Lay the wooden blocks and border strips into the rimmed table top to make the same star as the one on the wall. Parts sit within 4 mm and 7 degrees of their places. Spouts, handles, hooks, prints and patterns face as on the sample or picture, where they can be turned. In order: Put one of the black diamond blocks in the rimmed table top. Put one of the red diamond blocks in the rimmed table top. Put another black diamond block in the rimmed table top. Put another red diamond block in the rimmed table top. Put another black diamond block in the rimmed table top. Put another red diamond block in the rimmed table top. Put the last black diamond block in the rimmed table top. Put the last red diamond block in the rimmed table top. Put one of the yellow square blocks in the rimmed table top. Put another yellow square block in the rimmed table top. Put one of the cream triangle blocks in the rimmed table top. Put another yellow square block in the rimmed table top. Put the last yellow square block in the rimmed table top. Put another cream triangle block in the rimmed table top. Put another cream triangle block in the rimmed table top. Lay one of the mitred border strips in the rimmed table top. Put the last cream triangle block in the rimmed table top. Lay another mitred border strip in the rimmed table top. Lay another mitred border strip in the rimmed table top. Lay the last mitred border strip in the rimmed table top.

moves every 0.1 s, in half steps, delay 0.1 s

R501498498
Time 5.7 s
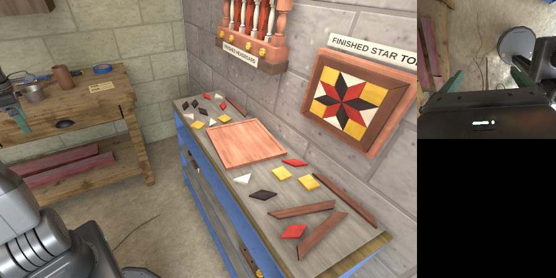C539 R336602403500600500566500425110e380514326

B502501500
R503500500 B509504500
B518509500
B527514500
B534518500
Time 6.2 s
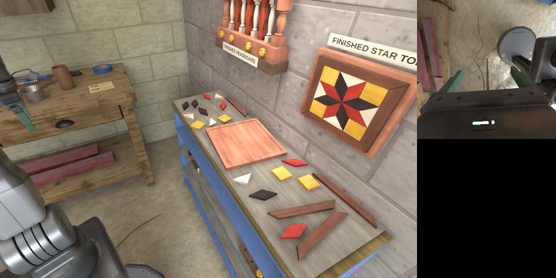C539 R338602408500600500566500425110e381514330

B541521500
B547524500
B553526500
B557528500
B560530500
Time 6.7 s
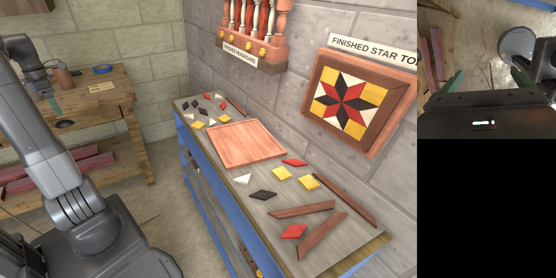C539 R348602434500600500566500425110e391514354

B561531499
B561531499
B560531500
R503498497 B558530500
B554528500
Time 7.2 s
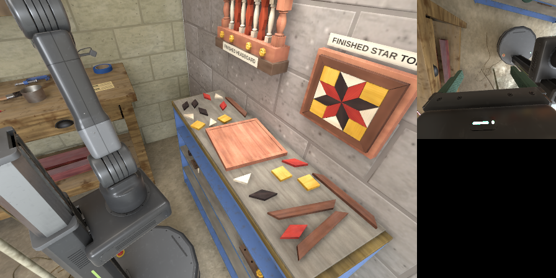C539 R362602468500600500566500425110e405514389

B549525500
B544522500
B537518500
B529514500
B521511500
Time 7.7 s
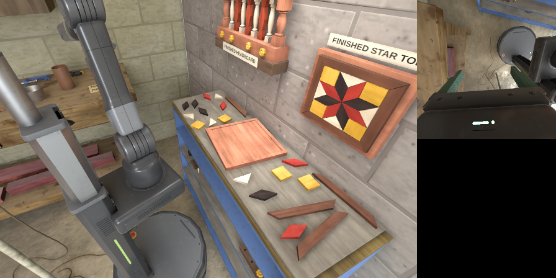C539 R373602494500600500566500425110e415514415

B512507500
hold
hold
hold
hold
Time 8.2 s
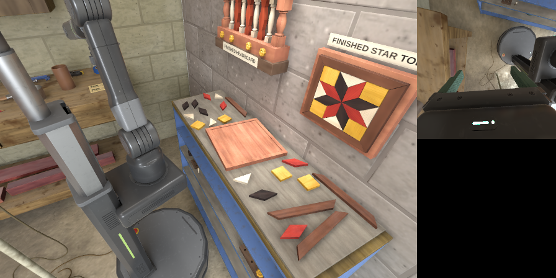C539 R374601498500600500566500425110e418514421

hold
hold
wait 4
R504498498
R505498497
hold
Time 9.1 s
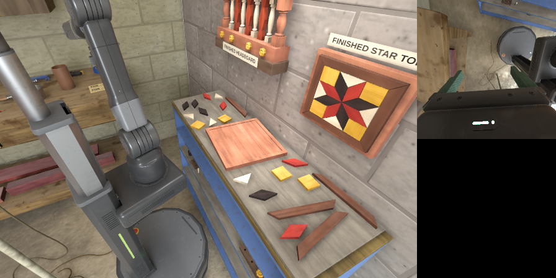C539 R374602498500600500566500425110e418514421

hold
hold
R524504493500500500460
R550510487500502500460
R577514478500504500460
R595518472
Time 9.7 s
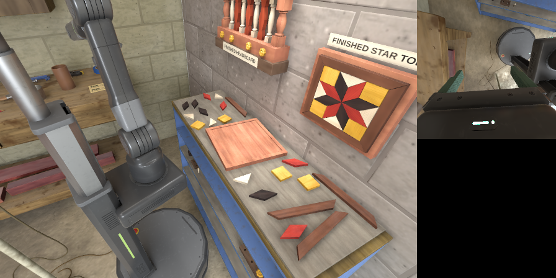C539 R379603496500600500565500424110e420513419

R605522470500502500500
R605524467500504500465
R603522466
R605522464501504498500
R605522464
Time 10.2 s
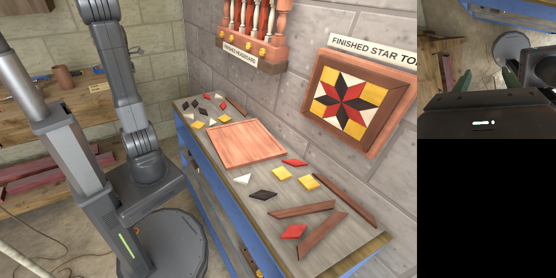C539 R406609488499600500563500422070e431511408

R603524463498504499500
R601524462498504499500
R600524461500504497500
R601522459501504498500
R601524456
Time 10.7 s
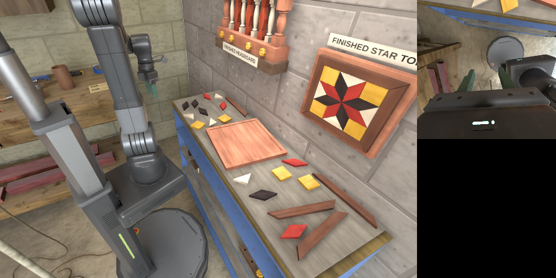C539 R434615478500600500560500420054e435511398

R599524455498504499500
R598524454
R598526454500504497500
R596526452
R594526448500504497500
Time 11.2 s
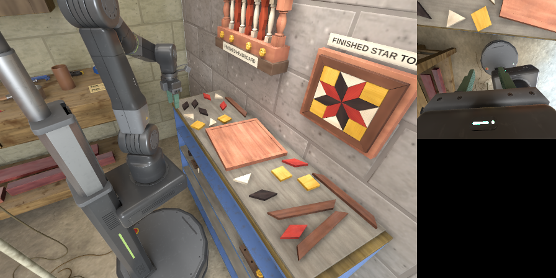C539 R460622466499600500557500418054e432512395

R594526446
R593526444498504499500
R593528444
R591528440498504499500
R589528439
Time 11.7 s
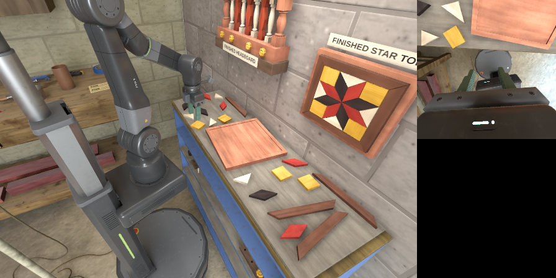C539 R485629451499600500555501416054e434511403

R586528436500504497500
R584528432
R583528428498502499500
R581530427498504499500
R577530426
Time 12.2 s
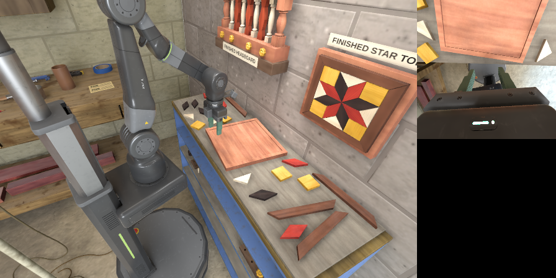C539 R507637433499600501552501415054e447513412

R575530425498504499500
R572530419498504499500
R569532417
R564534416498502499500
R563534414498504499500
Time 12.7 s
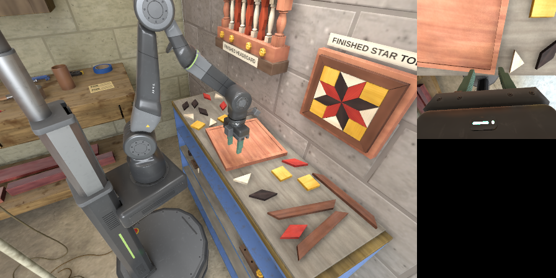C539 R527646412499600501549501413054e467517412

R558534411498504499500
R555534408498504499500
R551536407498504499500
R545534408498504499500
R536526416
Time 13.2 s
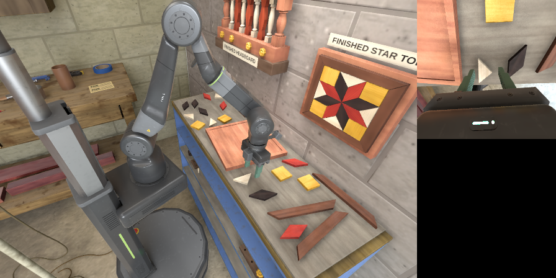C539 R542655388499600501546501411054e486525403

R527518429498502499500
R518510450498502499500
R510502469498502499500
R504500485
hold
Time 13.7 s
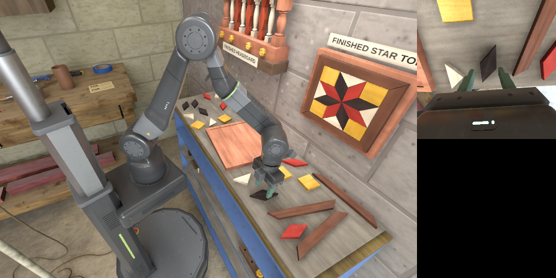C539 R549660371500600500544500410054e494530395

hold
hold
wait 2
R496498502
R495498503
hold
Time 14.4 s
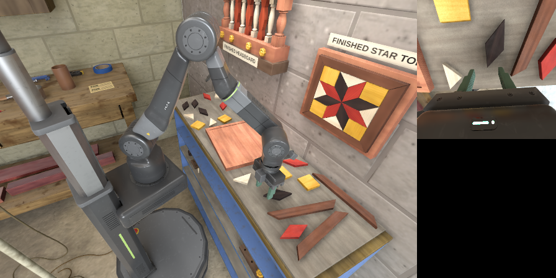C539 R549660370500600500544500410054e494530394

hold
R497498500
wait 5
R534488502
R568480502500502500500
R568494502
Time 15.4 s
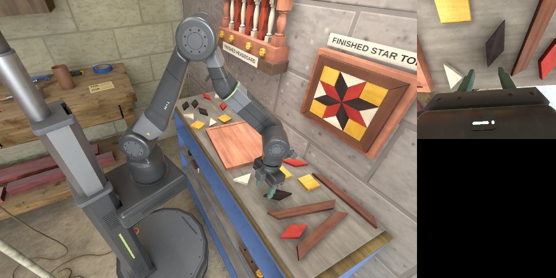C539 R551659370500600500544500410054e495531395

R547512500
R523510501
R506502499
hold
hold
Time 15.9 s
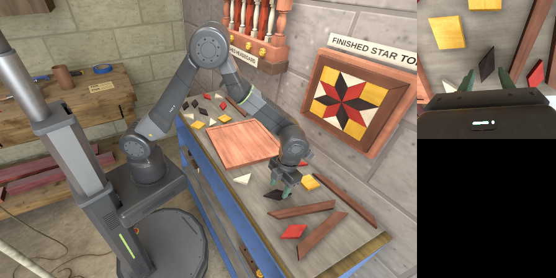C539 R563659371499600500543500410054e501536395

hold
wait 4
R499512502
R499524502
R499528502
R500520500
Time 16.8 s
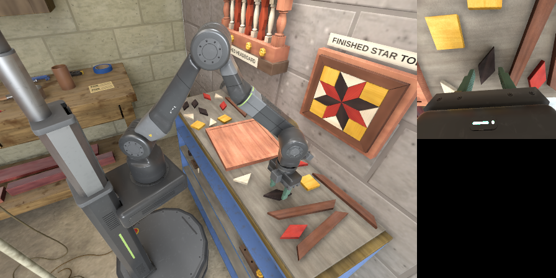C539 R563662371500600500543500410054e503537394

R499514502
R497508500
hold
hold
hold
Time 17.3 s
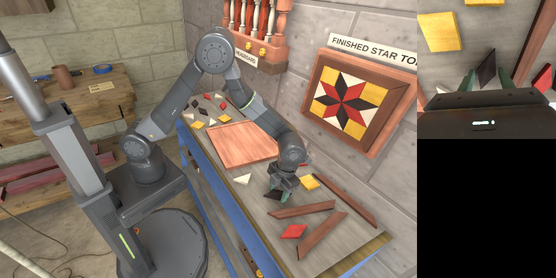C539 R563666371500600500543500410054e505539394

hold
R499500502501500498481
hold
R497498500500500500500
hold
hold
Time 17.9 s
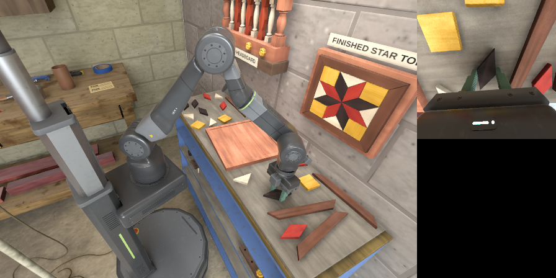C539 R563666371500600500543500410041e505539394

hold
R498496499
R498486499
R497474503
R496462515500508500500
R491456529500518500500
R487458554500526500500
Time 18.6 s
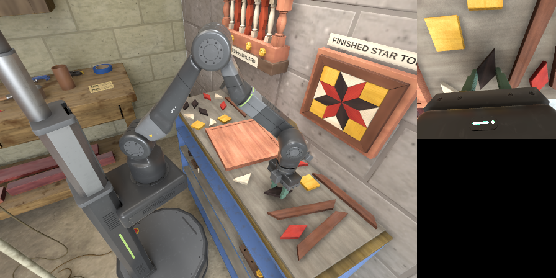C539 R563661372500600500541500409041e502536395

R483466577500532500500
R480476593500536500500
R478486602500536500500
R477492606502534501500
R477496606502534501500
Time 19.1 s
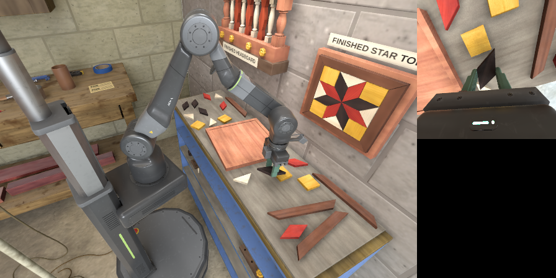C539 R559654392500600499513499401041e494530406

R479498604502536501500
R476502605501536498500
R476504605501534498500
R477508603500534500500
R479512592502536501500
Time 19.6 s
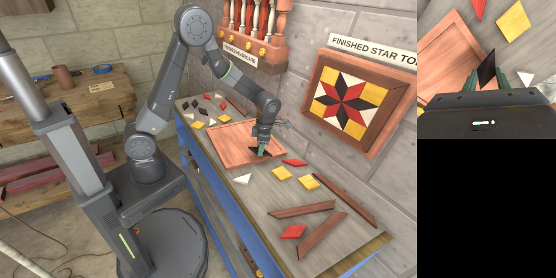C539 R553654421500600500480500402041e489528419

R484512575503534500500
R488508552503526500500
R492504532500516500500
R496502515500508500500
R496500505
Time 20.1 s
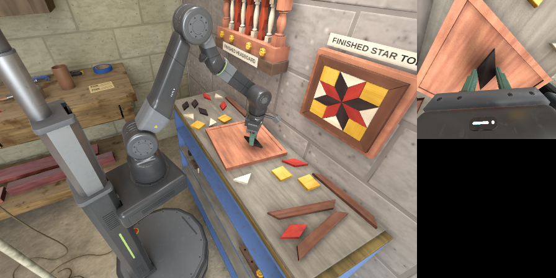C539 R550657439500600500455500411041e488530428

hold
hold
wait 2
R498498499
R500498497
hold
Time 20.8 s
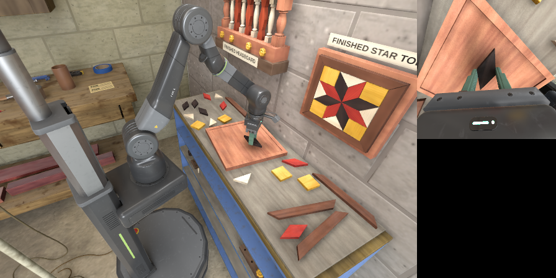C539 R550657440500600500454500411041e488530429

hold
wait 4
R496508499
R494516501
R496518502
R497516500
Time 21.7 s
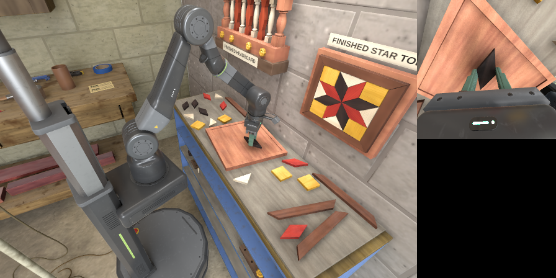C539 R550659440500600500454500411041e489531429

R498512499
R498508499
hold
hold
hold
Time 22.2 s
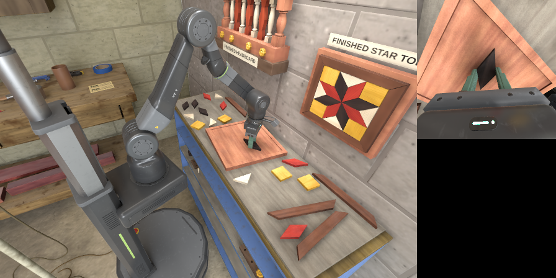C539 R550662440500600500454500411041e491532430

R498500499500500500510
R498500499500500500508
hold
R497498500
R497498500
hold
R498492499
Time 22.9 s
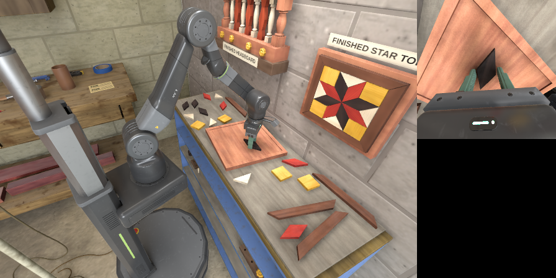C539 R550662440500600500454500411049e491532430

R498480499
R498472493
R501476480500496497500
R506482458498492499500
R508488434500490500500
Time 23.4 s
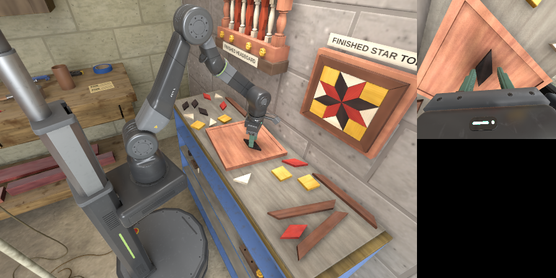C539 R550657437501600500456500410049e489530428

R512490414500488500500
R513490399500488500500
R514490395500488500500
R515492393500488500500
R515494393498488499500
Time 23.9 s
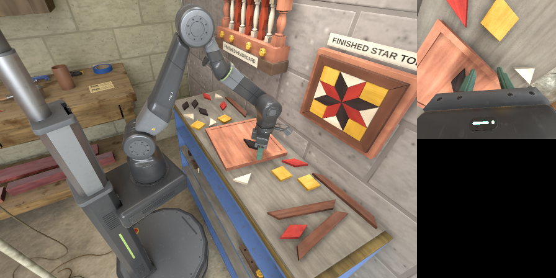C539 R554655412500600501466501406049e490528416

R514496392498488499500
R513496394500488500500
R514496395500488500500
R514500395497488500500
R514502395497488500500
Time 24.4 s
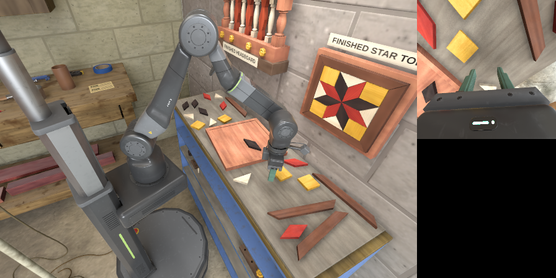C539 R559654382500600501478501403049e494530402

R514502395498488499500
R514504395498488499500
R514508395498488499500
R514514395500488500500
R512516401500488500500
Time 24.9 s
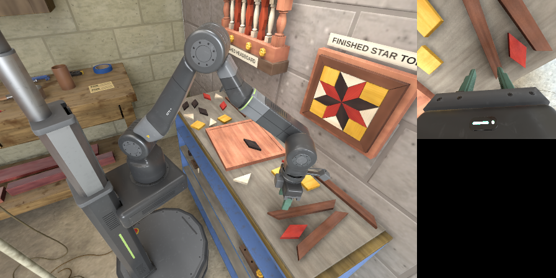C539 R563656354500600500489500401049e500536388

R512516414498488499500
R509512435497488500500
R506508458497492500500
R501504477498496499500
hold
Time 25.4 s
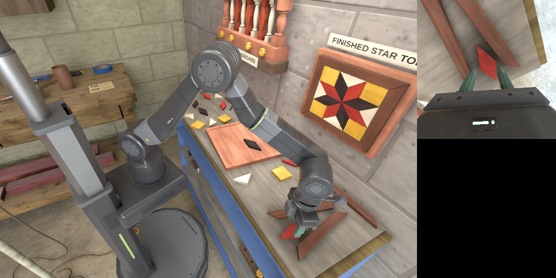C539 R566660335500600500498500400049e505543376

R498498499
R500498500500500500500
hold
R499498502
hold
hold
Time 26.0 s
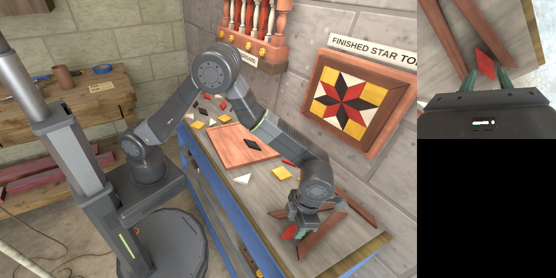C539 R566660334500600500499500400049e505544375

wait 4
R497498503
hold
hold
hold
R499510502
R500522503
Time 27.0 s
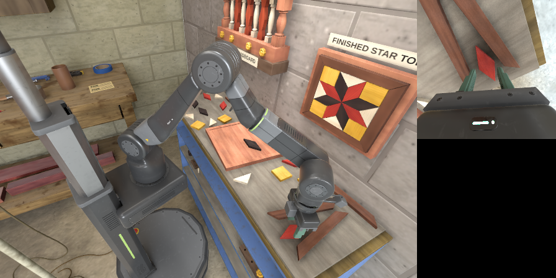C539 R566660335500600500499500400049e505543375

R500526503
R499522502
R497514500
R497508500
hold
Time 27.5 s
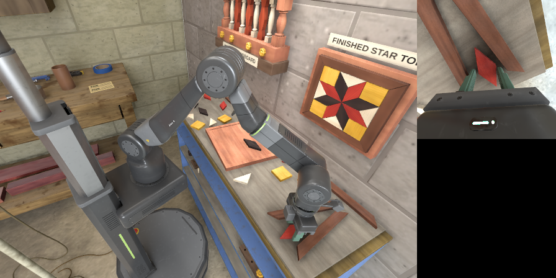C539 R566666335500600500499500400049e508546375

R499500502
hold
hold
R497498500500500500486
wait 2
R499498502
hold
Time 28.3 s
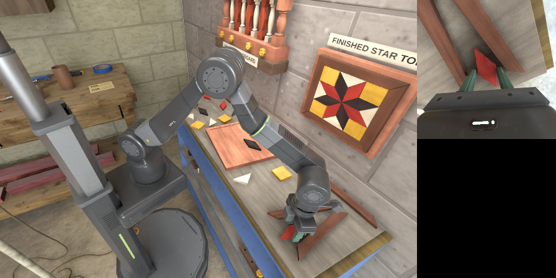C539 R566666335500600500499500400041e508546375

hold
R499496502
R497486500
R497474503
R494462513500492500500
R490458528500484500500
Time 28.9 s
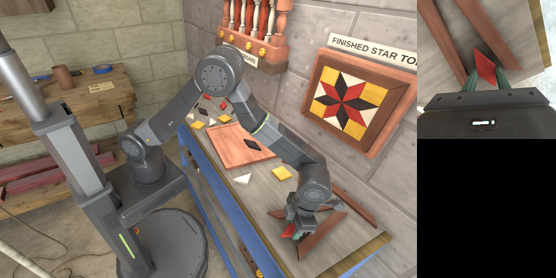C539 R566663335500600500499500400041e507545375

R484462551500478500500
R479470573500474500500
R476478589500472500500
R472486596500470500500
R470492600500470500500
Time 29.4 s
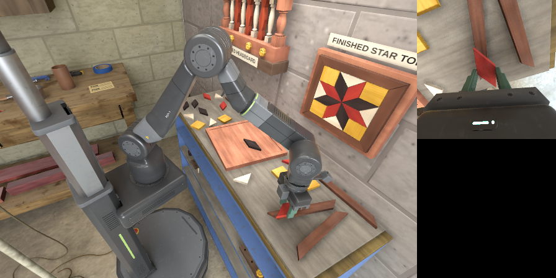C539 R562655351500600500520500402041e500536385

R470492600502472501500
R471494601502472501500
R471496601500470500500
R471496601501470498500
R470498600503472500500
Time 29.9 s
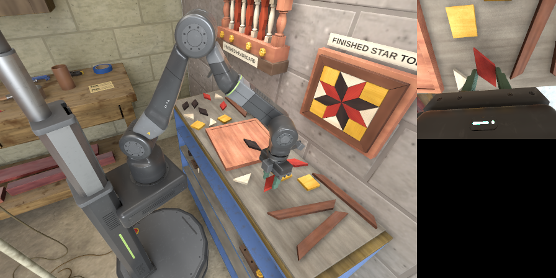C539 R554653378500600499546500411041e492529399

R470500600502472501500
R470502600500470500500
R471502601500470500500
R473504599500472500500
R471508598503472500500
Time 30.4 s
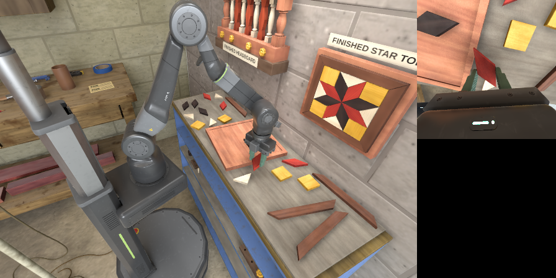C539 R547654405500600499569500427041e486525412

R471510598503470500500
R473508586500470500500
R479508573500472500500
R484506551503478500500
R490504531502486501500
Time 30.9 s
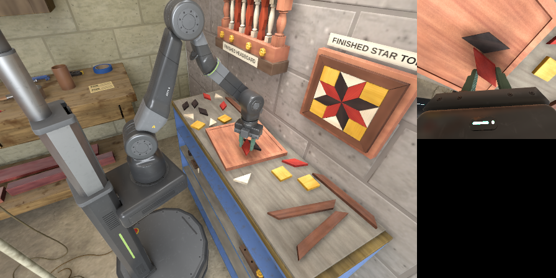C539 R540656429500600499586500449041e483525423

R494500513500494500500
hold
hold
hold
hold
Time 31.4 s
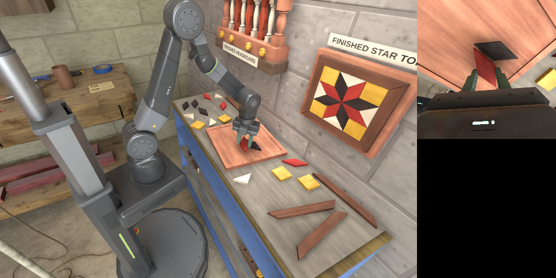C539 R539657433500600500589500454041e482526425

hold
hold
R497500497
hold
R498498499
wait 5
R497506503
R498514506
R499518507
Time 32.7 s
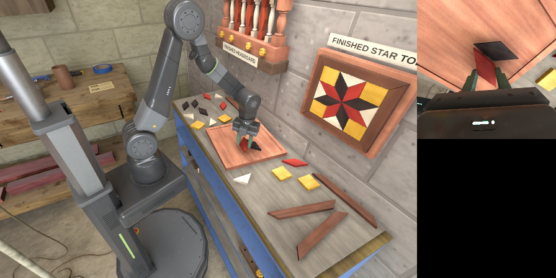C539 R539658434500600500589500454041e483526425

R499518507
R499514504
R497508503
hold
hold
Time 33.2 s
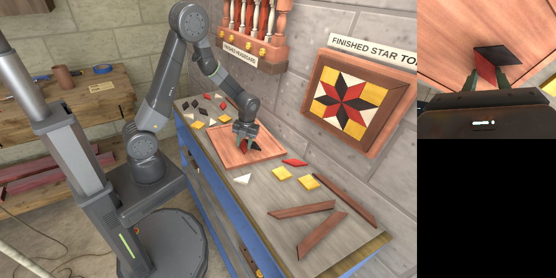C539 R539662435500600500589500454041e486528428

hold
R498500499500500500510
R498500499500500500508
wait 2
R497492500
R497478500
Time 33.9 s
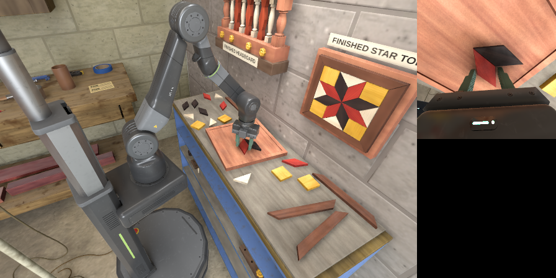C539 R539662435500600500589500454049e486528428

R493472505
R486476517
R474482535
R457488555
R444492571
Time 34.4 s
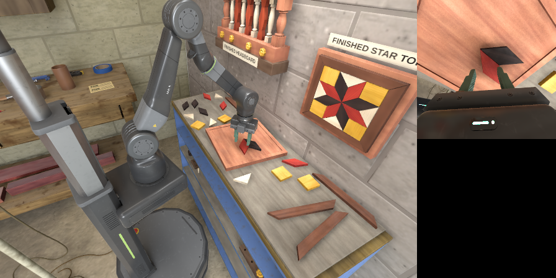C539 R536657439500600500589500454049e480525428

R437492583
R433492587502502501500
R433492587
R433494587
R432494589
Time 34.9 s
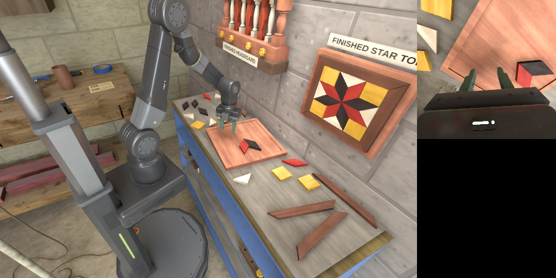C539 R520655461500600500588500453049e469523436

R432496589
R433496587
R433498587
R433498587
R435500589500502500500
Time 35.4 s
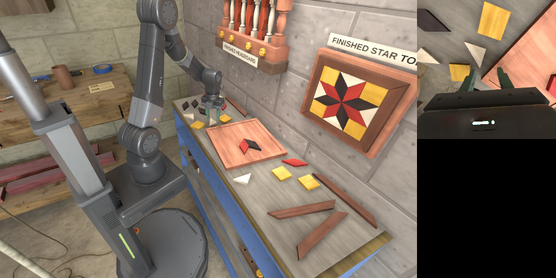C539 R502654485500600500588500453049e459524446

R433500587
R433502587
R436502587
R436504587
R433506587
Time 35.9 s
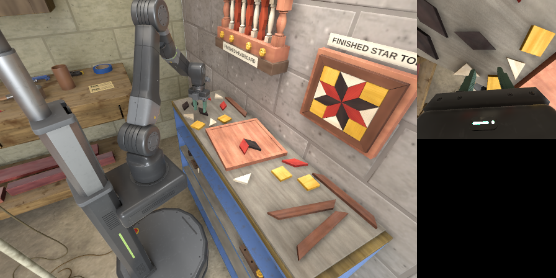C539 R484655509500600499588499452049e450528457

R433510587
R434512586503502500500
R439514580
R448512569
R460510552
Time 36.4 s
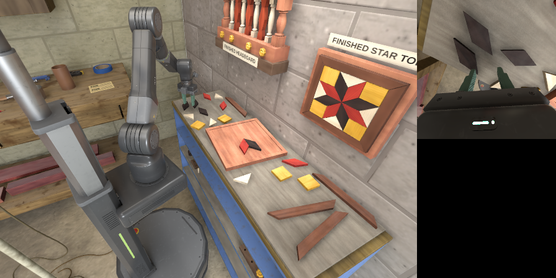C539 R466658533501600500588499452049e442535470

R472506534
R486504517
R495500503
hold
R500498497
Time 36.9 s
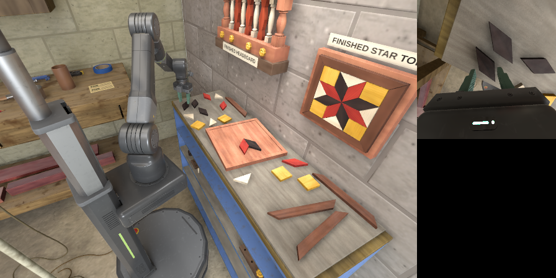C539 R460660542500600500588500452049e439540476

hold
hold
hold
R503498497
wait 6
R498510496500500500505
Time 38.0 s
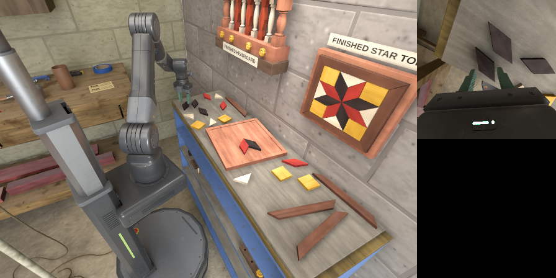C539 R460660542500600500588500452049e439540476

R498522496
R498524496
R500520497
R500514497
R500508497
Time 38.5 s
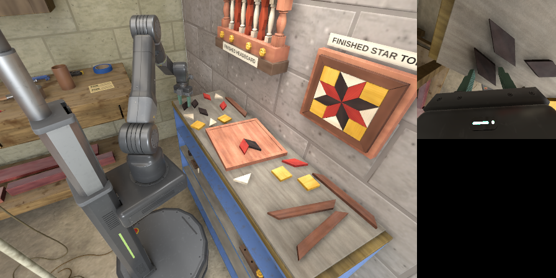C539 R460665542500600500588500452054e439542478

R500504497
R500500497
hold
hold
R500498497500500500481
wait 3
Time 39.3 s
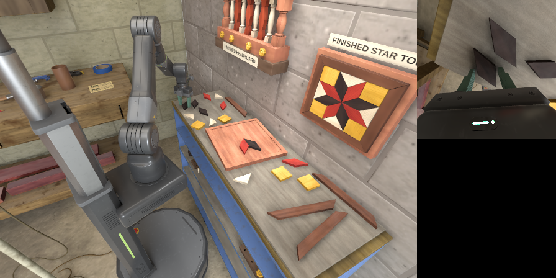C539 R460666542500600500588500452054e439543479

hold
hold
R500492497
R500480497
R505466491502502501500
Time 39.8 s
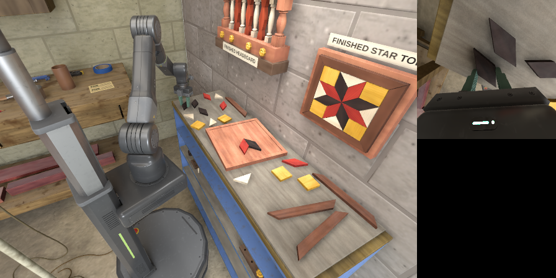C539 R460665542500600500588500452041e439542479

R511458480500508500500
R525458461500512500500
R538464441500514500500
R551472423500518500500
R558482411500518500500
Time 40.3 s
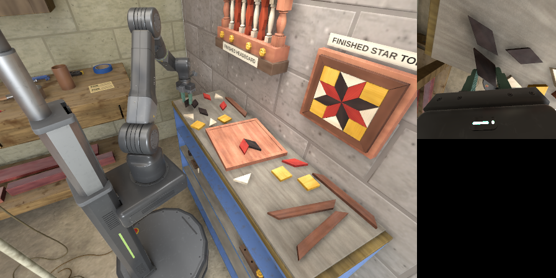C539 R466656532500600500583500444041e441535470

R560490405500518500500
R562492403498518499500
R560494405498518499500
R560494405500518500500
R562494403500518500500
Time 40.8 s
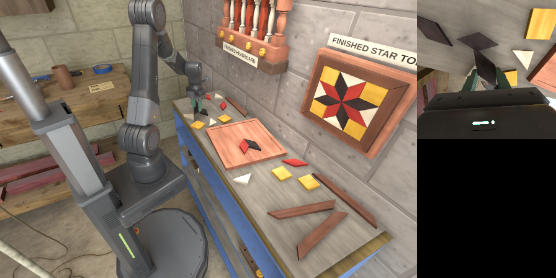C539 R483653507500600500572500430041e449527456

R562496403498518499500
R562498406498518499500
R562500406498518499500
R560502405500518500500
R560502405500518500500
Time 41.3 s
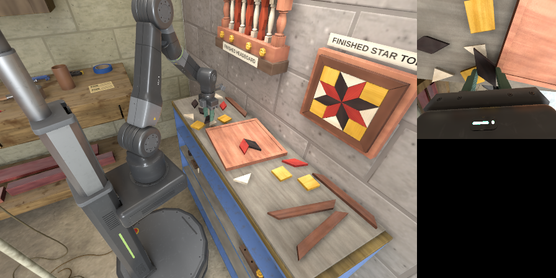C539 R500653482500600500559500419041e457522444

R562502403498518499500
R562504406498518499500
R562506406498518499500
R562508406498518499500
R557510412498518499500
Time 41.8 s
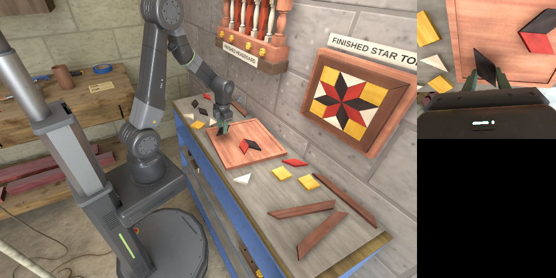C539 R517655456500600500544500410041e466521434

R550510424498518499500
R538508441498516499500
R526504462498512499500
R514502480
R505500491
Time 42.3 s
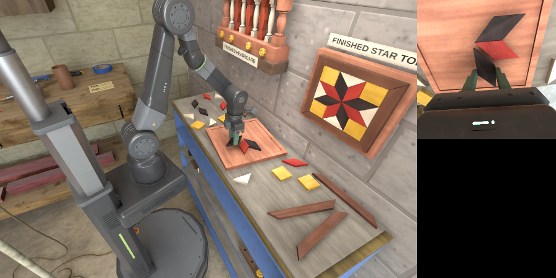C539 R527657440500600500531500405041e475523428

hold
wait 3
R497500500
R496500502
hold
hold
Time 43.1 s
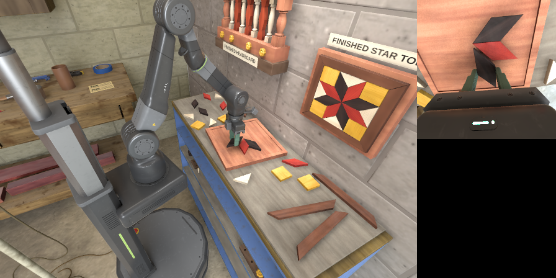C539 R528657439500600499531499405041e475523428

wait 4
R500506503501502498500
R502514504
R503518505
R505516504
R503512503
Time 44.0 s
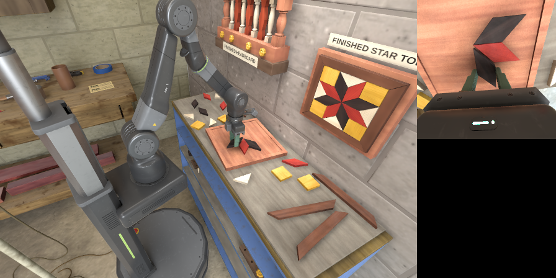C539 R528660440501600500530500405041e477524429

R502508501
hold
hold
R498500499
hold
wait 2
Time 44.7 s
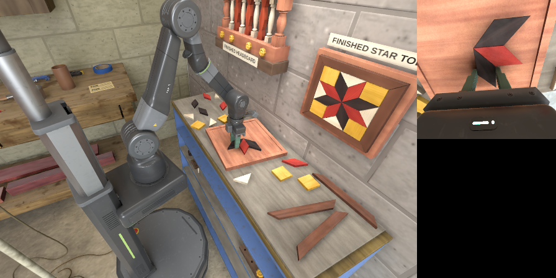C539 R529662441501600500530500405041e479526430

R497498500500500500513
hold
hold
hold
R498492499
R498480499
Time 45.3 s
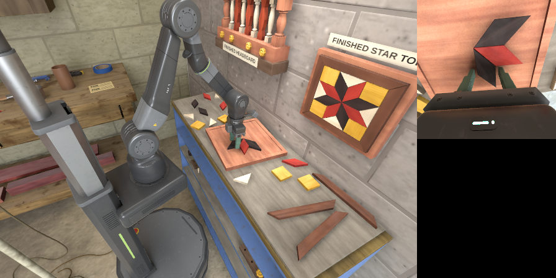C539 R529662441500600500530500405054e479525430

R498474506500496500500
R495476519500488500500
R488484539500482500500
R482488563501476498500
R477492582500472500500
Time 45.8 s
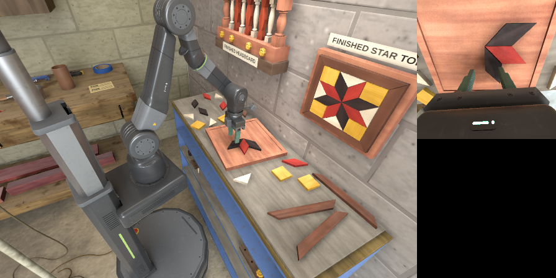C539 R528657447501600500539500408054e475523430

R473492592500472500500
R473494599500472500500
R473494599500472500500
R473494599500472500500
R473494599502472501500
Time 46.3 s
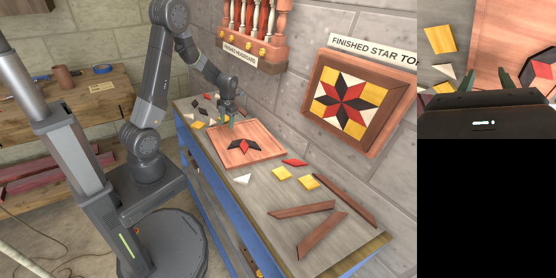C539 R521655473501600499562499422054e470525441

R471494601502472501500
R473496599502472501500
R473496599503472500500
R473498599500472500500
R473498599500472500500
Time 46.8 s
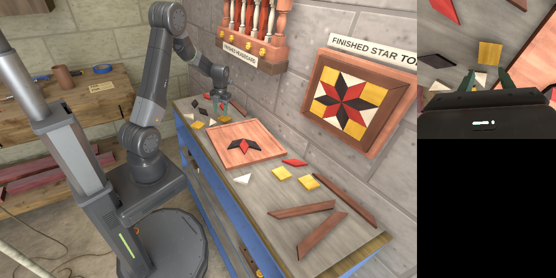C539 R513654501501600500581499441054e466530453

R473498599502472501500
R472500596502472501500
R474502598503472500500
R474502598501472498500
R474502598500472500500
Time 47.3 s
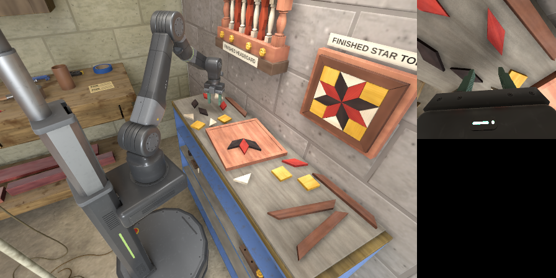C539 R506654528500600500594500465054e463538468

R473504599502472501500
R473506599502472501500
R474508598502472501500
R474512598501472498500
R476514592501472498500
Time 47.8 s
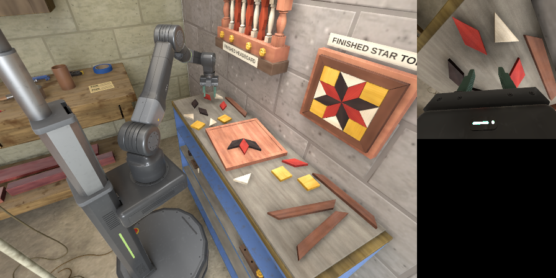C539 R499656556500600499600500490054e460552483

R479512579502472501500
R484510560502476501500
R489506538503484500500
R493502518503490500500
R498498506
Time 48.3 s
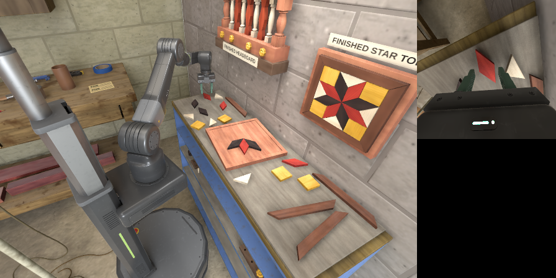C539 R495660573500600500599500511054e457567494

hold
R500498497500500500500
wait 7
R501496496
hold
hold
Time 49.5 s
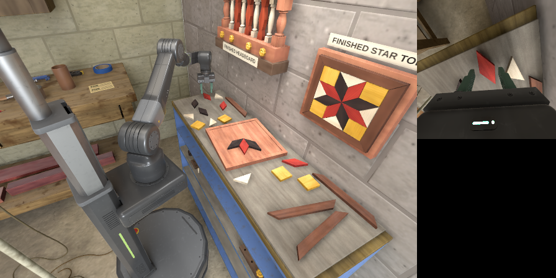C539 R495659573500600500599500513054e457567495

hold
R503512497
R503524497
R503526497
R500518497
R500514497
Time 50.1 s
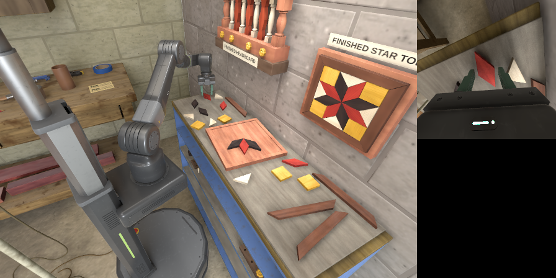C539 R495664573500600500599500513054e458569496

R500508497
R500504497
hold
hold
hold
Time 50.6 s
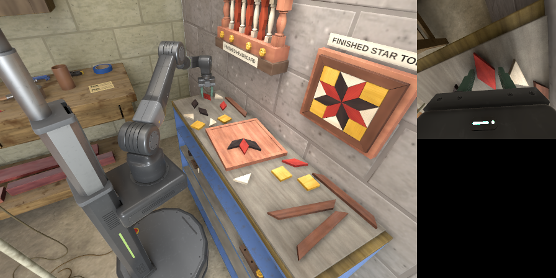C539 R495666573500600500599500513054e458570496

R500496497500498500481
hold
R500498497500500500500
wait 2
R500498497
R500492497
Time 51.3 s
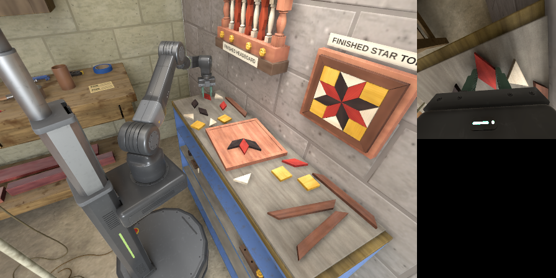C539 R495666573500600500599500513041e458570496

R500480497
R502466491500498500500
R505458478500492500500
R509458458500486500500
R515464435500482500500
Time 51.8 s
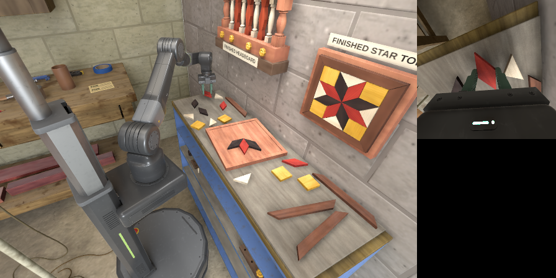C539 R496659570500600500599500517041e458566494

R520472416500480500500
R522482404500480500500
R522490398500478500500
R523492397500478500500
R523492397498480499500
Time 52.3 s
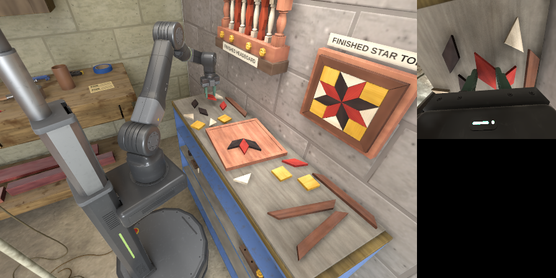C539 R501654547500600501593500536041e460548480

R526494397498480499500
R526494397500478500500
R523494397499478502500
R523496397497480500500
R524498398498480499500
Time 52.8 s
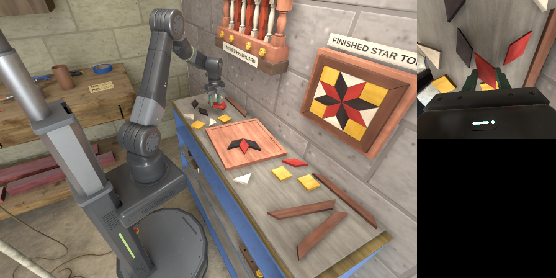C539 R508653519500600500584500554041e463536465

R524498398500478500500
R523500397500478500500
R523502397500480500500
R523502397500480500500
R524502398498480499500
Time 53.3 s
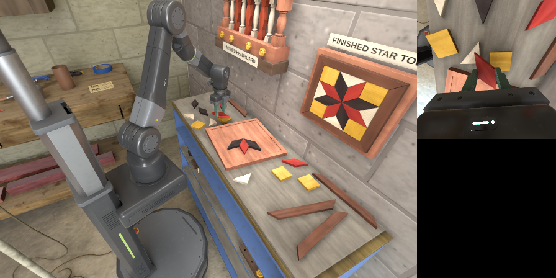C539 R514653492500600501572500569041e466528451

R524504398498478499500
R522506398498478499500
R522508398500480500500
R521508406500480500500
R519508417498478499500
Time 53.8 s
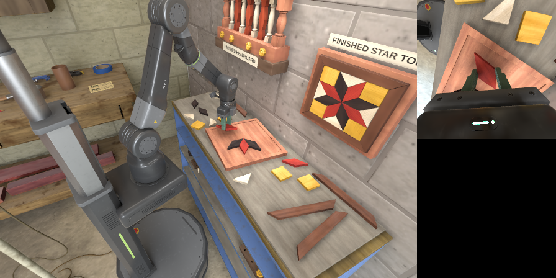C539 R521655464500600501557500582041e470524439

R514506436498482499500
R509504458498488499500
R503502477500492500500
R499500492500496500500
hold
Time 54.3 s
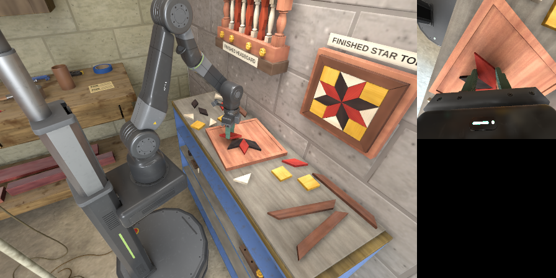C539 R524657452500600500546500589041e473523433

hold
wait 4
R497500500
hold
hold
hold
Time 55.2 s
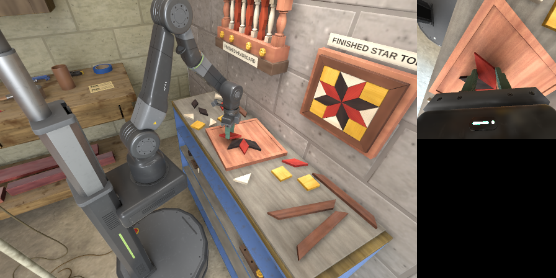C539 R524657452500600500546500589041e473523433

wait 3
R501506498
R504514498
R508518499
R510518498
R507514498
R504508498
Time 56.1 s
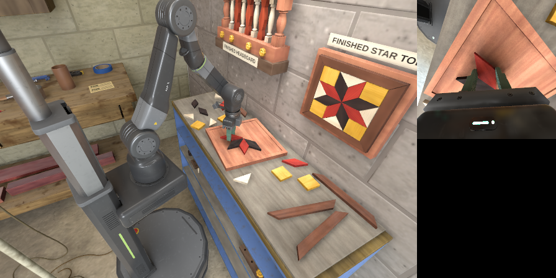C539 R526661452500600500546500589041e476526435

hold
hold
hold
hold
R498500499500500500513
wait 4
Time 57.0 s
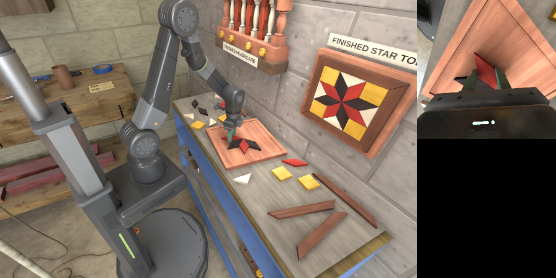C539 R526662452500600500546500589042e477526436

hold
R498496499
R498486499
R497476500500502500500
R491474511500508500500
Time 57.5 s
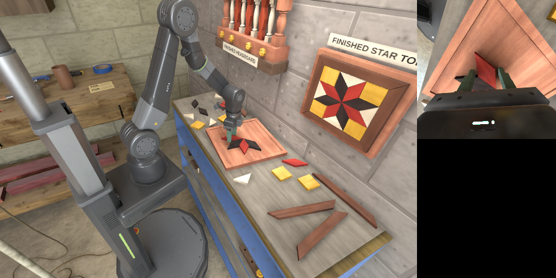C539 R526660452500600500546500589054e477526435

R486478527500514500500
R475482549500522500500
R464486569500528500500
R455490582500528500500
R452492590502528501500
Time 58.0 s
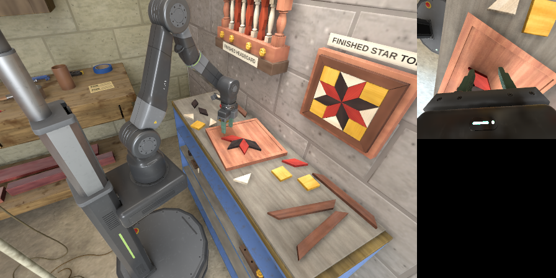C539 R520655464500600500562500579054e470524437

R449492593502530501500
R450492596500530500500
R451496594500530500500
R451500594502530501500
R451502594503530500500
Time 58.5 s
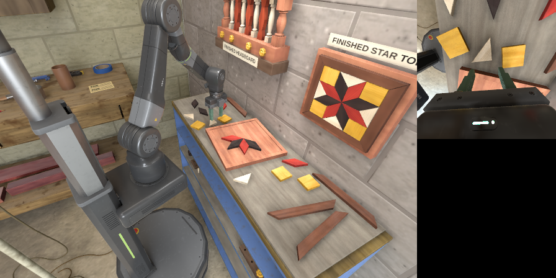C539 R507654490500600500581500559054e463525448

R449504593500528500500
R449508593500528500500
R452514590502530501500
R458518582503530500500
R465518567503528500500
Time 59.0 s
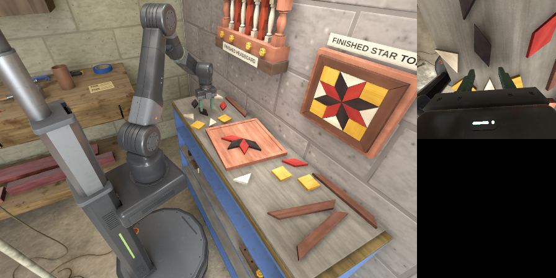C539 R494657516500600500594500534054e457531461

R475512546502522501500
R484508526502514501500
R494504511
R499500502500502500500
hold
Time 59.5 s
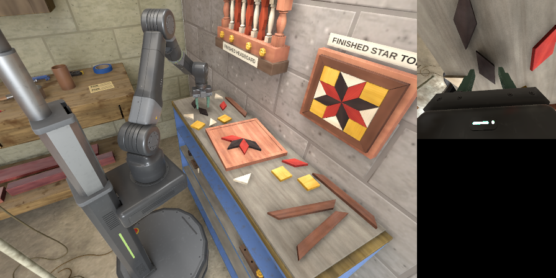C539 R489660525500600500598500521054e454536469

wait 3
R501498496
hold
R501498496
hold
hold
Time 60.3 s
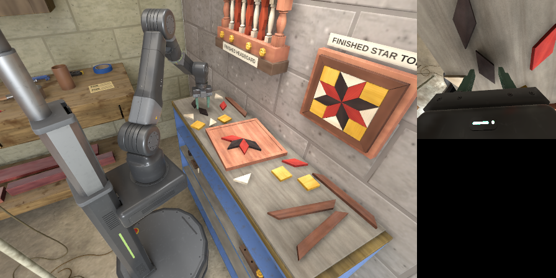C539 R489660525500600500598500520054e454536469

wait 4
R500510497
R500524497
R500526497
R498520499
R498514496
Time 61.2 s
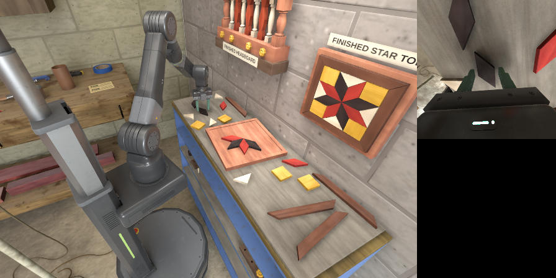C539 R489664525500600500598500520054e455538471

R500508497
R501502498
hold
hold
R500498497500500500481
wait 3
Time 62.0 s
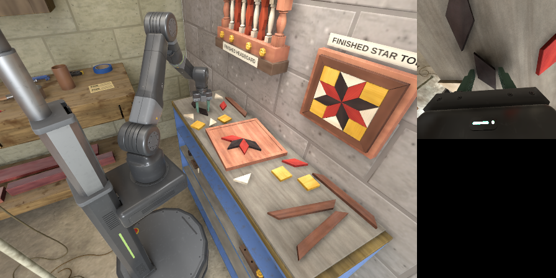C539 R489666525500600500598500520054e455539472

hold
hold
R498496499
R498486499
R501474496
R508462484
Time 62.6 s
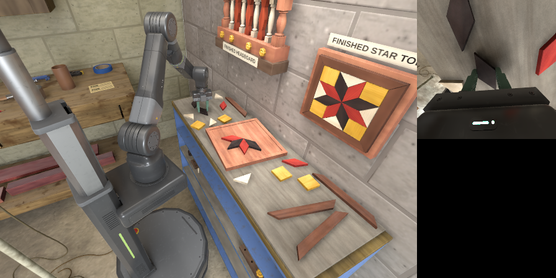C539 R489665525500600500598500520041e455539472

R517456470500498500500
R531458450500496500500
R544466430500496500500
R556476416500496500500
R561484408500496500500
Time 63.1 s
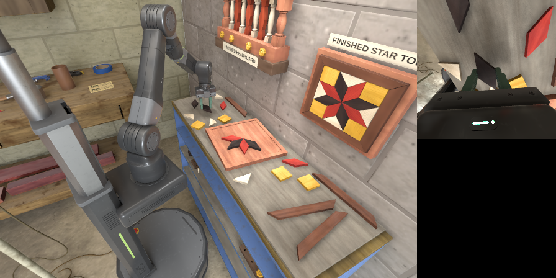C539 R496655515500600500597500522041e457532461

R562492403500496500500
R562494403498496499500
R562498406498496499500
R560502405498496499500
R560506405500496500500
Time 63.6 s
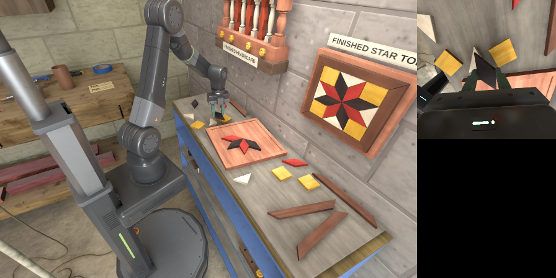C539 R512653490500600500596500526041e465527449

R561508408
R553512417498496499500
R544512430
R529510452500498497500
R517506470501498498500
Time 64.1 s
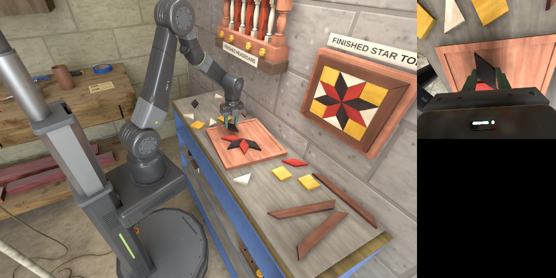C539 R528656467500600500596500529041e474527440

R507500485500498500500
hold
hold
hold
hold
hold
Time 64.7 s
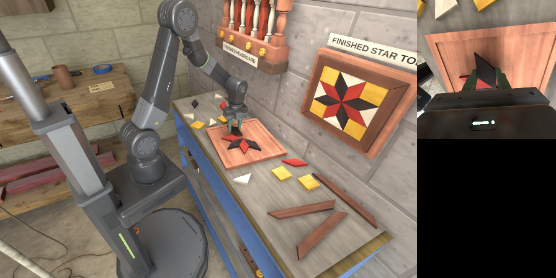C539 R530657463500600500595500531041e476527439

R497500500
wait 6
R500506497
R502514494
R504518493
R504516493
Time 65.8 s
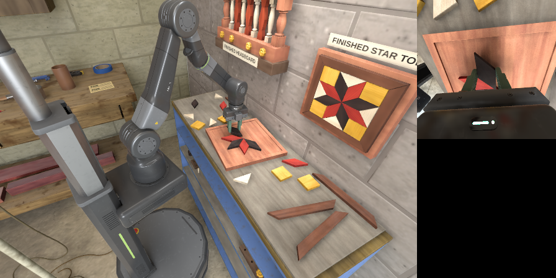C539 R531659463500600500595500531041e477528440

R502512494
R501508496
hold
hold
R498498499
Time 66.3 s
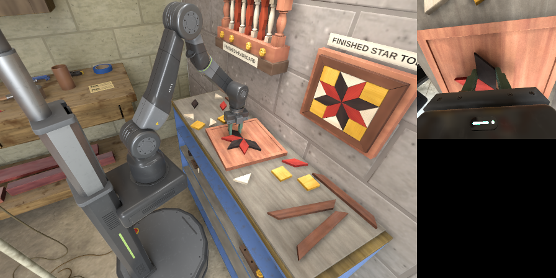C539 R531662462500600500595500531041e480529441

hold
R498500499500500500513
hold
hold
R498498499
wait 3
R498490499
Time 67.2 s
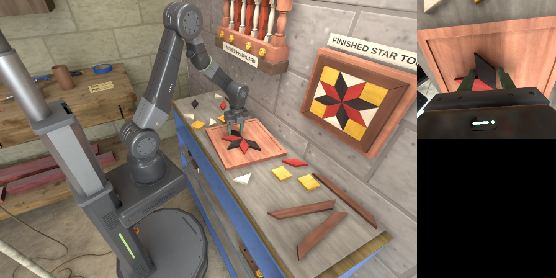C539 R532662462500600500595500531054e480529441

R499480502501502498500
R495480512501508498500
R493486528500514500500
R491494552499520502500
R490498572500524500500
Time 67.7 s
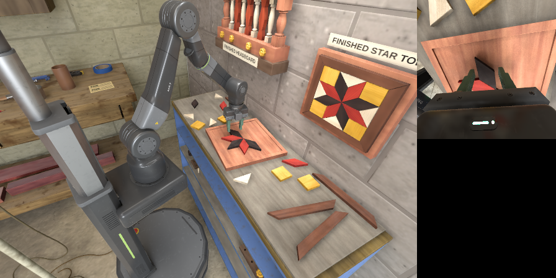C539 R531658466500600500597500523054e477528440

R489498589500526500500
R485496599500526500500
R486496602500526500500
R486494602503528500500
R486496602503528500500
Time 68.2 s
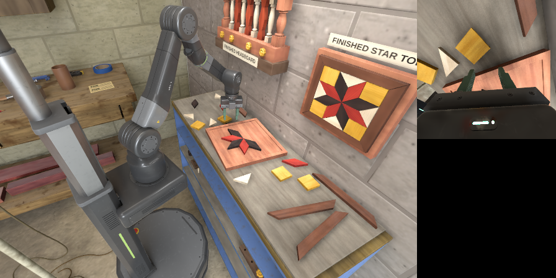C539 R528658492500600499600500499054e475533452

R484498601500526500500
R486500602500526500500
R487500601502526501500
R487500601502526501500
R487502598501528498500
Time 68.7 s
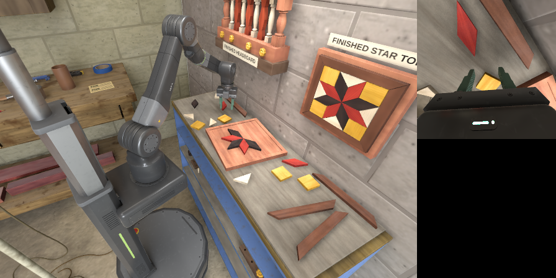C539 R524658520500600500596500474054e473541466

R487506588501528498500
R490508572502526501500
R493506549502520501500
R496504530503512500500
R497500513501506498500
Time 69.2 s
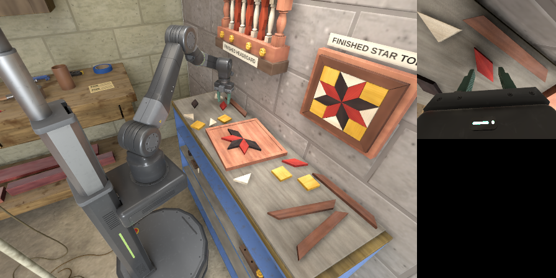C539 R521660540500600500588500453054e472552478

R499498502500502500500
hold
hold
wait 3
R503498497
hold
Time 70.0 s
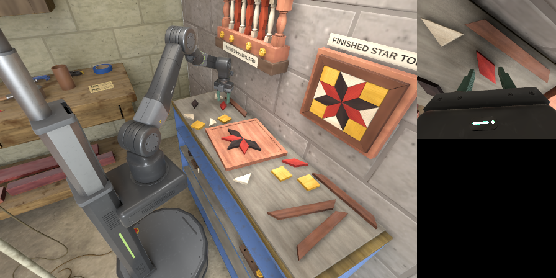C539 R521660541500600500587500451054e472553479

hold
hold
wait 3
R498510496
R498524496
R498526499
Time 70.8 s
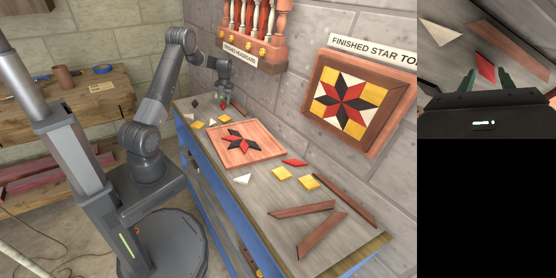C539 R521661541500600500587500451054e472553479

R498520499
R500514497
R500508497500498500500
R500504497
R500500497
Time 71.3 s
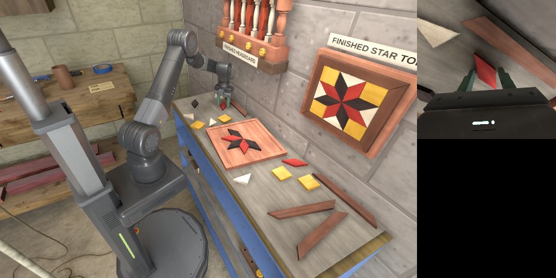C539 R521666541500600500588500452054e473556481

hold
hold
R500498497500500500481
hold
hold
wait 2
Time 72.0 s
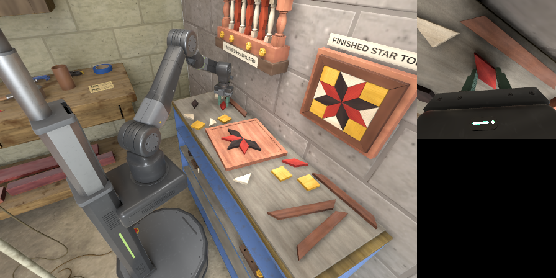C539 R521666541500600500588500452041e473556481

hold
R498492499
R500484497
R502480491
R507484479
R510486459
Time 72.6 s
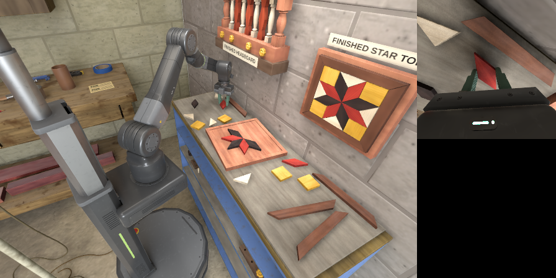C539 R522664540500600500588500452041e473554480

R514488436
R516484417
R516478405
R516474399500498500500
R516474399
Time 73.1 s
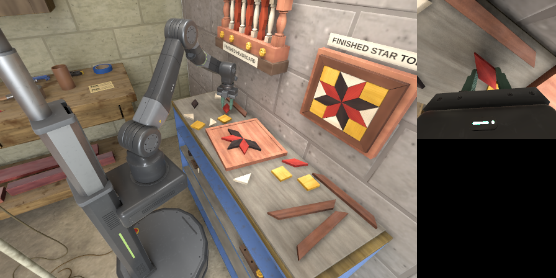C539 R526660520500600500588500452041e474545470

R516480399
R516488399
R520494400
R523498400
R529500402500498500500
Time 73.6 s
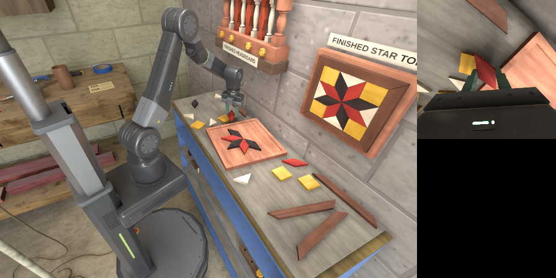C539 R531656493500600500588500453041e476534455

R533500403
R536500413
R537502427
R532502446
R522502464498498499500
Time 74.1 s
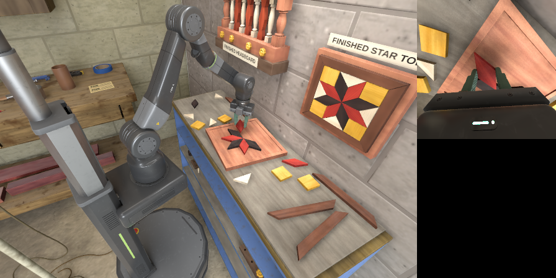C539 R540657470500600501589501454041e481531443

R511500480
R504500493
hold
hold
hold
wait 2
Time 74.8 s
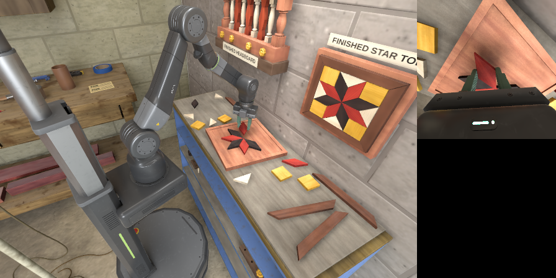C539 R543657467500600500589500455041e484532442

R496498502
hold
hold
R498500499
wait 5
R498506496
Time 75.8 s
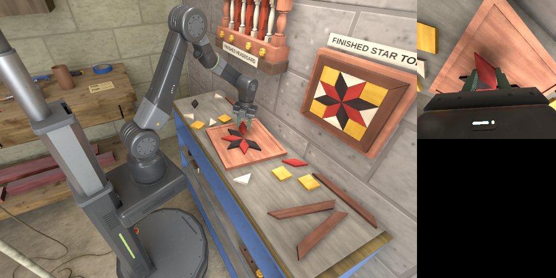C539 R543657467500600500589500454041e483532442

R498514490
R498518490
R498516490
R498512493
R498508496
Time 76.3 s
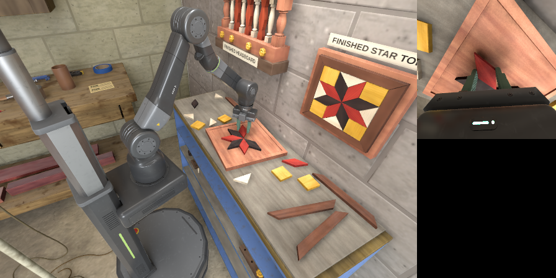C539 R542661465500600500589500455041e485533442

hold
hold
hold
R498498499500500500513
hold
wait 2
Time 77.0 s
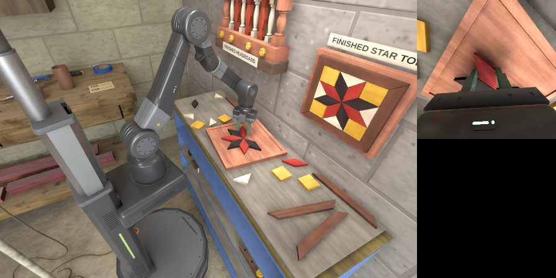C539 R542662465500600500589500455053e486533442

R498492499
R498480499
R493474505
R484476516
R472482534
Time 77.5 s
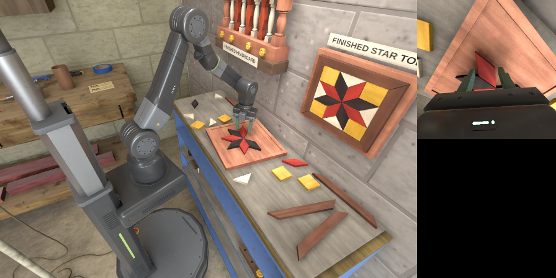C539 R542659465500600500589500454054e484532441

R457486552500498500500
R443490569
R435490579500496500500
R431492583
R430492585
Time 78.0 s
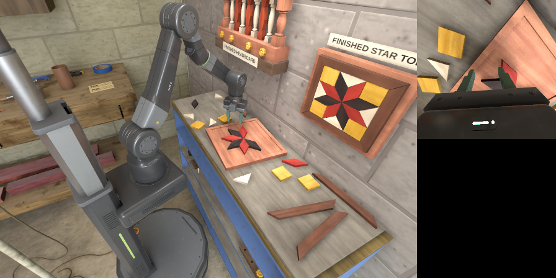C539 R530655481500600500590500456054e475530447

R432494586502498501500
R432494586502496501500
R431496583
R431498583502498501500
R432500586
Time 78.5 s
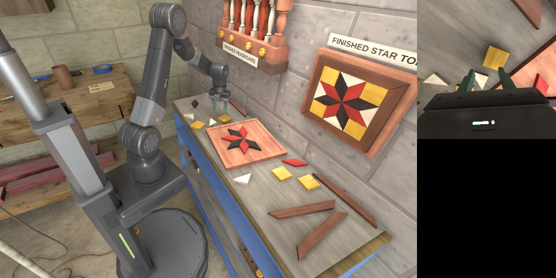C539 R512654504500600499591500458054e465531457

R433502585500498500500
R431502583500496500500
R431504583
R433508585502498501500
R433514585503498500500
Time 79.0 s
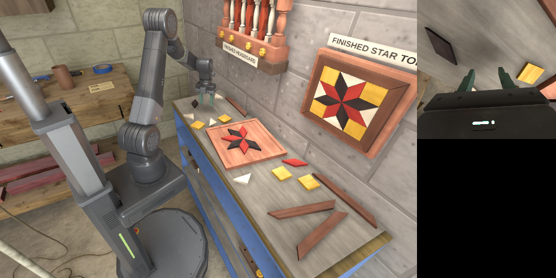C539 R493655528500600499592500460054e456536468

R436514577503496500500
R445514566
R458512551
R473510532
R486504517502498501500
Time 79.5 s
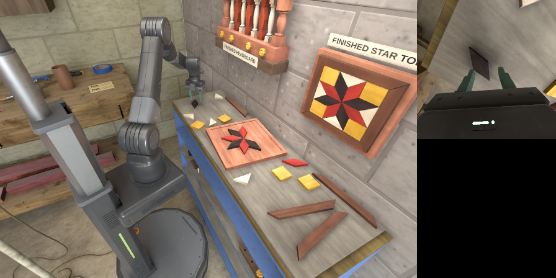C539 R477659548500600500593500462054e448545479

R493500505
R498498499500500500500
hold
hold
hold
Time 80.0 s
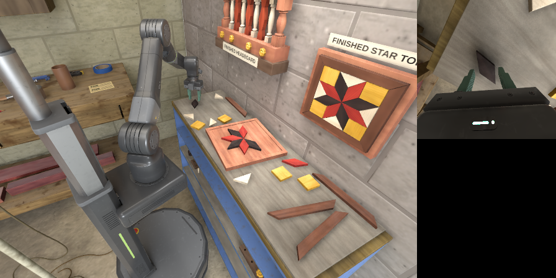C539 R476660550500600500593500463054e447546481

hold
R501496496
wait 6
R500510497
R500522497
R501526498
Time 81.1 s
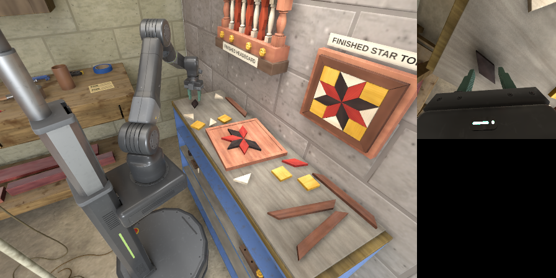C539 R476661550500600500593500463054e447546481

R501522498
R500514497
R500508497
hold
hold
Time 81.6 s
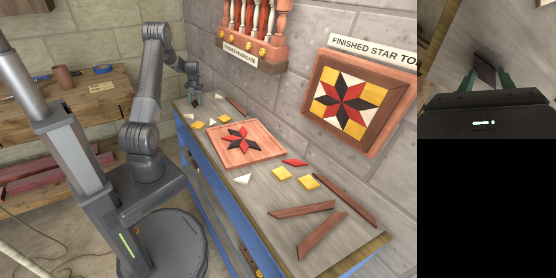C539 R476666550500600500593500463054e448549484

hold
R500498497500500500481
hold
hold
hold
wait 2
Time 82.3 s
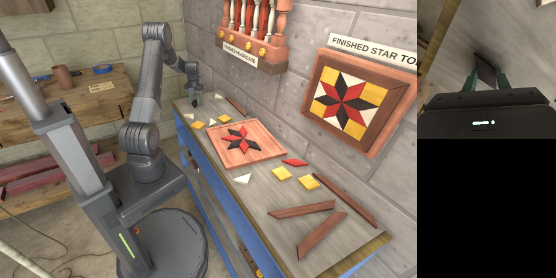C539 R476666550500600500593500463041e448549484

R500490497
R500478497
R505466491500502500500
R512460482500508500500
R528460466500514500500
R546464447500518500500
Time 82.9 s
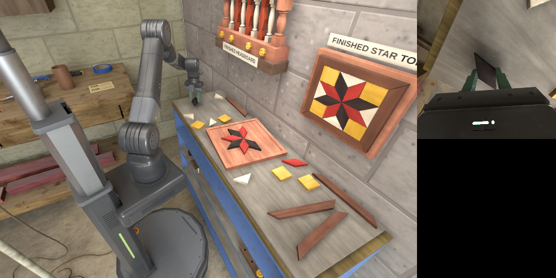C539 R477660548500600500592500460041e448545480

R559474432500520500500
R565484421500522500500
R569490417500522500500
R573490415500520500500
R573492415500520500500
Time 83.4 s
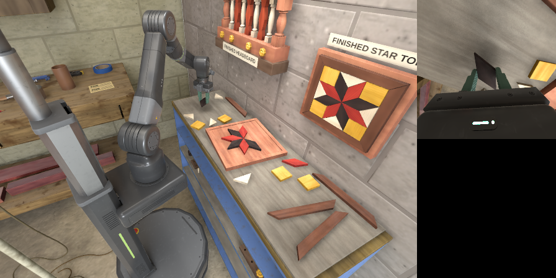C539 R493654531500600500583500444041e455537469

R572494416498522499500
R570496418498522499500
R570496415500520500500
R570498415500520500500
R572498416498522499500
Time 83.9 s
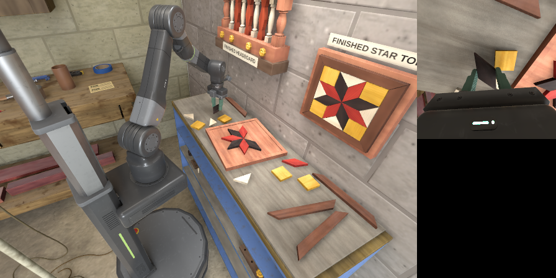C539 R512653508499600500570501429041e465532458

R572500416498522499500
R570502418500520500500
R570504418500520500500
R570504418498522499500
R570506418498522499500
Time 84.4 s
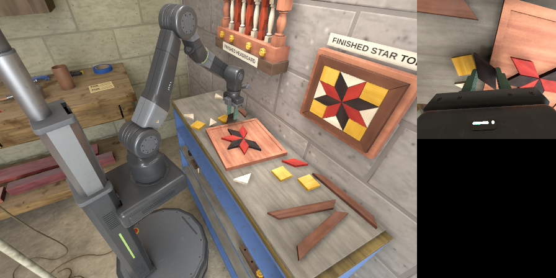C539 R532654486499600500555501416041e476531449

R570508418498520499500
R566508423500520500500
R556508432501522498500
R542506449500518497500
R528504466498512499500
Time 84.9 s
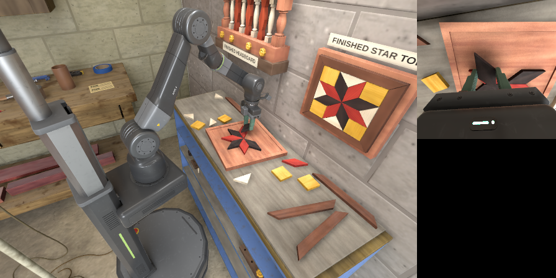C539 R550656465499600501536501407041e487534441

R514502480500508500500
hold
R498498499
hold
hold
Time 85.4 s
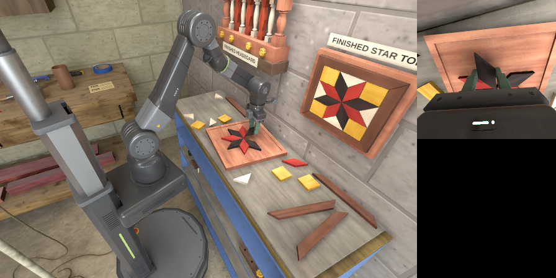C539 R554657460500600500530500405041e490535439

hold
hold
R496498502
hold
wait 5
R494506498
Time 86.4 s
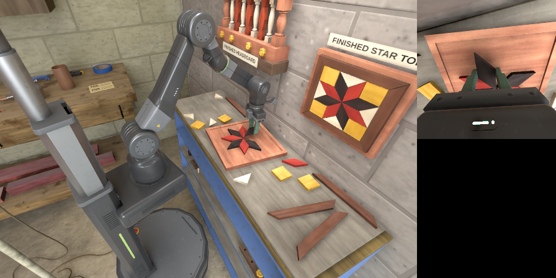C539 R554657461500600500530500405041e490535439

R491514495
R492518494
R494516495
R494514495
R494508498
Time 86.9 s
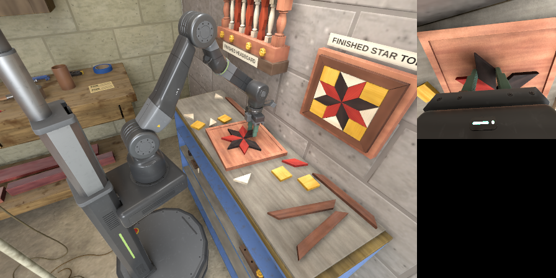C539 R553661460500600500530500405041e491536440

R497504497
hold
hold
R497498500
R497498500498500499513
hold
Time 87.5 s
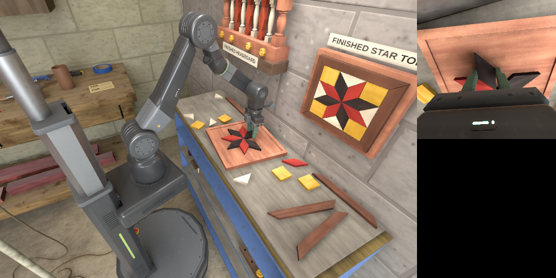C539 R552662459500600500530500405041e492536440

hold
hold
R498496499
R498486499
R500476497501500498500
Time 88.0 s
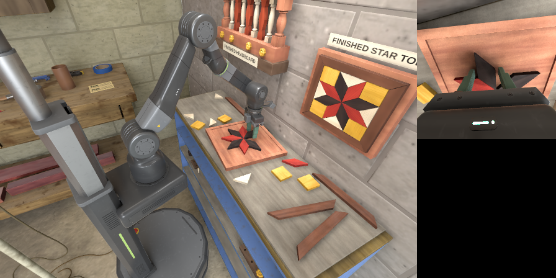C539 R552662459500600500530500405054e491536440

R506474489503502497500
R517476480502504494500
R532482464502504491500
R545488449500504490500
R556490435500506490500
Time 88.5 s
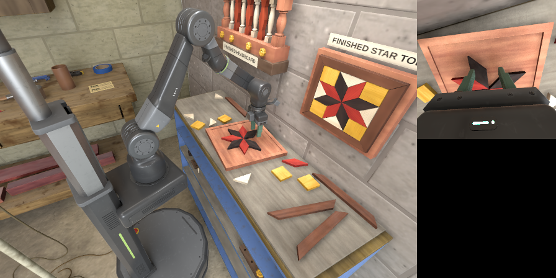C539 R558656454505600501528500404054e490533436

R563492430502506488500
R564494428502506488500
R564494428502506488500
R561498429502504488500
R561500429503504487500
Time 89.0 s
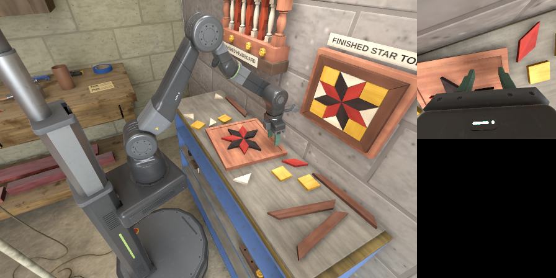C539 R575654435515599502523499403054e496535427

R561504429503506487500
R563508430503506490500
R555510439503506490500
R545512449502506488500
R529508465500504490500
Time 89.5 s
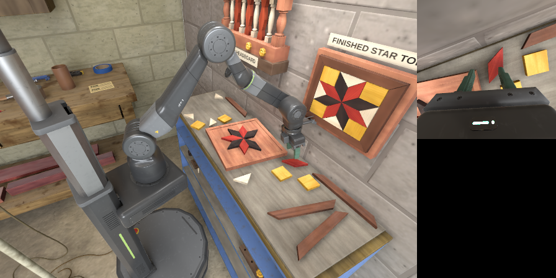C539 R592657417525597505518500402054e505540418

R519504477501502493500
R508500491
R500500497
hold
R497498500
hold
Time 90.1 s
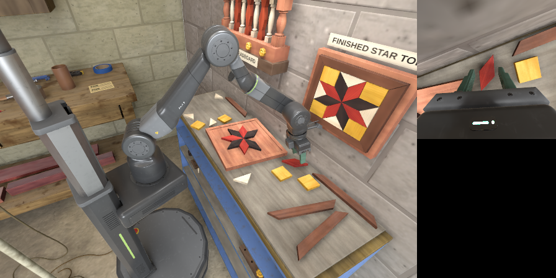C539 R596658412529596505516500401054e508542415

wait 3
R497510500
R497522500
R499526502
R500520500
R498512499
R497508500
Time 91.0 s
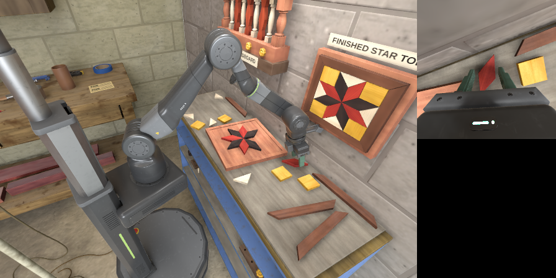C539 R596663413529596505516500401054e511545415

hold
hold
hold
R497498500500500500481
hold
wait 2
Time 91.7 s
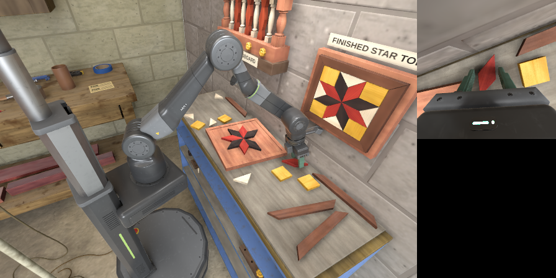C539 R596665413529596505516500401054e511545415

hold
hold
R498490499
R498478499
R492468504
R483460514503498500500
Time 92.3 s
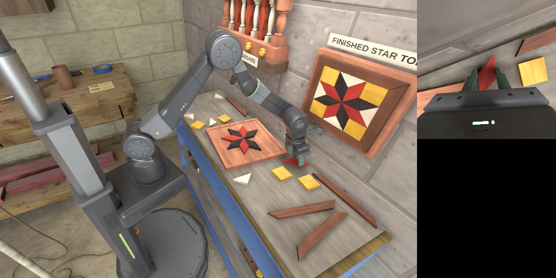C539 R596663412529596505516500401041e510544415

R471460528504496501500
R457466542504494501500
R444476555504494501500
R436488562506494502500
R434496565506492502500
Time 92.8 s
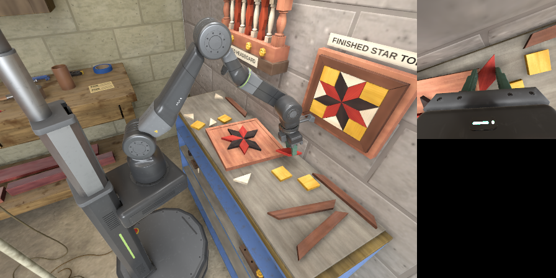C539 R587654421528596509520503402041e501536418

R432498566506492502500
R431498568506494502500
R432500566504494501500
R436500562504494501500
R444500555507492501500
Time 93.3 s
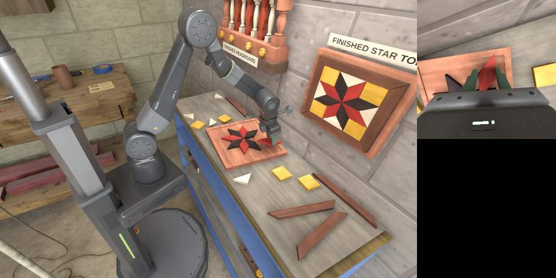C539 R570654439526595515526508404041e491530424

R457502542507494501500
R470502527504496501500
R483500514
hold
hold
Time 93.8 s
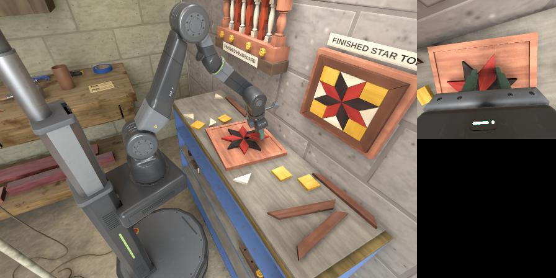C539 R560655449525595520530512405041e486528428

hold
hold
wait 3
R496506499
R494514501
R492518501
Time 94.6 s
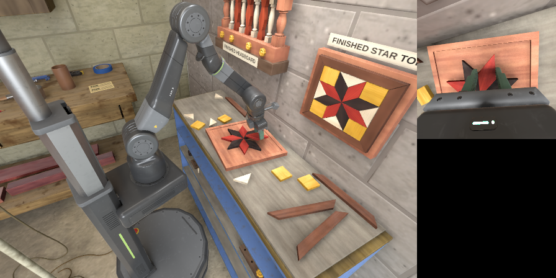C539 R559656449524595520530512405041e486528428

R489516501
R489512501501500498500
R490508500
R494504498
hold
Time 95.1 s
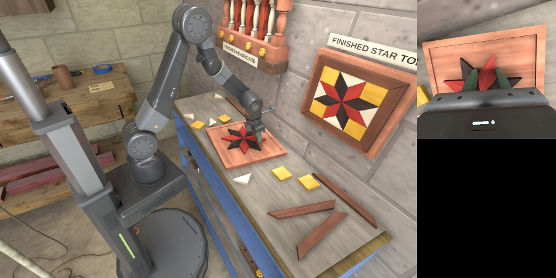C539 R557660450525595520530512405041e488530429

hold
R498498499500500500510
R497498500500500500508
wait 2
R498498499
hold
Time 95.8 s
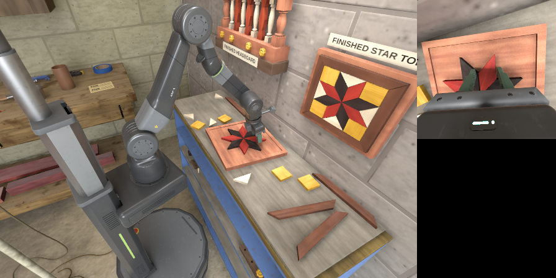C539 R557660450525595520530512405049e488530429

hold
R497498503
R496498507
R496496505
R496492502
R497482500
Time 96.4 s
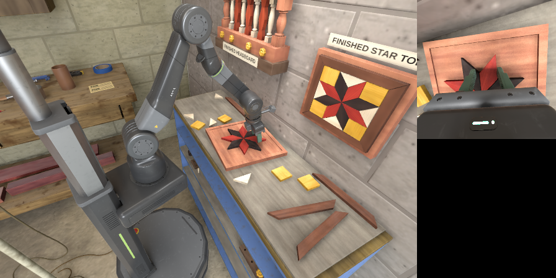C539 R557660451525595520530512405049e488530429

R500474497
R505474488498498499500
R512478476
R526484456497498497500
R538486438496498499500
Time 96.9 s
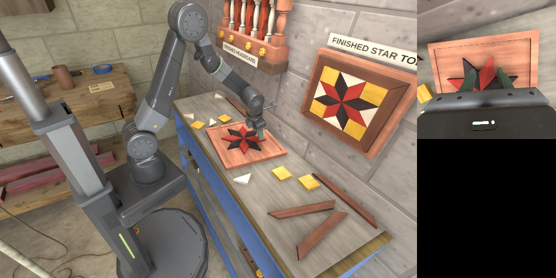C539 R559654448525595520531512406049e485527427

R547488424496498499500
R550490417496498499500
R553492414496498499500
R553494414497498497500
R553496414497498497500
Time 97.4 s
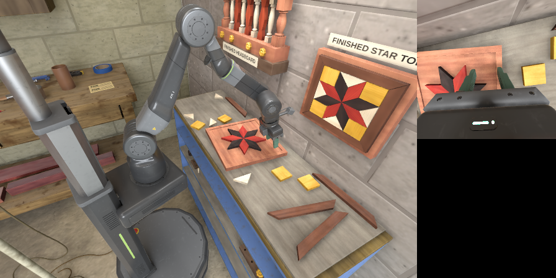C539 R572652428525595517533508406049e491529418

R552498415496498499500
R552500415494498498500
R552504415
R552510415496500499500
R552516418494498498500
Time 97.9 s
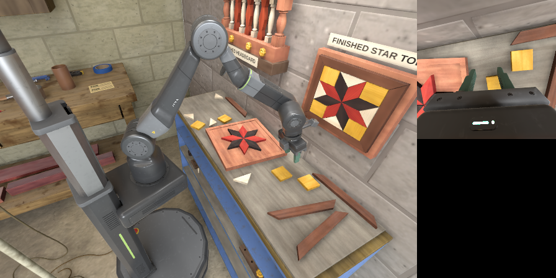C539 R587652405526595515535505406049e501535408

R545520426
R535520438496498499500
R524516458
R516510474497500497500
R506504487
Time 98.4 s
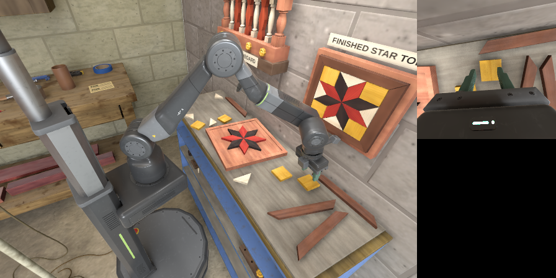C539 R598657387526596512537501407049e511544399

hold
R497498500
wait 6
R497498500500500500523
hold
hold
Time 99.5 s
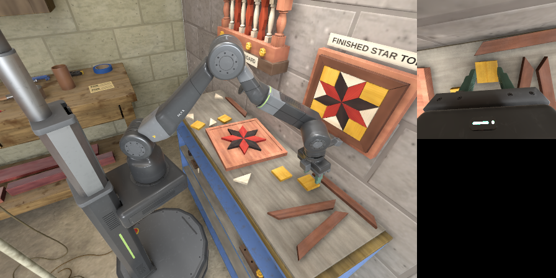C539 R599658385527596511536500407049e512545399

hold
hold
hold
R497504500
R497516500
R497524500
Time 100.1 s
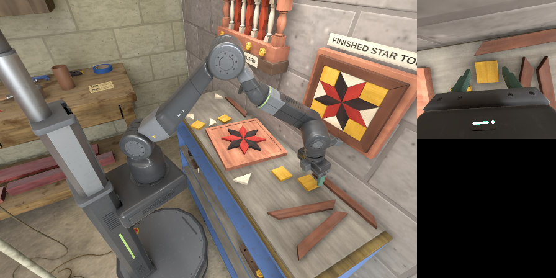C539 R599659385527596511536500407072e512545399

R499524502
R497516500
R497510500
R498504499
hold
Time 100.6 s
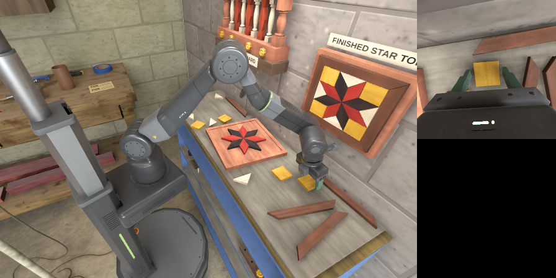C539 R599664385527596511536500407072e515548399

R497498500
hold
hold
R497498500500500500481
hold
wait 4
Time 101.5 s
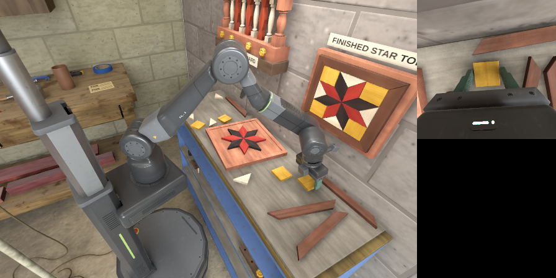C539 R599665385527596511536500407059e515548399

R497490500
R497478500
R495466506
R488458518
R474456538503502500500
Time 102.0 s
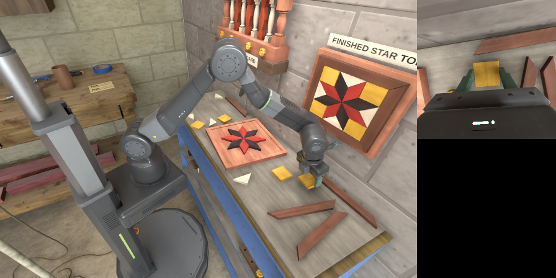C539 R599661386527596511536500407058e513546399

R460458561504502501500
R451466579504502501500
R445480589503502503500
R441490594503502503500
R440496595504502501500
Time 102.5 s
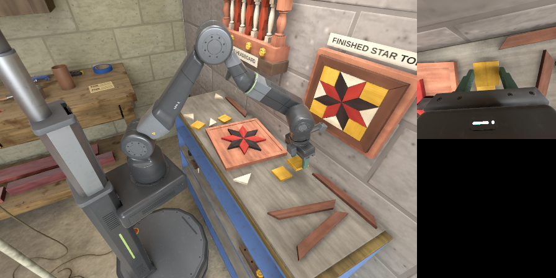C539 R589652403527596513535503406058e502536407

R438500597504504501500
R437506596504504501500
R443508588504502501500
R450510576504502501500
R462510559503502503500
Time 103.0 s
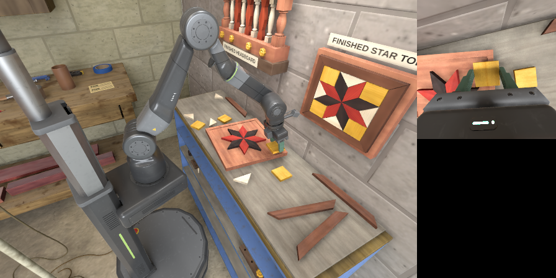C539 R573653428526595515532506405058e493530419

R473508540
R485504521502500501500
R494500508
R497498500
hold
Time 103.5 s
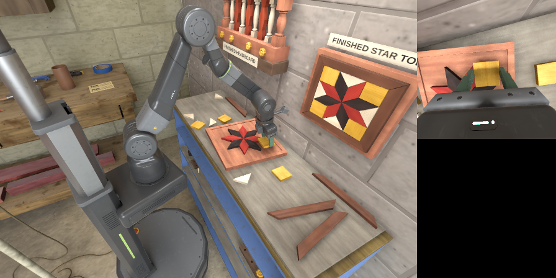C539 R567655438525595516531508405058e490530423

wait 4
R493506502
R492514504500502500500
R492516504
R490516502
R492512501
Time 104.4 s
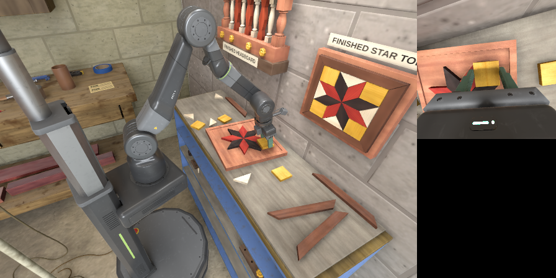C539 R566658438525595516530508405058e491531424

R494508501
hold
hold
R497498500
hold
R497498500500500500513
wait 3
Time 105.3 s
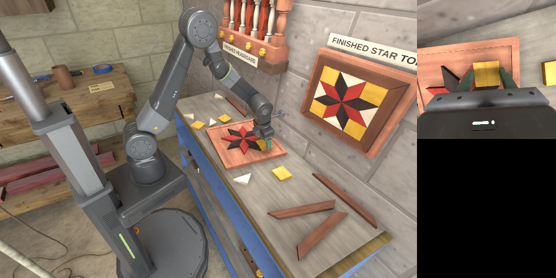C539 R565660439525596516530508405058e492531425

hold
hold
R497498500
R495498506
R494498511
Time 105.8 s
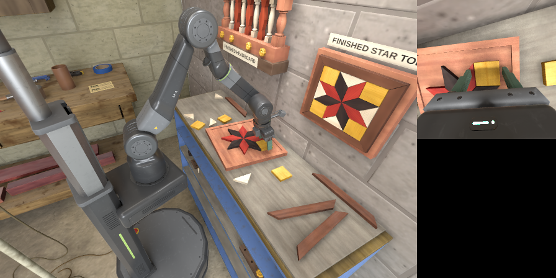C539 R565660439525595516530508405071e492531425

R496496507
R497492503
R497482500
R497474497
R500472487497498503500
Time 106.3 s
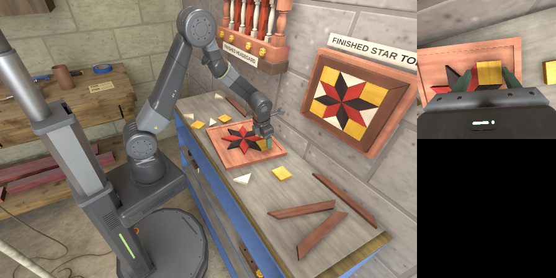C539 R565657440525596516530508405071e491531425

R503478471495496506500
R508486450492494509500
R513490428491494511500
R517492413490492512500
R519496404490492512500
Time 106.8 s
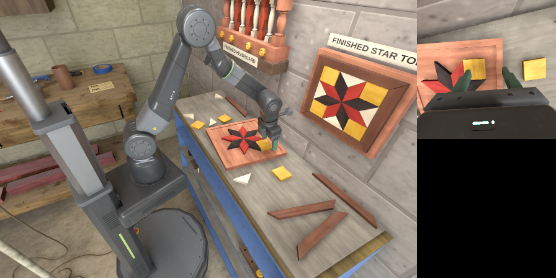C539 R567653428517598511534505406071e491530420

R519500402490494512500
R519506404490494512500
R516516415490492512500
R513524428490492512500
R508522450492494509500
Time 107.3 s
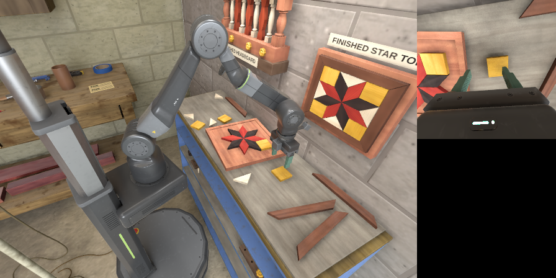C539 R573655403504600503540501408071e500535411

R503516468495498506500
R499508486
hold
R497498500
hold
hold
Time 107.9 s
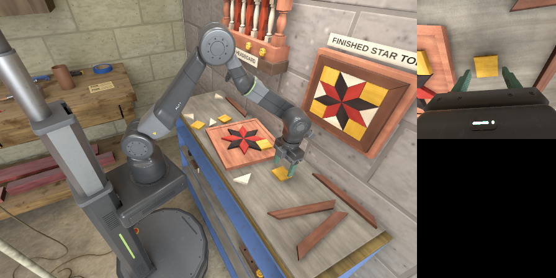C539 R574659397500600500542500409071e505539408

hold
R497498500500498500500
hold
R497498500500500500500
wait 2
R497512500
R497524500
R499526502
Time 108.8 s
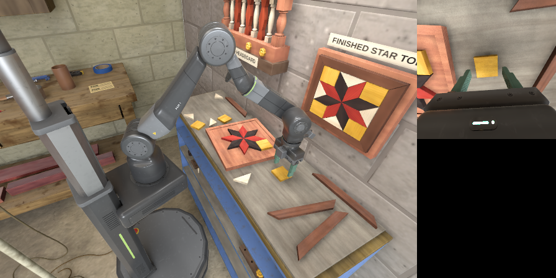C539 R574660397500600500542500409071e506539408

R499520502
R497514500
R498508499
hold
hold
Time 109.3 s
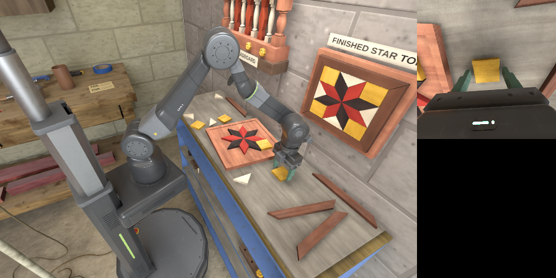C539 R574665397500600500542500409071e509542408

R497498500
hold
R497498500500500500481
hold
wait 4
R497496500
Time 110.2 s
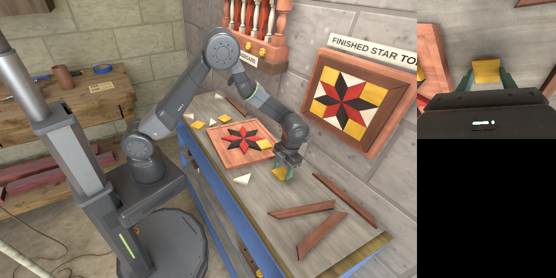C539 R574665397500600500542500409059e509542408

R497486500
R496472502
R486460507500502500500
R474456515
R454458527503504500500
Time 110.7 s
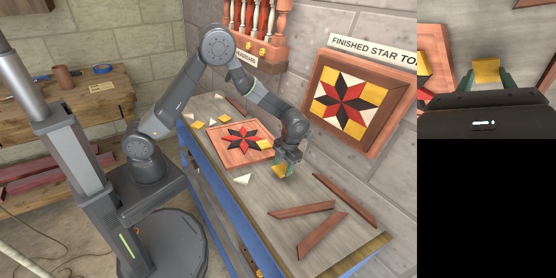C539 R573659398500600500541500409059e506539408

R437464539504506501500
R423474546503506503500
R418486549503504503500
R415496552504504501500
R415500552504506501500
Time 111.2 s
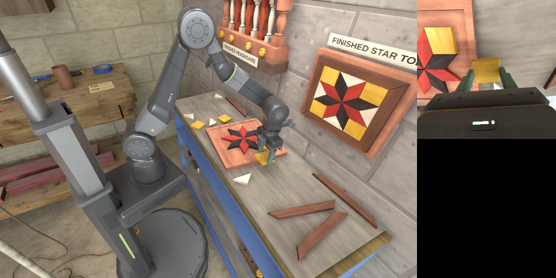C539 R555653409499600503537503407059e491529412

R413502552503506503500
R414506551503506503500
R425508544503506503500
R438510537504504501500
R457508527504504501500
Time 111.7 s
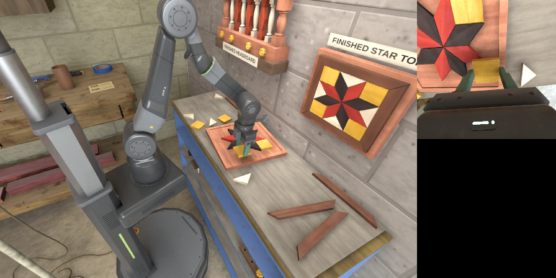C539 R533654422498600506532506405059e479522417

R472504516
R485502509
hold
hold
hold
hold
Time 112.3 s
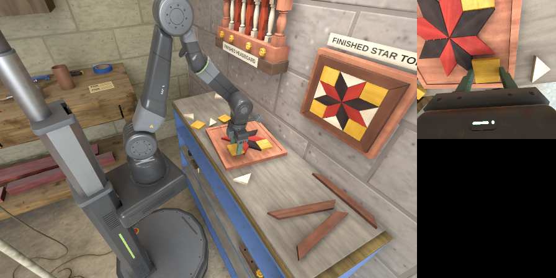C539 R528655426498600507531508405059e476521419

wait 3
R500506503
R502516504
R503518505
R502516507
R501512506
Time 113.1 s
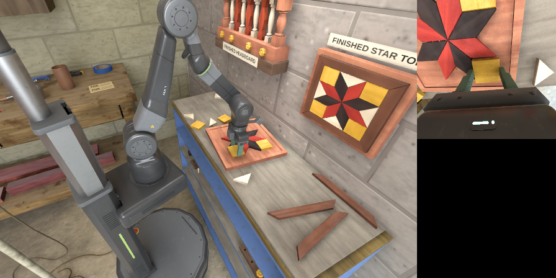C539 R529659426498600507531508405059e478523420

R499508504
R500504503
hold
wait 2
R498498499500500500510
R498498499500500500508
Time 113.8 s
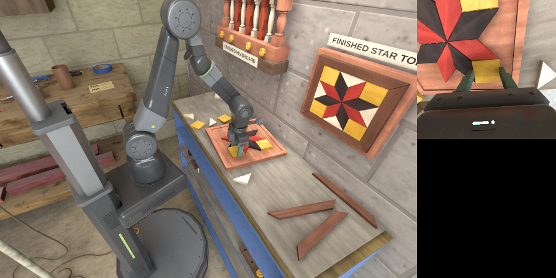C539 R529661427498600507531508405059e481524421

hold
hold
hold
hold
R496498502
R496498505
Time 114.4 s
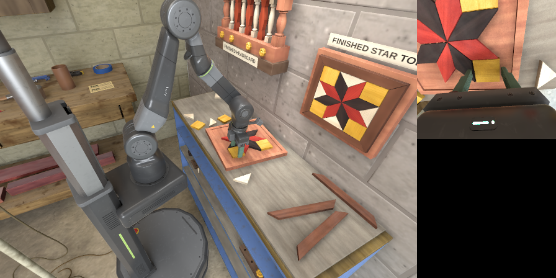C539 R529660427498600507531508405067e481524421

R496498505
R497496503
R499488502
R499478502
R498474493
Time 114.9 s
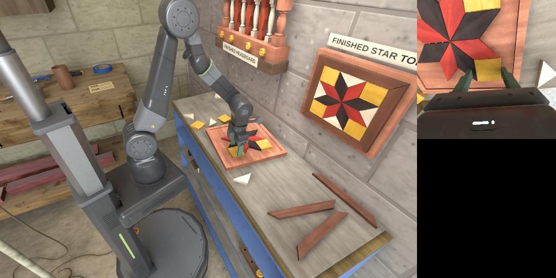C539 R529659428498600507531508405067e479523421

R500476482497500500500
R504480464497498500500
R505488444497496497500
R509492427497498497500
R509494417496498499500
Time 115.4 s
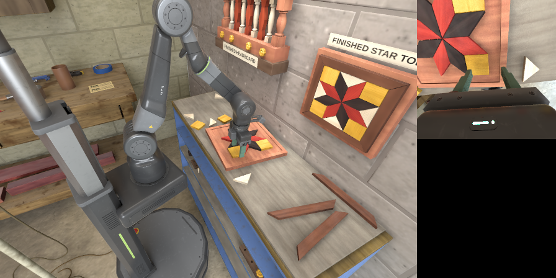C539 R530654419499600505532506406067e476521417

R511498411496496499500
R510502410496496499500
R509510417494498498500
R507520428494498498500
R506524445496496499500
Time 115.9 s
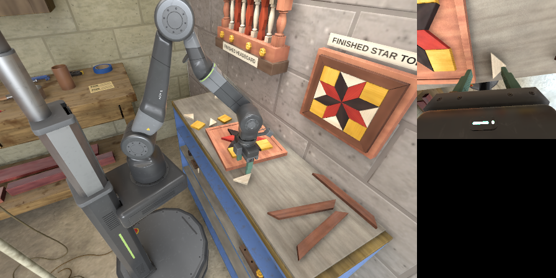C539 R533655396500600502535502406067e479521407

R504520464
R501514480
R498506493498500499500
R497500500
hold
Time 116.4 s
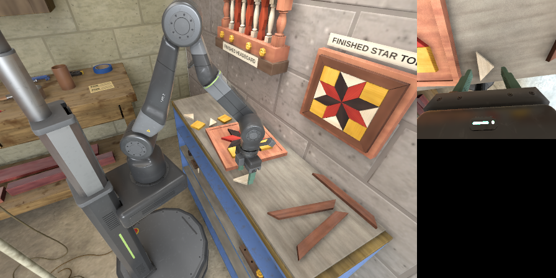C539 R534659388500600500536500407067e484524404

hold
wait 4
R499510502500500500487
R499522502
R497526500
R497522500
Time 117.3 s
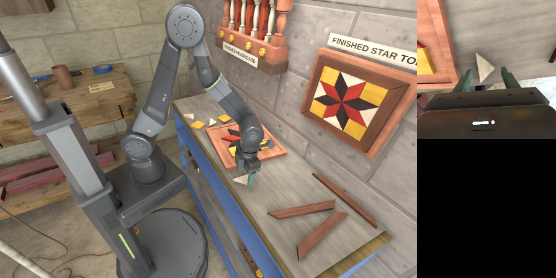C539 R534662389500600500536500407060e486525404

R497516500
R499510502
hold
hold
hold
R497498500498500499481
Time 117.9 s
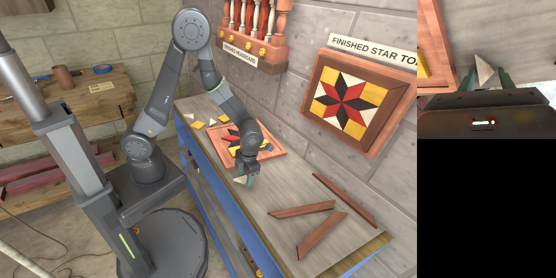C539 R534666389500600500536500407054e490527404

hold
hold
hold
hold
hold
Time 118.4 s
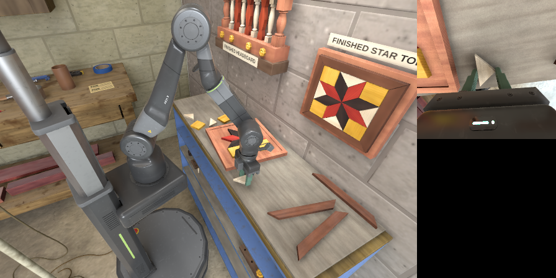C539 R534665389500600500536500407041e490527404

R500492500
R500480500
R496468507
R495460522
R497456544497502500500
R499460567496502499500
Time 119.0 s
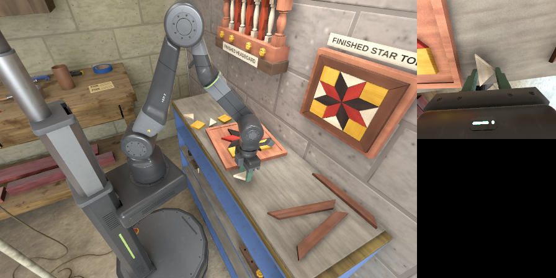C539 R534659391500600500536500407041e484524405

R498468587496502499500
R497480601
R496490608498502499500
R498494610497502497500
R498496610497502497500
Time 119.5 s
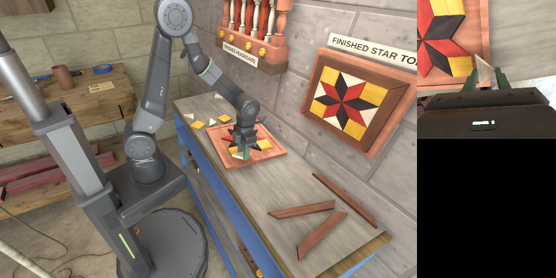C539 R534652414501600496534496406041e476521416

R499498608497502500500
R499500608497502500500
R497504607498502499500
R496506608497502497500
R499508608
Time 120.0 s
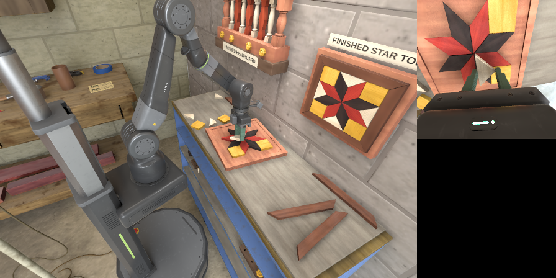C539 R534652444502600492532491406041e475524430

R498512600498502499500
R498512587497502497500
R498510566
R498506543498500499500
R498502522
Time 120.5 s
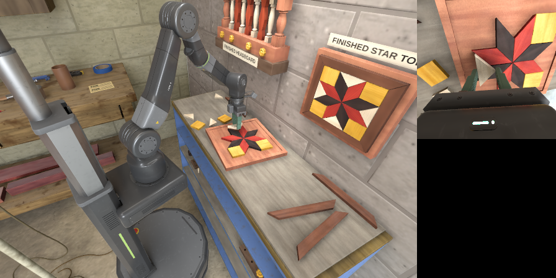C539 R534655469504599488531487406041e477530445

hold
R500500500
hold
hold
hold
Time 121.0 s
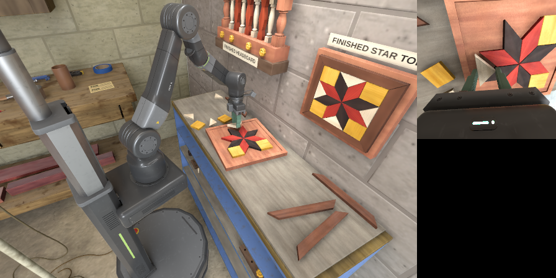C539 R534656472504599488531487406041e477531447

hold
R500498497
hold
R500498497
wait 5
R498506496
R499514494
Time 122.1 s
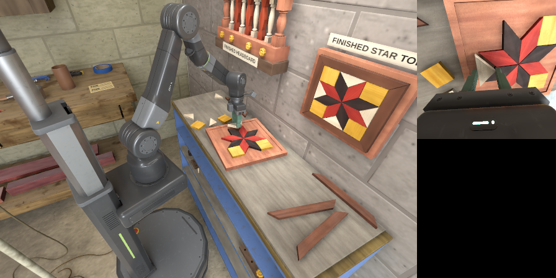C539 R534656472504599488531487406041e477531446

R501518493502502501500
R499516492
R501512493501500498500
R499508494
hold
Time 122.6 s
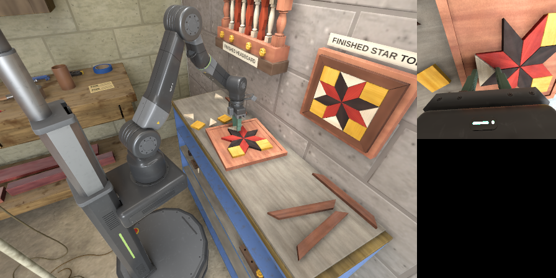C539 R535660470504599489530488405041e479532447

R498500499
hold
hold
R500500500500500500531
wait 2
R498498499
hold
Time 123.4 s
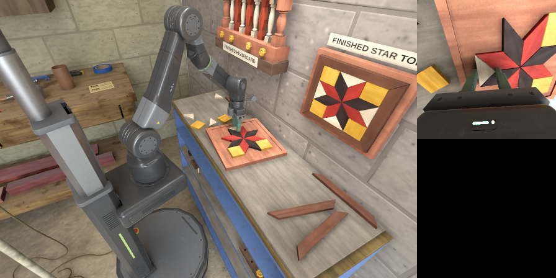C539 R535661470504599488530488405045e479532448

hold
R498492499
R498480499
R495474506503496500500
R492476519507490498500
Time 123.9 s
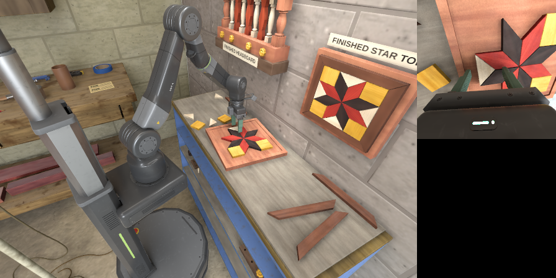C539 R535659470504599489530488405072e478531447

R485480540511482493500
R476486561516478490500
R466492579517474488500
R463496589517474486500
R465504590517474486500
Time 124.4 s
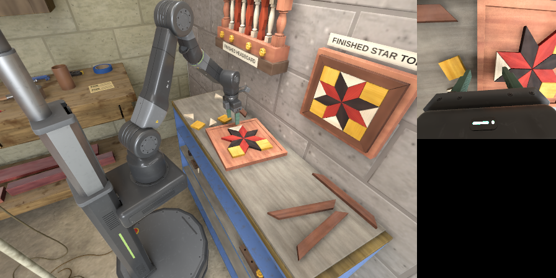C539 R530654483512599501545495411072e471528447

R468512580517474486500
R476516561514476486500
R484514538510484490500
R491510521507490495500
hold
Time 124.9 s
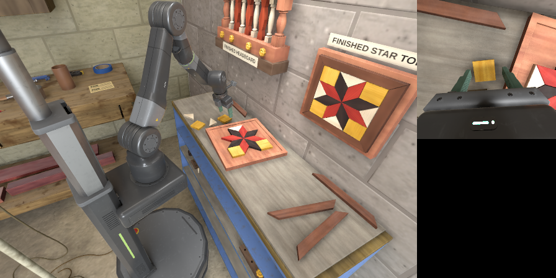C539 R523657502522596517563499422072e466530453

hold
R500498497
hold
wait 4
R500512497
R500524497
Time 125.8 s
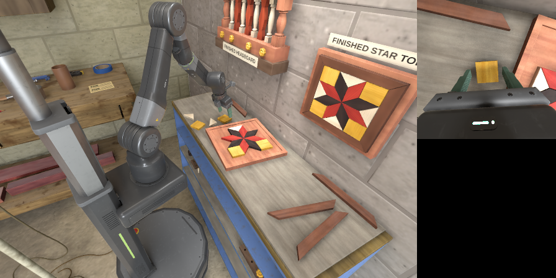C539 R522658503522596519565500424072e466530454

R498526499
R498520499
R498514499
R500508497
hold
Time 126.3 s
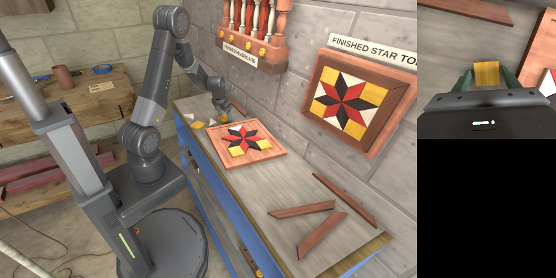C539 R522664503522596518565500424072e468533458

hold
hold
R498498499501500498481
hold
hold
hold
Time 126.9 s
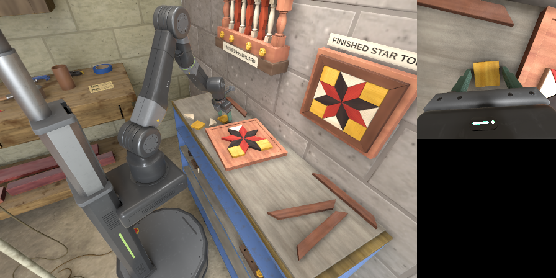C539 R522665503523596519564500424063e468533458

hold
hold
R500492497
R500480497
R505468494499504502500
R513458487497508500500
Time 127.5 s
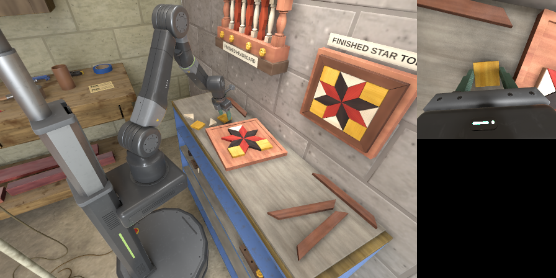C539 R522662503523596519564500423058e468532457

R529458475497512500500
R546460460497518497500
R560470449496520499500
R568482442496520499500
R572494438497522497500
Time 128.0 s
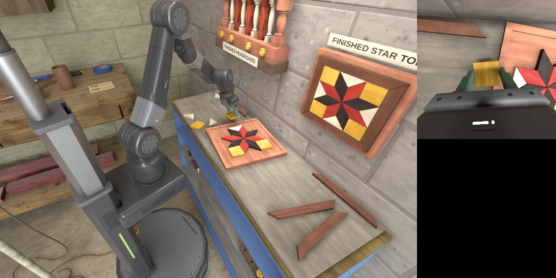C539 R534653494525596512553497415058e469528449

R573502436495522496500
R568504439495520496500
R559508447495520496500
R546508460497518495500
R530506473498512496500
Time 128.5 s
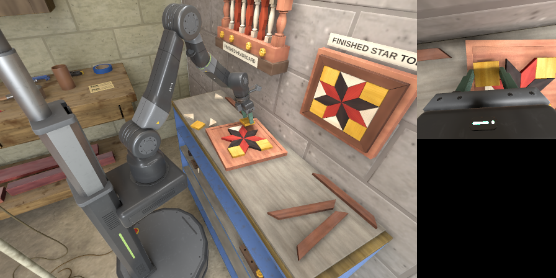C539 R552654478529596503535493407058e478531446

R516504484498506499500
hold
R498500499500502500500
hold
R498498499
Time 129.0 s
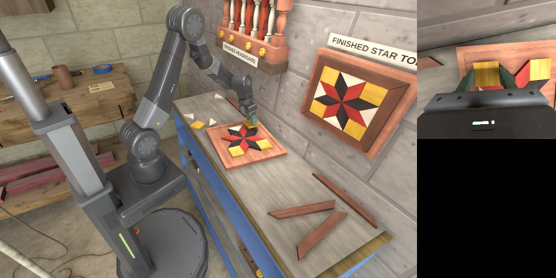C539 R555655476530595501530492405058e481532445

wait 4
R495506496
R495514493503500500500
R496518492
R496516492
R495512493
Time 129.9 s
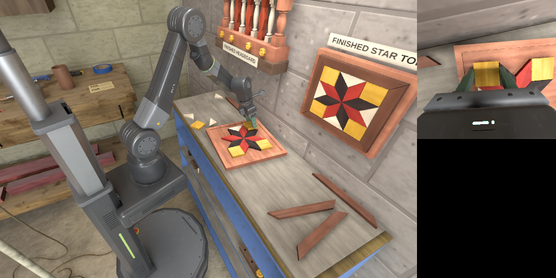C539 R555658474530595502530493405058e482533446

R495508496
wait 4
R498498499500500500513
hold
hold
hold
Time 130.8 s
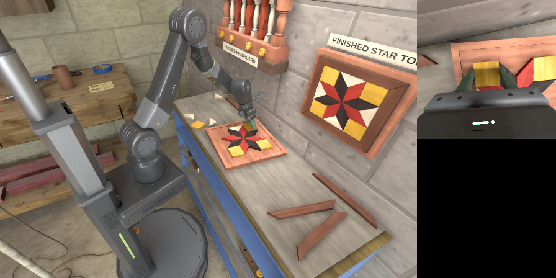C539 R554660474530595502530493405058e483534446

hold
hold
R498500499
R501500493
R500498487
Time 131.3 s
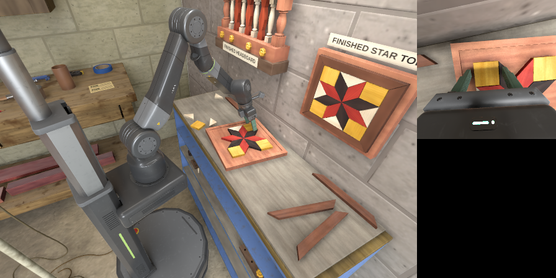C539 R554660474530595502530493405071e483534446

R500496490
R499492494
R498482499
R497474500
R485474503503508503500
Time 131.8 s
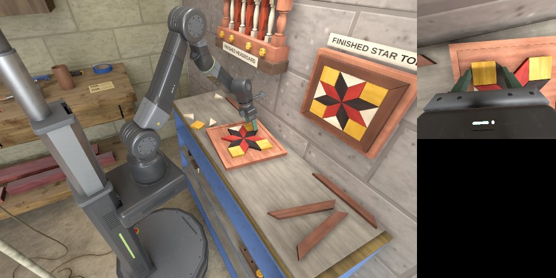C539 R555657472530595502530493405071e483533445

R468478505505518507500
R443482510505526509500
R419486516507532511500
R403490521508536512500
R394492522508536512500
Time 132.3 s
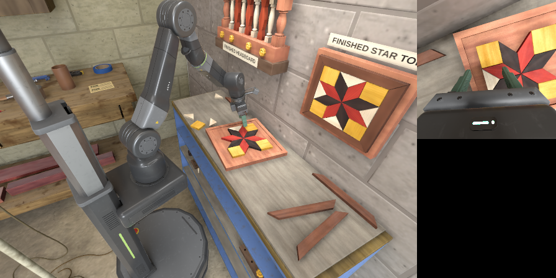C539 R541653475523597502509499400071e475528443

R391494522505536512500
R388496522505536512500
R388500522505536512500
R390504521504536514500
R391510522504536514500
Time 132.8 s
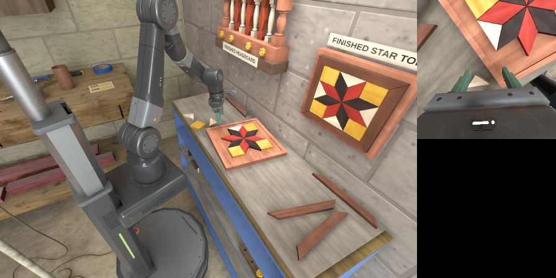C539 R511652481513599500475504403071e460523443

R393516523504536514500
R403522521503536513500
R419526516501534511500
R444522511501526511500
R464516506501518508500
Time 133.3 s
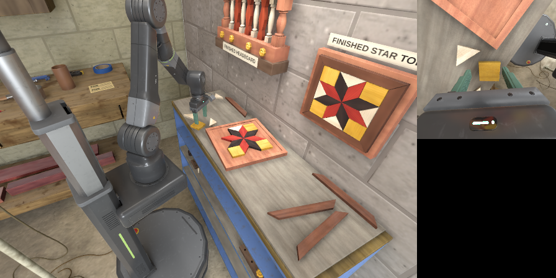C539 R486657487503600500445501417071e451522446

R483508502
hold
hold
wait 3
R500512500
R500524500
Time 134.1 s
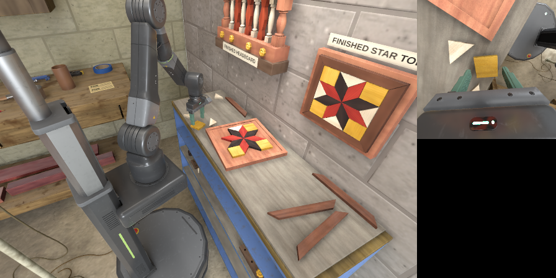C539 R483659488500600500440500420071e451523448

R498526499
R498520499
R498514499
R500508500
R500504497
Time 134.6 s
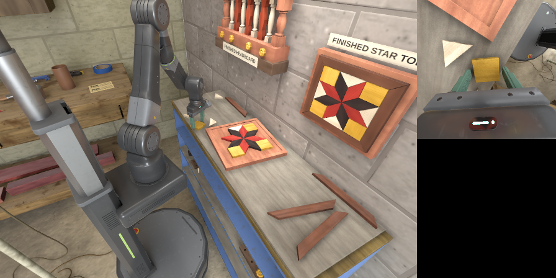C539 R483665488500600500440500420071e452526453

hold
hold
hold
R500498500500502500481
hold
hold
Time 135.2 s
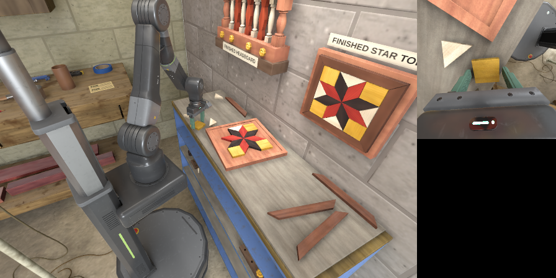C539 R483665488500600500440500420071e453526454

R500500497
hold
hold
R500492497
R500480497
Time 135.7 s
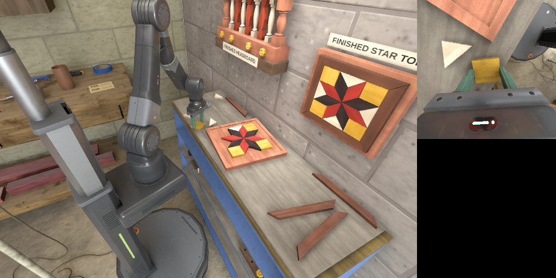C539 R483665488500600500440500420059e453526454

R505468494501504498500
R515460489501512498500
R529458477501520498500
R548460464503528497500
R561470452501532496500
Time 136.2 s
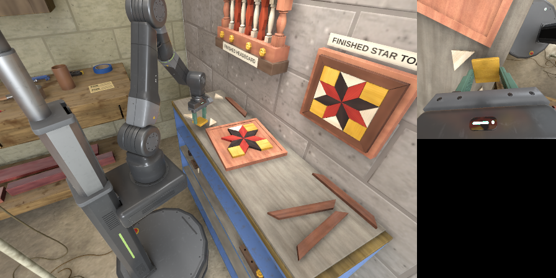C539 R487656484501600501431501427059e452522446

R569484445501532496500
R573496443501532496500
R576502443501532496500
R570506446501532496500
R562508453504532495500
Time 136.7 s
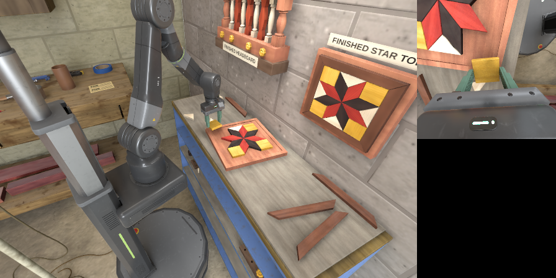C539 R507653470505600501413505451059e458520438

R546508463504528495500
R530506476503520497500
R516504487500512497500
R505502494
hold
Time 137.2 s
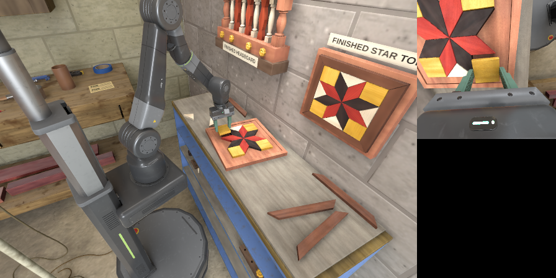C539 R516655463508600502405508469059e465521436

hold
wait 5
R503506497
R505514497500502500500
R505518497
R505518497
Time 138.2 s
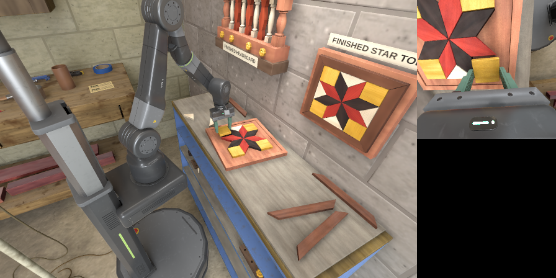C539 R517657462508600502405508470059e466522437

R504514495
R503508497
hold
hold
hold
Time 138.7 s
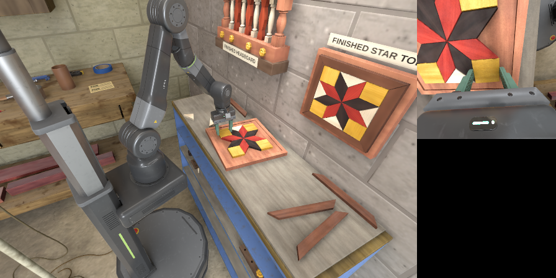C539 R518660462508600502405508470059e469524439

R498500499500500500510
R498500499500500500508
hold
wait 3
R501498498
R506498499
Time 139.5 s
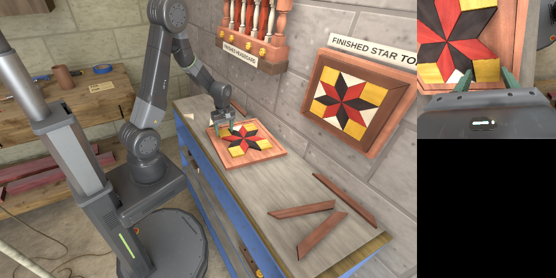C539 R518661462508600502405508470067e469524439

R504498501
R502496501
R498488499
R498478499
R496472505500504500500
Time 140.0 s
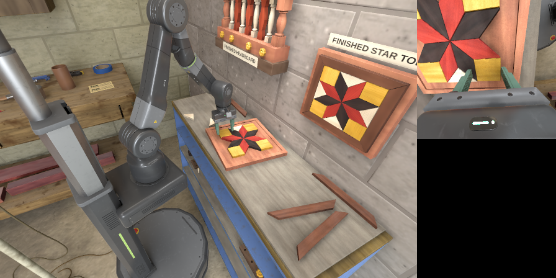C539 R519659462508600502405508470067e469524439

R490474515500510503500
R482482534500516503500
R473488558502522504500
R463494576501526506500
R458496585501528506500
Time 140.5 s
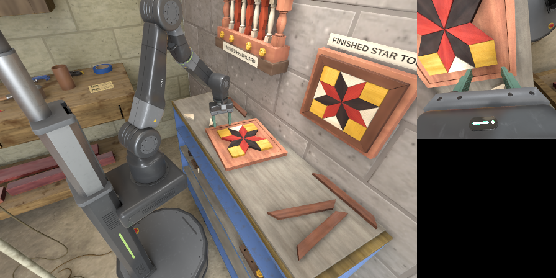C539 R514654472505600501401505484067e464522439

R460506583501528506500
R463518573501526506500
R471524557501522506500
R481522539500516503500
R489514520500510503500
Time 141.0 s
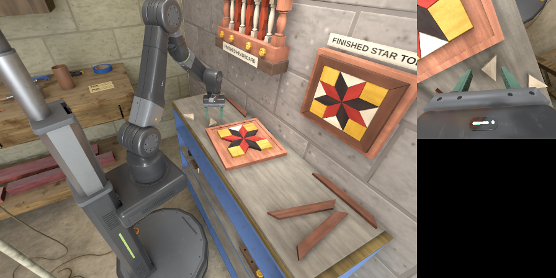C539 R505658491501600500400501507067e462527450

hold
R500500497
hold
hold
hold
hold
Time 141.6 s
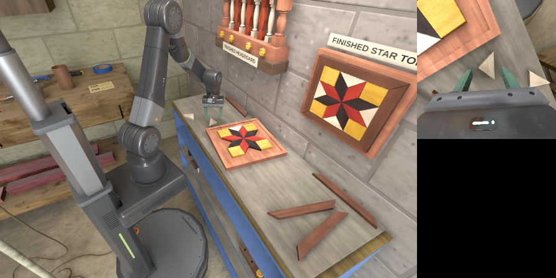C539 R504659493500600500401500510067e463528453

hold
R498512499501500498487
R500524497
R500526497
R500520497
R498514499
R498508499
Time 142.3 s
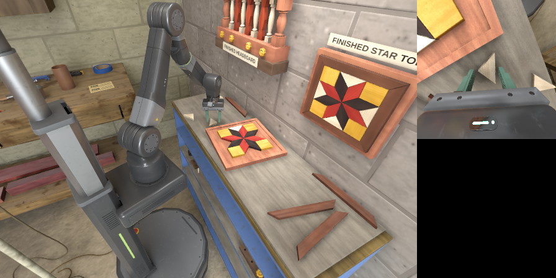C539 R505664493500600500401500510054e464531456

R498504499500500500500
hold
hold
R500498497
R500498497500500500481
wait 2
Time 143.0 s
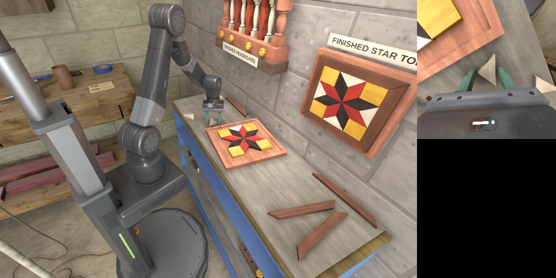C539 R505666493500600500401500510054e465531457

hold
R498496499
R498486499
R500474497
R503462487501496498500
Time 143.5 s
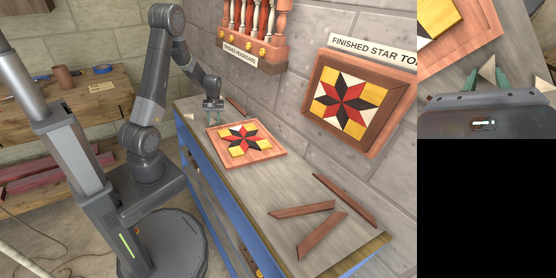C539 R505665493500600500401500510041e464531456

R507456472500490497500
R514458452501486496500
R519464433502484494500
R523476418501482493500
R524486411501482493500
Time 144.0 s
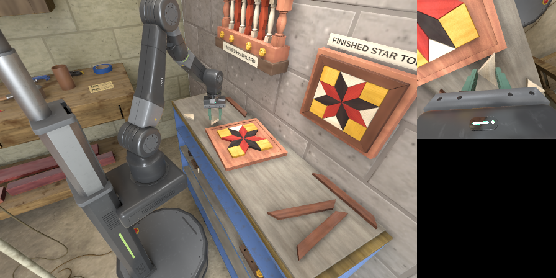C539 R507654484503600501400503501041e461524445

R524494408499482494500
R527498408499482494500
R528504409501482493500
R525506409499482492500
R522508420498482493500
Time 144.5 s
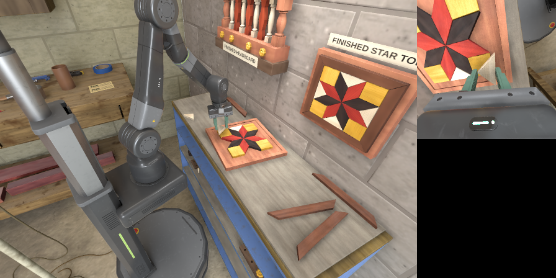C539 R515653459508600503402509484041e462519432

R518510434499484494500
R513510453499486494500
R509506471498490496500
R503502487
hold
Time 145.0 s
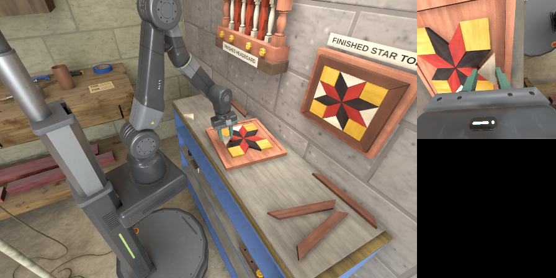C539 R519656444513599504406514470041e465519427

hold
hold
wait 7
R502508501501500498500
R503516503
R506518502501500498500
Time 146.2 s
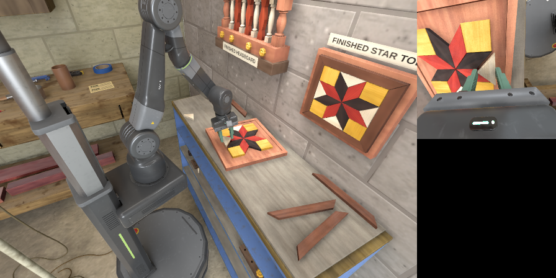C539 R520657444514599504406514470041e466519427

R504516501
R503514500
R503508500
hold
R500500500
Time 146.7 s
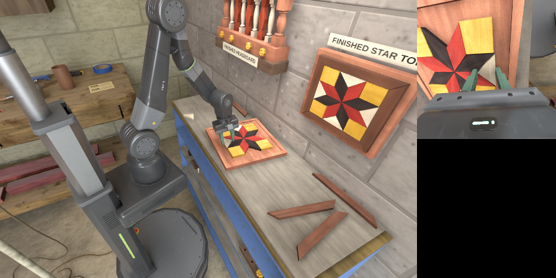C539 R521661444514599505406515470041e470521430

hold
hold
R497500500500500500513
hold
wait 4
R501498498
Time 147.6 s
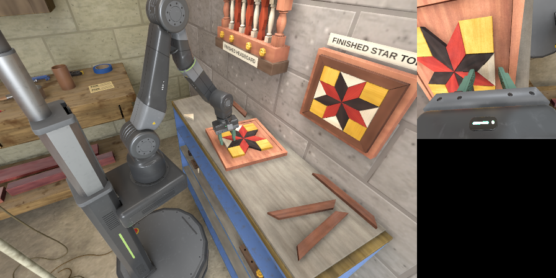C539 R521661444514599505406515470054e470522430

R506498499
R509498502
R507498504
R502494501
R498482499
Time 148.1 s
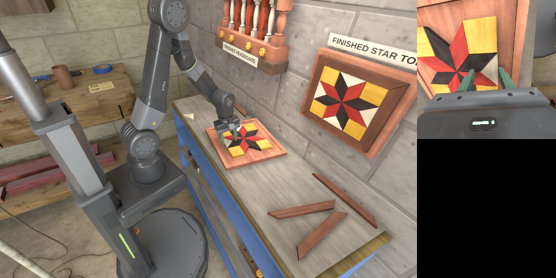C539 R523661445514599505406515470054e471522430

R497474500
R490474510499496502500
R480478525499490502500
R465484546497486503500
R451488563496482505500
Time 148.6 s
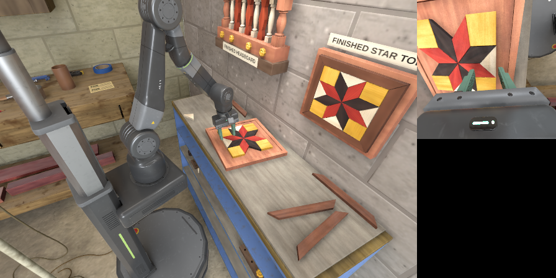C539 R520655448513599505407514465054e466519428

R440490575496480505500
R434490583497480503500
R432492586497482503500
R432494589496482505500
R432498589498482506500
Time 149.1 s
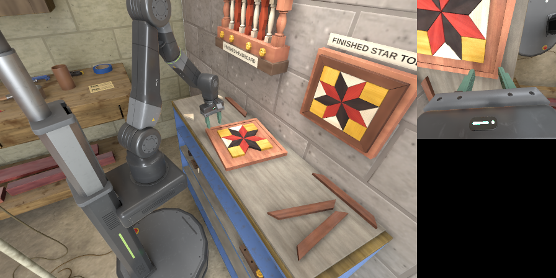C539 R503652470509600502414509449054e457519434

R433500587499482504500
R432502586499480504500
R432506586498480506500
R433512587498482506500
R434518586499482507500
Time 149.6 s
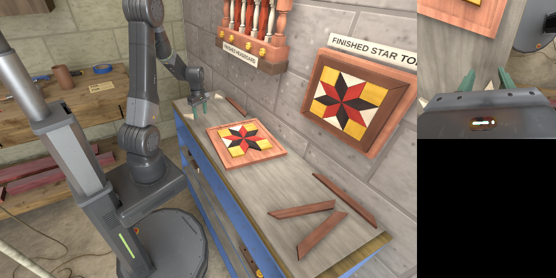C539 R485653494505600501425504434054e449521445

R440522575501480506500
R451524563499482504500
R466518544499486504500
R478512526500490503500
R491504511
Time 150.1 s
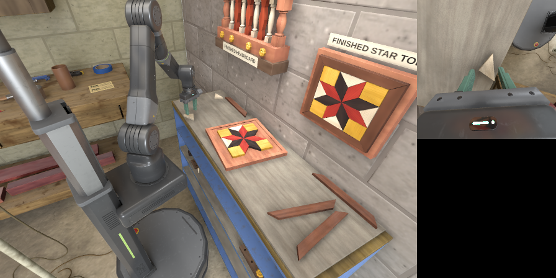C539 R472659511501600500436500424054e445528459

hold
hold
hold
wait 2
R501498496
hold
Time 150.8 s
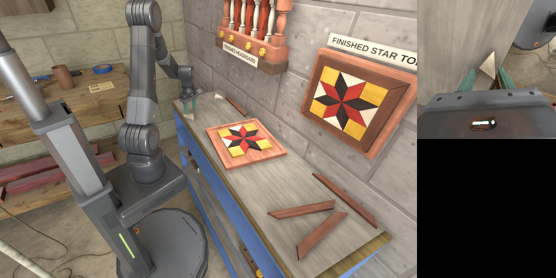C539 R471659512500600500436500423054e445528460

R501498496
hold
hold
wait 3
R500512497
R498524499
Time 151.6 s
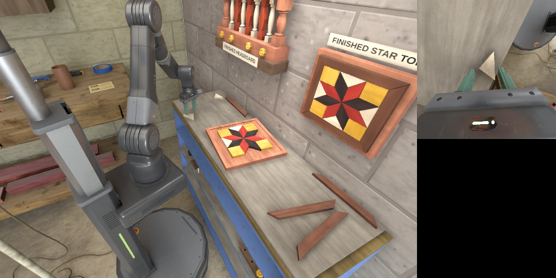C539 R472659512501600500436500423054e445528460

R498526499
R500522497
R500516497
R500508497
R500502497
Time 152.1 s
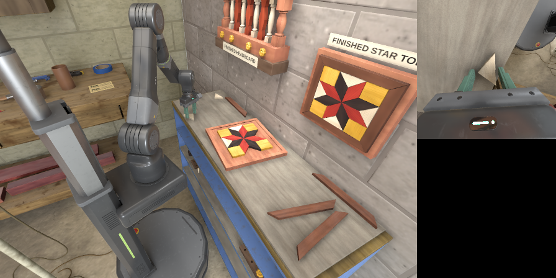C539 R471665512500600500436500423054e445531464

hold
hold
R500498497500500500481
hold
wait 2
R501500498
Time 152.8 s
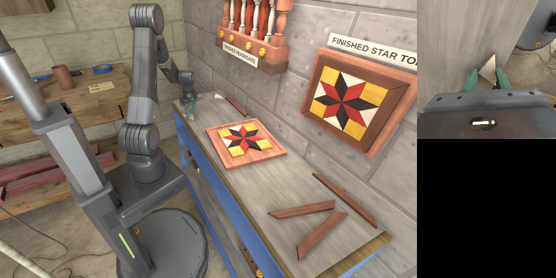C539 R471665512500600500436500423041e445531465

hold
R500492497
R500480497
R505468491502496501500
R514460483502490501500
R527458468502486501500
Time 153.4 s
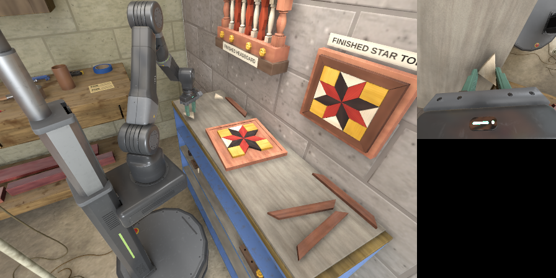C539 R472661511500600500438500421041e445530462

R542460452503480500500
R558468436503478500500
R565482427503476500500
R569490422503476500500
R569492422503476500500
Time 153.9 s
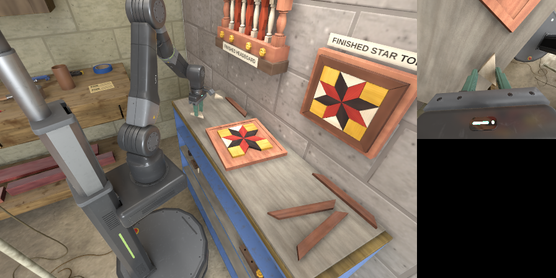C539 R486653496499600503455502411041e450523449

R569494422503476500500
R569494422501476498500
R569496422501476498500
R569498422503476500500
R569498422504476498500
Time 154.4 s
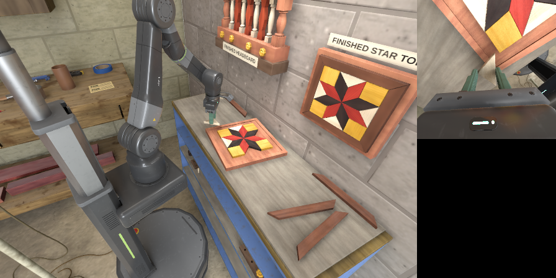C539 R505652475498600506476505403041e459521439

R569498422503476497500
R568500424503476497500
R568502424501476498500
R569504422501476498500
R569506422503476497500
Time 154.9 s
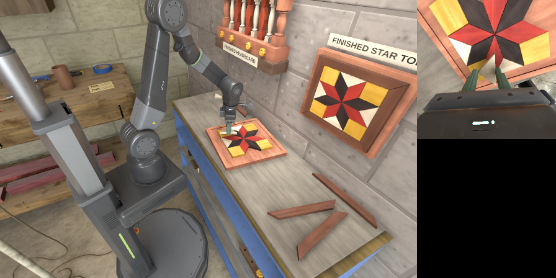C539 R524652454497600509498509400041e469521430

R568508424504476498500
R568508424504476498500
R564508428503476497500
R555508439503476497500
R541506453501480498500
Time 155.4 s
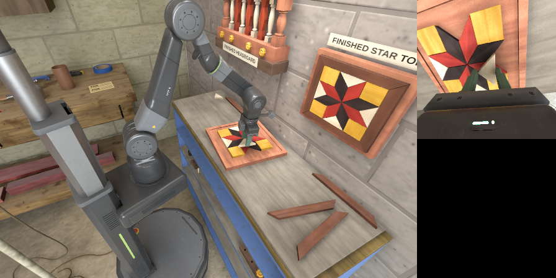C539 R543655434496599512521512403041e483525423

R527504468501486498500
R512502482500492497500
R502500494
R498498499500498500500
hold
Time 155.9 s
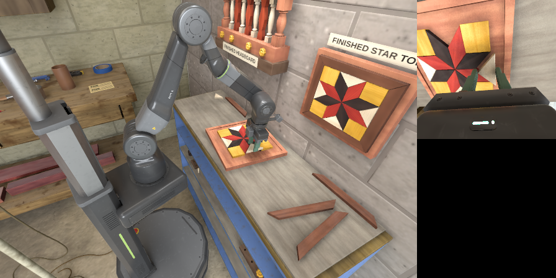C539 R548656428496599512530513405041e488528419

hold
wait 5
R495498503
hold
hold
hold
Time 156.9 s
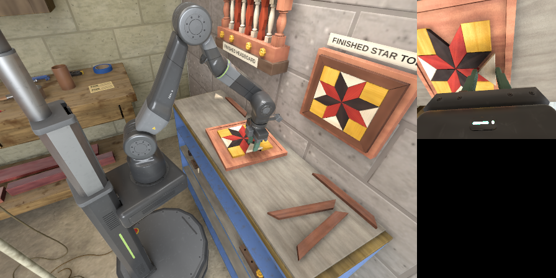C539 R548656429496599513530513406041e488528420

R496508502
R495516506
R495518509
R495516509
R495512506
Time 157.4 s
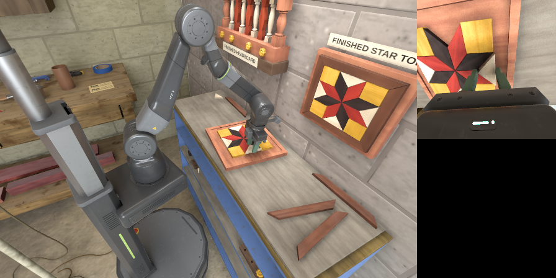C539 R547659430496599512530513406041e490529421

R495508503
hold
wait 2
R497498500500500500510
R497498500500500500508
hold
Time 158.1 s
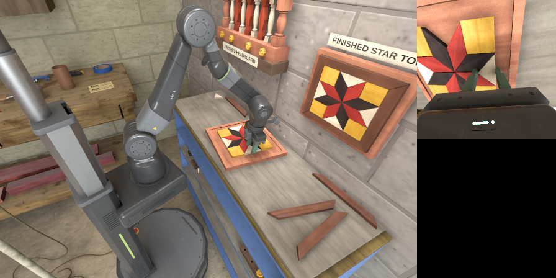C539 R547661431496599513530513406041e491530422

hold
R498492499
R498480499
R501472493
R505474481500502500500
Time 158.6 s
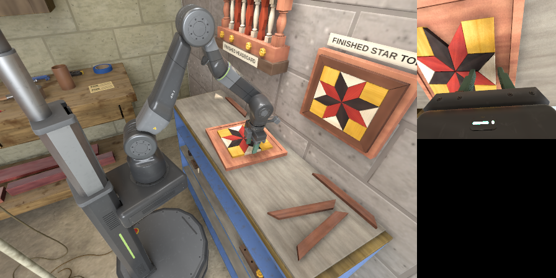C539 R547659431496599513530513406051e490529421

R516480462501504498500
R527486439
R536490418500504500500
R541490407502504501500
R545490402500504500500
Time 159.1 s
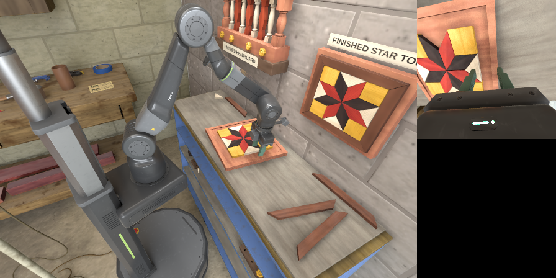C539 R553654418496599513528514405049e491529414

R544492399500504500500
R543496401500504500500
R543498401500506500500
R543500401
R543502401500504500500
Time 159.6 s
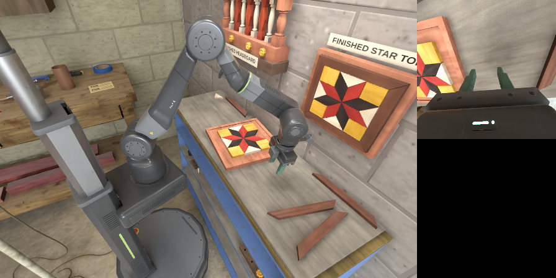C539 R565653391496599515524515404049e500534401

R543506401500504500500
R545514402498504499500
R541520409498504499500
R534522421501504498500
R527520439501504498500
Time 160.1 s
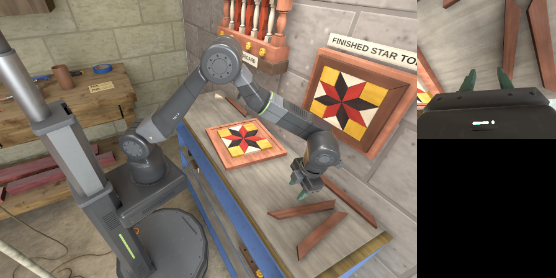C539 R578656364496599515520515403049e510545387

R517514460
R508508478498502499500
hold
hold
R499498502500500500500
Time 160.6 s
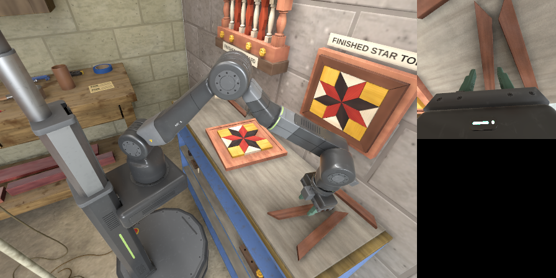C539 R582660354497599515518516403049e514551381

hold
hold
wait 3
R497510500500500500493
R497522500
R500524500
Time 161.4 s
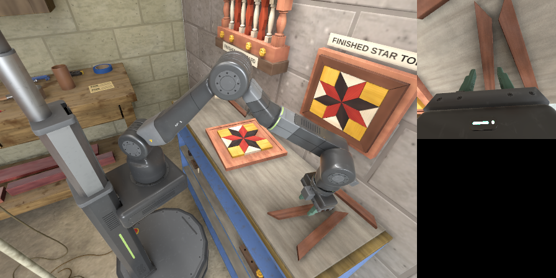C539 R582661354497599515518516403049e515551381

R500520500
R497514500
R497508500
R497502500
hold
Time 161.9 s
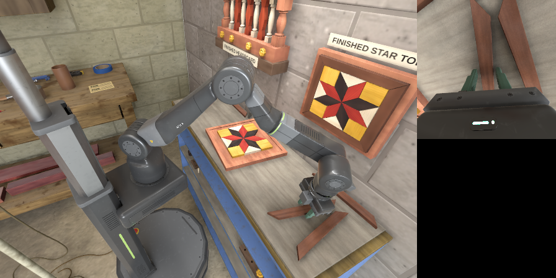C539 R583666354497599516518516403042e517554380

hold
R499498502500500500482
hold
hold
hold
hold
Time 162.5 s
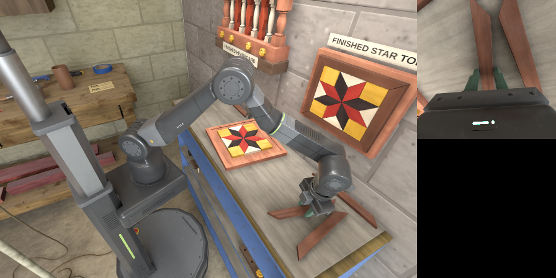C539 R583666354497599516518516403030e517554380

hold
R497496500500500500493
R497486500500500500504
R499472502498502499500
R497462513498510499500
R493460531499518502500
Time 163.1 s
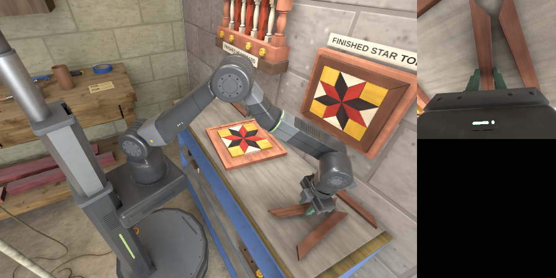C539 R583662355498599515516515403029e516553381

R491464555499528502500
R488474578497536500500
R486486595497538500500
R484494604497538500500
R485498607498538499500
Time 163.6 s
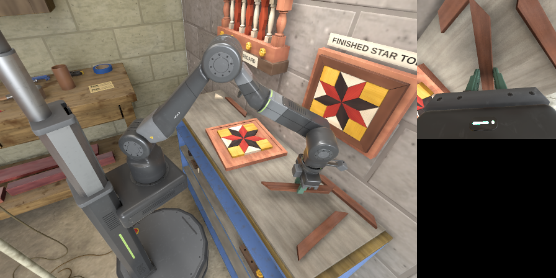C539 R580656374501599513487513402029e510544391

R485498607500538500500
R485498607500538500500
R485498607500538500500
R483496608500538500500
R483498608501538498500
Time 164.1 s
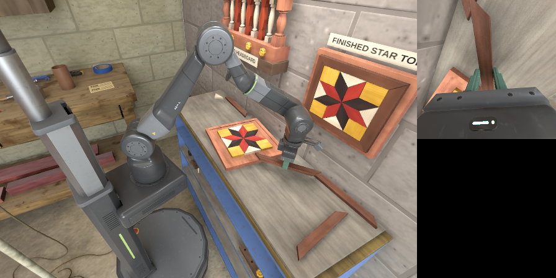C539 R577656403505599510453512413029e504538406

R485498607501538498500
R483498605501538498500
R485498607501538498500
R485498607501538498500
R485498607503538497500
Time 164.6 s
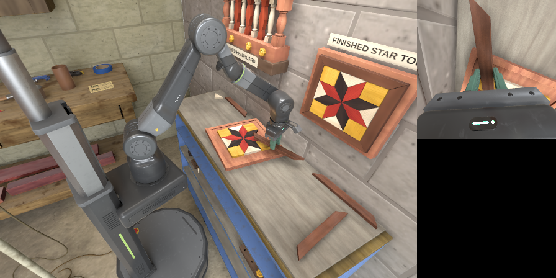C539 R573656432510599508425512435029e499535422

R484500604503538497500
R485502594503538497500
R488502578504536498500
R492500553504528498500
R495498532501520498500
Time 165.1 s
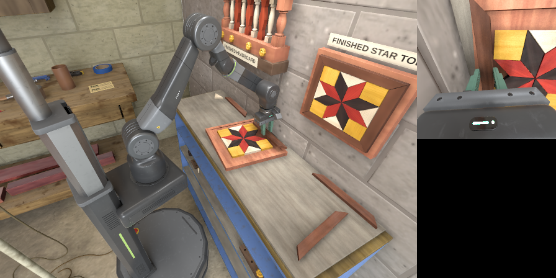C539 R570657457514599505408515464029e495537435

R496498515501510498500
hold
R498498499
hold
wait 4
R498504499
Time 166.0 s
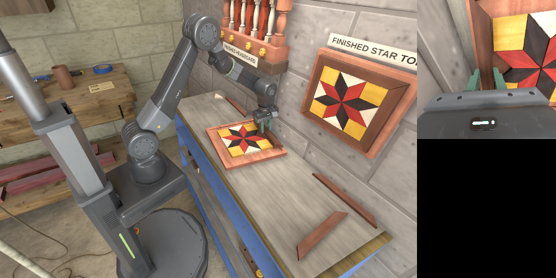C539 R570657460515599505406516470029e494537438

R498510499
R497514500
R496514499
R494512498
R496508499
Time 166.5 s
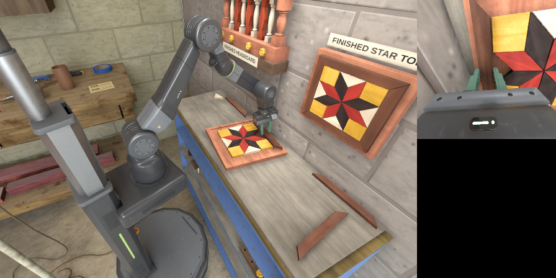C539 R569660460515599505406516470029e496538438

R498506499
R500504500
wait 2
R497498500
hold
R498500499500500500510
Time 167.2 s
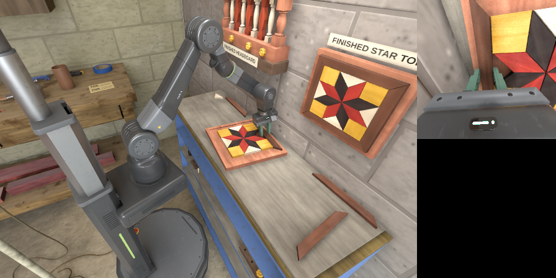C539 R569662460515599505406516470029e496539439

R498498499500500500508
hold
hold
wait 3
R497486500
R496474499
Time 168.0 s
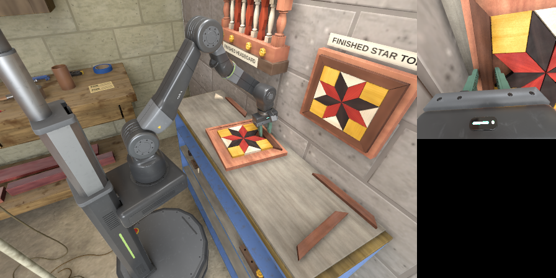C539 R569662460515599505406516470037e496539439

R486472504
R473480511500498503500
R458488532502496504500
R447496555503496505500
R439500574506494508500
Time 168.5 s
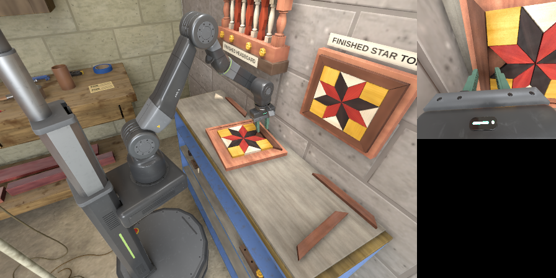C539 R564656463513599506406515469037e491535439

R438498584506492508500
R439498590506492508500
R441498591507492511500
R443500591507490511500
R445498592508490509500
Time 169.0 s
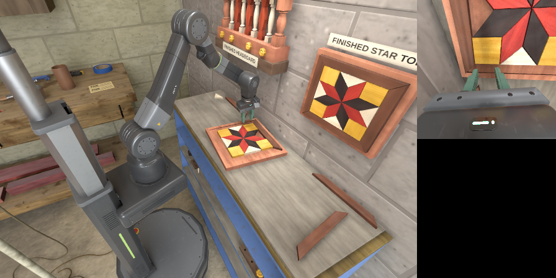C539 R548657486505599512408509463037e485535447

R445498592509492508500
R448498592508492509500
R449498593508492509500
R449500593509492508500
R449498593509492508500
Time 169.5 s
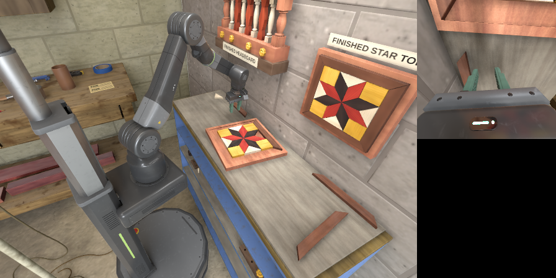C539 R534656511496598518410505456037e480538458

R452496593508492509500
R454498594508492509500
R455500595509492508500
R455500595509492508500
R457500596511492509500
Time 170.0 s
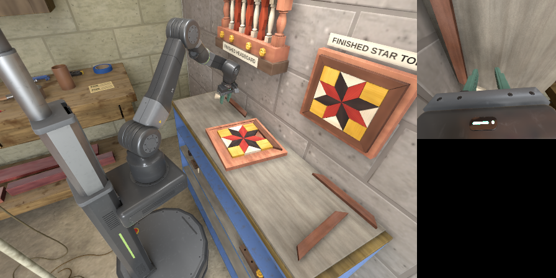C539 R521657537487596525414501450037e476545469

R460500596511492509500
R464502594511492506500
R473504586509494505500
R483504571506496505500
R495502550505496504500
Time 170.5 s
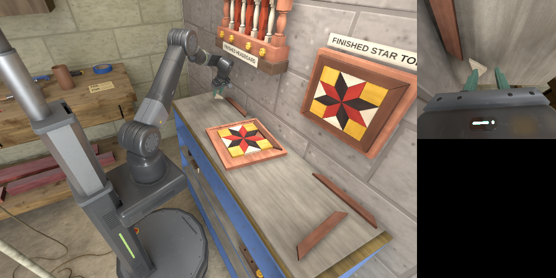C539 R511658563479593531417500444037e474556481

R504500527
R505498509504500501500
hold
hold
R500498497500500500500
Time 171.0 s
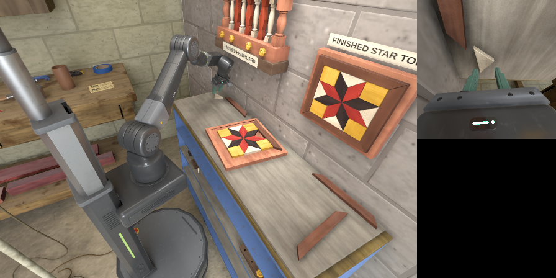C539 R511658571477591533418500442037e474562485

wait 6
R503496497
hold
hold
hold
R500498497500500500516
hold
hold
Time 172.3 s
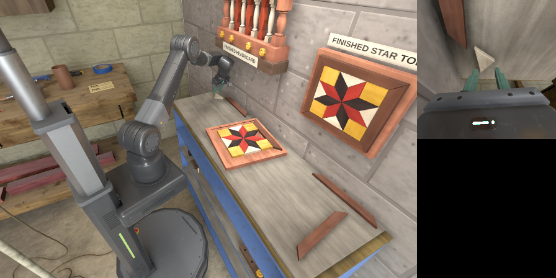C539 R511658571477591533418500442037e475562485

hold
hold
hold
R500504497
R501516496
R501522496500498500500
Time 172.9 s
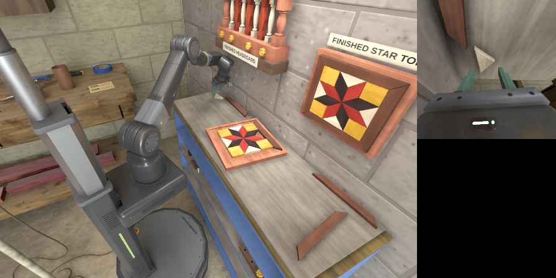C539 R511659571477591533418500442053e475562485

R501522498
R500518500
R500512497
R500504497
hold
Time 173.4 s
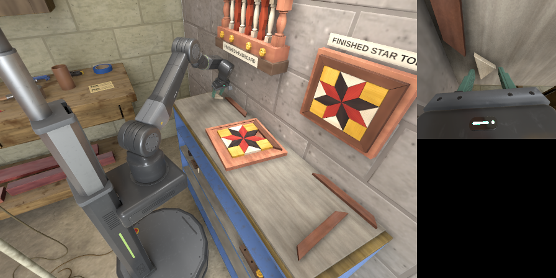C539 R511664571476591533419500441053e476565486

hold
hold
R500498497500500500481
hold
hold
hold
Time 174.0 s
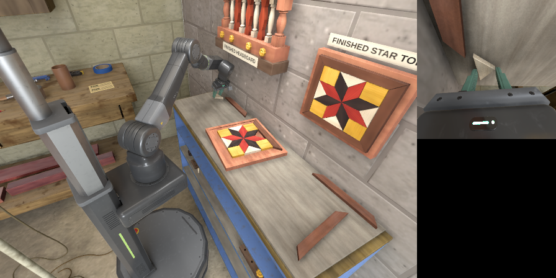C539 R512665571476592533419500441041e476565486

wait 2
R500490497
R500478497
R502470491
R505468478500502500500
R508474455500504500500
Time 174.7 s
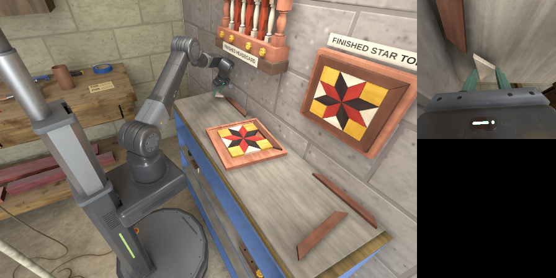C539 R512660570476592533419500442040e475563485

R513486431500504500500
R514494411500506500500
R516492396500508500500
R515488391500508500500
R516490389500508500500
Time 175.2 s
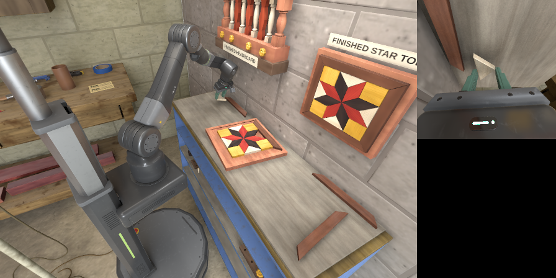C539 R516657549479591535416500447040e476550474

R518490390497506500500
R518490390497506500500
R519490392498508499500
R519490392500508500500
R522492391499508502500
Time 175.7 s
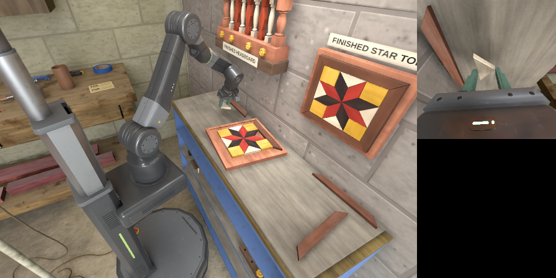C539 R521655519481592536412500453040e478537458

R524496393499508502500
R528498394498508499500
R530498395498508499500
R534498396500508500500
R538500397500506500500
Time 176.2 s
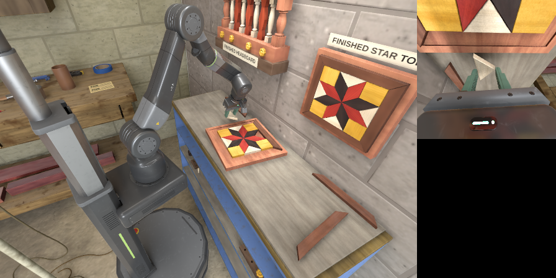C539 R528654490484592537408500460040e481531443

R546500400500508500500
R552498406498508499500
R560498412497508500500
R571500421499508502500
R577500439500506500500
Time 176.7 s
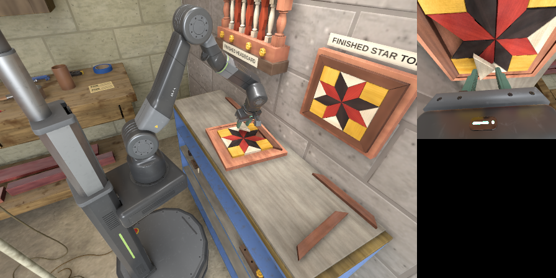C539 R543654465486592538406500466040e488530430

R576498461501504498500
R562498481
R542500493498502499500
R523498501
hold
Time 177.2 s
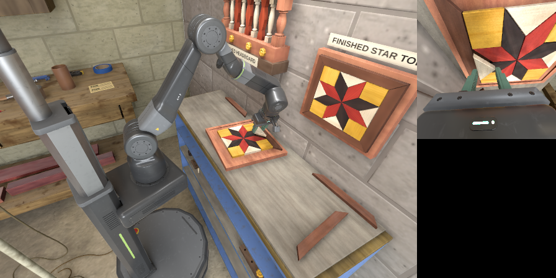C539 R560654457487592538405500469040e498536426

R499498502
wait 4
R496498502
R495498503
hold
hold
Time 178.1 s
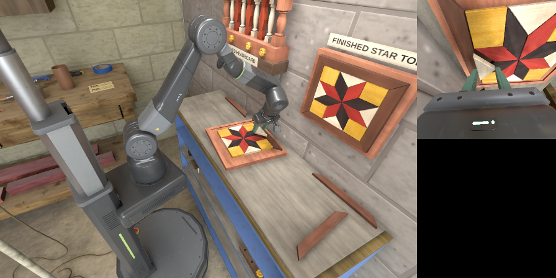C539 R560654458488592538405500469040e499537426

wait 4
R500508497
R501518496
R500518497
R498510499
R497506500500502500500
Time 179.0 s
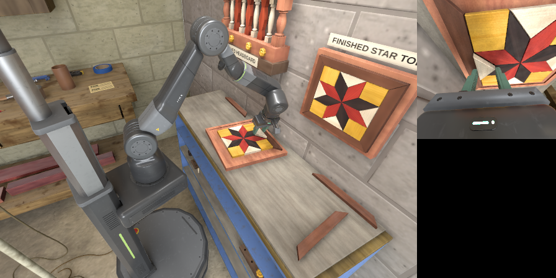C539 R560657457488592538405500469040e501538427

R497506500
R497506500
R498504499
hold
hold
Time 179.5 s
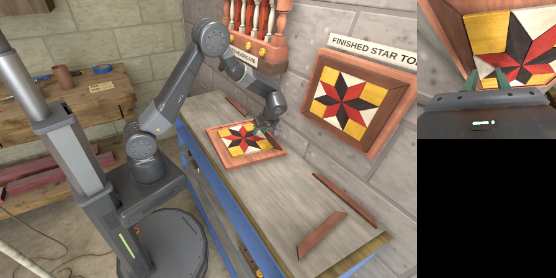C539 R560659457488592538405500470040e502539427

R497498500
hold
R497498500500500500510
R497498500500500500508
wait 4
R497496500
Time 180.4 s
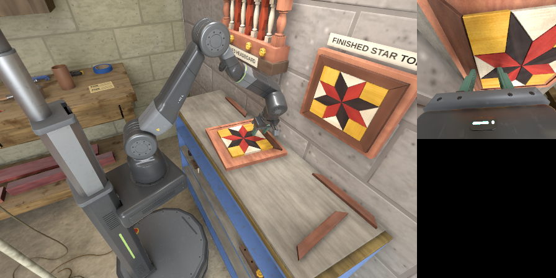C539 R560659457488592538405500470048e502539427

R497486500
R498476499501498498500
R502474488499490494500
R504480473498482490500
R508486452497474487500
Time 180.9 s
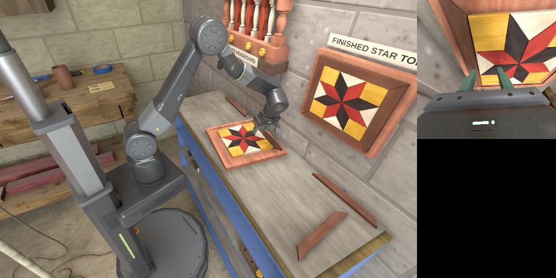C539 R561655456488592537406502465048e500537426

R512490432496468486500
R518494416496466486500
R521494408497464485500
R520494407496464486500
R520494407494464485500
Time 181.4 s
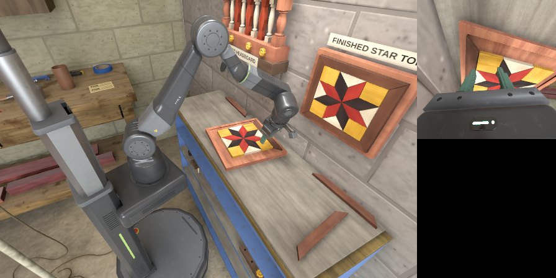C539 R566653435490594532422512438048e500536418

R520494407494464485500
R520494407495464488500
R520496407495464488500
R520498407495464488500
R520496407493464489500
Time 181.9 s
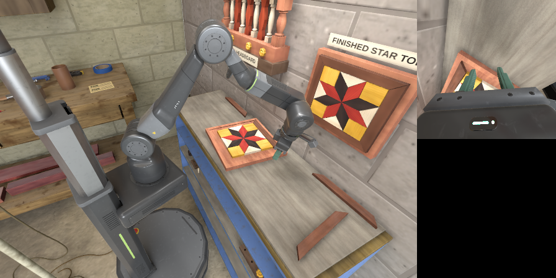C539 R572652410492597524449517416048e503537408

R520496407493464489500
R518500409493464489500
R518500409493462489500
R520500407493462489500
R520502407492464491500
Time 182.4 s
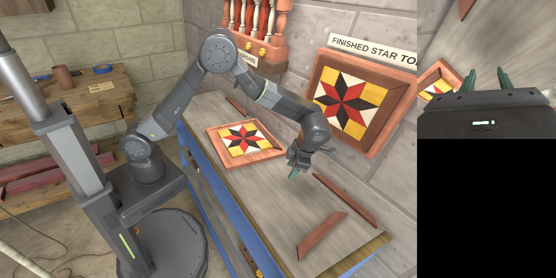C539 R578652384495598517483516403048e507540398

R520502407492464491500
R520504407494462492500
R520508407492462494500
R520510407492464494500
R520514407492464494500
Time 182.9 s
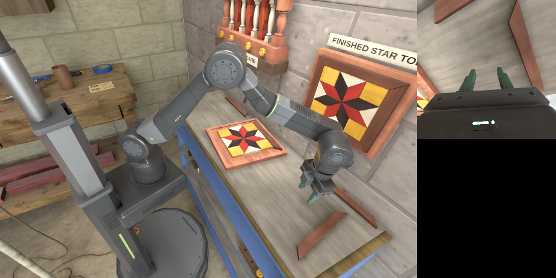C539 R584654359497600509519510402048e512546387

R518516409491462495500
R518516419491462495500
R514514433491464495500
R508512452493472496500
R506508471495482496500
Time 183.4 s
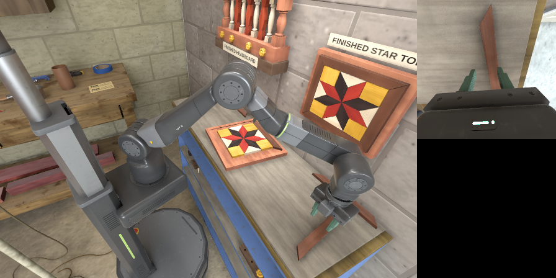C539 R589658337499600502551502414048e517555377

R501502486497492497500
hold
R497498503500500500500
hold
hold
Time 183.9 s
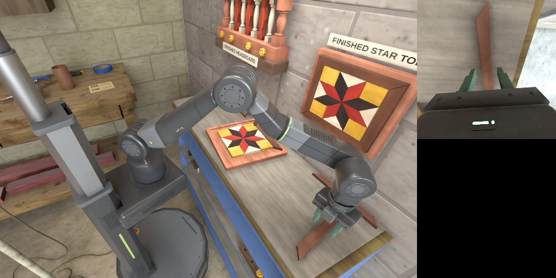C539 R589659335500600500556500417048e517557375

R497498500
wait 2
R498510499500500500494
R498522499
R500524500
R499520502
R499514502
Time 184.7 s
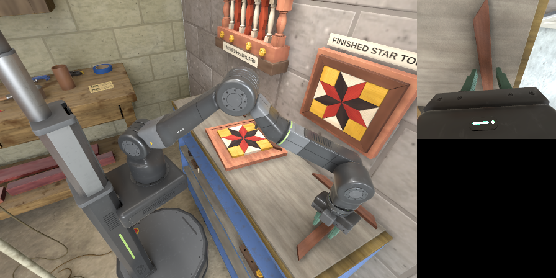C539 R589663334500600500556500417042e519559375

R497508500
R497502500
hold
hold
R497498500500500500481
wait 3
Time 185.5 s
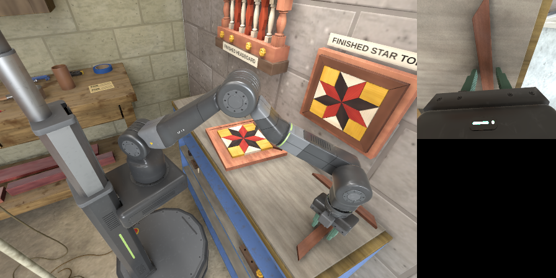C539 R589665334500600500556500417042e519560375

hold
hold
R499496502
R499486502500500500494
R497472503
R491462514500502500500
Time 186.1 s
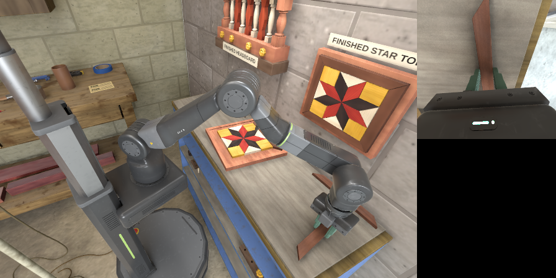C539 R589664334500600500556500417029e519560375

R484456529503504500500
R474458551503506500500
R466462570504508501500
R459474588503508503500
R455484595503508503500
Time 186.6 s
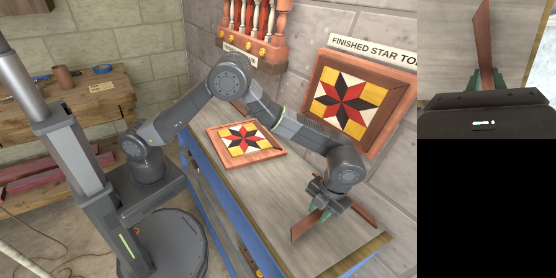C539 R585654345500600502552502415029e513549381

R454490600504508501500
R454492600506508502500
R453494598506508502500
R453496598504508501500
R451498600503508503500
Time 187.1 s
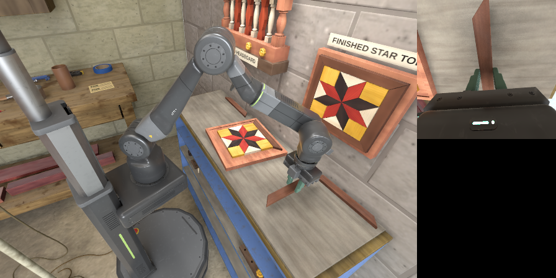C539 R573652371498600506545506411029e504538394

R454500600505508504500
R454502600506508502500
R453504598506508502500
R453506598504508501500
R454508597503508503500
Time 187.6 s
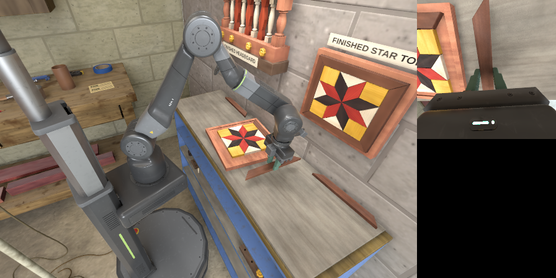C539 R560653398497599510538510408029e495531406

R459508588505508504500
R466508573506508502500
R475506549504506501500
R483504530
R491500514502502501500
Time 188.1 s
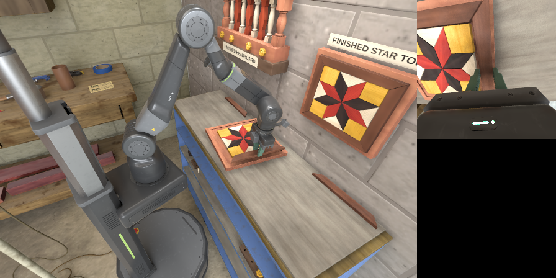C539 R551655419496599513531514406029e491528415

hold
hold
hold
hold
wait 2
R497506500
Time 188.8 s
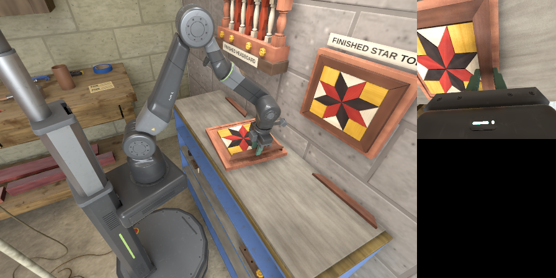C539 R550656421495599514530514406029e490528416

R497512500
R497512500
R499510502
R497506503
R497504503
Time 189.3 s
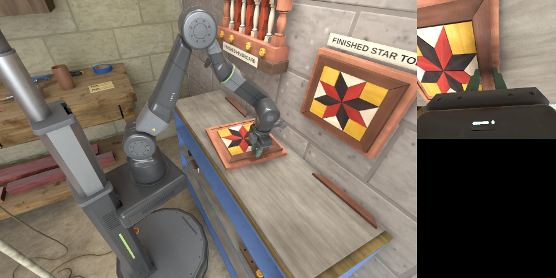C539 R550659421495599514530514406029e492530416

R496504502
R497506500
R497506500
R497504500
hold
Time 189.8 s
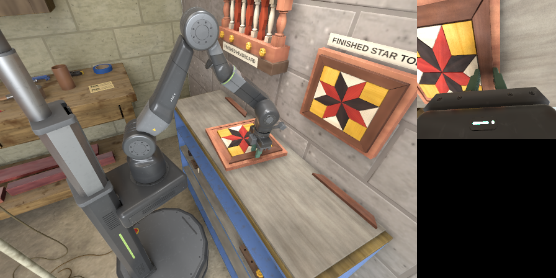C539 R550660422495599514530514406029e493531417

hold
hold
R497498500500500500510
R497498500500500500508
hold
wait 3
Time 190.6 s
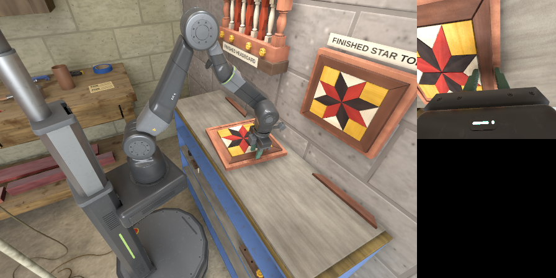C539 R550661422495599514530514406037e494531417

R498492499
R498480499
R500472497500496497500
R506472492501488493500
R518478484502478488500
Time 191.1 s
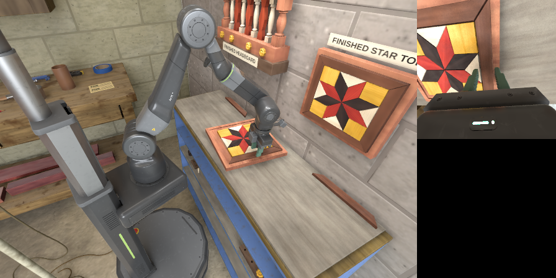C539 R550656421496599514532514406037e491529416

R534486474501470486500
R544492466501468486500
R549492460501466483500
R552492460501466483500
R552492460500466482500
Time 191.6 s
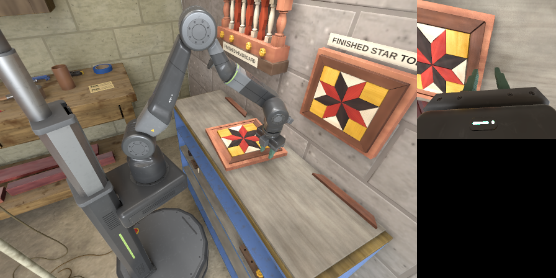C539 R562653413506599516559509420037e492529412

R552494460498468483500
R550492458497468482500
R551494457497466482500
R553494458497466482500
R552496460497468482500
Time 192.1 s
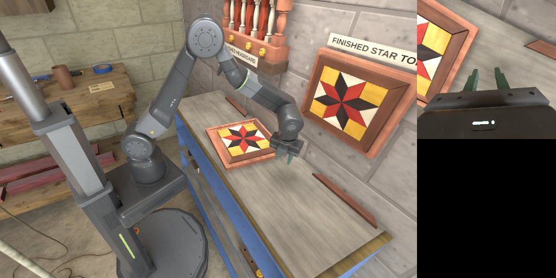C539 R576652401516597518582497443037e498533406

R552496460495468481500
R550496458495468481500
R552496460492468481500
R552498460492468481500
R552500460492468481500
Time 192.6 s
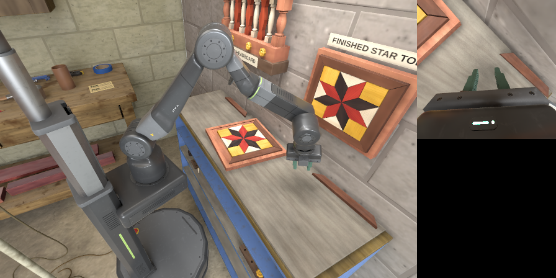C539 R591652390527594520593480470037e504538399

R551500457492468481500
R551500457491470480500
R550502458490470481500
R552506460490470481500
R553508458488470480500
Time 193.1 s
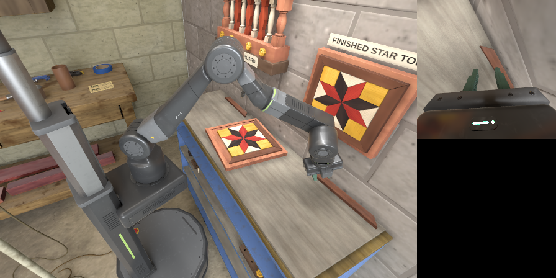C539 R606653379537591522593462501037e511545392

R550510458488470480500
R547510461488470480500
R541510466488470480500
R530508473488476483500
R520504482491484485500
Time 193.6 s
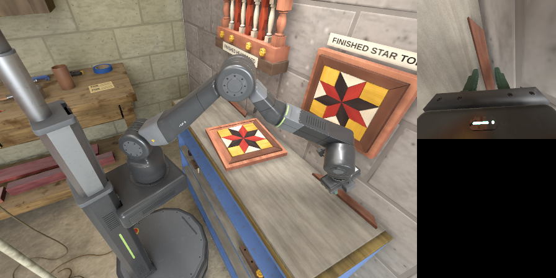C539 R619656368546586524580449530037e518555385

R509502492495490491500
R503498497
hold
hold
hold
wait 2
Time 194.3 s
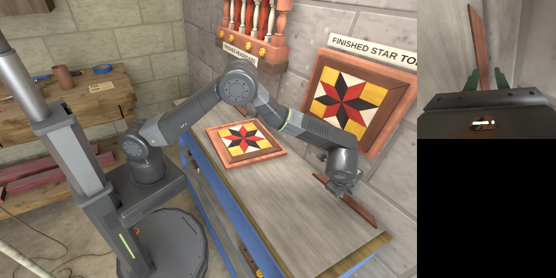C539 R621657367549584524575446537037e520557384

hold
R497498500500500500463
hold
hold
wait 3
R503504503
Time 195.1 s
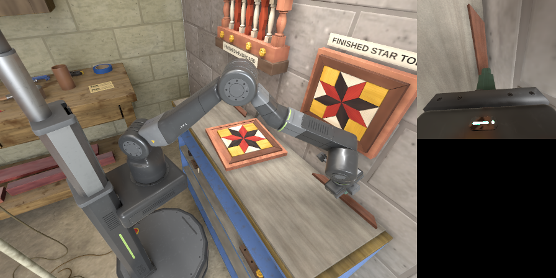C539 R621657367549584524575446537000e520557384

R511516506
R515526510
R515526507
R509520505
R503514503
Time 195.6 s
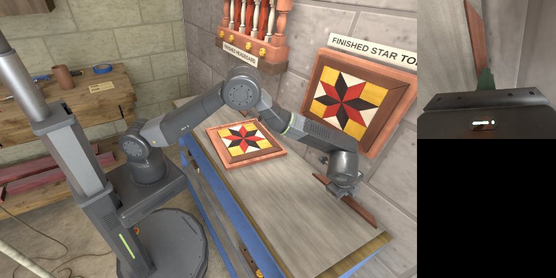C539 R625662368549584524575446537000e523561384

R496506502
R489504501
R477504502
R471504504
R466504503
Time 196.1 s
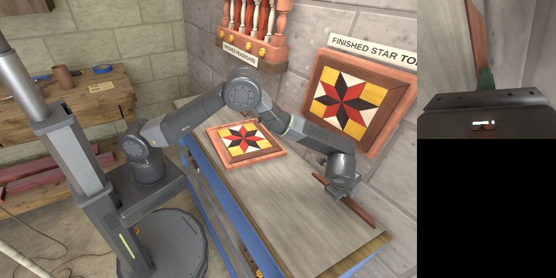C539 R624663369549584524575445537000e523561384

R466504503
R466504503
R466504503
R465504502
R463504504
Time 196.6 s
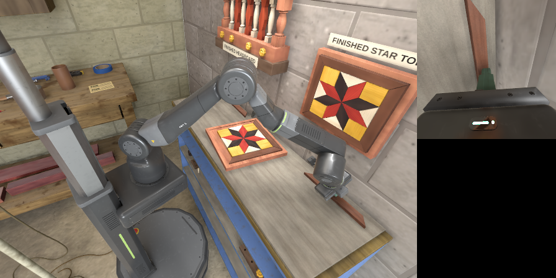C539 R616663369549584524575445537000e519556384

R465504505
R465504505
R466504503
R465504502
R468504505
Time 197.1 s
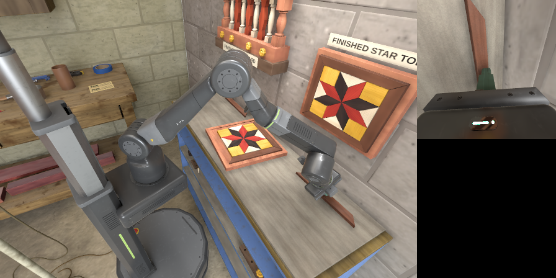C539 R608663370549584524575445537000e515551384

R473504504
R482502503
R490500502
R496494502
R496486502
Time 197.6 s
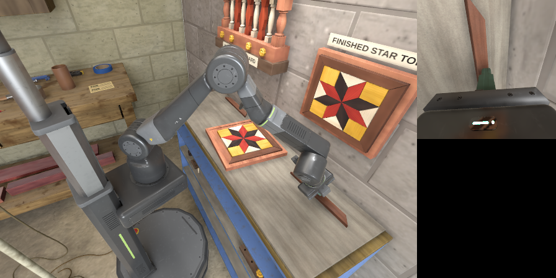C539 R603663370549584524575445537000e513548384

R497484500
hold
hold
hold
R497484503500500500540
R496472502497500500540
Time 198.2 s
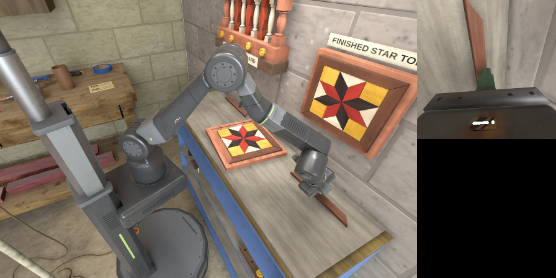C539 R603661370549584524575446537000e512547385

R497464500492502504540
R497464497485502509540
R497476497476504514540
R498490496469506516500
R500498497468506517500
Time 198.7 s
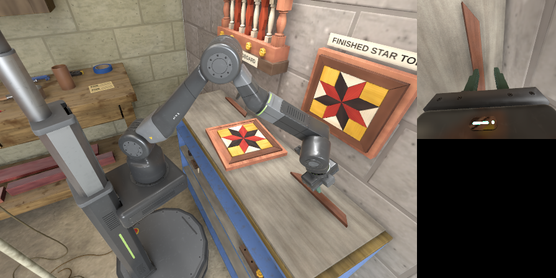C539 R602654370544589514579455541042e509543390

R497500497468508517500
R497500497466508516500
R497502497466506516500
R498510496466506516500
R497516495468506517500
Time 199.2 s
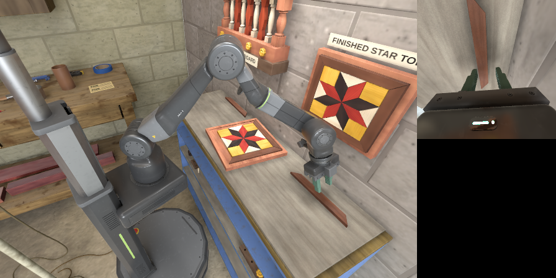C539 R602654369529594483587482546042e512546399

R495514496474504512500
R497510497484504507500
R496506499492502504500
hold
hold
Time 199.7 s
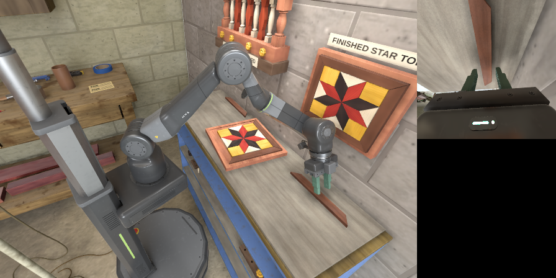C539 R602658368518591463590500544042e518551404

hold
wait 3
R498510499500502500500
R500522497
R500526497500502500500
R498522499
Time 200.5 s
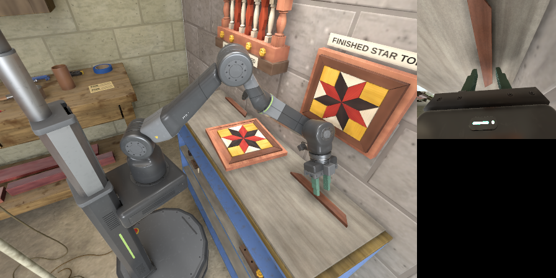C539 R602660368517591463590500543042e519553403

R497514500
R497506500
R497502500
hold
hold
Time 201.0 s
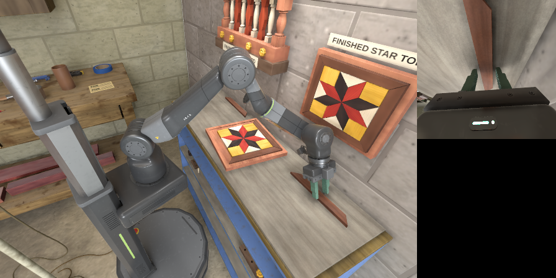C539 R602664368517591463590500543042e520555403

hold
R497498500500500500481
hold
hold
hold
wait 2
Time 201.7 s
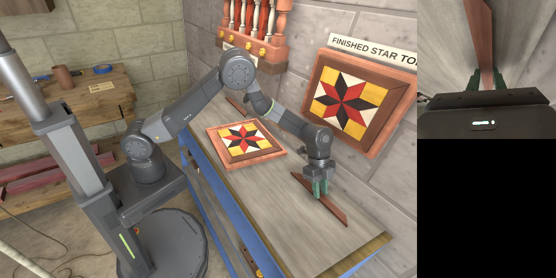C539 R602664368517591463590500543029e520555403

R497490500
R497478500
R491466505
R481458513501502498500
R466456526501502496500
R447460539501504496500
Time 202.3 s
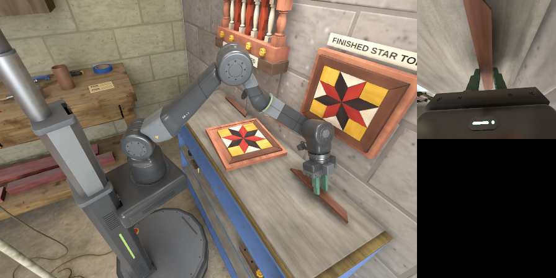C539 R601659369517591463591500542029e517551404

R430470554
R421480562503504497500
R418488565
R415492565501502496500
R415494565501504496500
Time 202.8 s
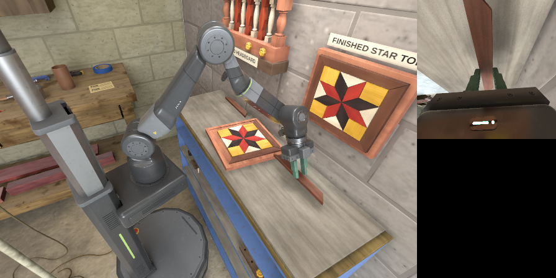C539 R583652383520591464592496540029e503537411

R415494565503504497500
R415496565503504497500
R415496565
R414498564501502498500
R415500565503504497500
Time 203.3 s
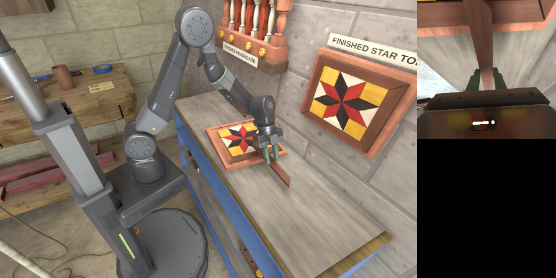C539 R560651401522591464593492537029e489528419

R415500565503504497500
R415502565503502497500
R415504565503502497500
R415504565503504497500
R415508565503504497500
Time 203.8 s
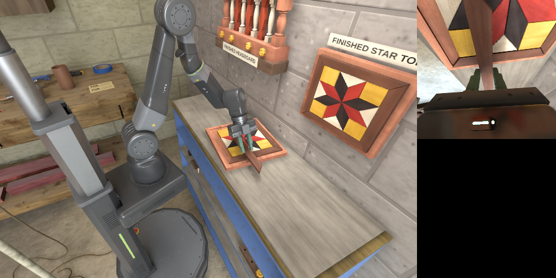C539 R538651419525590465593488534029e475522426

R415510565503504497500
R422510560
R433510553501504498500
R448508540
R466506526503502500500
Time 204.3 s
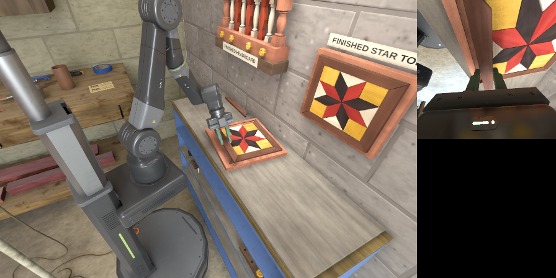C539 R517654435526590465594485531029e464521435

R483502514
R493500505501500498500
hold
hold
hold
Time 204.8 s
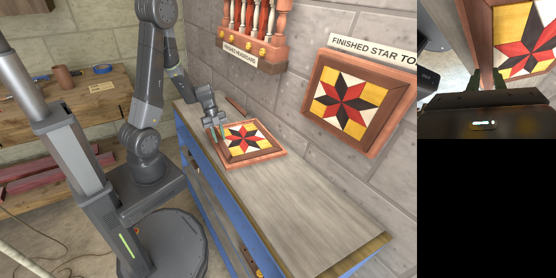C539 R512655439527590466594483530029e461521437

hold
R500500500
hold
R501500498
hold
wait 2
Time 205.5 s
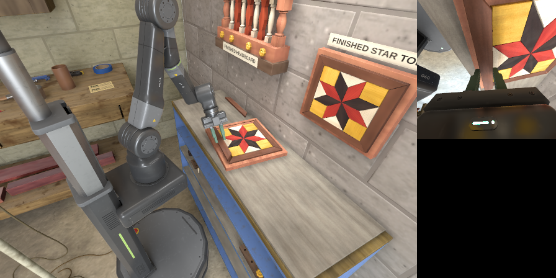C539 R512655439527590466594483530029e462521437

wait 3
R500504500
R502510501
R500512500
R501510498
R501508498
R503506500
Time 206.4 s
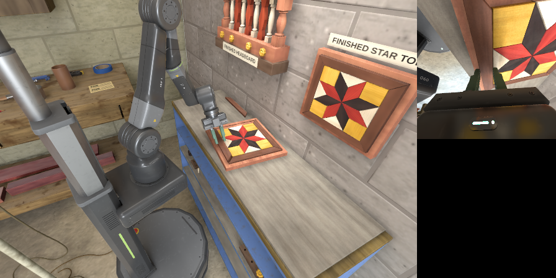C539 R512657439527590466594483530029e464522439

R500506500
R500506500
R500506500
hold
R498502499
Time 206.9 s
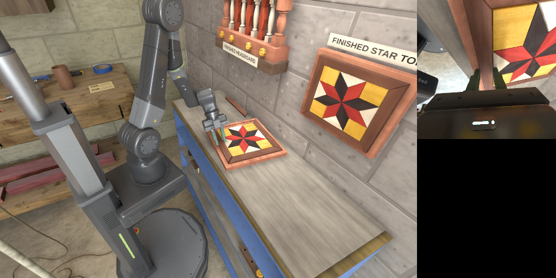C539 R513659439527590466594483530029e466523440

hold
hold
hold
R498498499500500500510
R498498499500500500508
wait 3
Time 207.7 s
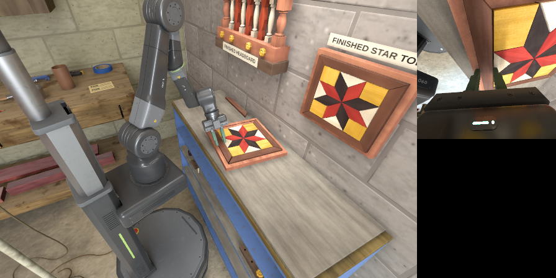C539 R513660439527590466594483530037e466523441

hold
R500492500
R500480500
R502474507503500500500
R505476519506498499500
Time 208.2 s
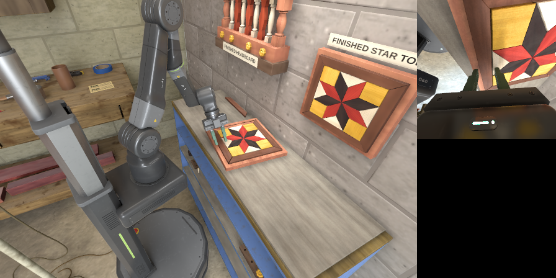C539 R513658439527590466594483530037e464522439

R513484544508496496500
R521494569512494495500
R527500590515492494500
R530500602516492493500
R532500609516494493500
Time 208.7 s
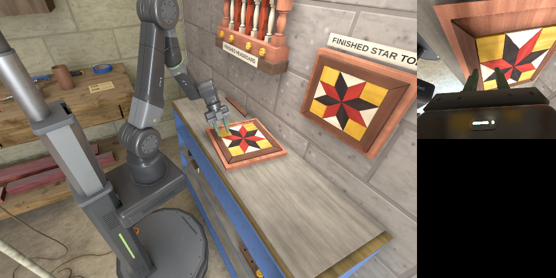C539 R517654454531592475592477532037e462522440

R532500612516494493500
R532498612516492493500
R533498610516492493500
R533498610516492493500
R532498612516494493500
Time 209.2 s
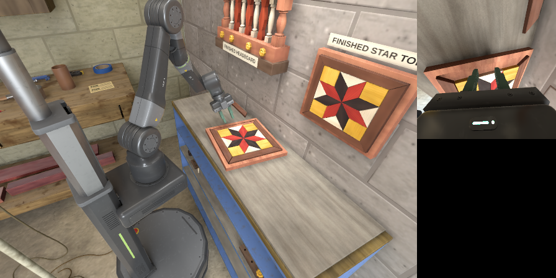C539 R526654484538592491588467534037e464528451

R532498609516494493500
R532498609516492493500
R532500609515492491500
R532502609516492490500
R530506602516492490500
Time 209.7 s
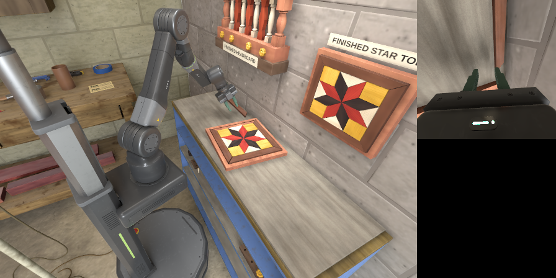C539 R535654515544589506583456534037e468537463

R526508588516494493500
R521506569514494493500
R514504543511496493500
R508502522
R502500507504498498500
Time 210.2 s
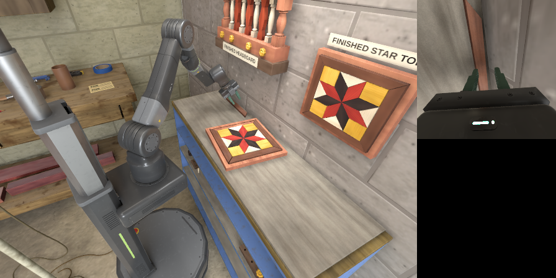C539 R542657537550584519578446533037e471545472

hold
hold
hold
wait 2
R501496496
hold
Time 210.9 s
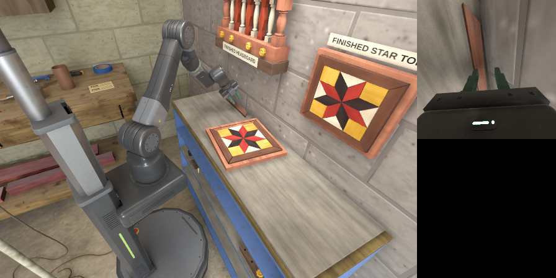C539 R542657538551584521577445532037e471546473

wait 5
R498498499500500500463
hold
hold
R500498497
hold
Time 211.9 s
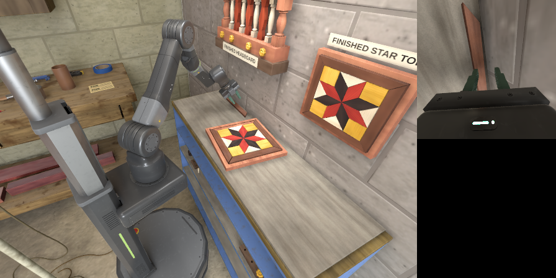C539 R542657538550584521577445532033e471546473

hold
hold
hold
R501506498
R503518500
R506526499
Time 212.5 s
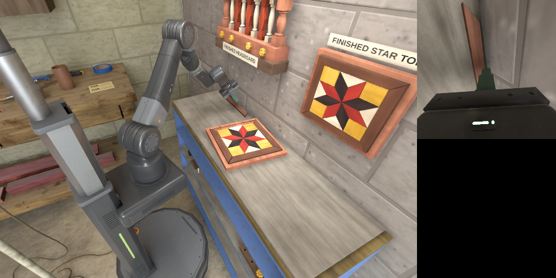C539 R542657538550584521577445533000e471546473

R506526499
R501522498
R498514499
R498508496
R495504491
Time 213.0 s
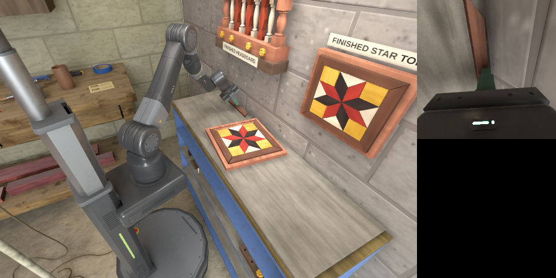C539 R543663538551584521577445532000e474550475

R490504484
R487504479
R483504476
R482504475
R482504475
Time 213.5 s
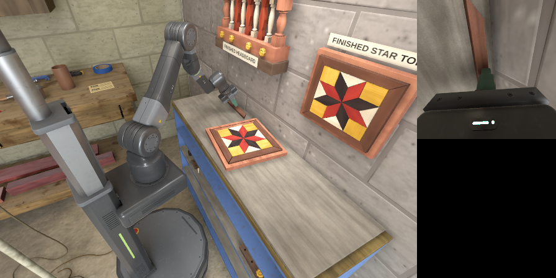C539 R541663535551583521577445532000e473548474

R483504473
R483504473
R483504473
R485504477
R490504481
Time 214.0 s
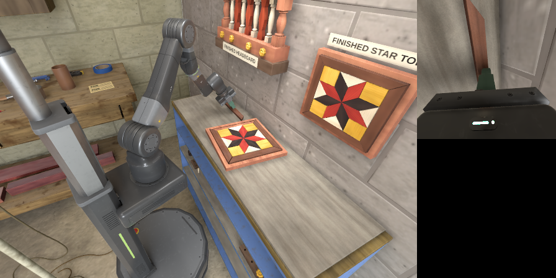C539 R537663529551583521577445532000e472544470

R493502486
R495500491
R497494495
R498486496
R500484497
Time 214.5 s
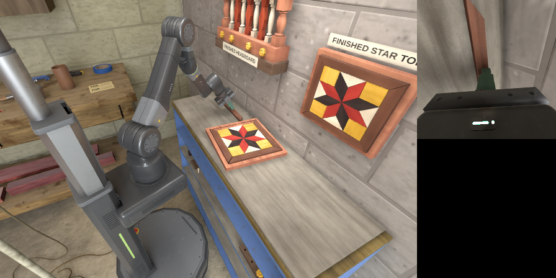C539 R535663527551584521577445532000e472543469

hold
hold
hold
R498486499500500500540
R500472497499500502540
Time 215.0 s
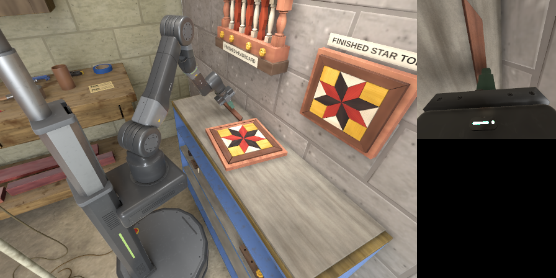C539 R535661526550584521577445533000e471542468

R498462496496502507540
R492464494493502518534
R476478488488500527500
R463494482486500533500
R458502481485500537500
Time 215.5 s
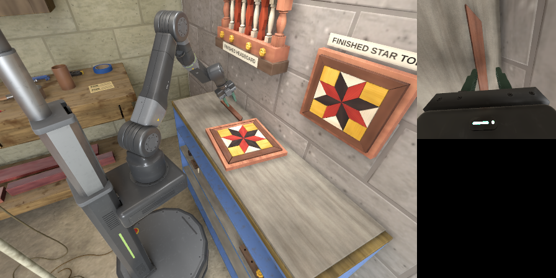C539 R532654525537591515585460535042e467538465

R467502483485500537500
R497510497485500537500
R525518510486500535500
R535522514488500527500
R531516510492500516500
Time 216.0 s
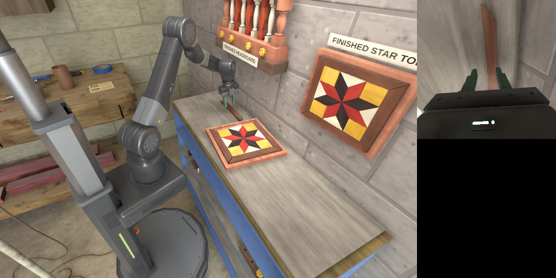C539 R530657525505600503592494538042e473543468

R517508504496500507500
R506502499500500503500
hold
hold
hold
hold
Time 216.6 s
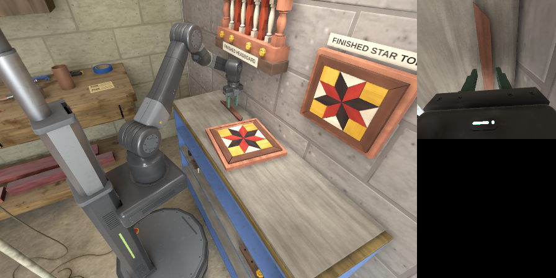C539 R534659526500600500592500538042e478549471

hold
R500510500
R500522500
R500526500
R500522497
R500514497
R498508499
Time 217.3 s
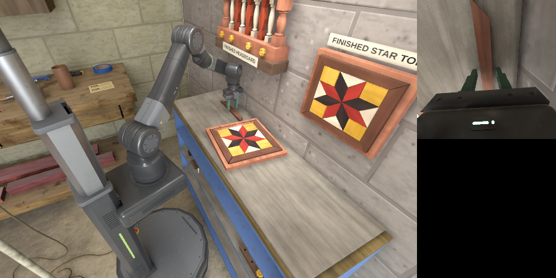C539 R534664526500600500592500538042e480551473

hold
hold
R500498497
hold
R500498497500500500481
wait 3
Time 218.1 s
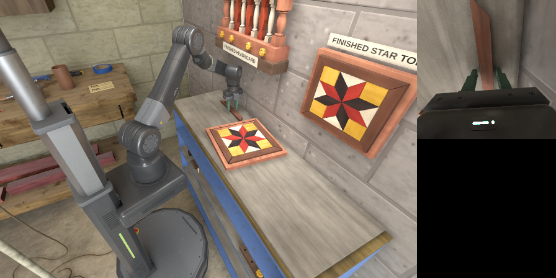C539 R534665526500600500592500538042e480552474

hold
hold
hold
R498486499
R500474497
R496468492498508499500
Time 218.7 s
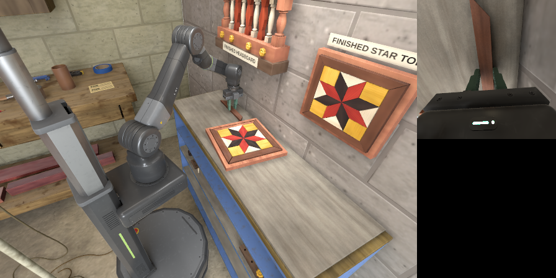C539 R534664526500600500592500538029e480552473

R494470485498520499500
R488480474498528499500
R484490463498534499500
R482494456497536500500
R481490453496536499500
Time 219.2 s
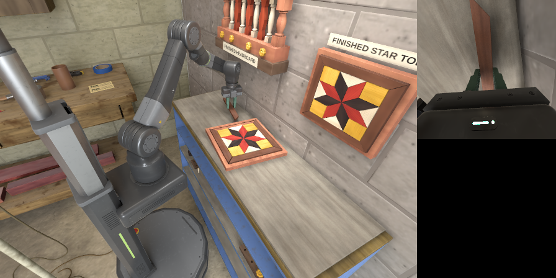C539 R531659520501600498599500516029e477546469

R483488452497536497500
R486488454497536497500
R489490454498536499500
R490490455498536499500
R492488457497536497500
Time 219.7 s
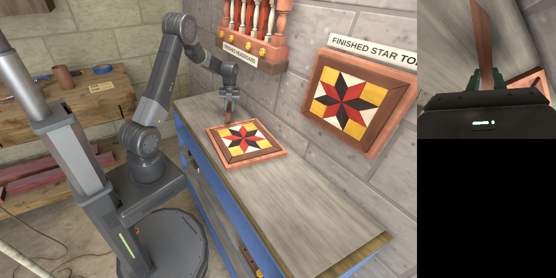C539 R527656508501600496598498482029e474539463

R493488458497536497500
R495492459498536496500
R497498459498536496500
R499498460497536497500
R502498460497536497500
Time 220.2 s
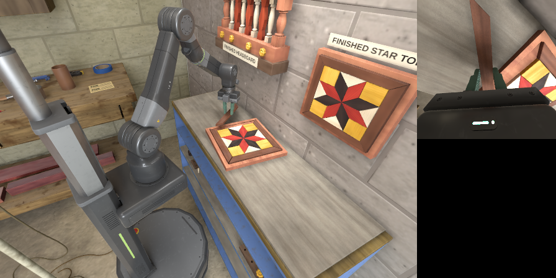C539 R526655497502600493586494450029e472534457

R503498461498536496500
R505498465499536494500
R508498465498536496500
R509500464498536496500
R511502465498536496500
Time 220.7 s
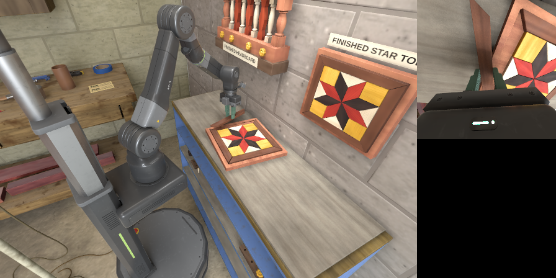C539 R528655487503599490564491424029e473532453

R513500469498534493500
R514500473498534493500
R511502478498534496500
R508502484500528497500
R506500489500518497500
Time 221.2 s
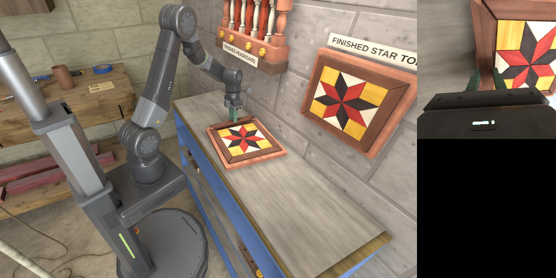C539 R531655480504599487536487408029e475532451

R502498494500508497500
hold
R498498499500500500500
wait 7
R497500500
hold
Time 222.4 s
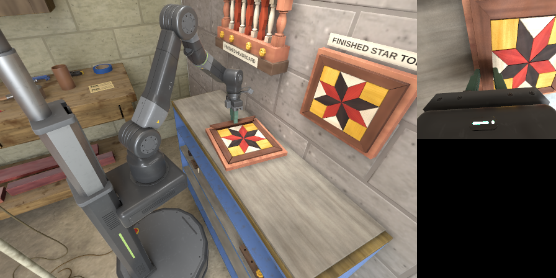C539 R532655479504599487530486406029e475532450

hold
hold
R498504499502500501500
R498510499503500503500
R498512499
R498510499
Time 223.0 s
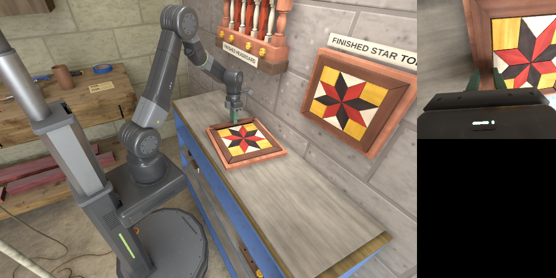C539 R532657480503599488531487406029e476532451

R498506496
R498504496
R500504497
R500506497
R500506497
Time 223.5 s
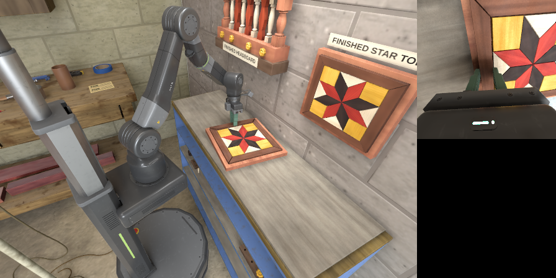C539 R532659479503599488531488406029e477533452

R497506497
hold
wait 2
R498498499500500500510
R498498499500500500508
hold
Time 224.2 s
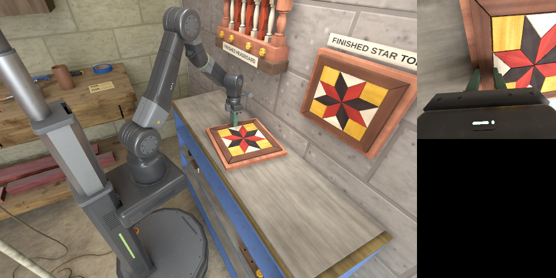C539 R532660479503599488530487406029e478534452

hold
hold
hold
R498492499
R498480499
R498468499
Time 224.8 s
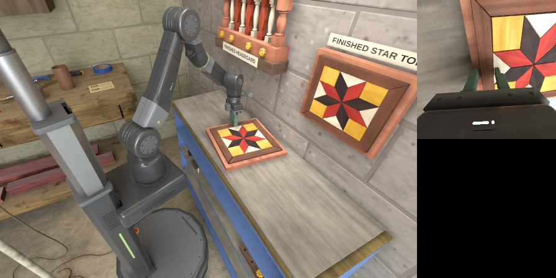C539 R532659479503599488530487406037e477534452

R500462500
R500452497
R502442491502500501500
R507428482504500501500
R513418475506500502500
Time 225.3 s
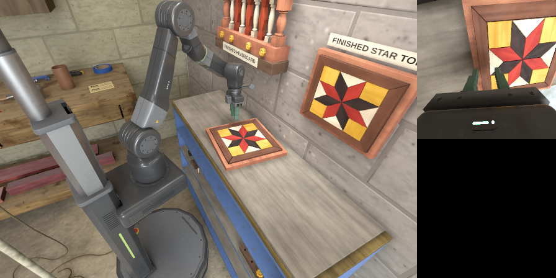C539 R532647478503599489530489405037e473529446

R518410466506500502500
R519406461506500502500
R520426460507500501500
R520464460506500502500
R519492461506500502500
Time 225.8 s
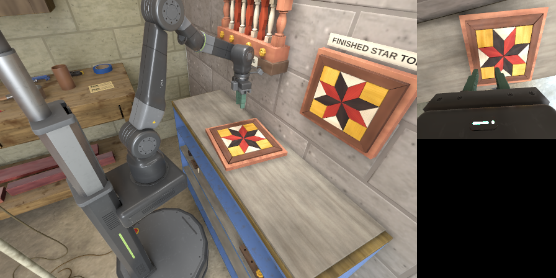C539 R537625469501600496531495405037e467521433

R517500467504500501500
R510500475504500501500
R507500482504500501500
R503498490
hold
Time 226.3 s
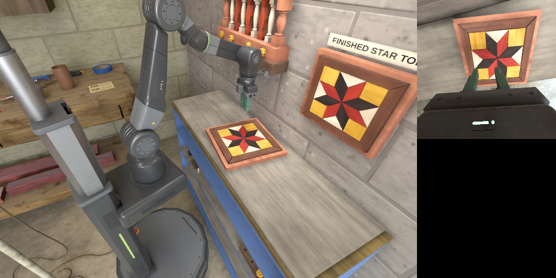C539 R541625462500600500531500405037e468520429

hold
hold
hold
hold
hold
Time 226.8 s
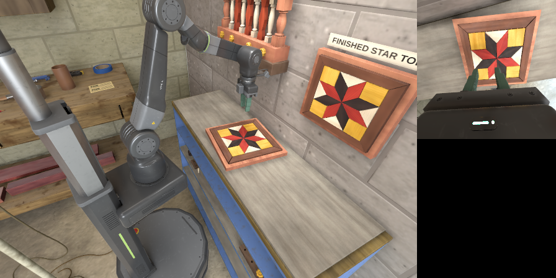C539 R541625462500600500531500405037e468520428

hold
hold
hold
hold
hold
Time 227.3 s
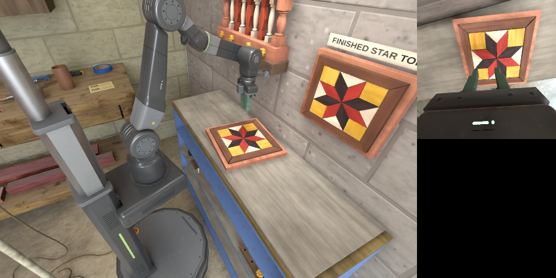C539 R541625462500600500531500405037e468520428

done
